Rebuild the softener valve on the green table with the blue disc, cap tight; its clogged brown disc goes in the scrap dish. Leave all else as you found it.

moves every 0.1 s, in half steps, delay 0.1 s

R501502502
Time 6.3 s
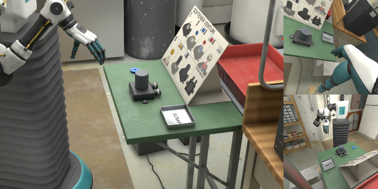C530 R454691650500600500598500480096t515488623i521606624m504606625r487607622l472604602e378688615

hold
R502502506502500499500
R502502510504502500500
R502504512508502499500
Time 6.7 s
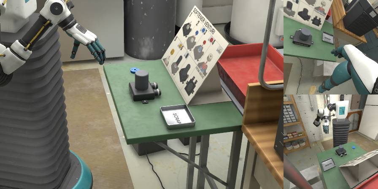C530 R454691651500600501598500480096t515488623i521606624m504606625r487607622l472604602e378688615

R504504516513504500500
R503504520516506498500
R505502526521506499500
R504502528525508499500
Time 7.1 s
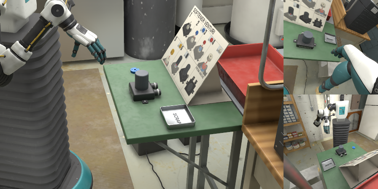C530 R454692654501599511597502477096t515488623i521606624m504606625r487607622l472604602e378689616

R505500530530508500500
R504500535532510501500
R505498537537512501500
R504496541541514502500
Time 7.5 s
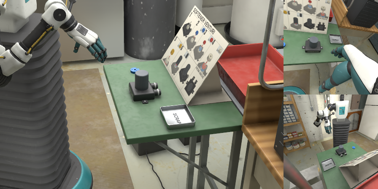C530 R455691661502595531596507471096t515488623i521606624m504606625r487607622l472604602e377689616

R504492541544516503500
R505488543549518505500
R505484543552520508500
R507480542557522511500
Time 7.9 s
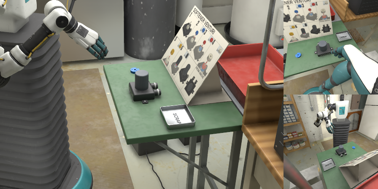C530 R456688670505580560591521465096t515488623i521606624m504606625r487607622l472604602e375691617

R508474540561524514500
R509470535564526517500
R510466533567526520500
R512462526573528524500
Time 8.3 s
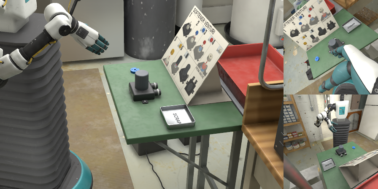C530 R458681679511549586581545464096t515488623i521606624m504606625r487607622l472604602e373692618

R515458518576530527500
R518456508578530533500
R519456499580530537500
R524456489583530540500
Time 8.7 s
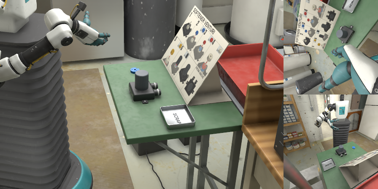C530 R461671682525503597563576482096t515488623i521606624m504606625r487607622l472604602e370694619

R526460478586530543500
R530464466589530546500
R533470456593528549500
R536478446593526551500
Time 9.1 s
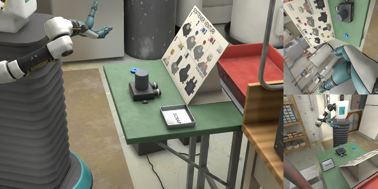C530 R467660675551460576536590523096t515488623i521606624m504606625r487607622l472604602e367695621

R537488437597526554500
R535498427599526555500
R533510422599524555500
R533524415601522554500
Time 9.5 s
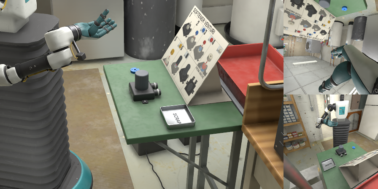C530 R476658660579448531514565574096t515488623i521606624m504606625r487607622l472604602e363697622

R531536412605522555500
R530544408609522552500
R530538397610528543500
R533514386597536526500
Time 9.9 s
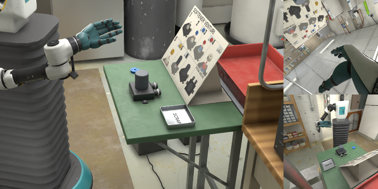C530 R482665639596476487514502599096t515488623i521606624m504606625r487607622l472604602e359698624

R532480384571544508500
R529458389548548497500
R526456397535548496500
R521468407530544502500
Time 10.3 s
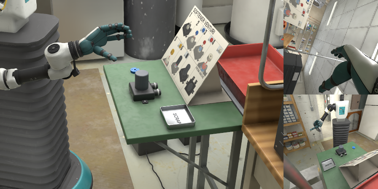C530 R488662614588497452542459581096t515488623i521606624m504606625r487607622l472604602e361699625

R516482417530540506500
R513492425529536510500
R511504438529532515500
R509512450528528517500
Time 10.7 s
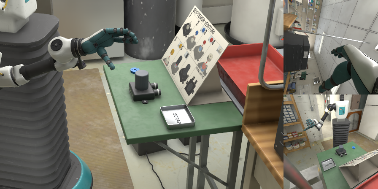C530 R490660596572514432563446556096t515488623i521606624m504606625r487607622l472604602e369700625

R507520461527522522500
R505524473526516524500
R503530484527512526500
R502534493529508526500
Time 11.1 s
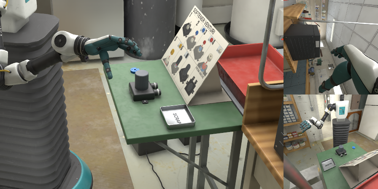C530 R491666587558539428578448535096t515488623i521606624m504606625r487607622l472604602e376699626

R501540497531504527500
R497548499536502527500
R494556500540502528500
R490562502545502528500
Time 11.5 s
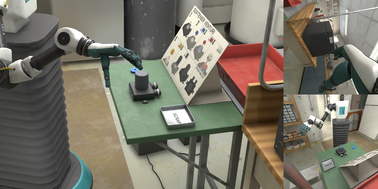C530 R490676587546565439588458521096t515488623i521606624m504606625r487607622l472604602e381697625

R484566504546504528500
R481564507544506526500
R479562512542508527500
R480556514539508526500
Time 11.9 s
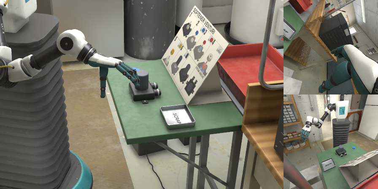C530 R486690588530588462595471507096t515488623i521606624m504606625r487607622l472604602e382694622

R480548516537506525500
R478540516532506522500
R478532516527504520500
R482526515523504517500
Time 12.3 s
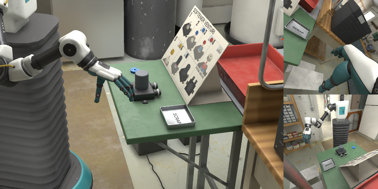C530 R481700592512598484599487497096t515488623i521606624m504606625r487607622l472604602e383692620

R484522514520504514500
R488518513515502512500
R489514510512502510500
R493508509509502507500
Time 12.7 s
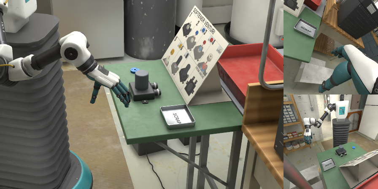C530 R478704595503600497600497494096t515488623i521606624m504606625r487607622l472604602e384691619

hold
R498502505501500502500
hold
hold
hold
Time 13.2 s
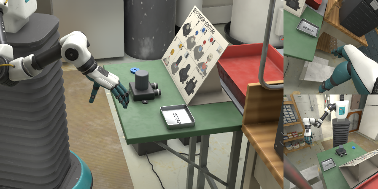C530 R477705596500600500600500493096t515488623i521606624m504606625r487607622l472604602e384691619

hold
hold
hold
R501502504
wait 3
B499499502
B497497508
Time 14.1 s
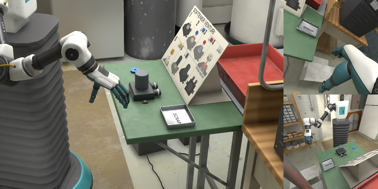C530 R477705596500600500600500493096t515488623i521606624m504606625r487607622l472604602e385691620

B494494518
B490491529
B486487539
B483484548
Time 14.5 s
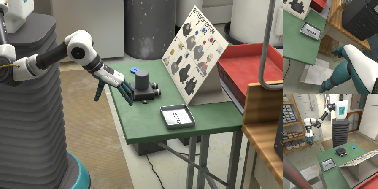C530 R482705601500600500600500500096t515488623i521606624m504606625r487607622l472604602e387691619

R496500501 B480481557
B478478564
B476476571
B475475574
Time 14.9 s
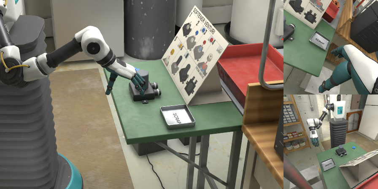C530 R491705615500600500599500517096t515488623i521606624m504606625r487607622l472604602e394691616

B474473579
B473471582
B473471583
B473472582
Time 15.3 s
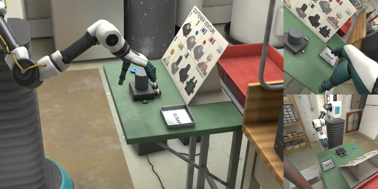C530 R501705637500600500592500540096t515488623i521606624m504606625r487607622l472604602e406691615

B474473579
B474474577
B476476571
B478478566
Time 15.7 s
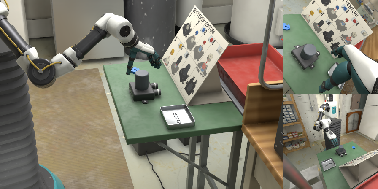C530 R505705659500600500580500560096t515488623i521606624m504606625r487607622l472604602e418691617

B480480558
B483483550
B486486541
B489490531
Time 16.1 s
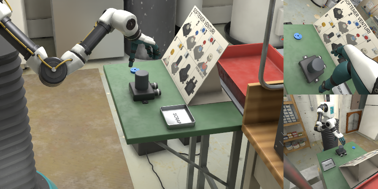C530 R504705676500600500569500572096t515488623i521606624m504606625r487607622l472604602e426691620

B492493521
B496497511
hold
hold
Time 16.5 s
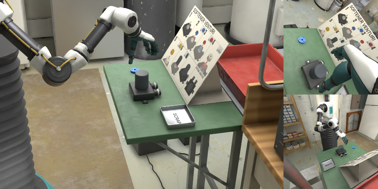C530 R503705681500600500565500576096t515488623i521606624m504606625r487607622l472604602e429691622

hold
hold
hold
hold
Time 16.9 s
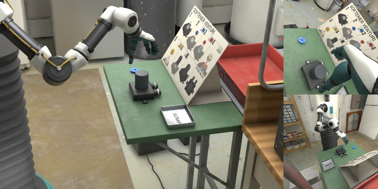C530 R504705682500600500565500576096t515488623i521606624m504606625r487607622l472604602e429691622

hold
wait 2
Rr500498500
Ri501500500m501500500r500475500l501490505
Ri502500500m502500500r501445484l504460505
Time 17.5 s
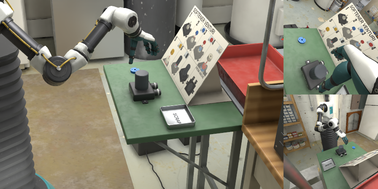C530 R504705681500600500565500576096t515488623i521606624m504606625r487604622l472604602e429691621

Ri502500500r502442458l507438483
Rr502464448l506450456
Rr501489464l503478457
Rr501499485l500499478
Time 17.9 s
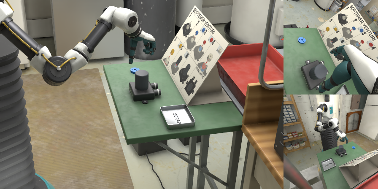C530 R504705681500600500565500576096t515488623i523606624m506606625r489540574l479538575e429691621

Rr500501496l500501494
R498506501t500506501i500491501m500493500r500500499l500501496
R500524500500502500500t500512501i500485501m500488500
R500546500500504500500t500513501m500488500
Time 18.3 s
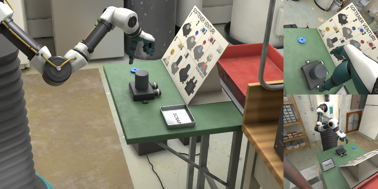C530 R504705681500600500565500576094t515492624i523599625m506602625r490540566l478539561e429691621

R501564502500506500500t500506500i501496500m500495500
R501570502500506500500t500504500i501499500m500495500
R500572500t500505500i500497500m500497500r500500499l501500499
R500566500t500514500i499492500m500494499r500500497l501500497
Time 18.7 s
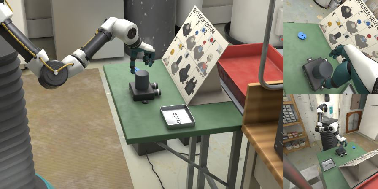C530 R504718681499600500568500574074t515502624i524591625m506592625r490540566l478539560e425695622

R498556501t500501500i499500500m501499500r500501500l501500500
R499540503t500496500i500503500r500500501l500500501
R498522501
R498508501
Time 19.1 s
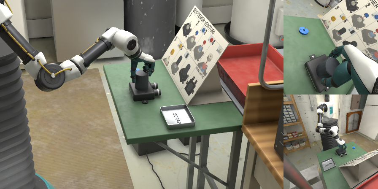C530 R504728681500600500568500574070t515505625i523590625m507590625r490540566l479539559e422699624

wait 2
Rt500507500i500493500m500493500
Rt500512500i500488500m500488500
Rt500511500i500488500m500488500
Rt500511500i500490500m500490500
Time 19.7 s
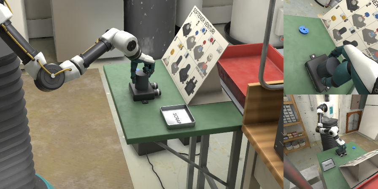C530 R504728681500600500568500573059t515510625i523583625m507584625r490540566l479539560e422699624

Rt500498500i500495500m499500500
Rt500506499m499496498
Rt501522496i499491498m499489497r500501498l500500498
Rt503536491i499484496m500482495r500500497l501500497
R498500501500498500500t503538490i498482496m500481495r500500497
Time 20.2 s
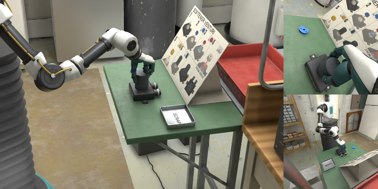C530 R504728681500600500568500574050t515513624i524577626m506579625r490540566l478539559e422699624

R498500501500484500500t504539489i498480496m500478494r500500497l501501497
R498500501500466500500r500500497
R498500501500448500500t502539489r500500497l500500498
R496500501500434500500t499539488m500480494r500500497l500500498
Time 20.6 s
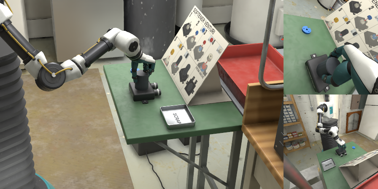C530 R504728681500600500560500580048t519514624i523576625m506578625r490540561l479540555e423697623

R496500501500422500500t496538488m500481494l500500498
R497500503502414499500t494537490m500482495r500501497l500501498
R499500503502410499500t494536490i499481496l500501498
R501500502500412500500t496535490i499483496m500483495
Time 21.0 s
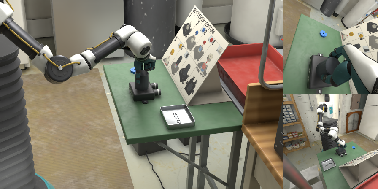C530 R504728681500600499514501599048t519514625i524576625m506577625r490540558l478540553e431691628

R503500503500424500500t497532492i498485497m500484496r500501499l500501499
R504500505500436500500t497529493i498486497m500485496
R504500505502446499500t496528494i498488498m500487497r500502499
R502500506500464500500
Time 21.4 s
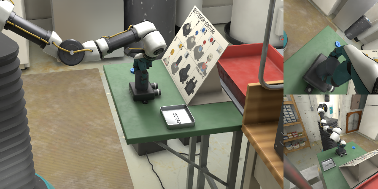C530 R504728681499600500461500592048t517513624i524576625m507578625r490541556l478542551e440681644

R502500506499484498500t496529494i498487498m499486497
Rt497531493i498486497m499485496r499501500
Rt497534491i498484496m499484495
Rt497536491i498483496m499483495
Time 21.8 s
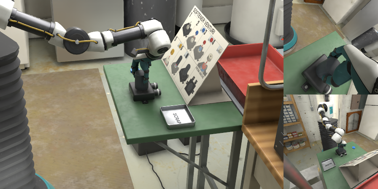C530 R504728680499600500446500584048t517513624i524576625m507578626r490543556l478542551e443674650

Rt498519497i499492499m500491498
Rt501500500i500501500m500500501
Rt500498500i500503500m500502500r501500500
Rt499496500i500504500m500504500
Rt498494500i499510500m500509500r500499502l500499501
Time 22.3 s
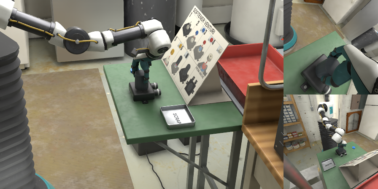C530 R504728681500600500446500584054t518510624i525578625m507579626r490543556l478542551e443674650

Rt497495500i499508500m499506500r500497504l500500503
Rt498499500r500497504l500499503
Rr500499506l501497504
R497502499500514500500t500502500r500500504l501498505
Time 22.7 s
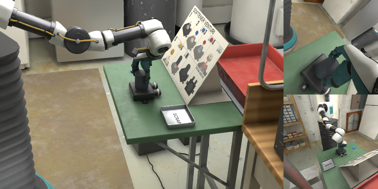C530 R505728681500600500447500584065t515506624i524586625m506586626r490540560l478541554e443674651

R497502499500534500500r500500504
R497502497500552500500t500501500i500499500
R496500500500558500500r500500502l500500502
R496500500500568500500l500500501
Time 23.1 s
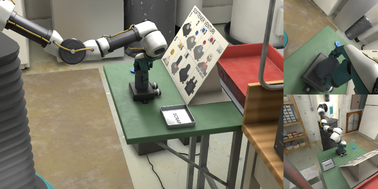C530 R505728681500600500470500595064t515507624i524586625m506586626r490540565l479539559e440681643

R496500501500584500500
R496500501500596500500
R497500503502598499500
R497500503502598499500
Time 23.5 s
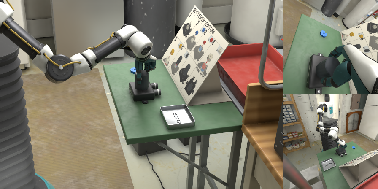C530 R505728681500600499528501596063t515507624i524586625m506586626r490540566l478539560e430692627

R499502503500600500500
R499502503500602500500
R499502503500608500500
R499502503500612500500
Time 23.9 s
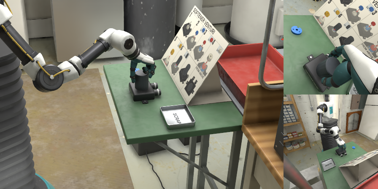C530 R504728681500600500583500555063t515507624i524586625m506586626r490540566l478539560e420701626

R499502503498616501500
R499502503498616501500
R499502503496614501500
R499502503496614501500
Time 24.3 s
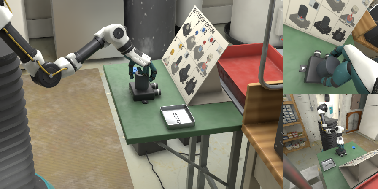C530 R505728681500600501598500479063t515507624i524586625m506586626r490540566l478539560e414707645

R499502503498614501500
R496500501498616501500
R496500501499612503500
R497498503499604503500
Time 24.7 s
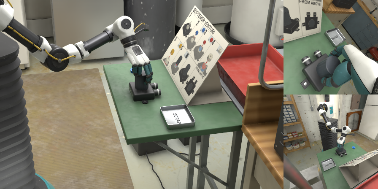C530 R505728681501600501553500415063t515507624i524586625m506586626r490540566l478539560e419700665

R496498501498578501500
R496498500498542501500
hold
hold
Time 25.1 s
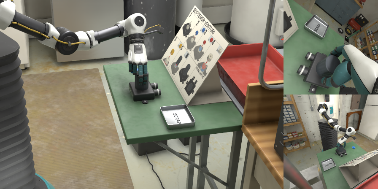C530 R505728681500600500511500401063t515507624i524586625m506586626r490540566l478539560e427686675

hold
R498500501t500506500i500494500m500494500
Rt500512500i500488500m500488500
Rt500512500i500493500m500489499
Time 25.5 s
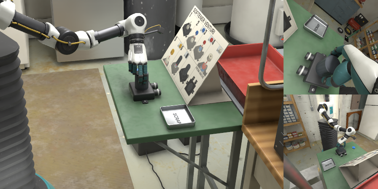C530 R505728681500600500511500401057t515510624i524583626m506583626r490540566l478539560e428686675

Rt500503500i499498500m500498499r500500499
Rt501514498i499493499m500494498r500500497l500500498
Rt502526494i499487498m500488496l501500497
R499500503500494500500t502527494i499485498m500486496r500500497
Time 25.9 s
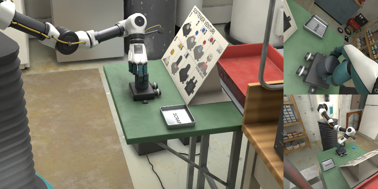C530 R505728681500600500511500401050t515516624i524581626m506581626r490540564l478539558e428686675

R499500503502462499500t502530492i498480497m500481495r500500497l501501497
R498500501502426499500
R498500501502400499500r500500497l500500498
R498500501500390500500l500500498
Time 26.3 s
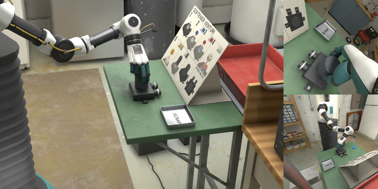C530 R505728681499600500543501409049t515517624i524581626m506580625r491540561l479540555e423693671

R499500503499386498500r499500497l500500498
R499500503501384497500
R499500503502384499500t504531492i498482497m500483496r500501498l500501498
R499500503500384500500
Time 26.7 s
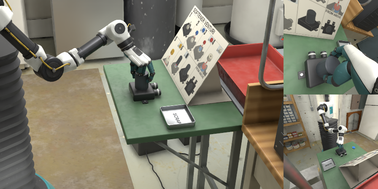C530 R505728681500600500594500467049t514516624i524579626m506579625r490540558l479540553e415705655

R500500504500386500500
R500500504500384500500i498483497r499501499l500501499
R500500504502388499500
R498500505503394501500
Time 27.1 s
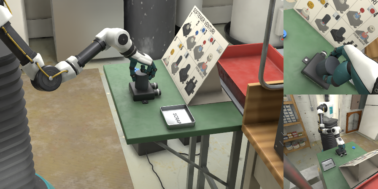C530 R505728680500600499589500545049t515515624i524579626m506579625r490541556l478541551e417705633

R498500505501396502500m500485496r500502500
R498500505501398502500
R498500505503400501500
R499500503503402501500
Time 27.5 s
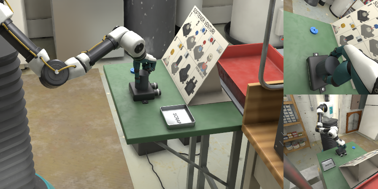C530 R505728680500600499538501593049t515515624i524579625m506578625r490543556l478542551e426695624

R499500503502402499500
R497500503500414500500
R497500503500430500500
R499500503500440500500
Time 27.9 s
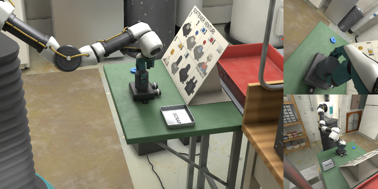C530 R505728681500600500477500597049t517514625i524579625m506578625r490543556l478542551e436686636

R499500503500446500500
R497500503498462501500
R496500501498482501500t499533491
R496500501
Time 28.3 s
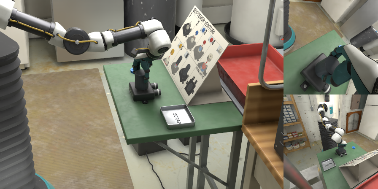C530 R505728681500600500448500585049t518515625i524579625m506578625r490543556l478542551e443674650

hold
Rt498532492
Rt499520497i499490499m500491498
Rt500503500i500498500m500498500
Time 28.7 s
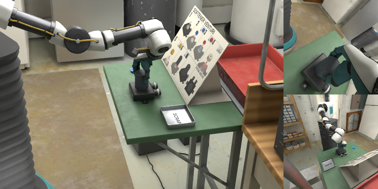C530 R505728681500600500447500585049t517515624i524579626m506578625r490543556l478542551e444673650

Rt500498500i500502500m500502500
Rt500497500i500504500m500504500
Rt500493500i500508500m500508500r500499501l500499501
Rt498493500i499507500r500500503
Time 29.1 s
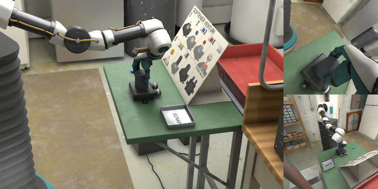C530 R505728681500600500447500585056t518511625i524582626m506581626r490543556l478542551e444673651

Rt498497500i499502500m500503500r500499504l501498505
Rr500499503l501499504
R497502499500508500500t499502500r500497504
R497502499500528500500r500498504l500500502
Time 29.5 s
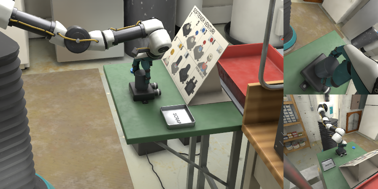C530 R505728681500600500447500585065t516506625i523586626m506586626r490542561l479540555e444673651

R497500499500546500500r500499505
R496500500500554500500r500500502l500500502
R496500500500560500500r500500502
R496502500500576500500l500500502
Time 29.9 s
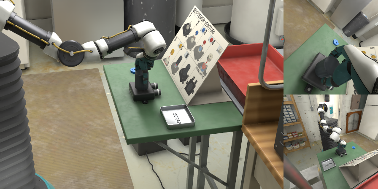C530 R505728681500600499477501597064t516507625i523586626m506586626r490540565l478540557e439683640

R496500501500590500500
R496500501502598499500l501500501
R497500503502598499500
R497500503502600499500
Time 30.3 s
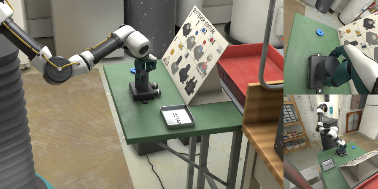C530 R505728681500600500537500593063t516507625i523586626m506586626r490540566l479540559e429693625

R497502503500604500500
R499502503500606500500
R501502502498610501500
R501502502498612501500
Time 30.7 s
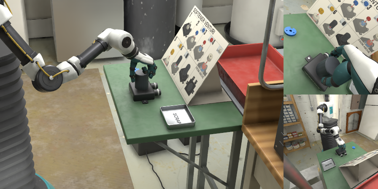C530 R505728681500600501589500545063t516507625i523586626m506586626r490540566l479540559e419702627

R499502503498614501500
R499502503498614501500
R499502503498616501500
R497502503496616501500
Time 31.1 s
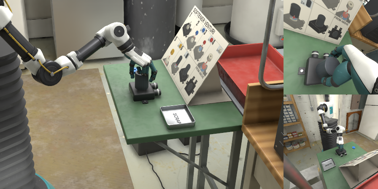C530 R505728681500600501595500468063t516507625i523586626m506586626r490540566l479540559e414706648

R497502503497616503500
R497500503499612503500
R496498501498608501500
R496498501498594501500
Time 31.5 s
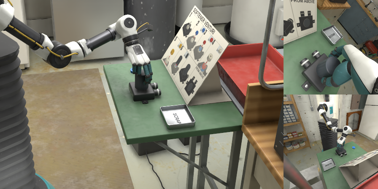C530 R505728681500600501544501410063t516507625i523586626m506586626r490540566l479540559e421697667

R496498501498558501500
hold
hold
R497500499500500500500
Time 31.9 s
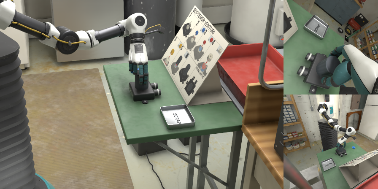C530 R505728681500600500511500401063t516507625i523586626m506586626r490540566l479540559e428686675

R497500499
Rm500498500
Rt499511500i500489500m500488500
hold
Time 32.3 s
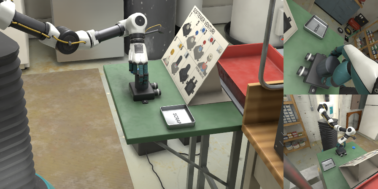C530 R505728681500600500511500401062t516508625i523586626m506584626r490540566l479540559e428685675

Rt500510499i500490499m500499499
Rt501504499i500499499m500496498r500500499
Rt501517497i499494499m500490497r500500497l500500498
Rt502528494i498487498m500484496
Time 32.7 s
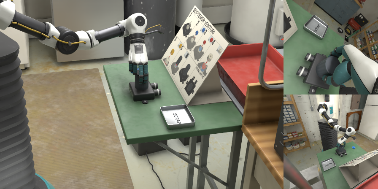C530 R505728681500600500511500401051t515514624i524580625m506580625r490540566l479540559e428686675

R498500501500476500500t502529494i498485498m500483496r500500497l500500497
R498500501502438499500t502530493i499482497m500480495r500500497
R498500501502408499500r500500497l501501498
R498500501500394500500t503531492r500500497l501501498
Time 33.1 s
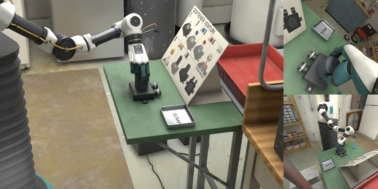C530 R505728681500600500537501407049t515515624i524579625m506579625r490540562l479540556e425691672

R498500501499388498500i498484497r500500497l500501498
R498500501499386498500
R498500501500384500500m500482495r500501498l500500498
R499500503500384500500
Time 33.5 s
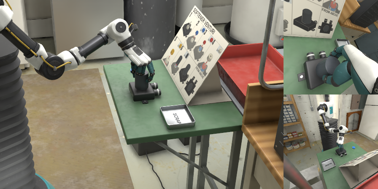C530 R505728681500600500591500459049t515514624i524578625m506578625r490540559l478541553e415704657

R499500503502386499500
R498500501502386499500r500501499l500501499
R498500501500388500500
R499500503500392500500
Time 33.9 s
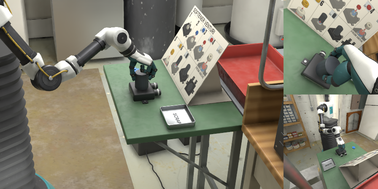C530 R505728681500600500593500538049t516514624i524578625m506578625r490541557l478541552e416705634

R499500503501396502500r499501499
R499500503503398501500
R500500500503400501500
R500500500502400499500
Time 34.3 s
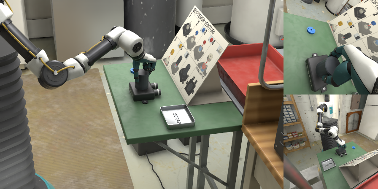C530 R505728681500600499545501590049t516514624i524578625m506578625r490542556l478542551e425696623

R500500500500400500500
R501500502500408500500
R499500503500424500500t499532492r500501499
R498500501500436500500
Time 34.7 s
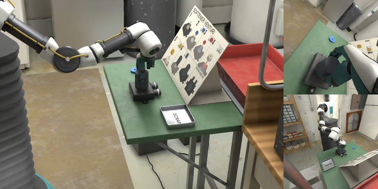C530 R505728681500600500481500598049t518514624i524578625m506578625r490542556l478542551e436686635

R500500500500442500500
R498498501498454501500
R498498501498476501500t497532492
hold
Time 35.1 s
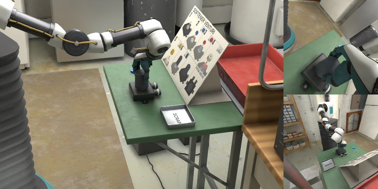C530 R505728681500600500448500585049t518514624i524578625m506578625r490543556l478542551e443675648

hold
hold
Rt498516497i499492499m500491498
Rt501500500i500500501m500499500
Rt501498500i500502500m500502500
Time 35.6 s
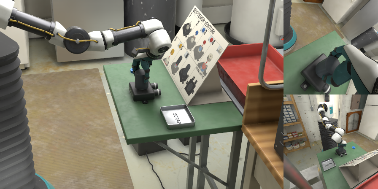C530 R505728681500600500447500585050t517514624i525579625m506579626r490543556l478542551e443674650

Rt500496500i500504500m500504500
Rt499492500i499508500m500508500r500499502l500499501
Rt498494500i499508500m500506500r500497503l500500503
Rt498498500i499502500m500503500r500498506l500499504
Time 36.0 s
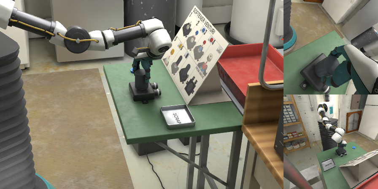C530 R505727681500600500447500585063t517508624i524586626m506585626r490542557l478541552e444673650

Rr500499504
R496502501500512500500m500499500l501497504
R498502501500532500500i500499500r500500502l501498503
R497502497500548500500r500500502l501499503
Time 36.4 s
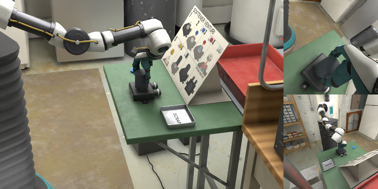C530 R505727681500600500452500588064t516507624i524587626m506586626r490540562l478539557e443674649

R495500498500554500500r500500502
R496500500500564500500r500500502
R496500501500578500500r500500502l500500501
R496502501500592500500r500500502
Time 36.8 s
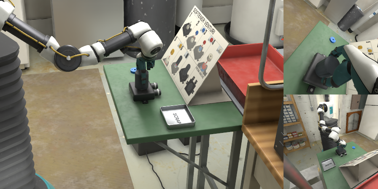C530 R505727680500600499491501600064t516507624i524586626m506586626r490540565l479539559e436686636

R496500501502598499500
R497500503502600499500
R497500503500602500500
R499502503500602500500
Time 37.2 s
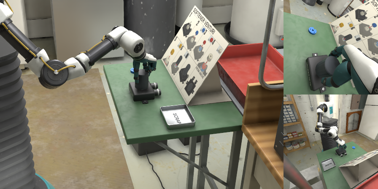C530 R505727680500600500556500583064t516507624i524586626m506586626r490540566l478539560e426695623

R499502503500608500500
R499502503500612500500
R499502503498614501500
R499502503498614501500
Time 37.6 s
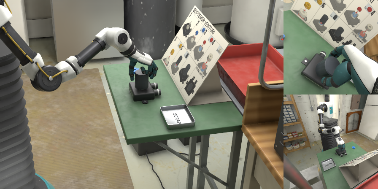C530 R505727681500600501597500523064t516507624i524586626m506586626r490540566l478539560e417704632

R499502503498616501500
R499502503498616501500
R499502503496614501500
R497500503497614503500
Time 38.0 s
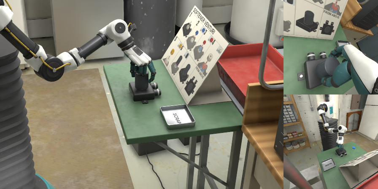C530 R505727680501600501584500446064t516507624i524586626m506586626r490540566l478539560e415705654

R497500503499612503500
R497500503499606503500
R496500501498586501500
R496498500498550501500
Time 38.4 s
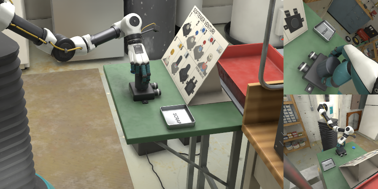C530 R505728681500600501525501403064t516507624i524586626m506586626r490540566l478539560e424692671

R496498500
hold
hold
Rt499504500i500498500m500496500
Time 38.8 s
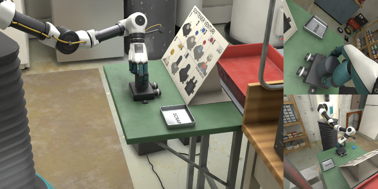C530 R505727681500600500511500401064t516507624i524586626m506586626r490540566l478539560e428685675

Rt499512500i500489500m500488500
Rt500512500
Rt501500500i500498500m500499499
Rt501509499i499498499m500495498r500500499l501500499
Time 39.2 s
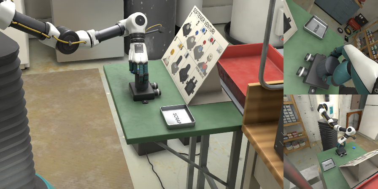C530 R505727680500600500511500401052t515513625i524580626m506580626r490540566l478539560e428685675

Rt502522496i499493499m500489497r500500497l501500497
R498500501500498500500t502531493i499487498m500484496
R498500501500468500500r500500497l501500497
R497500499502432499500t502531492i498483497m499480495r500500497l501501497
R497500499501404497500t503531492r500500497
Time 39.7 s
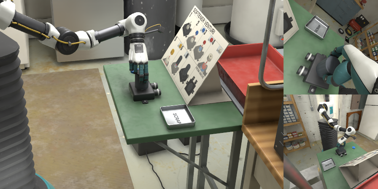C530 R505727681499600500518500402049t515516624i524580625m506580625r490540563l479539557e427687674

R497500499499392498500r500500497l500500498
R498500501500388500500t502532492i499485498m501482495r500501497l500500498
R498500501500386500500
R498500501500386500500
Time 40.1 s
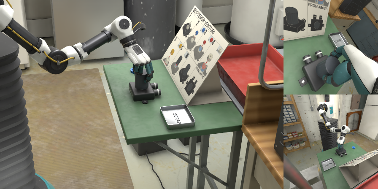C530 R505727681499600500578501438049t515515624i523579625m505579625r490540559l479539553e417702660

R500500500499386498500r500501498l500501499
R500500500502384499500
R500500500502386499500
R498500501500386500500r499501499l500501499
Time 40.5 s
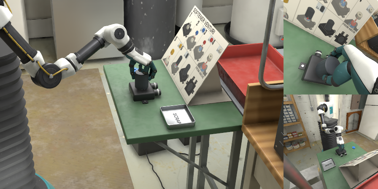C530 R505727681500600500599500512049t516514625i524578625m506578625r490541557l479540552e415706639

R499500503500392500500
R501500502503396501500
R500500500503398501500
R500500500503400501500
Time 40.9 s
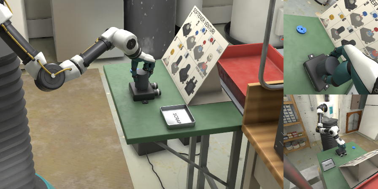C530 R505727681500600499563501577049t516514625i524578625m506578625r490542556l478541551e423698623

R501500502501400502500
R503500501501402502500
R501500502501412502500t499533491r500501500
R501500502501428502500
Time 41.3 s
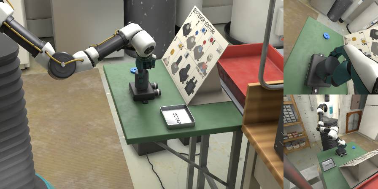C530 R505727680501600500499500600049t517514625i524579625m506578625r490542556l478541551e434688631

R501500502500438500500
R501500502500444500500
R499500503501458502500
R499500503499480503500
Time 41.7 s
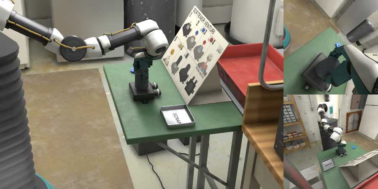C530 R505727680501600500455500589049t517515624i525579625m507579625r490543556l478541551e442678646

hold
hold
Rt497529493i498486498m500484496
Rt498513498i499494499m500493498
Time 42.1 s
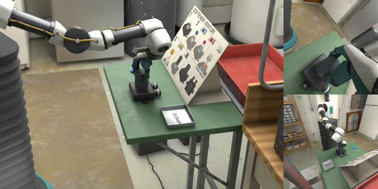C530 R505727680500600500447500585049t517515624i525579626m507579626r490543556l478541551e444673650

Rt500499500i500501500m500501500
Rt500497500i500502500m500502500
Rt500496500i500504500m500504500
R496500501t499492500i499508500m500508500r500498502l500499502
Rt498494500i499506500m500505500r500499504l501498505
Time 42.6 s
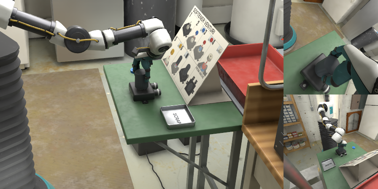C530 R506727681500600500447500585057t517511624i525583625m507583626r490543556l478541551e444673650

R494500500500500500500t498497500i499501500m500502500r500499503l500499504
R496500500t499500500r500499506
R497500499500516500500t499501500m499499500l500500502
R498500501500538500500i500499500r500499505
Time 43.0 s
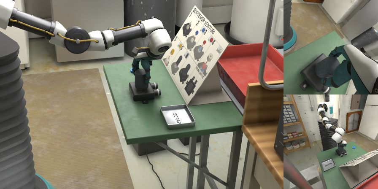C530 R505727681500600500447500585065t516507624i524587626m507587626r490540562l478540556e444674650

R495502498500552500500r500500502
R496500500500556500500r500500502l500500502
R497500499500568500500
R496500501500586500500
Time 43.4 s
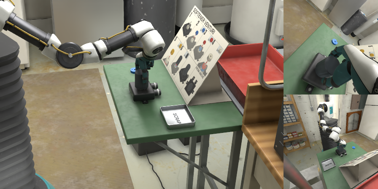C530 R505727681500600500481500598064t515507624i524586626m506586626r490540566l478540558e438684638

R494502502500596500500l501500501
R495500504502598499500
R499500503502600499500
R499500503502602499500l500499501
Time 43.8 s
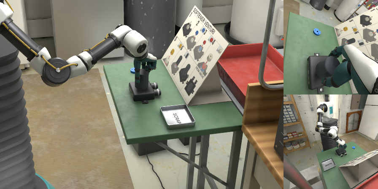C530 R505727680500600500545500589064t515507624i524586626m506586626r490540566l479540559e428693624

R499502503500604500500
R499502503500608500500
R499502503498614501500
R499502503498614501500
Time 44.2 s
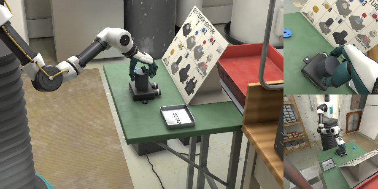C530 R505727680500600501593500536064t515507624i524586626m506586626r490540567l478539560e418703629

R499502503498614501500
R499502503498614501500
R499502503498614501500
R497502503499616503500
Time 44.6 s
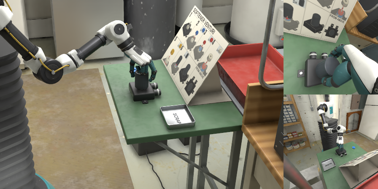C530 R505727680501600501591500459064t515507624i524586626m506586626r490540567l478539560e415706651

R497500503499616503500
R497500503497610503500
R496500501497604503500
R496498500498576501500
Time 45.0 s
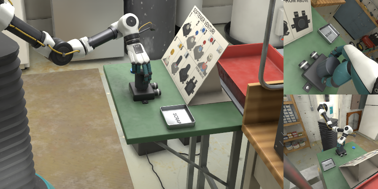C530 R505727681500600501536501407064t515507624i524586626m506586626r490540567l478539560e422695669

R496496500500538500500
R496500500500510500500
R497500499
hold
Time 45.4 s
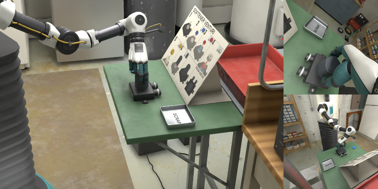C530 R505727681500600500511500401064t515507624i524586626m506586626r490540567l478539560e428686675

Rt500507500i500493500m500493500
Rt500512500i500489500m500488500
Rt500511500i500489500m500489500
Rt500503500i500499500m500499499r500500499l500500499
Rt501515498i499495499m500494497r500500497l501501498
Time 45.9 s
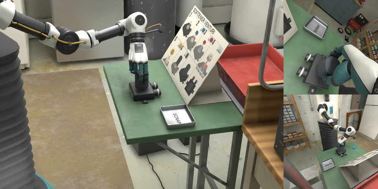C530 R505727680500600500511500401051t515513625i524579626m506580626r490540567l478539560e428686675

Rt502528494i498489498m500488496l501500497
R498500501500492500500t502530493i498486498m500486496r500500497l501501497
R498500501500458500500t503532492i498482497m500482496r500500497
R497500499500422500500r500500497l501500498
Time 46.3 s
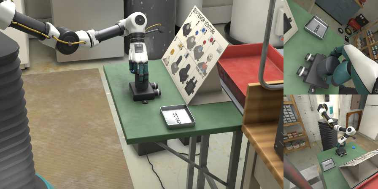C530 R505727681500600500513500401049t515515624i524580625m506580625r490540563l479539557e428686674

R497500499500400500500r500500497l500500498
R497500499499392498500r500500497l500500498
R498500501501388497500
R498500501502386499500r500501497l500501498
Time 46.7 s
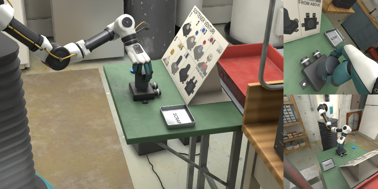C530 R505727681500600500568500427049t516515625i524578625m505579625r490540560l479540554e419700663

R498500501500384500500
R500500500500384500500
R500500500500386500500t500533491r500501499l500501499
R498500501502386499500
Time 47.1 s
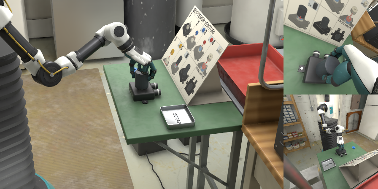C530 R505727681500600500600500499049t517514625i524578625m505578625r490541557l479541552e415706643

R498500501502388499500
R500500500502392499500i499484497m500485496r499501499l500500499
R500500500501396502500
R501500502501398502500
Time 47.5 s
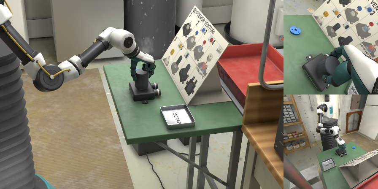C530 R505727681500600499573500569049t516514624i524578625m505578625r490542556l478542551e421699624

R501500502501400502500
R502500499501400502500
R502500499501404502500
R501500502501416502500
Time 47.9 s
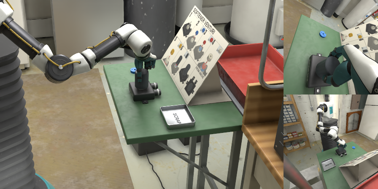C530 R505727680501600499511501599049t516515624i525578625m505578625r490542556l478542551e432690628

R501500502501430502500
R501500502501438502500
R501500502500446500500t498532492r500501500
R499498503498466501500
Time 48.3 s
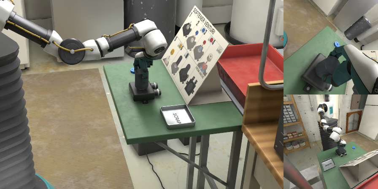C530 R505727680500600500460500592048t517515624i525579625m506579625r490542556l478542551e441680644

R499498503498486501500
hold
hold
Rt497523495i498488498m501489497
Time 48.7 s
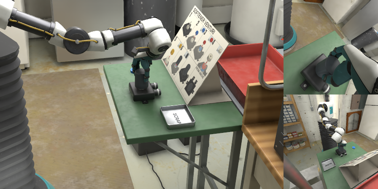C530 R505727680501600500446500584049t517515624i525579625m506579625r490543556l478542551e443674650

Rt499507500i499497500m500496500
Rt500499500i500501500m500501500
Rt500497500i500503500m499503500
Rt500494500i500505500m500505500
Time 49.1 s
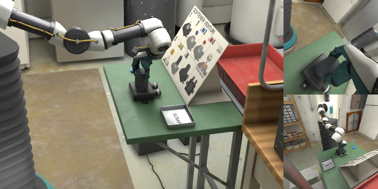C530 R505727680501600500446500584052t518513625i525581626m506580626r490543556l478542551e443674650

Rt498492500i499508500m500508500r500498503l500499501
Rt498495500i499504500m500504500r500498507l501498505
Rt498499500i499500500r500498506l501499504
R496500500500506500500r500500502l501499506
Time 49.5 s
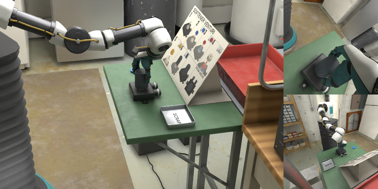C530 R505726681500600500447500585066t516506625i524587626m506587626r490541561l478540554e444673650

R497502499500526500500m501499500r500500502
R497502499500546500500t500501500r500500502l500499504
R496500500500556500500l500500502
R496500500500562500500r500500502
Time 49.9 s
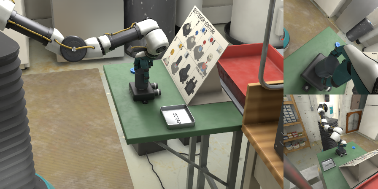C530 R505727681500600500466501594064t515507625i524586626m507586626r490540564l478539559e441680644

R496502500500578500500r500500502
R496502501502592499500
R496500501502598499500
R497500503502598499500
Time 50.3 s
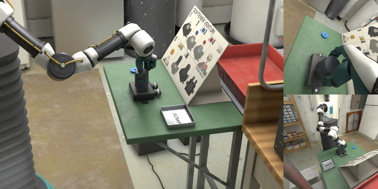C530 R505727680500600499521501598063t515507625i524586626m507586626r490540566l478539560e432690628

R497500503500600500500
R498502505500604500500
R499502503500606500500
R499502503500610500500
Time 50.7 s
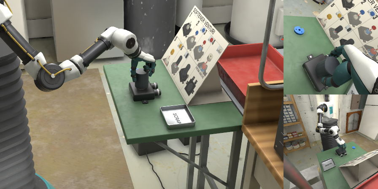C530 R505726681500600500579500561063t515507625i524586626m507586626r490540566l478539560e422699624

R500502500500612500500
R499502503498616501500
R499502503498616501500
R499502503498616501500
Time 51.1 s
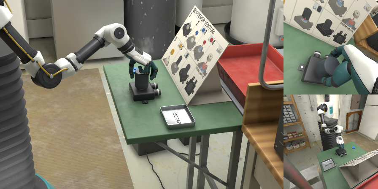C530 R505726680500600501599500488063t515508625i524586626m507586626r490540566l478539560e415706642

R499502503499616503500
R497502503497616503500
R497500503497612503500
R496498501498608501500
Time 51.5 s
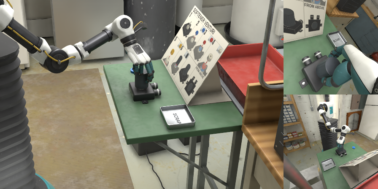C530 R505727681500600501560501420063t515508625i524586626m507586626r490540566l478539560e419700663

R496498501498594501500
R496498500498558501500
hold
hold
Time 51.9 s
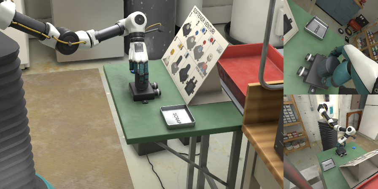C530 R505727681500600500511500401063t515508625i524586626m507586626r490540566l478539560e428686674

hold
Rm500498500
Rt500511500i500489500m500488500
hold
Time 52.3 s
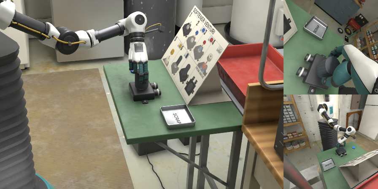C530 R505726681500600500511500401062t515508625i524585626m507584626r490540566l478539560e428686675

Rt500510500i500490500m500494500
Rt500506499i499499499m500496498
Rt501518497i498494499m499490497r500500497l501500497
Rt502530494i498488498m499485495
R498500501500476500500t502530493i499486498m499484495r500500497
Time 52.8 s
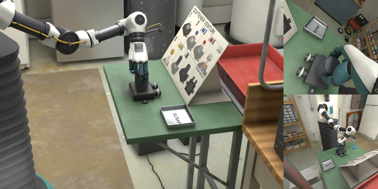C530 R505727681500600500511500401051t515514624i524580625m506579626r490540565l479539559e428686675

R498500501500440500500t503532492i499483497m500481495r500500497l501500497
R496500501502410499500
R497498499502394499500t502531492r500500497l500500498
R498498501500388500500m500481495r500501497l500500498
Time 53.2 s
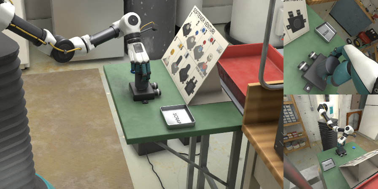C530 R505727681500600500545500411049t516515624i524579625m506579625r490540561l479539555e422695669

R498498501499384498500
R498498501499386498500t501532492r500501498l500501498
R498498501500386500500
R498498501500386500500
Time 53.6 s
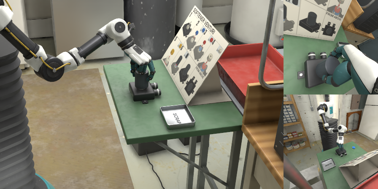C530 R505726681500600500595500469049t516514624i524578625m506578625r490541558l479540553e415706651

R498498501502386499500r500501499l500501499
R498498501502388499500
R498498501500390500500
R498498501501392502500r499501499l500501499
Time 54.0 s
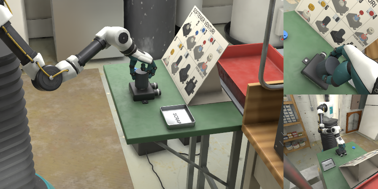C530 R505726681500600500589500547049t516514624i524578625m506578625r490542557l478541551e418703629

R500498500501396502500
R500498500503400501500
R500498500503398501500
R502498499501396502500
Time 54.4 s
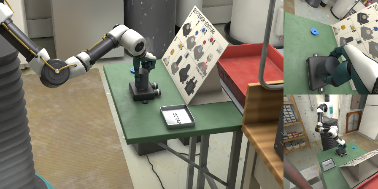C530 R505726681500600499535501594049t516514624i524578625m506578626r490543556l478542551e428693624

R501496502501408502500
R501496502500424500500t498533492
R500496500500434500500
R498496501500440500500
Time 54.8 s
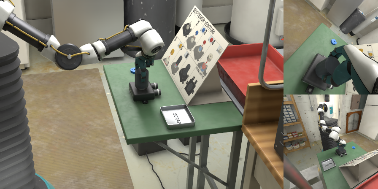C530 R505726681501600500473500596049t517514625i525578625m506578626r490543556l478542551e438683639

R499494503499462503500
R496492501499484503500
R496490501
R495492498
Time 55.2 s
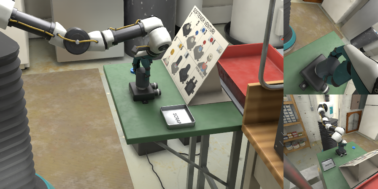C530 R505725681500600501447500585049t514514624i525578625m506578626r490543556l478542551e443674649

R496494500
hold
Rt503532492
hold
hold
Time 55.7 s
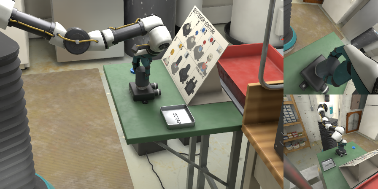C530 R505724681500600500447500585049t513514624i525578625m506579626r490543556l478542551e443674649

hold
hold
R496498500
hold
hold
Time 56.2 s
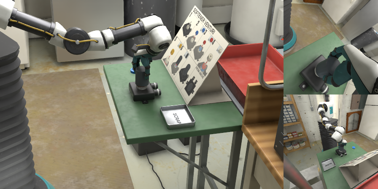C530 R505724681500600500447500585049t514514624i525578625m506578626r490543556l478542551e443674649

hold
R497476499500510500500
R497450499500518500500
R495432498500524500500
R497432503500530500500t504533492i497485497
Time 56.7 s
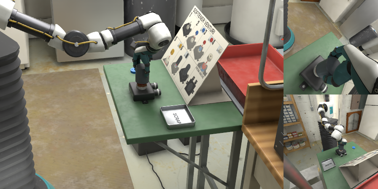C530 R505719681500600500452500588049t514514624i525578625m506578626r490543556l478542551e443676646

R502444523500542500500
R508464544500554500500
R511492560500566500500
R517512568500572500500
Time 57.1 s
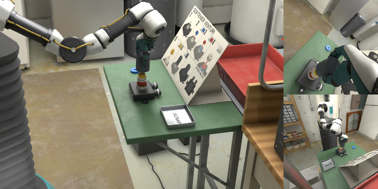C530 R506708685500600500478500598049t516514624i523578625m505578626r490543556l478542551e441679640

R517528570500576500500
R517538570500576500500
R517554568499576498500
R516568567501572497500t501533492m501482495
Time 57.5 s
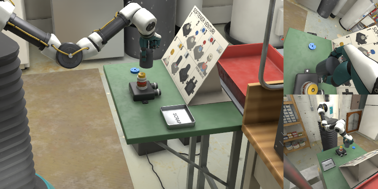C530 R510712698499600500530501596049t516514624i523578625m505578626r490543556l478542551e435688646

R511584553499560498500
R507588536499542498500
R502576518499522498500
R500558506
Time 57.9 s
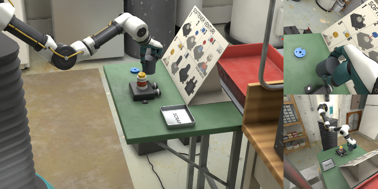C530 R513727709499600500566500575049t515514624i524578625m506578626r490543556l478542551e427695658

R498538501
R497528499
R496516500
hold
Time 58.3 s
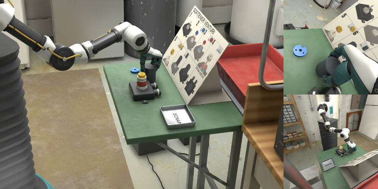C530 R513736710500600500568500573049t515514624i524578625m506578626r490543556l478542551e425696659

hold
R498500501
hold
Rt500517498i499492499m500491498
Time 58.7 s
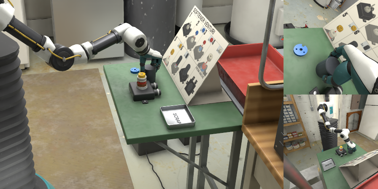C530 R513737710500600500568500573049t515514624i524578625m506578626r490543556l478542551e425696659

Rt499500500i500499500m500499500
Rt500498500i500502500m500502500
Rt500497500i500505500m500504500
Rt501491500i500511500m500510500r500499502l500499501
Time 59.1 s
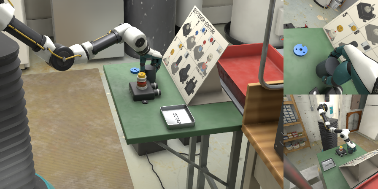C530 R513737710500600500568500573053t515511625i524579625m506579626r490543556l478542551e425696659

Rt500491499i500510500m500510499r501497503l501497503
Rt500495499i500505500m500506499r500498506l500499504
Rt499500500r500499504l501499503
Rt500502500i500499500m500499500l501499505
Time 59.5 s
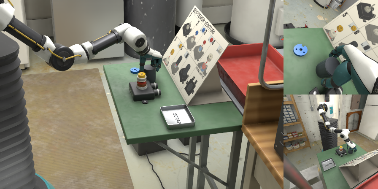C530 R513737710500600500568500573071t515503624i524590625m506590625r490540560l478540553e425696659

Rr500500502
Rt500501500r500500502l500500504
Rr500500502l500500502
R497492499r500500502
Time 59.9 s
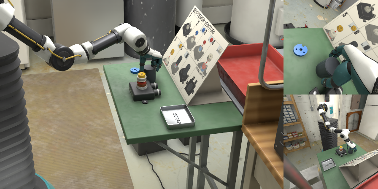C530 R513737710500600500568500573069t515505624i524589625m506589625r490540563l479539558e425696659

R497476499r500500502
R498460501
R498452501
R494446489500498500500
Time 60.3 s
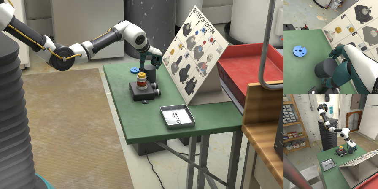C530 R513733710500600500568500573069t515505624i524589625m506589625r490540565l479539560e425696659

R488442468500492500500
R482444445500486500500
R478454423500482500500
R473466410498478501500
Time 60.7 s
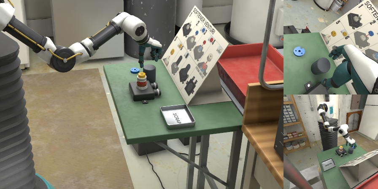C530 R511722705501600500565499576069t515505624i524589625m506589625r490540566l479539560e427695653

R471476404499476503500
R473484414501476502500
R480490433501482502500
R485496459500488500500
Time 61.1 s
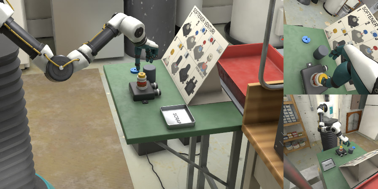C530 R506716686500600500552500585069t515505624i524589625m506589625r490540566l479539560e429694629

hold
R497502497
hold
hold
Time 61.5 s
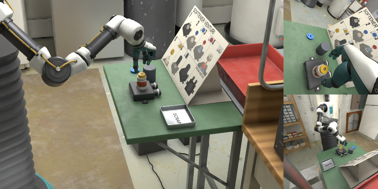C530 R504715681500600500547500588069t515505624i524589625m506589625r490540566l479539560e429691621

hold
hold
R501500502
hold
hold
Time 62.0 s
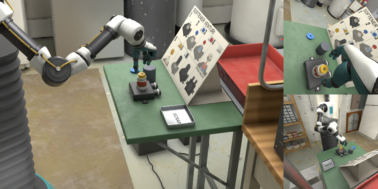C530 R505715681500600500547500588069t515505624i524589625m506589625r490540566l479539560e429691621

hold
R498516501t500507500i500494500m500494500
R498530501t500504500i500498500m500499500
R498536501t500514500i499494500m500494499r500500499l500501499
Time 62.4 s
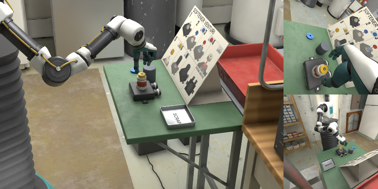C530 R505717681500600500547500588062t515508624i524586625m506586625r490540566l479539560e429691621

R499532503t500505500i500495500m500495500r500500501l501500500
R499528503500500500500t500504500i500495500r500500501
R498524501t500501500i500495500m500496501l500500501
R498514501t500504500i500497500m500498500
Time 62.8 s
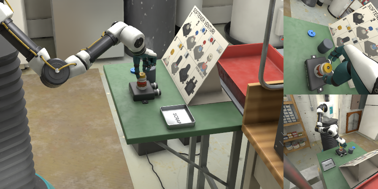C530 R505723681500600500547500588050t515515624i524580625m506581625r490540566l479539560e427693622

Rt501517497i499492499m500492498r500500497l500500498
Rt500504500i500497500m500497500r500500499l500500499
Rt500495500i500501500m500500501r500500501
Rt499490501m500502501l500500501
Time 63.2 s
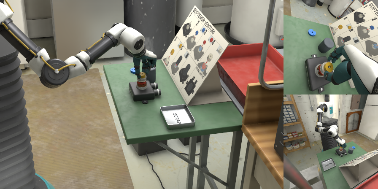C530 R505724681500600500547500588036t515524624i523574625m506575625r490540565l478539559e427694622

Rt500495500r500500501
Rt500511500i500488500m500488500
Ri500489500
Rt500511500i500488500m500487500
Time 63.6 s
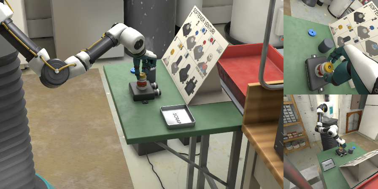C530 R505724681500600500547500588032t515523624i523570625m506570626r490540566l478539560e427694622

Rt500500501i500495500m500494499
Rt500499500i500499500m500498499
Rt501506498i500499499m500496498r500500499l501500499
Rt501513496i499497498m500494497r500500497l501500497
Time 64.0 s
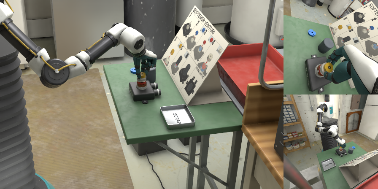C530 R505724681500600500547500588025t515525625i524565626m506565626r490540566l478539560e427694622

Rt501515496i499494498m500492497
R498490501r500500497l501500497
R498470501m500491497r500500497
R488458515r500500497l500500498
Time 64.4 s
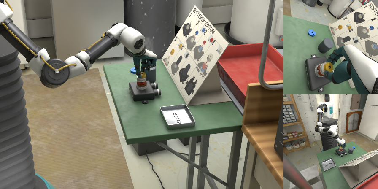C530 R505723681500600500547500588023t515527624i523565625m506565626r490540563l479539556e427694622

R468464540r500500497l500500498
R450490561
R442520573r500501497l500501498
R442548573
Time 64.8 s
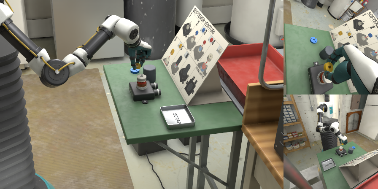C530 R498718689500600500547500588022t515527624i524565625m507564626r490540559l479539554e426696626

R446566567
R455576553t502513497r500501499l500501499
R467586538
R480582522
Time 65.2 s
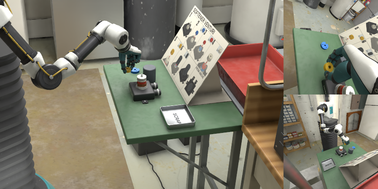C530 R489731701500600500547500588022t515527624i524565625m507564626r490541557l478541552e416706638

R493568509r499501499l500501499
R497550503
R498536501
R498522501r500501499
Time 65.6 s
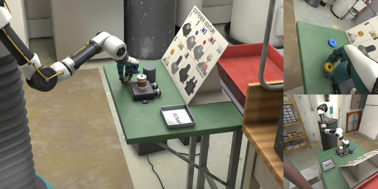C530 R487744703500600500547500588022t516527624i524565625m507564626r490542556l478542551e410709641

hold
R498504501
hold
hold
Rt500507499i500497500m500497499
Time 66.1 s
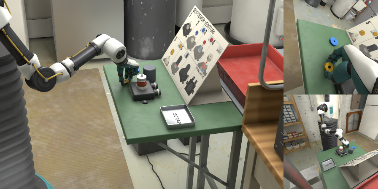C530 R487745703500600500547500588022t516527624i524565625m506564625r490543556l478542551e410710641

Rt500499500i500499500m500499500
Rt500498500i500502500m500502500
Rt500496500i500504500m500504500
Rt500490500i500511500m500514500r500499502l500499501
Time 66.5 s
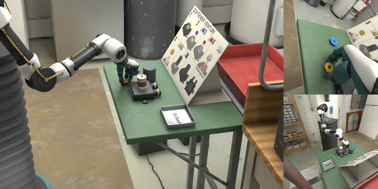C530 R487745703500600500547500588025t516525624i524566625m506565625r490543556l478542551e410710641

Rt499483500i500518500m500520500r500497503l501497503
Rt499483499i499518499m500519499r500498506l500499504
Rt499488499i499514499m500513499r500499504l500499503
Rt500501500m500507499l500501504
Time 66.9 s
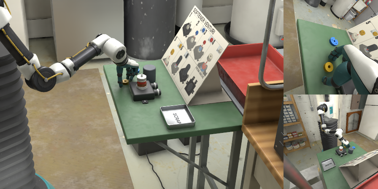C530 R487745703500600500547500588061t515508624i523585625m506585624r490540561l478540554e409710641

Rt500505501i501497501r500500502l501499504
Rt500502501i501497501m500503501r500500505l501499504
Rt500508500i500494501m500496501r500500503l501499501
Rt501512499i500493500m500491500r500501498l500501498
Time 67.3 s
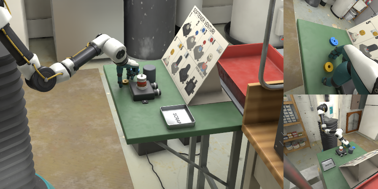C530 R487745703500600500547500588064t515509624i524586625m507590625r490540565l479539559e410710641

Rt501514499i499492500m500490500r500500497l501500497
Rt501513499i500491500m500491500r500500497l501501497
Rt500506500m500493500r500500497l501501498
Rt499489501i500502500m500502501r500501503l500499502
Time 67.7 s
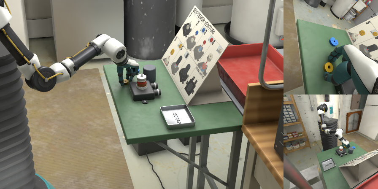C530 R487745703500600500547500588039t516524623i523578626m506578625r490540562l479540556e410710641

R497502499t499487501i500505500
R498490501i500506500
R500472500t500494500i500503500r500500502l500500502
R503444497t500498500i501500500
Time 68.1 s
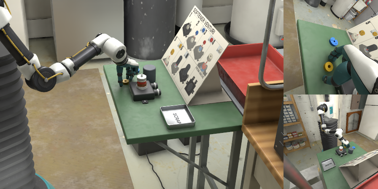C530 R487744703500600500547500588054t515513624i524582626m506581626r490541565l479539558e410710641

R508422488i500499500
R519412476t500501500
R532414459
R543424444
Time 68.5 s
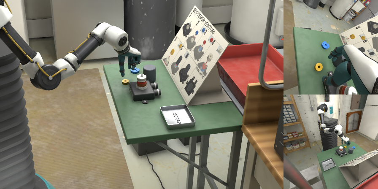C530 R490729700500600500547500588054t515512624i524582626m506581626r490541566l479539559e415706638

R552436434
R557460430
R555492431
R540520447
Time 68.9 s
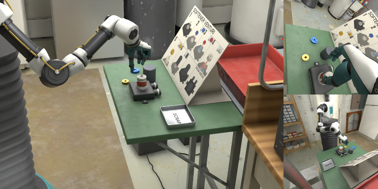C530 R501718686500600500547500588054t515512624i524582626m506581626r490541566l479539559e426696626

R520542473
R502552495
R499544503
R499528503
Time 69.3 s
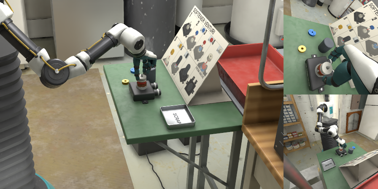C530 R505725681500600500547500588054t515512624i524582626m506581626r490541566l479539559e427694622

R498514501
hold
hold
hold
Rt500512500i500488500m500488500
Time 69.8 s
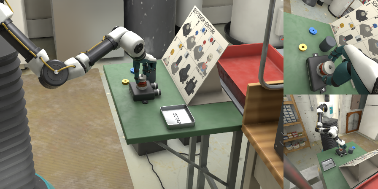C530 R505728681500600500547500588054t515512624i524582626m506581626r490541566l479539559e426695623

hold
Rt500511500i500487500m500487500
Ri500494500m500494500
Rt500501499i500499499m500498499
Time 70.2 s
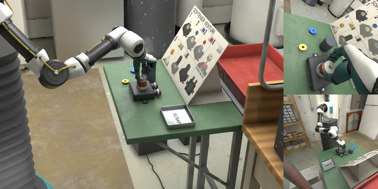C530 R505728681500600500547500588034t515521625i524570626m507570626r490541566l479539559e426695623

Rt501508498i499498499m500497498r500500499l500501499
Rt501514496i499495498m500494497r500500497l501500497
Rt501515497i499494499l501500497
R499492503t501515497i499493498m499492497r500500497l501500497
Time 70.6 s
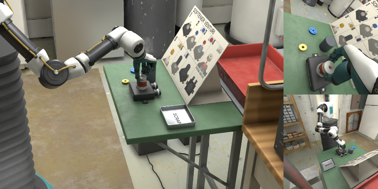C530 R505728681500600500547500588032t515522624i523569625m507570626r490541565l479539558e426695623

R499476503r500500497l501500497
R498460501t500512498i500494499m500493498r500500497
R498454501t500510499i500496500m500495499r500500497l500500498
R508458488t500510498r500500497l500500498
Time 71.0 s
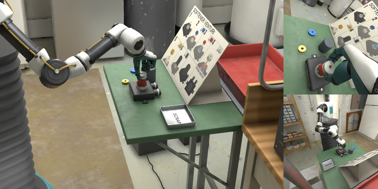C530 R505723681500600500547500588032t515522624i524569625m506569625r490540561l480539554e427694622

R525470465l500501498
R542494442i499495499m500494498r499501498
R550522433
R550548433
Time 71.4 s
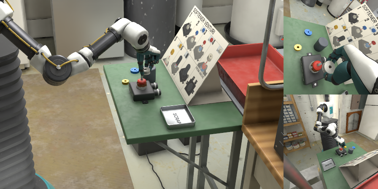C530 R510717675500600500547500588032t515522624i524569626m506570626r490541558l479540552e430688619

R544564441t501511498r500501499l500501499
R536576453t501512497i499494498m500493498
R524584468t501514497i499493498r500501499
R513580483t501515497m500492498r500501499l500501500
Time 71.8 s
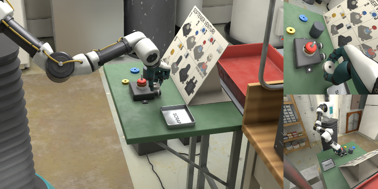C530 R519729662500600500547500588032t515522624i524569626m506570625r490542557l479541551e433686620

R504566494
R498546501r500501499
R496534501t500510498i500496499m500495498
R498520501
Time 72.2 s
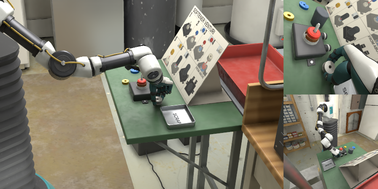C530 R521743660500600500547500588032t515522624i523569625m507569626r490543556l478542551e434687625

R498510501
Rm499494498
hold
hold
Rt500505499i500498499m500497499
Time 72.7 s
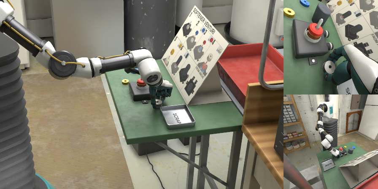C530 R521745660500600500547500588032t515522624i524569625m506570625r490543556l478542551e434687626

Rt501500500i500499500m501500500
Rt500498500i500502500m501502500
Rt500496500i500504500m500504500
Rt500492500i500511500m500510500r500499502l500499501
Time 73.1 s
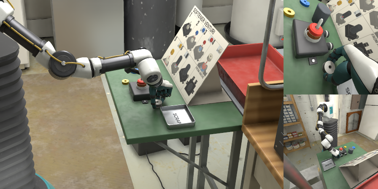C530 R521745659500600500548500588035t515520624i524570625m507570625r490543556l478542551e433687626

Rt500494500i500509500m500510500r500497503l500500503
Rr500498506l500499504
Rr500499504l501497504
Rm499501500l501498505
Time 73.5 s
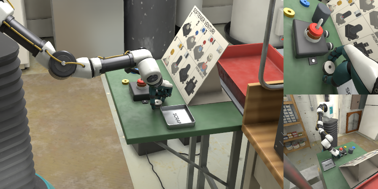C530 R521745659500600500548500588051t515514624i524580625m507581625r490540559l478541554e433687626

Rr500500502
Rr500500502
Rm500499500r500500502l500500502
R498490501r500500502l500500501
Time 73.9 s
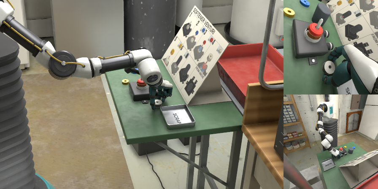C530 R521745659500600500547500588052t515513624i524580625m506581625r490540563l479539559e433687626

R498470501m500498500r500500502
R495444504r500500502
R490426512
R481416524
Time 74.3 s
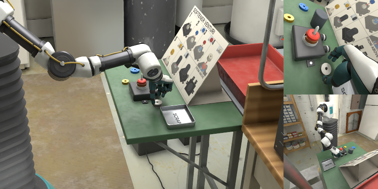C530 R521737660500600500548500588051t515513624i524580625m506580625r490540566l478539560e433687623

R470418539
R458424554
R450438565
R447462571
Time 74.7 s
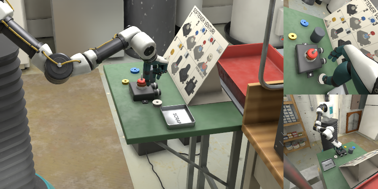C530 R514721668501600500548500588051t515513624i524580625m506580625r490540566l478539560e432686618

R447490571
R459520556
R477546530
R495554508
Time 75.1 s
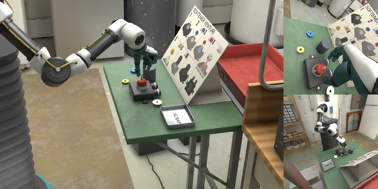C530 R505720681500600500548500588051t515513624i524580625m506580625r490540566l478539560e428692621

R500548500
R500536500
R498528501
R496520501
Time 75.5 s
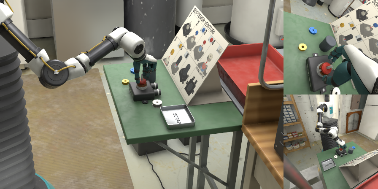C530 R505729681500600500547500588051t515513624i524580625m506580625r490540566l478539560e426695623

hold
R498502501
hold
hold
Rt500512500i499488500m500488500
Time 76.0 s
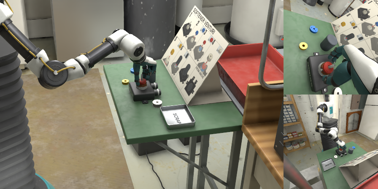C530 R505731681500600500547500588051t515513624i524580625m506580625r490540566l478539560e425696624

hold
Rt500511500i500488500m500488500
Rt500509500i500495500
Rt500501500i500499500m500499499
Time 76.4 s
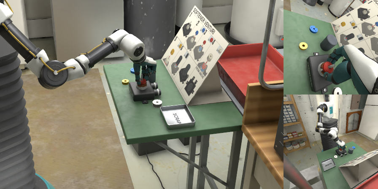C530 R505731681500600500547500588030t515523625i524568626m506568626r490540566l478539560e425696624

Rt501507498i499498499m500497498r500500498l500500499
Rt501512496i499495498m500494497r500500497l501500497
Rt501514496i499494498r500500497
R499490503t501514497i499492499m500492498r500500497l501501497
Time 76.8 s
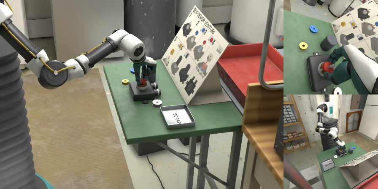C530 R505731681500600500547500588029t515524624i523568625m506568625r490540564l479539558e425696624

R499468503r500500497
R499448503r500500497l500500498
R498438501r500500497l500500498
R495444481
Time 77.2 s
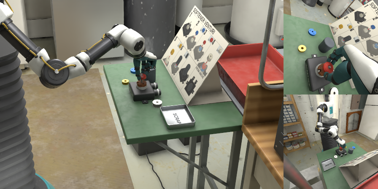C530 R505724681500600500547500588028t515523624i523567626m506567625r490540560l479540555e426694623

R488460449i499494498r500501497l500501498
R478488418
R473518403
R472544402r499501499l500501499
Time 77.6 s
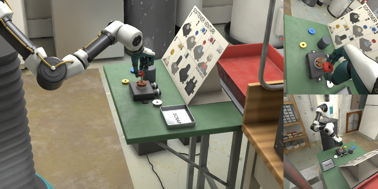C530 R503718669500600500547500588028t515523624i523567625m506567625r490541557l479541552e427686608

R474562407
R479578425
R486592445r500501499l500500499
R493588469
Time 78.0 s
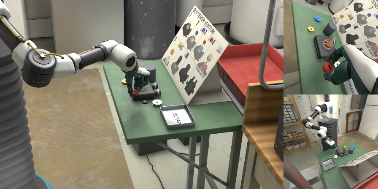C530 R498730652500600500547500588028t515523624i523567625m506567625r490542557l478542552e423669587

R496570489
R499548498
R499536503
R499524503
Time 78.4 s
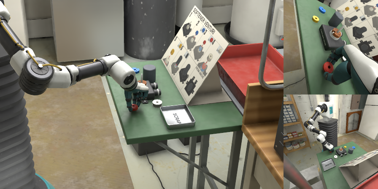C530 R497743649500600500547500588028t515523624i523567625m506567625r490542556l478541551e419678589

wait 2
Rt501511498i500495499m500495498
Rt500504500i500498500m500498500
Rt500499500i500501500m500501500
Rt500497500i499503500m500503500
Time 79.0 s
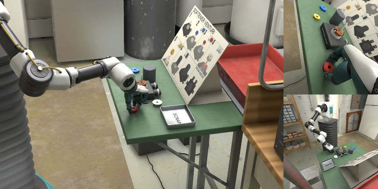C530 R497745649500600500547500588030t515523625i524567626m506567626r490542556l478541551e418681591

Rt500495500i499505500m500505500
Rt500487500i500515500m500516500r500500503l500499504
Rt500485499i500517499m500517499r500499504l500499503
Rt500487499i500515499m500515499r500498507l501498506
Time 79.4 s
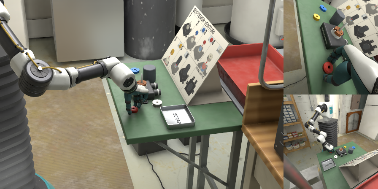C530 R497745649500600500547500588049t515514625i523577626m506578625r490542558l478541553e418681591

Rt500499500i500507499m500509499r500500504l501500503
Rt500504501i500498501r500500504l500500503
Ri501495501m501501501r500500502l500500502
Rt500505500i500497501m500499501r500499503l501499502
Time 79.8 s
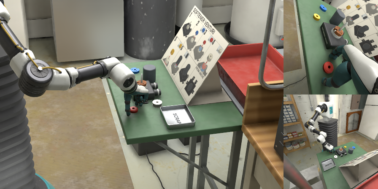C530 R497745649500600500547500588064t515508624i523586625m506589624r490541564l478540557e418681591

Rt501509499i500496500m500494500r500499500l501500500
Rt501514499i499493500m500491500r500500497l501500497
Rt501513498i500492499m500491499
Rt499494501i501500500m500498501r500500502l500500502
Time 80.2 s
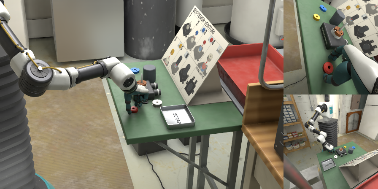C530 R497745649500600500547500588046t516520624i523580626m506582625r490541563l479540557e418681591

Ri501503500r500499503l500500503
Rt499490501i500505501r500500502l500500502
R499500503t500494500i500502500r500500501l500500501
R501482502t500496500m500502500
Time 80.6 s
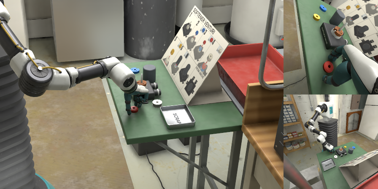C530 R497745649500600500547500588054t515513625i524582626m506581625r490540565l479539559e418681591

R501458504t500499500i500499500
R504430516
R505412530t500501500m500499500
R510410556m500499500
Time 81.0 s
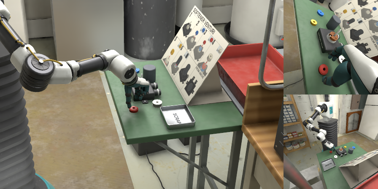C530 R498735650500600500547500588056t515511625i524582626m506583625r490540566l479539559e420674587

R518416577
R522432594
R525448602
R525482602
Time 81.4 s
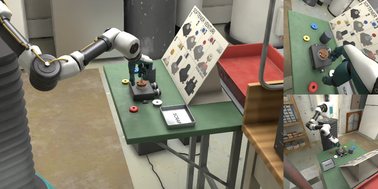C530 R501719666500600500548500588055t515511625i524582626m506582625r490540566l479539559e425679596

R521512592
R511544558
R503562525
R498562501
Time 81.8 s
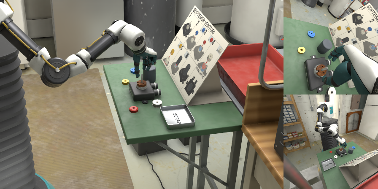C530 R505723681500600500547500588055t515511625i524582626m506582625r490540566l479539559e428693621

R497552497
R497540499
R499530503
R499516503
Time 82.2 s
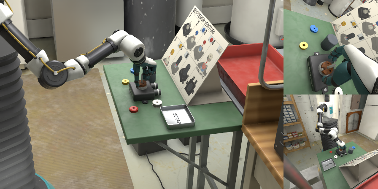C530 R505732681500600500547500588055t515511625i524582626m506582625r490540566l479539559e425696624

hold
hold
hold
Rt500511500i500488500m500488500
Rt500512500
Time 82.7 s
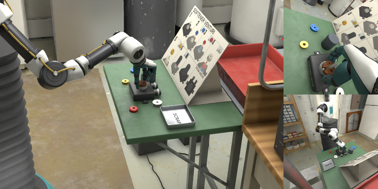C530 R505734681500600500547500588054t515512625i524581626m506581625r490540566l479539559e424697624

Rt500511500i500487500m500487500
Rt500506500m500494500
Rt500502499i499497499m500499499
Rt501509498i499496498m500498498r500500498l500500499
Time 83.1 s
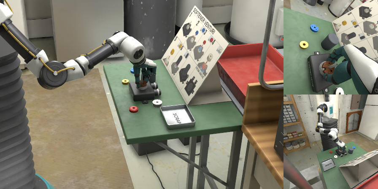C530 R505733681500600500547500588035t514519625i524569626m506570626r490540566l479539559e424697624

Rt502515497i499494498m500495498r500500497l501500497
Rt502516497i499493498m500494498r500500497
R498488501t502516497i499491498m500493498r500500497l501501497
R498462501r500500497
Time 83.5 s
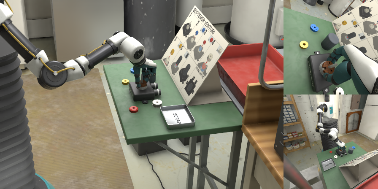C530 R505733681500600500547500588034t515521624i524570625m506570625r490540563l479539557e424697624

R499436503t501515497r500500497l500500498
R499426503r500500497l500500498
R510430486500506500500
R528444460500518500500r500501498l500501498
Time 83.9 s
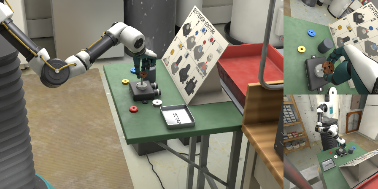C530 R505721681500600500548500588034t515521624i524570625m506569625r490540559l479540554e427694622

R544468435500532500500
R557492417500540500500
R563510411500544500500r499501499l500501498
R566522407500544500500
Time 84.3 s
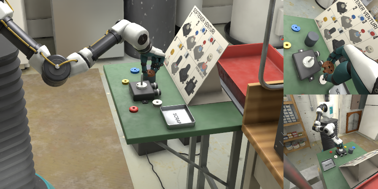C530 R515715667500600500566500575034t515521624i524570625m506569625r490541558l479541552e430687615

R563530411500544500500
R562536413500542500500r500501499
R561542416499542498500
R559552418497540499500
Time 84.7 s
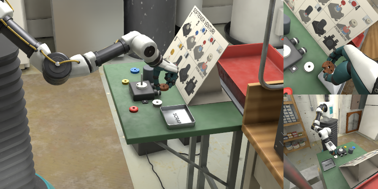C530 R528721648499600501586500552034t515521624i524570625m506569625r490542556l478542551e432684612

R548558433497534499500
R531558457499524498500
R515546477499512498500
R504524492
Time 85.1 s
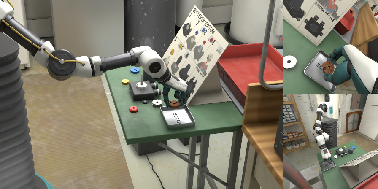C530 R537732636500600501595500532034t515521624i524570625m506569625r490542556l478542551e434683619

R500508500
hold
hold
R500502500500518500500
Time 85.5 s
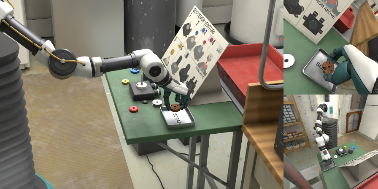C530 R538734635500600500595500532034t515521624i524570625m506569625r490542556l478542551e435683621

R502504499500536500500
R504506499498548501500
R506506500498550501500
R506506500499552498500
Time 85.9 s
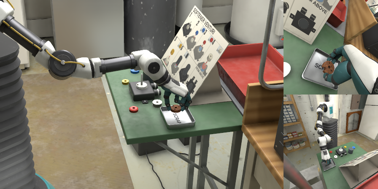C530 R538735634500600500600500508034t515521624i524570625m506569625r490542556l478542551e434685623

R504510499499550498500
R502526499500532500500
R500540500500512500500
R498544501
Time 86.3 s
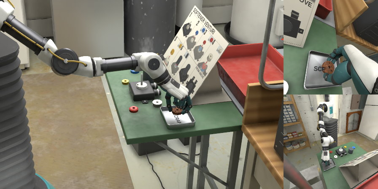C530 R540738634500600501598500480034t515521624i524570625m506569625r490542556l478542551e435687631

R496534501
R497518503
R498506501
hold
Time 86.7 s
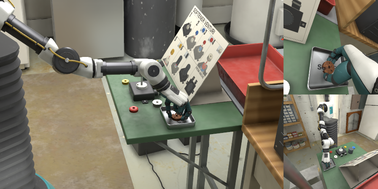C530 R540744634500600500598500480034t515521624i524570625m506569625r490542556l478542551e435687634

hold
Rt502512498i499494499m500495499r500501500
Rt500504500i500498500m500498500
Rt500499500i500501500m500501500r500499500
Rt500497500i500503500m500503500r500499500
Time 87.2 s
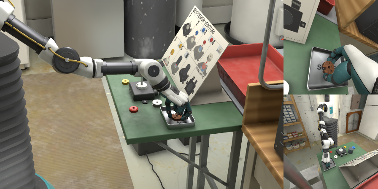C530 R540744634500600500598500480035t515520625i524570626m507570626r490543556l478542551e435687634

Rt500495500i500505500m500505500
Ri500506500m500507500r500499504l500498504
Rt500498500l500499503
Rt500501500r500499507l501498505
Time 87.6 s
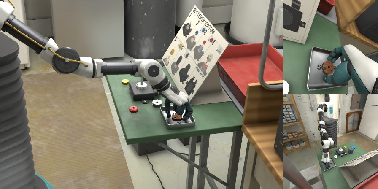C530 R540744634500600500598500480046t515515625i524576626m507576625r490541559l478541553e435687634

Ri499500500
Rr500500504l500500502
Rr500500502l500500502
Rr500500502
Rm500499500l501499502
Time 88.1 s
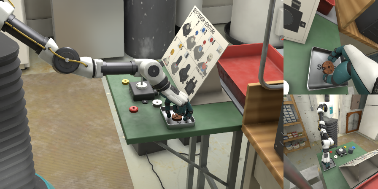C530 R540744634500600500598500480046t515516625i523577626m507578625r490540565l478539557e435687634

Rl500500502
R498486501t500495500i500505500m500504500
R498456501l500500501
R495430510
R485422529
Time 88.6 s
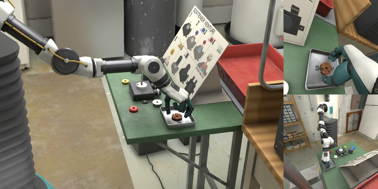C530 R540738634500600500598500480054t515512625i523581626m507581625r490540566l478539560e435687632

R474428552
R464440575
R457456592
R456468599500498500500
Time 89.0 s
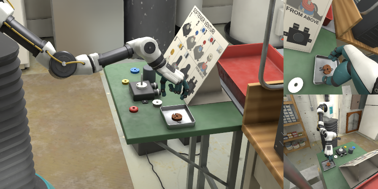C530 R534725646501600500598500480055t515512625i523582626m507581625r490540566l479539560e433689630

R456476599
R456484599501498502500
R454488602501498502500
R453492603
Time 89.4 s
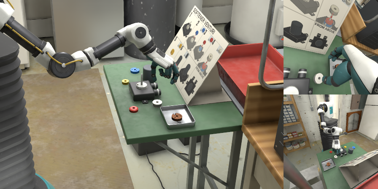C530 R526720666500600500598500481055t515512625i523582626m507581625r490540566l479539560e429694639

R453496603498498501500
R454500602
R455504604500498500500
R452510601
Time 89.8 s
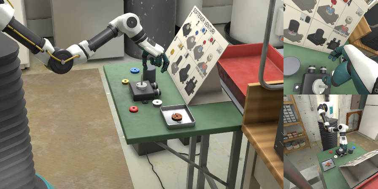C530 R517719687500600500598500483055t515512625i523582626m507581625r490540566l479539560e424698656

R452512601500498500500
R454516600500498500500
R454522600
R455528598500498500500
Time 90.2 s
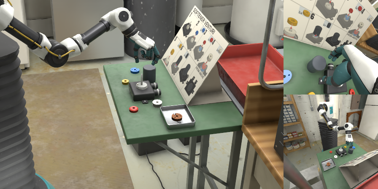C530 R507722707500600500599500484055t515512625i523582626m507581625r490540566l479539560e417698671

R454538596
R459548590502498499500
R465558573502498499500
R476560545
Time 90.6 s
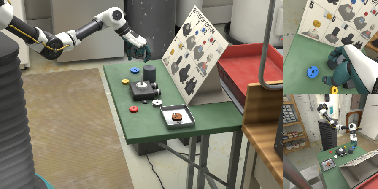C530 R499730726500600500599500485055t515512625i523582626m507581625r490540566l479539560e410696683

R487546522
R494524507
hold
hold
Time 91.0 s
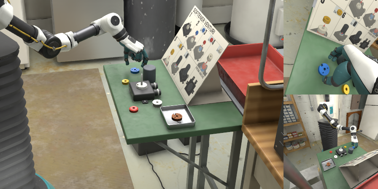C530 R497738730500600500599500485055t515512625i523582626m507581625r490540566l479539560e408696686

R498500501
R498504501
R498518501
R496534501
R496538500
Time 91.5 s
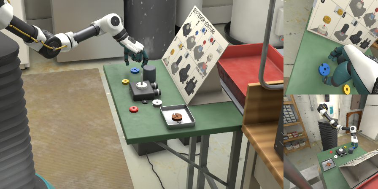C530 R497739731500600500599500485055t515512625i523582626m507581625r490540566l479539560e408696686

R496532500
R497518499
R498508501
hold
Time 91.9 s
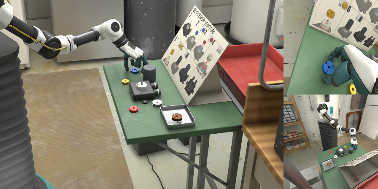C530 R497745731500600500599500485055t515512625i523582626m507581625r490540566l479539560e408696686

hold
Rt500507500i500494500m500494500
Rt500513500i500488500m500488500
Rt500513500i500488500m500488500
Rt500512500i500492500m500490500
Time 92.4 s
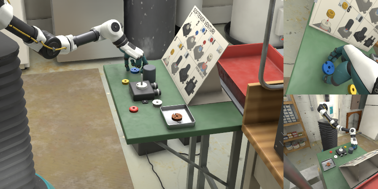C530 R497745731500600500599500485043t515517625i523576626m507575625r490540566l479539560e408696686

Rt500501499i500498499m500499499
Rt501507498i500497499m500498499r500500499l500500499
Rt501513497i499494499m500495498r500500497l501500497
Rt502517497i499493499m499493498
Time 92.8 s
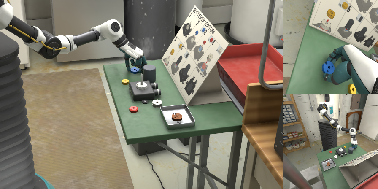C530 R497745731500600500599500485036t515520625i524571625m507571625r490540566l479539559e408696686

Rt501515497i499492498r500500497l501501497
R498498501t501516497i499491498m500492498r500500497
R498496501500496500500r500500497l500500498
R498496501500478500500r500500497l500500498
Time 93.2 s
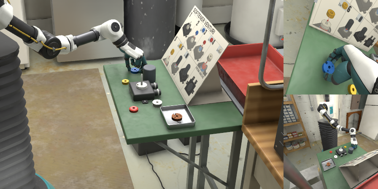C530 R497745731500600500599500485034t515522625i524570626m506570625r490540562l479540556e408696686

R497498499500458500500
R497500499500448500500r500501497l500501498
R498500501499448498500
R498502501499466498500
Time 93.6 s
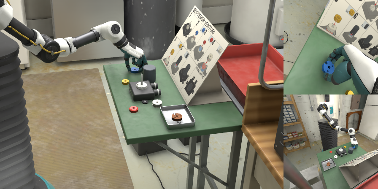C530 R497745730499600500600501509034t515521625i524570626m507570625r490540559l479540553e407699682

R498504501500486500500r499501498l500501498
hold
R498502501
hold
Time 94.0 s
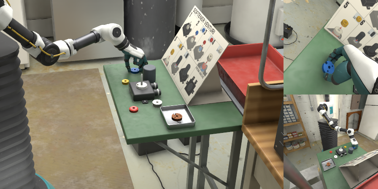C530 R497745731500600500597500524034t515521625i524570626m507570625r490542556l478541551e407700680

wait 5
Rt501508499i499496499m500496499r500501500
Rt501500500i500499500m500499500r500500499
Rt500498500i500502500m500502500r500499500
Rt500496500i500504500m500505500r500499500
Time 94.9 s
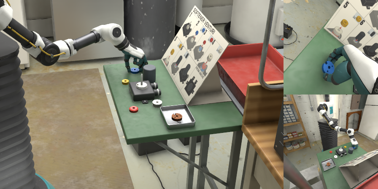C530 R497745731500600500597500524036t515520625i524571626m507570626r490542556l478541551e407700680

Rt500491500i500511500m500511500r500499502l500499501
Rt500490499i500513499m500513499r500499505l500499503
Ri500511499m500511499l501497504
Rt500499500m500507500l501499505
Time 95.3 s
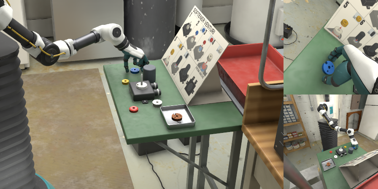C530 R497745730500600500597500524057t515511624i524582625m507582625r490540559l478540553e407700680

R498500501500520500500t500502500i500499500r500501504
R496500500500558500500i500497500m499501500r500501504l500500502
R496502501500574500500i500497501m499499500r500500504l500500502
R496500501499550498500m500498500r500500502
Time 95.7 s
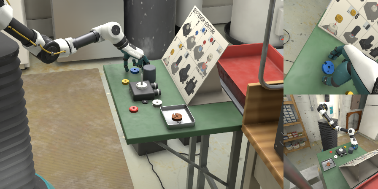C530 R497745730499600500600501500059t515511624i524583625m506587625r490541564l479539557e407699682

Rm500497500r500500501l500500502
Ri500499500m500497501r500500501
Rm500497500
Rt500503500i500497500m500497500
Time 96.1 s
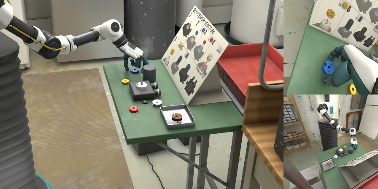C530 R497745730500600500599500485056t515512624i524582626m506583625r490541566l478539559e407696686

Rt500512500i500488500m500488500
Ri500488500m500488500
Rt500511500i500487500m500488500
R498502501t500502500i500497500m500495500
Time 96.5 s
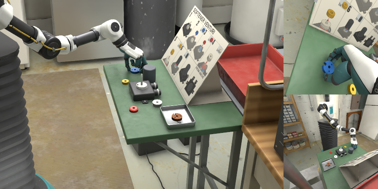C530 R497745730500600500599500485036t515521624i524571626m506572625r490541566l478539559e407696686

Rt500503499i499498499m500499499r500500499
Rt501510498i499497498m500498498r500500497l501501498
Rt501515497i499494498m500496498
R498500501m500495498r500500497l501501497
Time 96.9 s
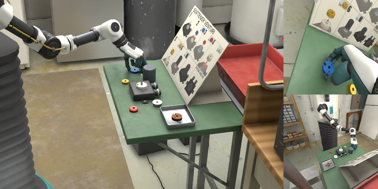C530 R497745731500600500599500486035t515521624i524570625m506571625r490541564l479540558e408696686

R498492501t501514497i499492498m500493498r500500497
R497478499r500500497l500500498
R500452489500486500500i499492499r500500497l500500498
R501428474500468500500r500500497l500500498
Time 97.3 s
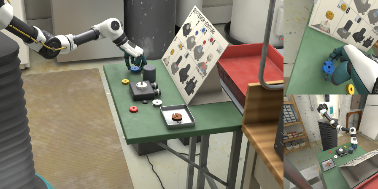C530 R497742730500600500599500486033t515522624i524570625m506571625r490541561l479540555e407696686

R506422453500448500500
R509434437500432500500r500501497l500501498
R509452433500422500500
R509462433500420500500
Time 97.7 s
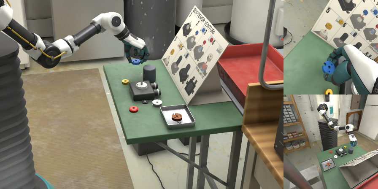C530 R498728720500600500597500524033t515522624i524570626m506571625r490541558l478541553e408702676

R509470433500418500500r499501499l500501498
R509474433500420500500
R509480431500420500500
R510482430501420502500
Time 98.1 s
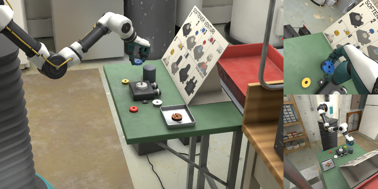C530 R501722707500600499569500572033t515522624i524570626m506571625r490542556l478542551e418703655

R510486430501420502500
R510488430501420502500
R512488429501420502500
R513490431501422502500
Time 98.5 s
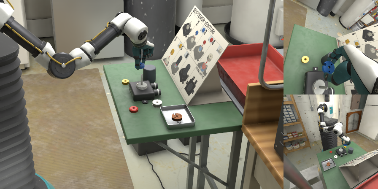C530 R503720692500600499519501598033t515522624i524570626m506571625r490542556l478542551e430694637

R510492441503430501500
R506496453502444499500
R502498471500466500500
hold
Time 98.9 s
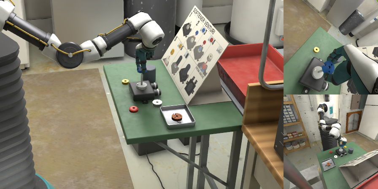C530 R505718681500600501475500597033t515522624i524570626m506571625r490542556l478542551e438683637

hold
R498500501500500500500
R498500501
hold
R498504501
R496510500499504498500
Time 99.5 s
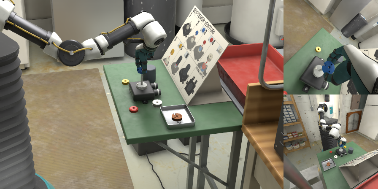C530 R505718681500600500472499596033t515522624i524570626m506571625r490542556l478542551e440681638

R496518500499506498500
R496524500
R497530499
R496540501
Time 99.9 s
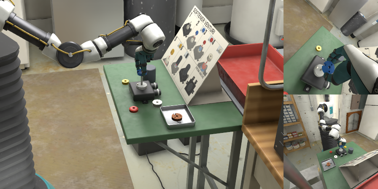C530 R505721680500600500474500597033t515522624i524570626m506571625r490542556l478542551e439683637

R498546501
R498546501
R498538501
R498530501500500500500
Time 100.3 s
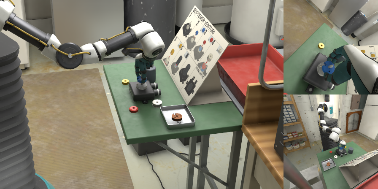C530 R505729680500600500474500597033t515522624i524570626m506571625r490542556l478542551e438684638

R496520501
R496510501
R498504501
hold
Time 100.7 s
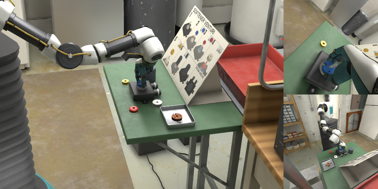C530 R505734680500600500474500597033t515522624i524570626m506571625r490542556l478542551e437685640

hold
Rt502512498i499493498m500495499r500501500
Rt501505499i500497499m500498499
Rt500499500i500501500m500501500r500499500
Rt500497500i500503500m500503500r500499500
Rt500496500i500505500m500505500
Rt500492500i500510500m500508500r500500503l500498503
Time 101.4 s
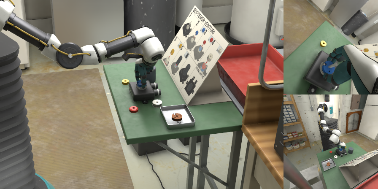C530 R505734680500600500474500597038t515519624i524572625m506573625r490542556l478542551e437685640

Rt500494500i499508500r500499504l500499503
Rt500497500i499504500r500497504l501498506
Rr500499506l501499503
hold
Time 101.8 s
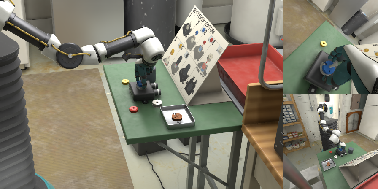C530 R505734680500600500474500597052t515513624i523581625m506580625r490539561l478540555e437685640

Rl500500502
Rr500500502
R498498501
R498478501r500500501l500500502
R498452501
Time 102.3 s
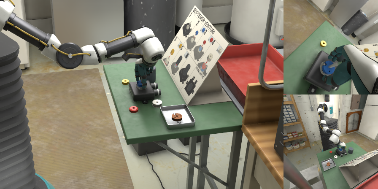C530 R505734680500600500474500597052t515513624i523580625m506581625r490540566l478539558e437685640

R497432499l501500501
R497428497
R492438479500514500500
R488456455500532500500
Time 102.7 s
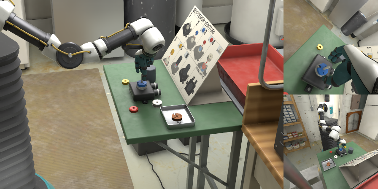C530 R505722680500600500474500597052t515513624i523580625m506581625r490540566l479539559e438683637

R481488430500546500500
R477512419500554500500
R477530419501554502500
R477538427501550502500
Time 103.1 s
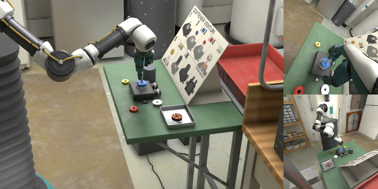C530 R502718668501600499503501600052t515513624i523580625m506581625r490540566l479539559e432683612

R480548433500548500500
R482562439500544500500
R485572448502538499500
R491568465502526499500
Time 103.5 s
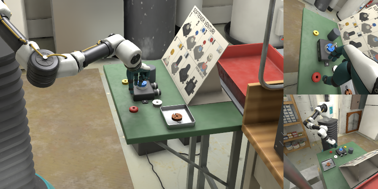C530 R498727654500600500536500593052t515513624i523580625m506581625r490540566l479539559e424670589

R496552482500514500500
R499530496
hold
hold
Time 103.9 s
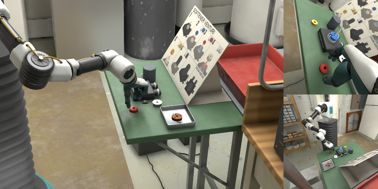C530 R497737648500600500547500588052t515513624i523580625m506581625r490540566l479539559e421671586

hold
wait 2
R501502504
hold
hold
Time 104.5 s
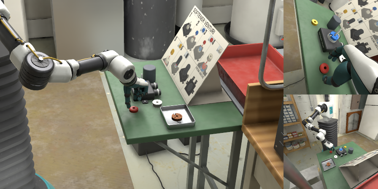C530 R497737649500600500547500588052t515513624i523580625m506581625r490540566l479539559e421671586

hold
R503520503
R504538505
R502544506
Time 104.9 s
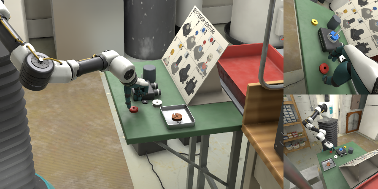C530 R497738649500600500547500588052t515513624i523580625m506581625r490540566l479539559e420673587

R502534506
R501520504
hold
hold
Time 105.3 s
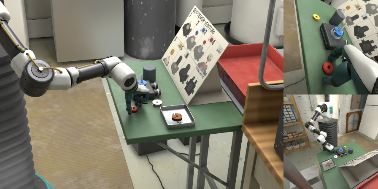C530 R498745649500600500547500588052t515513624i523580625m506581625r490540566l479539559e418682592

Rt500506500i500494500m500495500
Rt500512500i500488500m500489500
Rt500512500i500488500m500489500
Rt500510500i500488500m500489500
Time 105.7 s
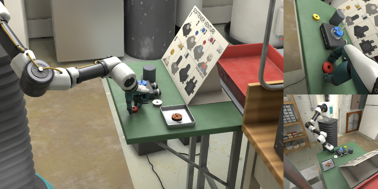C530 R498745649500600500547500588036t515521624i524572626m506573625r490540566l479539559e418682592

Rt500505500i500497499m500496500
Rt500501500i500497499m501500500
Rt501507498i499496499m500499499r500500499l500500499
Rt502512497i499493499m500495498r500500497l500500497
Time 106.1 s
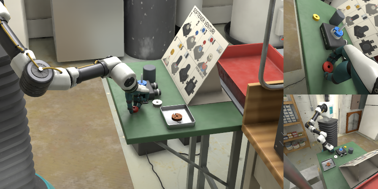C530 R498745649500600500547500588030t515524625i524569626m506569625r490540566l479539559e419681592

R499500503t502514496i499492498m500494498
R499490503t502514497i499490498m500493498r500500497l501500497
R500476504t501514497r500500497
R501448508l501501498
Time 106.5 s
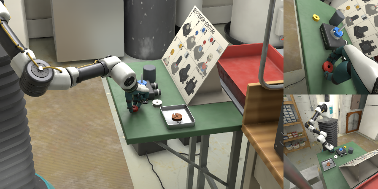C530 R498744649500600500547500588028t515525624i524569626m506568625r490540562l479540556e419681591

R502426518r500500497l500500498
R509416535
R511420553t502515496r500501497l500500498
R516430573
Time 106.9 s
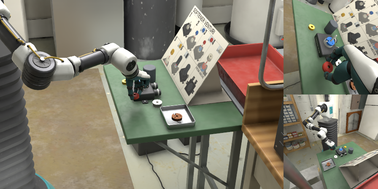C530 R499729654500600500547500588028t515524624i524568626m506567625r490540559l479540553e422672588

R518444583
R521460592r500501499l500501499
R522472594
R518488583
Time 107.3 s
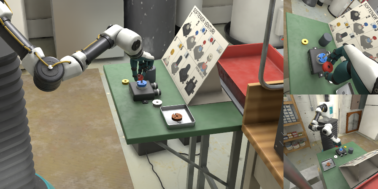C530 R503718670500600500547500588028t515525624i524568626m506567625r490541557l478541552e426684603

R512500562r499501499l500501499
R506506534
hold
hold
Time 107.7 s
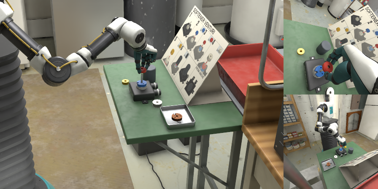C530 R505718681499600500547500588028t515525624i524568626m506567625r490542556l478542551e429692622

hold
hold
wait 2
R498500501
hold
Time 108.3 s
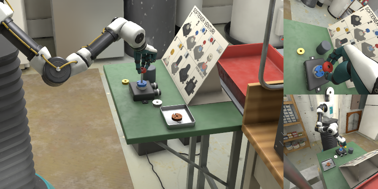C530 R505718681500600500547500588028t515525624i524568626m506567625r490542556l478542551e428692622

hold
Rt503515497r500501499
hold
hold
R497508499
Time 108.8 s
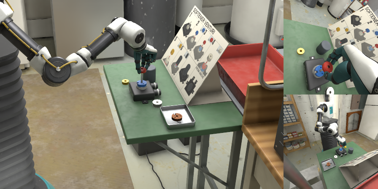C530 R505718681500600500547500588028t516524624i524568626m506567625r490543556l478542551e429692622

R497516499
R497524499
R498528501
R498534501
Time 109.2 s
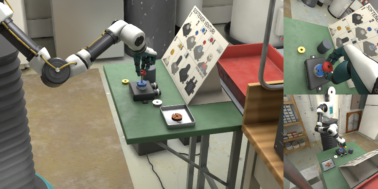C530 R505721680500600500547500588028t516524624i524568626m506567625r490543556l478542551e428693622

R499538503
R499534503
R498528501
R498524501
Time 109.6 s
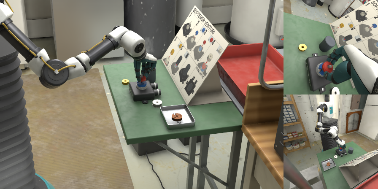C530 R505728680500600500547500588028t516524624i524568626m506567625r490543556l478542551e426695623

R498520501
R499512503
hold
hold
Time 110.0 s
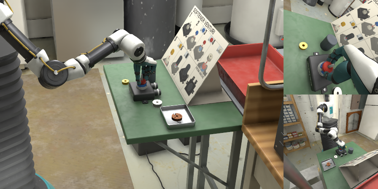C530 R505731680500600500547500588028t516524624i524568626m506567625r490543556l478542551e425696623

hold
Rt501507498i499495499m500497499
Rt499500500i500499500m500499500
Rt500498500i500502500m500502500
Rt500497500i500505500m500505500
Rt500491500i500512500m500511500r500499502l500499501
Rt500489500i499512499m500512500r500498506l501497503
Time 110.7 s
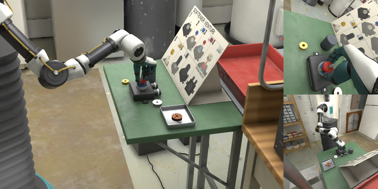C530 R505731680500600500547500588036t516521625i524572626m506571625r490543556l478542551e425696624

Rt500493500i499508499r500499504l500499504
Ri500502500l501499503
Rr500499505l501499505
R498500501i500499500
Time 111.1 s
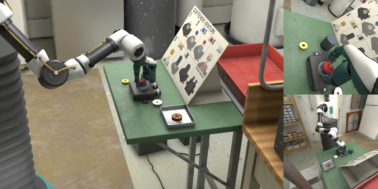C530 R505731680500600500547500588054t515512625i524582625m506581625r490541560l478540555e425696624

Rr500499504l500500504
Rr500500502
hold
R498500501
R498488501
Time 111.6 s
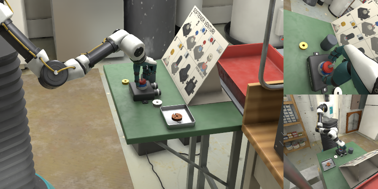C530 R505731680500600500547500588054t515512625i524581625m506581625r490540566l478539560e425696623

R498470501
R499450503
R498440501
R508448486
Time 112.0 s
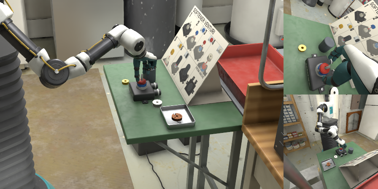C530 R505724680500600500547500588054t515512625i524581625m506581625r490540566l478539560e426694622

R527466462
R546494440
R555524429
R552552432
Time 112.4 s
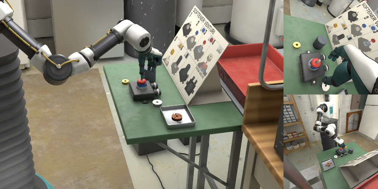C530 R512719672500600500547500588054t515512625i524581625m506581625r490540566l478539560e431688618

R547568438
R535574455
R518568474
R507550489
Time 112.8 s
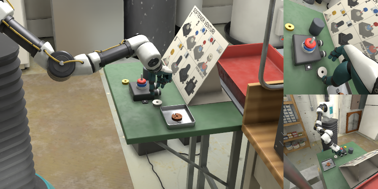C530 R520732660499600500547500588054t515512625i524581625m506581625r490540566l478539560e433685620

R501524497
hold
hold
R498520501
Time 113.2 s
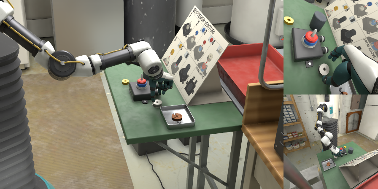C530 R521737660500600500547500588054t515512625i524581625m506581625r490540566l478539560e434686623

R498540501
R498544501
R500534500
R498518501
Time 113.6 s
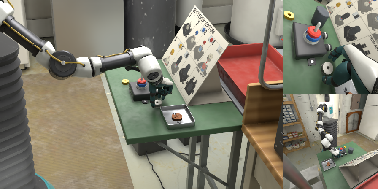C530 R521743659500600500547500588054t515512625i524581625m506581625r490540566l478539560e434687625

R496508501
hold
hold
Rt500506500i500494500m500494500
Rt500512500i500488500m500488500
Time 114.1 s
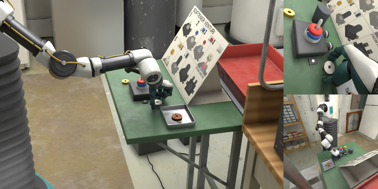C530 R521745659500600500547500588054t515512625i524581625m506581625r490540566l478539560e434687626

Rt499512500i500488500m500488500
Rt499511500i500489500m500489500
Rt500499500i500499500m499500500
Rt501505498i499499499m500499499r500500499l501500499
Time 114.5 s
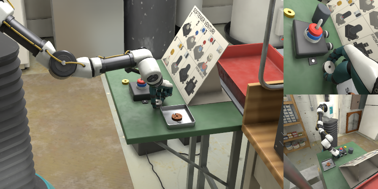C530 R521745659500600500547500588033t515521625i524569626m506570626r490540566l478539560e434687626

Rt502512497i499497499m500497498r500500497l501500497
Rt502515497i499494499m500494498
R498498501t501513497i499493498r500500497l501500497
R498488501t501514497i499491498m500492498r500500497
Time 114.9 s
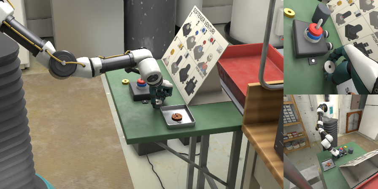C530 R521745659500600500547500588032t516523624i524570626m506571625r490540564l479539557e434687626

R498474501i499492498l501500498
R494442507r500500497l500500498
R487416516
R474402533r500501497l500500498
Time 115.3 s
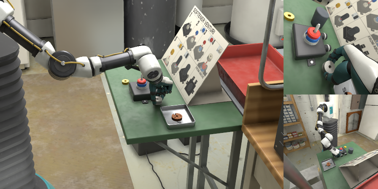C530 R521739660500600500547500588032t516523624i524569625m506570625r490540560l479539555e433687623

R459408551
R446426569
R441446577t500514497r500501499l500501499
R444474574
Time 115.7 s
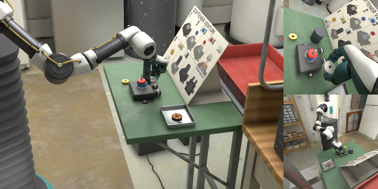C530 R514721669500600500547500588032t516523624i524569625m506570625r490541558l479539553e431687618

R456492559
R474502533r499501499l500501499
hold
hold
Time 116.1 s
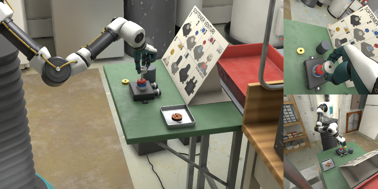C530 R505717681500600500547500588032t515523624i524569625m506570625r490542557l478541552e428692621

hold
hold
R496510501
R496518501
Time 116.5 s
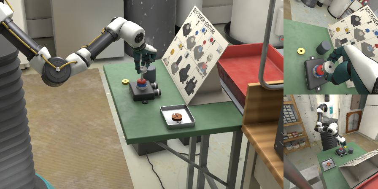C530 R505717681500600500547500588032t515523624i524569625m506570625r490542556l478541551e428692621

R496526501
R498526501
R498530501
R498530501
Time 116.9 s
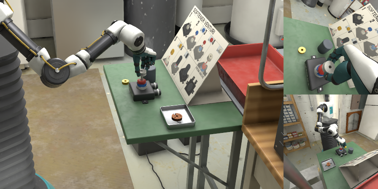C530 R505722681500600500547500588032t515523624i524569625m506570625r490542556l478541551e427693622

R499528503
R499524503
R498516501
hold
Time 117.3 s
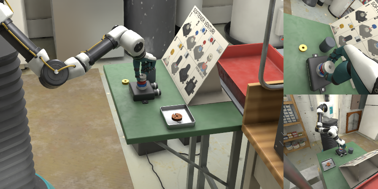C530 R505727681500600500547500588032t515523624i524569625m506570625r490542556l478541551e426695623

hold
Rt501507499i500496500m500496499
Rt501500500i500499500m500499500
Rt500498500i500502500m500502500
R498502501t500496500i500504500m500504500
Rt500492500i500510500m500510500r500500502l500500501
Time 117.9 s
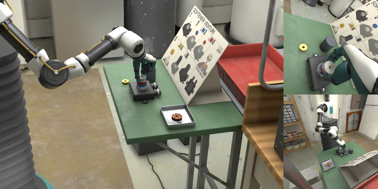C530 R505728681500600500547500588035t515521624i524570625m506572625r490542556l478541551e426695623

Rm500508500l501497503
Rt500496500r500499506l501498505
Rm500501500r500499504l500499503
Rl500500502
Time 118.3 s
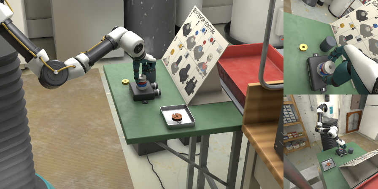C530 R505728681500600500547500588051t515514624i524580625m506580625r490541561l479539555e426695623

Rr500500502l501500502
Rl501500502
Rr500500502
Rr500500502l500500502
Rr500500502
R498492501
R498478501r500499501
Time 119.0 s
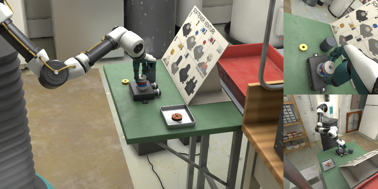C530 R505728681500600500547500588051t515514624i524580625m506580625r490541565l478539559e426695623

R498464501
R498458501
R487462517
R467470542
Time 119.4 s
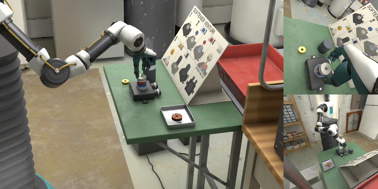C530 R505720681500600500547500588051t515514624i524580625m506580625r490540566l478539559e427693621

R448494568
R438524580
R439554578
R445574569
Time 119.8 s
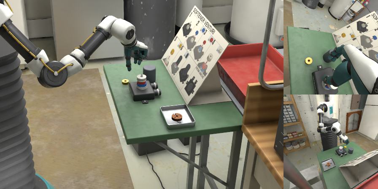C530 R494721694500600500547500588051t515514624i524580625m506580625r490540566l478539559e423699630

R458580554
R474574533
R486552514
R493528505
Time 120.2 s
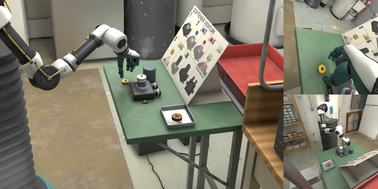C530 R487736703500600500547500588051t515514624i524580625m506580625r490540566l478539559e413708641

hold
hold
hold
R499518503
R499536503
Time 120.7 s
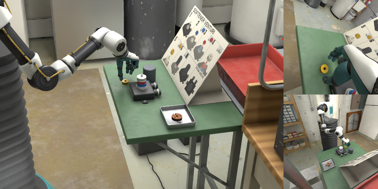C530 R487738703500600500547500588051t515514624i524580625m506580625r490540566l478539559e412708641

R499542503
R500534500
R500520500
hold
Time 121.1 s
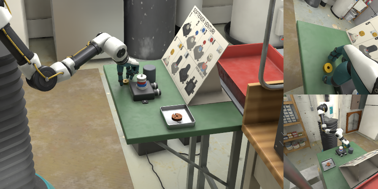C530 R487745704500600500547500588051t515514624i524580625m506580625r490540566l478539559e410709642

hold
Rt500506500i500494500m500494500
Rt500512500i500488500m500488500
Rt500512500i500488500m500488500
Rt500511500i500487500m500488500
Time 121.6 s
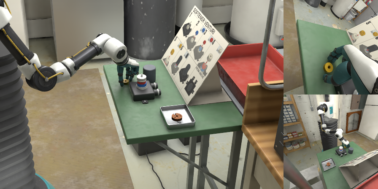C530 R487745704500600500547500588040t515519625i524574626m506574625r490540566l478539559e410709642

Rt500511500i500494500m500495500
Rt500499500i500496500m500494500
Rt501505498i499497499m500498499
Rt501510497i499494498m500495498r500500497l501501498
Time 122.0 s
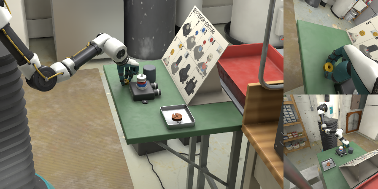C530 R487745704500600500547500588024t515526625i524565626m507565626r490540566l478539559e410709642

R498500501t502517495i499493497m499495497
R498490501r500500497l501501497
R500474500t501516496i498492498m500493497r500500497
R504440494t501514496i498491498l500500498
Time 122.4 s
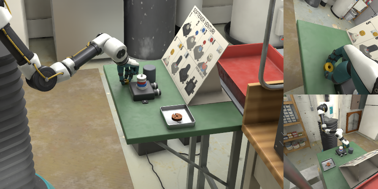C530 R487745704500600500547500588022t515527624i524564625m506564625r490540563l479540557e410709642

R512412485r500500497l500500498
R525402465
R540410447r500501497l500501498
R555428429
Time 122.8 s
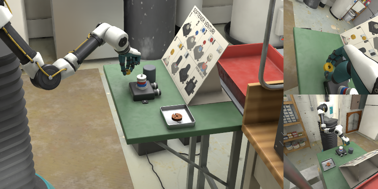C530 R490729700500600500547500588022t515527624i524564626m507564625r490540560l479540554e416705638

R562446420r500501498l500501498
R558472425
R546492440
R524502468r500501499l500501499
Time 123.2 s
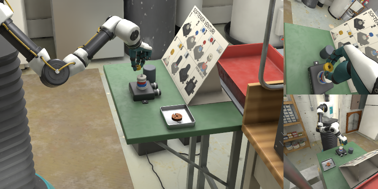C530 R502718685500600500547500588022t515527624i524564626m507564625r490541557l478541552e427694624

hold
hold
Rr500501499
hold
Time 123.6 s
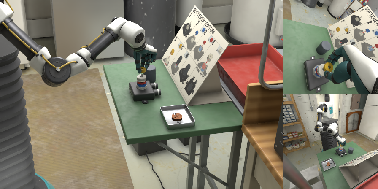C530 R505718681500600500547500588022t515527624i524564626m507564625r490542557l478542551e428692622

R498506501
R497514499
R497522499
R500526500
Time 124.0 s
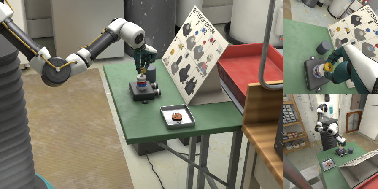C530 R505719681500600500547500588022t515527624i524564626m507564625r490543556l478542551e428692622

R499524503
R499520503
R498514501
R498508501
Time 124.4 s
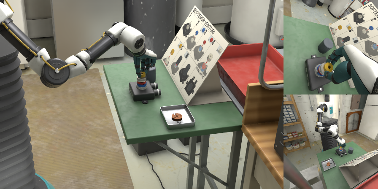C530 R505723681500600500547500588022t515527624i524564626m507564625r490543556l478542551e427694622

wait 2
Rt501508499i499496499m500497499
Rt501500500i500499500m500499500
Rt500498500i500502500m500502500
Rt500496500i500504500m500505500
Rt500491500i500513500m500512500r500499502l500499501
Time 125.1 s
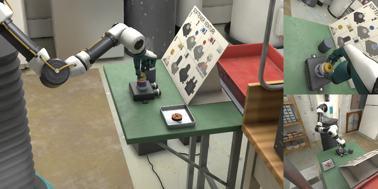C530 R505724681500600500547500588025t515524624i524564626m507564625r490543556l478542551e427694622

Rt500479500i500524499m500526500r500497503l501498505
Rt500481500i500522500m500528500r500498506l500499503
Rm500515500r500499504l501498505
Rm500503500r500500503
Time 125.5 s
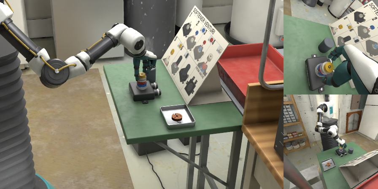C530 R505724681500600500547500588066t515507625i524587626m507589625r490540560l478541555e427694622

Rm500497500r500500502l501499504
Rr500500502l500500502
Rr500500502
Rr500500502l500500501
hold
R498490501r500500501
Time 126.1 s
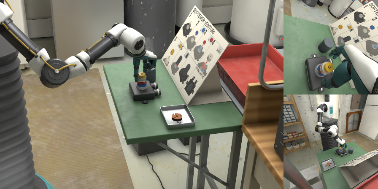C530 R505724681500600500547500588074t515502624i524591626m507591625r490540565l479539559e427694622

R498470501
R502456516500504500500
R509454541500510500500
R517468570500518500500
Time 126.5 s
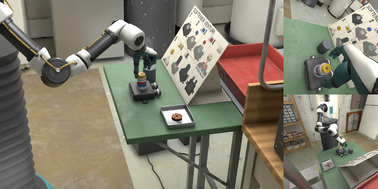C530 R505719681500600500548500588074t515502624i524591626m507591625r490540565l479539560e428693623

R525488591500524500500
R526510599499524498500
R526526599499524498500
R520536582499520498500
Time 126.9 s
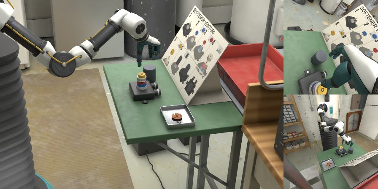C530 R510716698500600501560500580074t515502624i524591626m507591625r490540565l479539560e429694645

R512542555499514498500
R506536528499508498500
hold
R498504501
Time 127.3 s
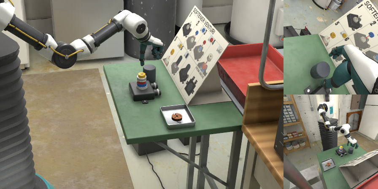C530 R513723710500600500568500573074t515502624i524591626m507591625r490540565l479539560e428694659

hold
hold
R496524501
R496546500
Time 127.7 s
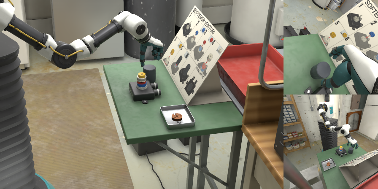C530 R513724710500600500568500573074t515502624i524591626m507591625r490540565l479539560e427694660

R496556500
R497548499
R496540500
R496530500
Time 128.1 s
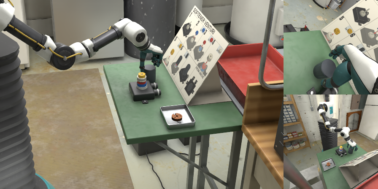C530 R513733710500600500568500573074t515502624i524591626m507591625r490540565l479539560e426695659

R498516501
R498506501
hold
hold
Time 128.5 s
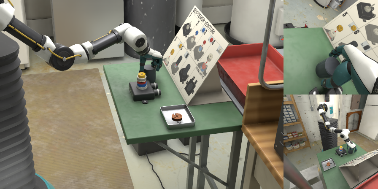C530 R513737710500600500568500573074t515502624i524591626m507591625r490540565l479539560e425696660

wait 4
R497498499
hold
R497500499
hold
hold
Rt500512500i500490499m500488500
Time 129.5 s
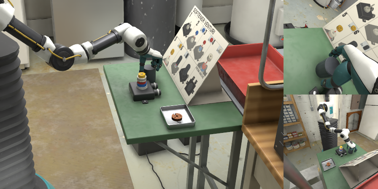C530 R513737710500600500568500573074t515502624i524591626m507591625r490540565l479539560e425696659

hold
Rt500511500i500489500m500488500
Rt500510500m500495500
Rt500498500i500495500m500501500
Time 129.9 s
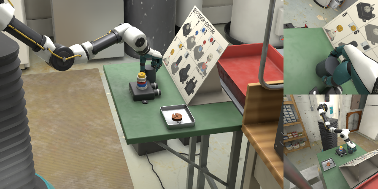C530 R513737710500600500568500573053t515512625i524581625m507580625r490540565l479539560e425696659

Rt500505499i499497499m500497499
Rt501517498i499492499m499490498r500501498l500500498
Rt503530494i498487498m499486496r500500497l501500497
R498494501t503532493i499486498m500485496
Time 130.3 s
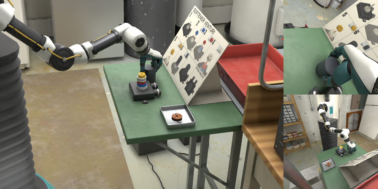C530 R513737710500600500568500573051t515513624i524579625m506579625r490540565l479539559e425696659

R498482501t503533492i499483497m500483496r500500497l501501497
R496454495500494500500t502532492r500500497
R493422486500484500500i498483497l500500498
R490404467500466500500r500500497l500500498
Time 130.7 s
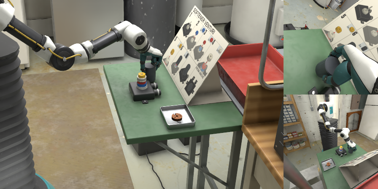C530 R513733710500600500567500574049t515514624i525578625m506578625r491540561l479540555e426696659

R485408448500442500500
R481424430500424500500r499501497l500501498
R477444425500418500500
R477460425501416502500
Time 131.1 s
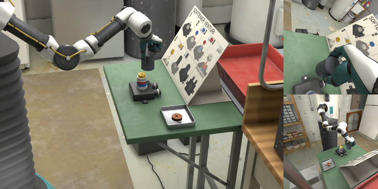C530 R511715700501600500538500593049t515514624i525578625m506578625r490540558l479540553e433690648

R476472424501414502500r500501499l500501499
R479484431501422502500
R483498442501436502500
R487504464501456502500m500483495r500502499l500500499
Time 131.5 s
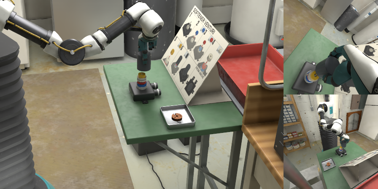C530 R507709685501600500482500598049t515514624i525578625m506578625r490541556l478541552e440680640

R492504484
hold
hold
hold
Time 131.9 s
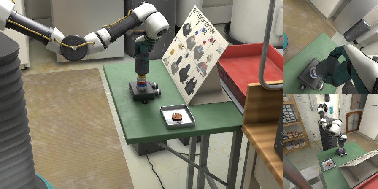C530 R505710681500600501463499593049t515514624i525578625m506578625r490543556l478541551e442677640

R497510499
R495520498
R495532498500498500500
R496540500
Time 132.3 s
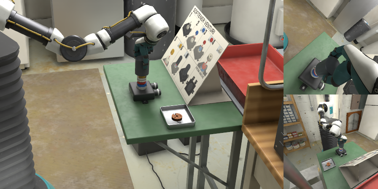C530 R505712680500600500463499593049t515514624i525578625m506578625r490543556l478541551e442677640

R498546501499498498500
R499546503499498498500
R498540501
R496532501500498500500
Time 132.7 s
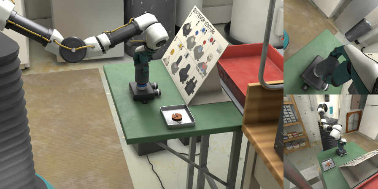C530 R505721680500600500462500592049t515514624i525578625m506578625r490543556l478541551e441679641

R496524501
R496520501
hold
hold
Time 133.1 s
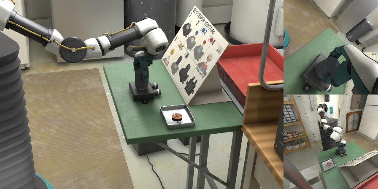C530 R505726680500600500461500592049t515514624i525578625m506578625r490543556l478541551e440680643

hold
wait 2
R499504498500532500500
R499504498498566501500
R497504499499588498500
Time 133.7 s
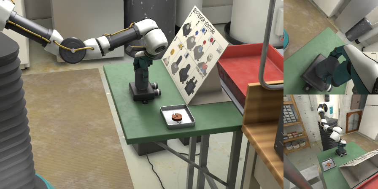C530 R505726681500600500467500595049t516514624i525578625m506578625r490543556l478541551e439682641

R497504499500596500500
R497504499500602500500
R498504501500602500500
R498504501499602498500
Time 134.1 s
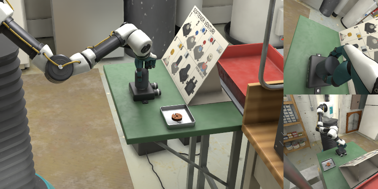C530 R505726680500600500531500595049t515515624i525578625m506578625r490543556l478541551e429692624

R498504501500606500500
R498504501500612500500
R498504501500614500500
R498504501498616501500
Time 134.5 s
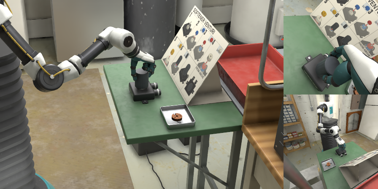C530 R505726680500600501586500551049t515514624i525578625m506578625r490543556l478541551e419702627

R498504501498614501500
R497504499498614501500
R497504499498614501500
R498504501496614501500
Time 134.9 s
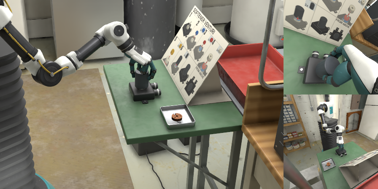C530 R505726680500600501597500475049t515514624i525578625m506578625r490543556l478541551e415706649

R498504501496612501500
R498504501498610501500
R498502501500606500500
R498502501498600501500
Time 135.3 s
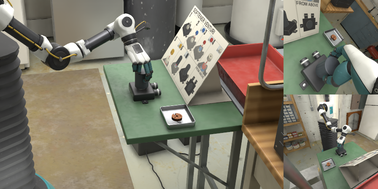C530 R505726680500600501551500414049t514514624i525578625m506578625r490543556l478541551e421697667

R496502500498574501500
R496502500500536500500
R496502500500510500500
hold
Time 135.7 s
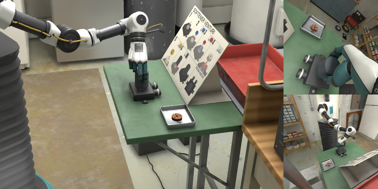C530 R505726680501600500504500400049t514514624i525578625m506578625r490543556l478541551e429684675

hold
Rt502523496i498488498m500488497
Rt500507500i499497500m500496500
Rt500499500i500501500m500501500
Rt500497500i500503500m500503500
Rt500495500i500505500m500505500
Rt500493500i500508500m500509500r500499502l500499501
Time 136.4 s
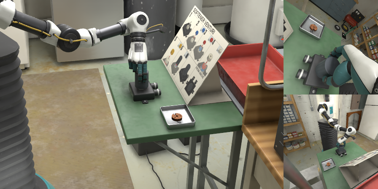C530 R505726680500600500503500400054t514511624i525580625m506580625r490543556l478541551e429683675

Rt501496500i500505500m500505500r500498506l501498505
Rt501500500i499502500r500498504l501499504
R498500501500492500500r500499506l501499506
R498500501500460500500r500499505
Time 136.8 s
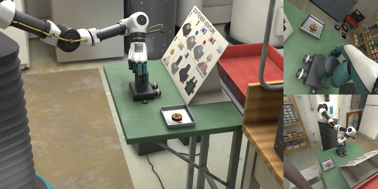C530 R505727680500600500503500400065t515506624i524586625m506587625r490541560l478540555e429683675

R498500501502426499500l500499504
R497500499502404499500r500500502l500500502
R497500499500396500500
R497500499500390500500r500500501
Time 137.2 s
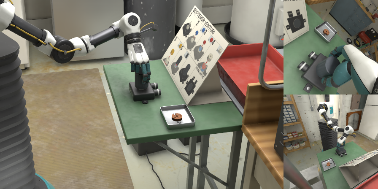C530 R505727681500600501545501411064t515507624i524586625m506586625r490540565l478539559e422695668

R498500501500388500500
R498500501499386498500
R496500501499386498500
R496500501502386499500
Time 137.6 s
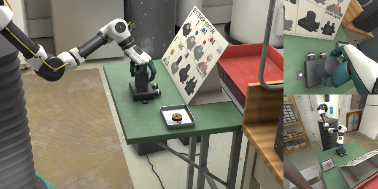C530 R505727680499600500595500467064t515507624i524586625m506586625r490540566l479539560e415706652

R498500501502386499500
R498500501502388499500
R498500501501388502500
R498500501501392502500
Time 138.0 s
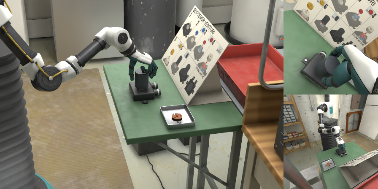C530 R505727680501600499589500545064t515507624i524586625m506586625r490540566l479539560e418703629

R501500502503396501500
R501500502503400501500
R503500501503402501500
R502498499501412502500
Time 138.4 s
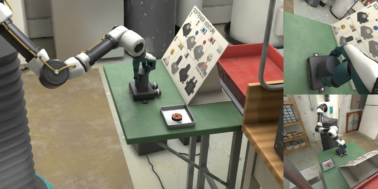C530 R505727680500600499536501593064t515507624i524586625m506586625r490540566l479539560e427693623

R499498503501442502500
hold
hold
hold
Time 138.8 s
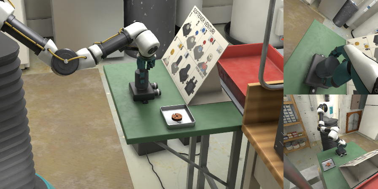C530 R505727681500600500495500600064t515507624i524586625m506586625r490540566l479539560e435688632

Rt500507500i500493500m500493500
Rt500512500i500488500m500488500
Rt500511500i500489500m500489500
Rt500502500i500499500m500500499
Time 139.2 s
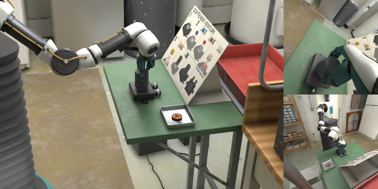C530 R505726680500600500495500600053t515513625i524580625m506580625r490540566l479539560e435688632

Rt501515498i499495499m500496498r500500498l500500498
Rt502527494i499489498m499490497r500500497l501500497
R498502501500508500500t502530493i499485498m499487497
R498502501499542498500t503532492i499482497m500483496r500500497l501501497
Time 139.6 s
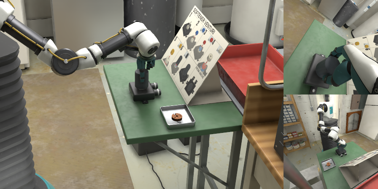C530 R505727680500600500495500600050t515515624i524580625m506580625r490540564l479539558e435688632

R498502501499576498500i498481497m500483496r500500497
R498502501499594498500r500500497l500500498
R498502501502598499500r500500497l500500498
R498502501500602500500
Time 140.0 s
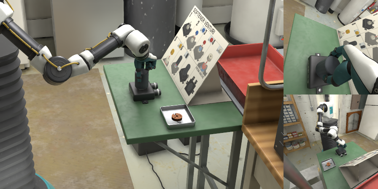C530 R505727680500600499538501593049t515515624i524579625m506579625r490540561l479540555e428693623

R498502501500608500500i498482497r500501497l500501498
R499502503500612500500
R499502503499614498500
R501502502498614501500r499501499l500501499
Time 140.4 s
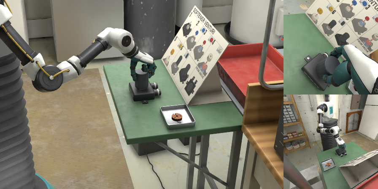C530 R505727680500600501590500544049t515515624i524579625m506579625r491541557l479541552e418703629

R500502500498616501500
R500502500498614501500
R500502500498614501500i498483497r500501499l500500499
R500502500498614501500
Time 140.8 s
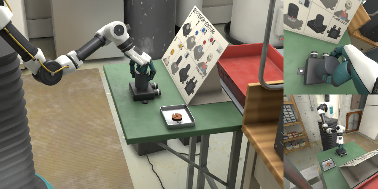C530 R505727680500600501594500467049t515514624i524579625m506578625r490542557l478542552e415706651

R499502503498614501500
R499502503498610501500
R498502501499602503500
R498500501499590503500
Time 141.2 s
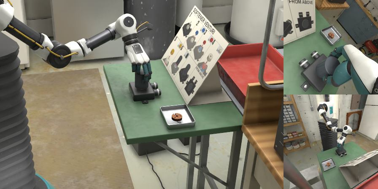C530 R505727680501600501544500410049t514514624i524578625m506578625r490542556l478541551e422695669

R498500501499556503500
R498500501500522500500
Rt506533492m500485496r500501500
hold
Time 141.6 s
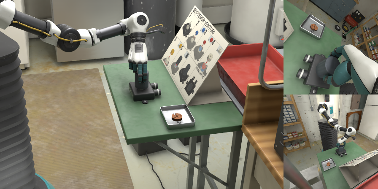C530 R505727680500600500503500400049t513514624i524578625m506578625r490542556l478541551e429683676

R498500501501500502500t506532492i498484497
Rt502516498i499492499m500493499
Rt499500500i500501500m500501500r500499500
Rt499498500i500502500m500502500
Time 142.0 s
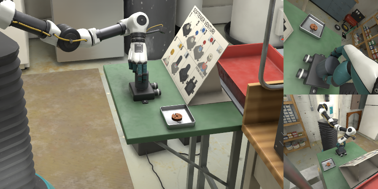C530 R505727680500600500503500400049t514514624i523579625m506578625r490543556l478541551e429683676

Rt499496500i500504500m500504500
Rt500492500i500507500m500508500r500499502l500499502
Rt501494500r500499504l500499503
Rt501498500i500502500m500502500l500500504
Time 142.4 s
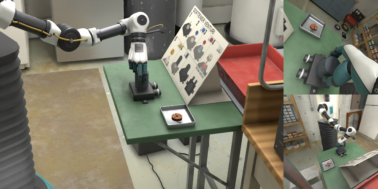C530 R505727681500600500503500400060t513509625i524584626m506584626r490542557l478541551e430683676

Rt501501500r500499506l501500504
R497502499500478500500
R497502499500442500500r500499505l500500502
R496502500500412500500r500500502l500500502
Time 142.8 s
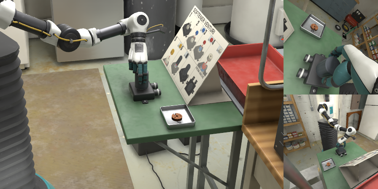C530 R505727681500600500507500400064t514507625i524586626m506586626r490540563l478540556e429684675

R496500500500398500500r500500502
R497500499500392500500l501499502
R498502501500388500500
R498500501501386497500l500499501
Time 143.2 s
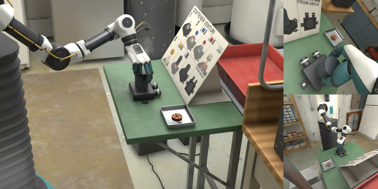C530 R505727680499600500568501427064t514507625i524586626m506586626r490540566l479540558e419700663

R498500501501386497500
R498500501500386500500
R498500501500388500500
R498500501502386499500
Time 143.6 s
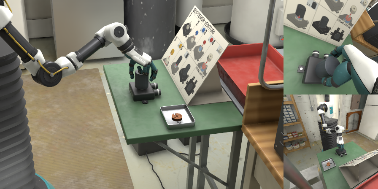C530 R505727680500600499600500497064t515507625i524586626m506586626r490540566l478539559e415706643

R498500501503386501500
R499500503503388501500
R499500503501394502500
R501498502503400501500
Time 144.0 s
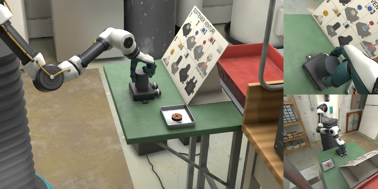C530 R505727680500600499573501569064t515507625i524586626m506586626r490540566l478539559e421699624

R500498500503402501500
R500500500501402502500
R501500502501426502500
R499500503503462501500
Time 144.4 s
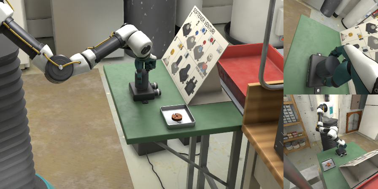C530 R505727680500600499512501599064t515507625i524586626m506586626r490540566l478539559e432690628

R498500501
hold
R497500499499500498500
hold
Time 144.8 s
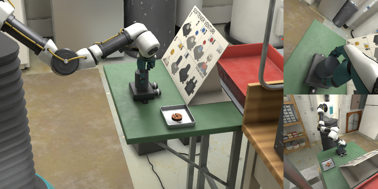C530 R505727680500600501495499600064t515507625i524586626m506586626r490540566l478539559e435688632

hold
R499500503t500506500i500493500m500493500
Rt500511500i500489500m500488500
Rt500511500i500489500m500489500
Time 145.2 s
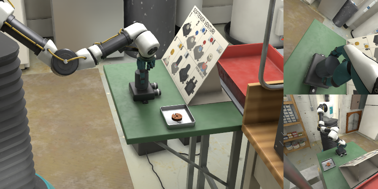C530 R505727680500600500495500600056t515511625i524582626m506582626r490540566l478539559e434688632

Rt500499500i500500499m500499500
Rt501511498i499495499m500495498r500500498l501500499
Rt502524495i499489498m500489496r500500497l501500497
R497500499500508500500t503532493i499484498m500485496
R498500501500542500500m500485496r500500497l501500497
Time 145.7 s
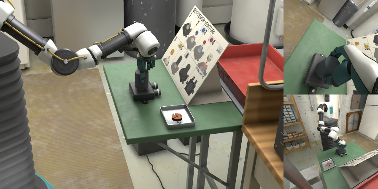C530 R505727680500600500495500600050t515514624i524579625m506578625r490540565l479539558e434688632

R496500501498576501500t503532492i498482497m499483495r500500497
R496500500500594500500r500500497l500500498
R496502501500598500500r500500497l500500498
R498502501500604500500
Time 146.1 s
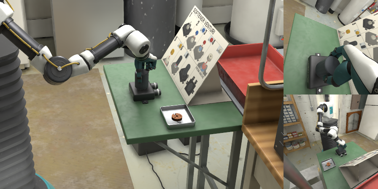C530 R505727680500600500537500593049t514515624i524579625m506578625r491540561l479539555e428693624

R499500503499608498500r500501497l500501498
R499500503499612498500
R499500503498614501500
R499500503498614501500t505532492r499501499l500501499
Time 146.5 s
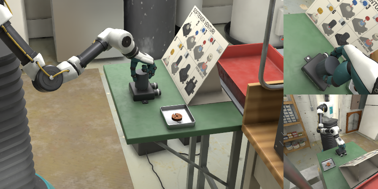C530 R505727680500600501590500543049t514514624i524579625m506578625r491541558l479540552e418703629

R499502503497614499500
R499502503497616499500
R500500504498614501500m500484496r500501499l500501499
R500500504498614501500
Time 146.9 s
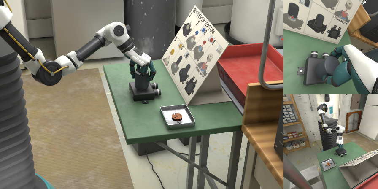C530 R505727680500600501594500467049t514514624i523578625m505577625r490541557l478541552e415706651

R500500504498614501500
R500500504498610501500
R500500504499602503500
R500500504499588503500
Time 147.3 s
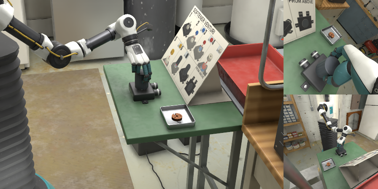C530 R505727680501600501544500410049t513514624i523578625m505577625r490542556l478542551e422695669

R499500503498556501500
R499500503500524500500
hold
hold
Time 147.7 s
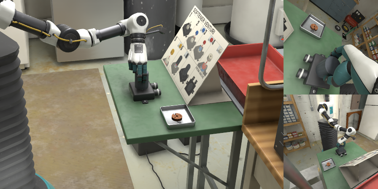C530 R505728680501600500503499400049t512514624i523578625m505578626r490542556l478542551e429683676

Rt505525495i499487498m500487496r500501500
Rt502509499i500496499m500496499
Rt500499500i500501500m500501500r500499500
Rt500497500i500503500m500503500r500499500
Rt500495500i500504500m500504500
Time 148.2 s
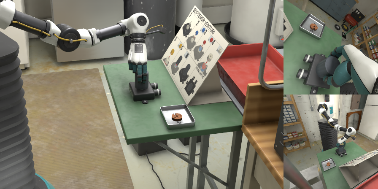C530 R505728680501600500502500400052t512512624i523580625m505580626r490542556l478542551e429683676

Rt502492500i500508500m501508500r500499504l500498504
Rt502495500i500506500l500499503
Rt502499500i500502500m501503500r500499507l501498506
R496498501500494500500i500499500m500499500l500500503
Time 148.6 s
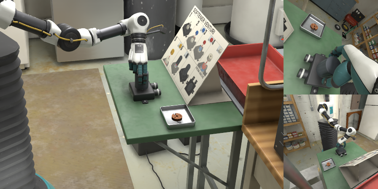C530 R505728681500600500503500400066t514506624i524587625m506587626r490541560l478541554e430683676

R498500501500464500500r500500504l500500503
R498502501500432500500t501501500l500500502
R496502500500408500500r500500502
R496500500500396500500
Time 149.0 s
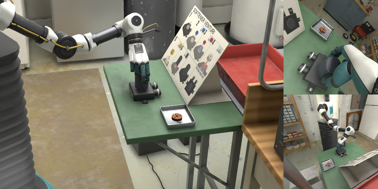C530 R505728681500600500533500406064t515507624i523586625m506586626r490540565l478540558e426690672

R497500499500390500500l500500501
R497500499500388500500
R497500499499386498500
R496500501499386498500l501499501
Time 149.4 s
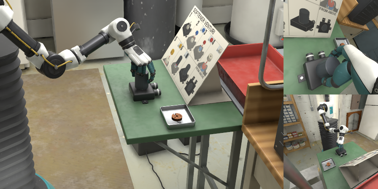C530 R505727681499600500589501455064t515507624i524586625m506586626r490540566l478540559e416704658

R496500501502386499500
R499500503503386501500
R498500501501386502500
R498500501500386500500
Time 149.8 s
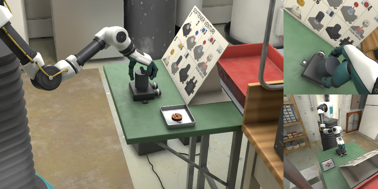C530 R505728681500600499595500532064t515507624i524586625m506586626r490540566l479539560e416706636

R499500503503390501500
R501500502503396501500
R501500502503400501500
R500500500503402501500
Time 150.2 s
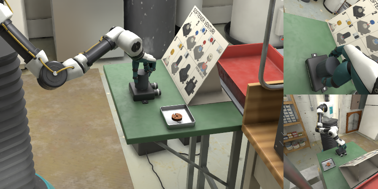C530 R505728681501600499547501588064t515507624i524586625m506586626r490540566l479539560e424696623

R500500500501408502500
R500498500500436500500
R499498503500472500500
R498500501500494500500
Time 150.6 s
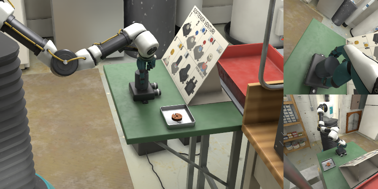C530 R505727681500600500496500600064t515507624i524586625m506586626r490540566l479539560e434688631

hold
hold
Rt500512500i500489500m500489500
Rt500513500i500488500m500488500
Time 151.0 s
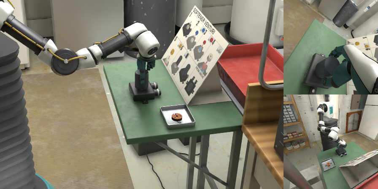C530 R505727681500600500495500600063t515508624i524586625m506585626r490540566l479539560e434688632

Rt500502500i500499500m500499499
Rt501511499i500498500m500499499r500500498l500500498
Rt502523496i499492499m500493497r500500497l500500497
Rt502532493i499486498m500487497
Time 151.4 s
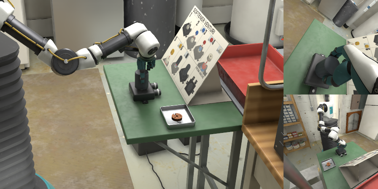C530 R505727680500600500495500600051t515514624i524580625m506579625r490540565l479539559e434688632

R497502503500518500500i499486498m500487497r500500497l501501497
R497502503500554500500t502532492i499482497m500484496r500500497
R496502501500584500500t503533492i498483497l501501498
R496502501500596500500r500500497l500500498
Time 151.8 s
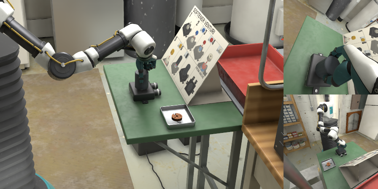C530 R505727680500600499518501598049t514515624i524579625m506578625r491540561l479540555e432690629

R496502501500600500500l500500498
R497502503500604500500
R497502503499610498500t506533492r499501498l500501498
R499502503499614498500
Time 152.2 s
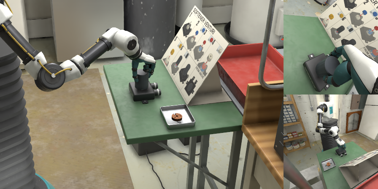C530 R505727680499600500577501564049t513515624i524579625m506578625r491540559l479540553e422699624

R499502503499616498500
R499502503500616500500r500501499l500501499
R499502503499616498500
R499502503497616499500
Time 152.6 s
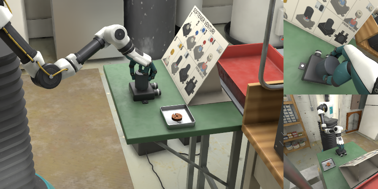C530 R505728680499600501600501491049t514514624i524579625m506578625r490541557l478541551e415706641

R500502504498616501500t506534491r500501499
R500502504498614501500
R500502504497614499500
R499502503497610499500
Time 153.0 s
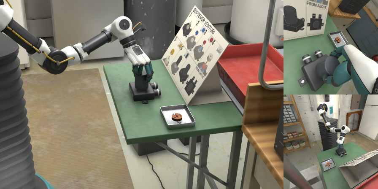C530 R505728680499600501563501423049t514515624i524579625m506578625r490542556l478542551e418701662

R501502502498602501500
R501500502500582500500
R501500502500546500500
hold
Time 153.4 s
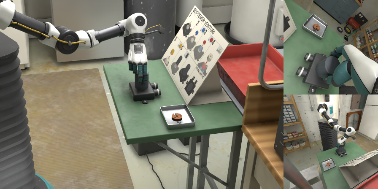C530 R505728681500600500505500400049t514515624i524579625m506578625r490542556l478542551e428685675

R500500500
R500500500499500498500
hold
Rt505527494i499486498m500488497r500501500
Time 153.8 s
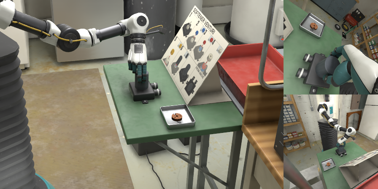C530 R505728681500600500503500400049t515515624i524579625m506578625r490542556l478542551e429683676

Rt502510499i499495500m500495499
Rt500499500i500501500m500501500r500499500
Rt500497500i500503500m500503500r500499500
Rt500496500i500504500m500504500
Rt501492500i500508500m500508500r500498502l500500502
Rt501494500i500504500m500506500r500499506l500499503
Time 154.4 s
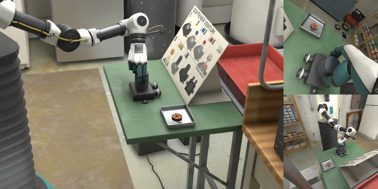C530 R505728681500600500503500400055t514512624i524583625m506582625r490542556l478542551e429683676

Rt501498500i500501500m500502500l501498506
R497500499500496500500r500500503
R498500501500466500500t500501500i500499500r500500502l500500503
R498502501500432500500r500500502l500500502
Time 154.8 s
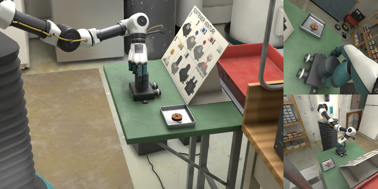C530 R505728681500600500504500400065t515507624i524587626m506587625r490541562l479540557e429683675

R496502500500408500500
R496500500500396500500r500500502
R497500499500390500500r500500502l500499501
R498502501500386500500
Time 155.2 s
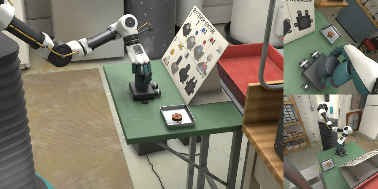C530 R505728681500600500557500418064t515507624i524586626m506586625r490541564l479540559e420698666

R498500501501386497500
R496500501502388499500
R496500501500386500500
R498500501500386500500
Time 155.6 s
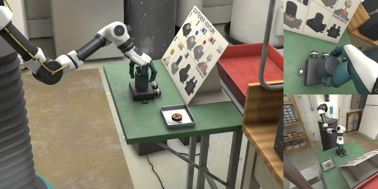C530 R505728680500600500598500483064t515507624i524586626m506586625r490541566l478539559e414707647

R498500501502388499500
R498500501503388501500
R499500503503390501500
R501500502503394501500
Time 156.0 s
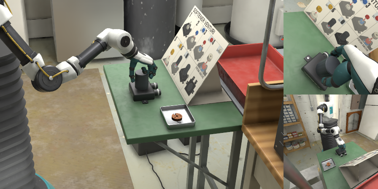C530 R505728680500600499582500558064t515507624i524586626m506586625r490541566l478539559e419702627

R501500502503398501500
R500500500501402502500
R500498500501406502500
R501498502503436501500
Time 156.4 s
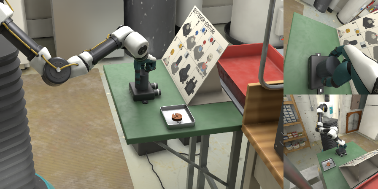C530 R505728680500600499524501597064t515507624i524586626m506586625r490541566l478539559e429692626

R499498503502472499500
hold
hold
hold
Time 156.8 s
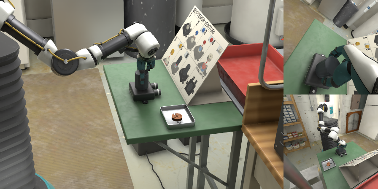C530 R505728681500600500495500600064t515507624i524586626m506586625r490541566l478539559e434688632

Rt500511500i500490500m500489500
Rt500512500i500488500m500488500
Rt500506500i500493500m500493500
Rt501509499i499498499m500498499r500500499l500500499
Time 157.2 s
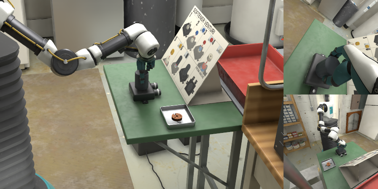C530 R505728680500600500495500600052t515513625i524580626m506579625r490541566l478539559e434688632

Rt501522497i499492499m500493498r500500497l501500498
Rt502532493i499487498m500488496l501501497
R498502501500518500500t502530493r500500497
R499502503500554500500t503532492i498482497m500484496r500500497l501500497
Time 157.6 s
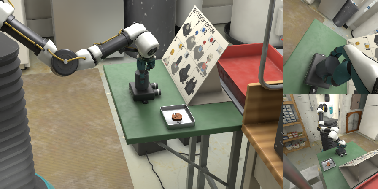C530 R505728680500600500495500600049t515515624i524580625m506579625r490541563l479539557e434688632

R497502503500584500500l500500498
R496502501500596500500r500500497l500500498
R499502503500598500500l500500498
R499502503500604500500r499501497l500501498
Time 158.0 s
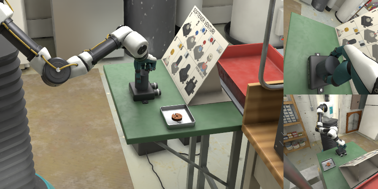C530 R505728680500600500542500591049t514515625i524579625m506579625r491540560l479540554e427694623

R499502503499610498500
R499502503499612498500
R499502503500616500500r500501499l500501499
R501502502498616501500
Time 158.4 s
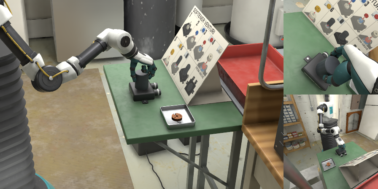C530 R505728680500600500592500539049t514515625i524579625m506579625r490541557l478541552e417704631

R501502502498614501500
R499502503497614499500t504533491i499484497r500501499l500501499
R499502503498614501500
R499502503498616501500
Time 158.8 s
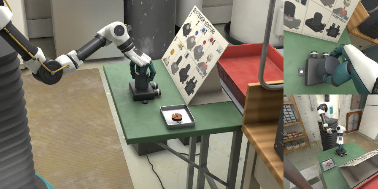C530 R505728680500600501592501462049t514514625i524579625m506578625r490542557l478542551e415706652

R501502502498612501500
R499502503496608501500
R499500503498600501500
R498500501498580501500t507533492
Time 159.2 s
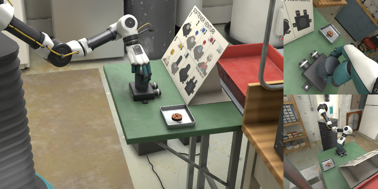C530 R505728681500600501539500408049t513515624i524578625m506578625r490543556l478542551e423694670

R498500501500546500500
hold
hold
Rt505528494i498486498m499486497
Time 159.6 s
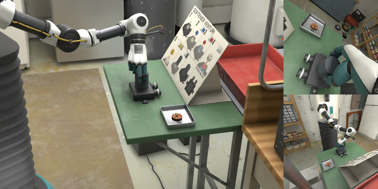C530 R505728681501600500503500400049t514515624i524579625m506579625r490543556l478542551e429684675

Rt502512499i499494500m500494499
Rt499499500i500501500m500501500
Rt500497500i501502500m501503500
Rt500496500i500504500m500504500
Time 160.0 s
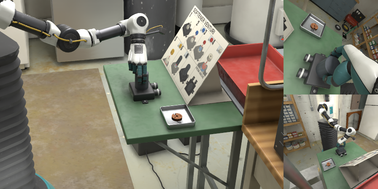C530 R505728681501600500503500400051t514513624i524580626m506579625r490543556l478542551e429684676

Rt501492500i500508500m500508500r500500503l501498502
Rt501495500i500506500m500507500r500499504l500499502
Ri500501500m500502500r500497504l500499504
Rt500501500r500498505l500499503
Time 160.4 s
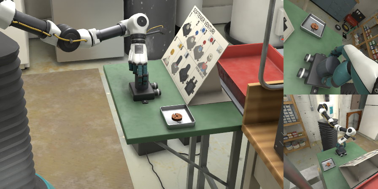C530 R505728681500600500503500400066t515507624i524587626m506587625r490542559l478541552e429683676

R497500499500472500500r500499505l501498504
R498500501500438500500t500501500r500500504
R496502500500414500500l501499503
R496500500500400500500r500500502
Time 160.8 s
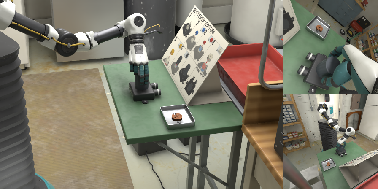C530 R505728681500600500522500403064t515507624i524586626m506587625r490540564l479539557e426689673

R497500499500392500500
R498500501500388500500l500500501
R498500501499388498500
R498500501499388498500
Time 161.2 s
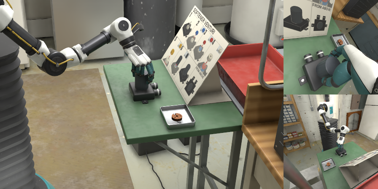C530 R505728681499600500582501443064t515508624i524586626m506587625r490540566l479539559e416703658

R498500501500386500500
R498500501502388499500
R498500501503388501500
R496502501501388502500
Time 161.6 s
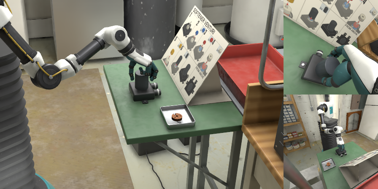C530 R505728680500600499598500518063t515508624i524586626m506586625r490540566l479539559e415706637

R498500501501390502500
R498500501503394501500
R501498502503400501500
R501500502503402501500
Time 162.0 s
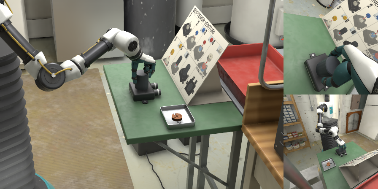C530 R505728680500600499558501581063t515508624i524586626m506586625r490540566l479539559e424697623

R503500501501402502500
R502500499500408500500
R499500503502418499500
R498500501500424500500
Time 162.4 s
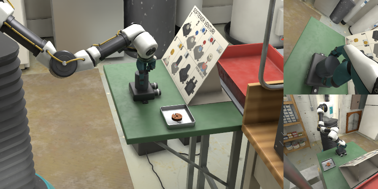C530 R505728680500600499495501600063t515508624i524586626m506586625r490540566l479539559e434688633

R496498501500444500500
R496498501500472500500
hold
R497500499
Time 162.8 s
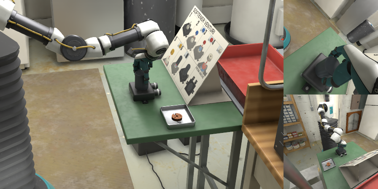C530 R505728681500600500458500591063t515508624i524586626m506586625r490540566l479539559e441679645

hold
Rt500508500i500492500m500492500
Rt500512500i500489500m500488500
Rt500507500i500493500m500492500
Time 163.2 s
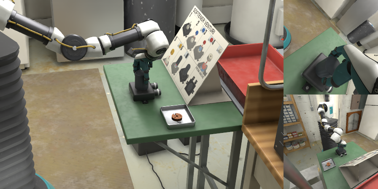C530 R505728681500600500458500591060t515509624i524584626m506584625r490540566l479539559e441679645

Rt501512499i499496500m500497499r500500498l500501499
Rt502527495i498489498m500491497r500500497l501500498
Rt503539489i498482496m500485495r500500497l501500497
R498500501500510500500t503537489r500500497l501500497
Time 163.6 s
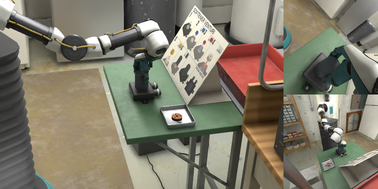C530 R505728681500600500458500591050t515514625i524580626m506579625r490540565l479539558e441679645

R498500501500536500500t504539488i498479496m500481495r500500497
R498500501500560500500r500500497l500500498
R496502501500576500500r500500497l500500498
R496502501500586500500
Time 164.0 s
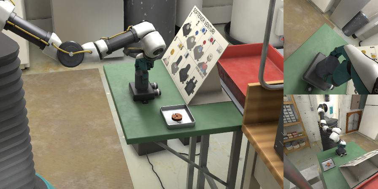C530 R505728680500600500478500598048t515515624i524579625m506578625r490540561l479539555e437685638

R496502501500594500500t504538489m499482495r500501497l500501498
R496502501500598500500t504536489i498480496
R497502503500598500500
R497502503500602500500t504534491i498481497m500484496r499501499l500501499
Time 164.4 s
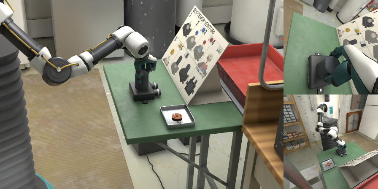C530 R505728680500600500540501592048t514515625i524579625m506578625r490540558l479540553e427694624

R499502503499608498500i498482497
R499502503499614498500t505534491r500501499l500501499
R499502503500616500500t505533491r500501499l500501499
R501502502498614501500
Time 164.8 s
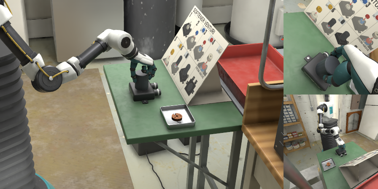C530 R505728680500600501591500541048t514515624i524579625m506578625r490541557l478541552e417704630

R501502502498616501500
R500502504496614501500
R500502504498614501500
R500502504498614501500
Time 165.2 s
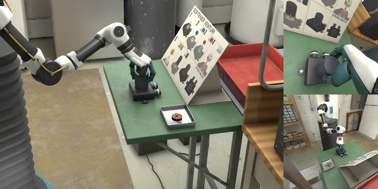C530 R505729680500600501593500464049t514514624i524579625m506578625r490542556l478542551e414706652

R499502503498616501500
R498500501497588503500t510534492i498485497r500501499
R496500501497546503500t514533492
Rt520531493
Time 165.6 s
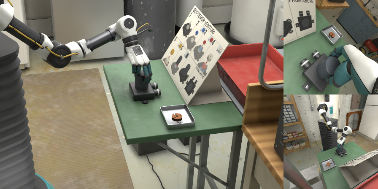C530 R505729681501600501546500411047t503516623i525577625m507579625r490542556l478542551e421696668

Rt523530494i497488498m498484496
Rt523528494i496488498m499485496
Rt514520498i497491499m499490498
Rt504506500i499497500m500497500
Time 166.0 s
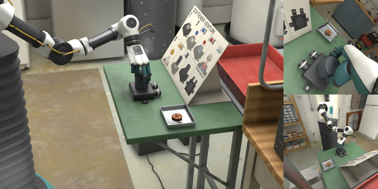C530 R505729680500600500542500409047t505516623i526577625m506578625r490543555l478542551e422695669

Rt498499500i500501500m500502500
Rt499497500i500503500m501504500
Rt501494500i500505500m501505500r500500501
Rt507482500i499517499m500518499r500499502l500499501
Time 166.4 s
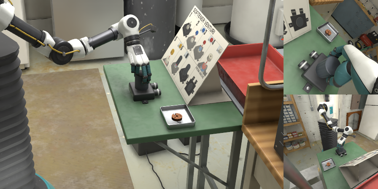C530 R505729681500600500541500409052t503514623i526580626m506581626r490543555l478542551e422694670

Rt508485501i498514500m500514500r500498506l501498505
Rt508492501i498508500m500507500r500499504l500498504
Rm500499500r500499506l501499506
Rt503501500r500499505
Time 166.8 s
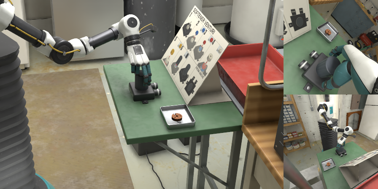C530 R505729681500600500540500408083t511498624i524595625m506596626r490541560l478540555e423694670

Rt502501500l501500503
Rr500500502
Rl500500501
hold
R497494499
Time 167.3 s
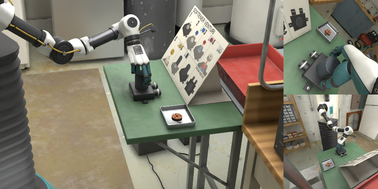C530 R505729681500600500540500408080t515499624i524594626m506594626r490540566l479539559e423694670

R497478499500498500500
R498460501500494500500
R498446501500492500500
R496442500500488500500
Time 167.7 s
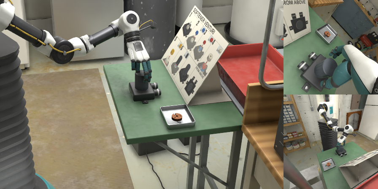C530 R505723681500600500542500409080t515499624i524594626m506594626r490540566l479539559e423694670

R494446500500470500500
R491452499500452500500
R484454497500444500500
R479454495500442500500
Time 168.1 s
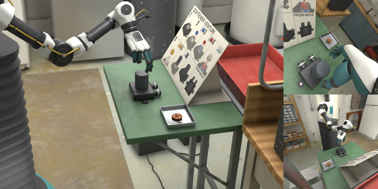C530 R504712680500600500563500422080t515499624i524594626m506594626r490540566l479539559e423695667

R473454495500442500500
R468456495500444500500
R466460495500450500500
R471468496500460500500
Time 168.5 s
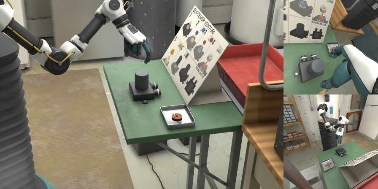C530 R499703679500600500588500453080t515499624i524594626m506594626r490540566l479539559e420700659

R482484498500478500500
R492494501500492500500
R496502501
hold
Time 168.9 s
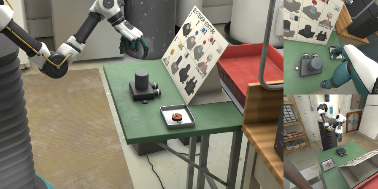C530 R496700679500600500594500466080t515499624i524594626m506594626r490540566l479539559e419702655

hold
hold
hold
hold
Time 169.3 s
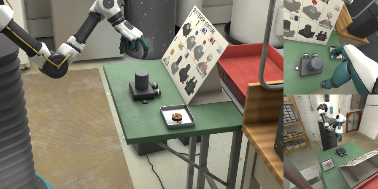C530 R496700679500600500594500465080t515499624i524594626m506594626r490540566l479539559e419702655

hold
hold
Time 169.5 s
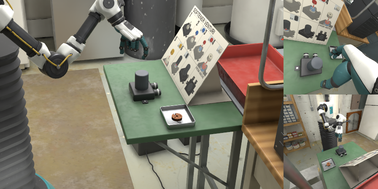C530 R496700679500600500594500465080t515499624i524594626m506594626r490540566l479539559e419702655

hold
hold
hold
hold
hold
hold
hold
hold
hold
hold
hold
hold
hold
hold
hold
hold
hold
hold
hold
R498500501
done
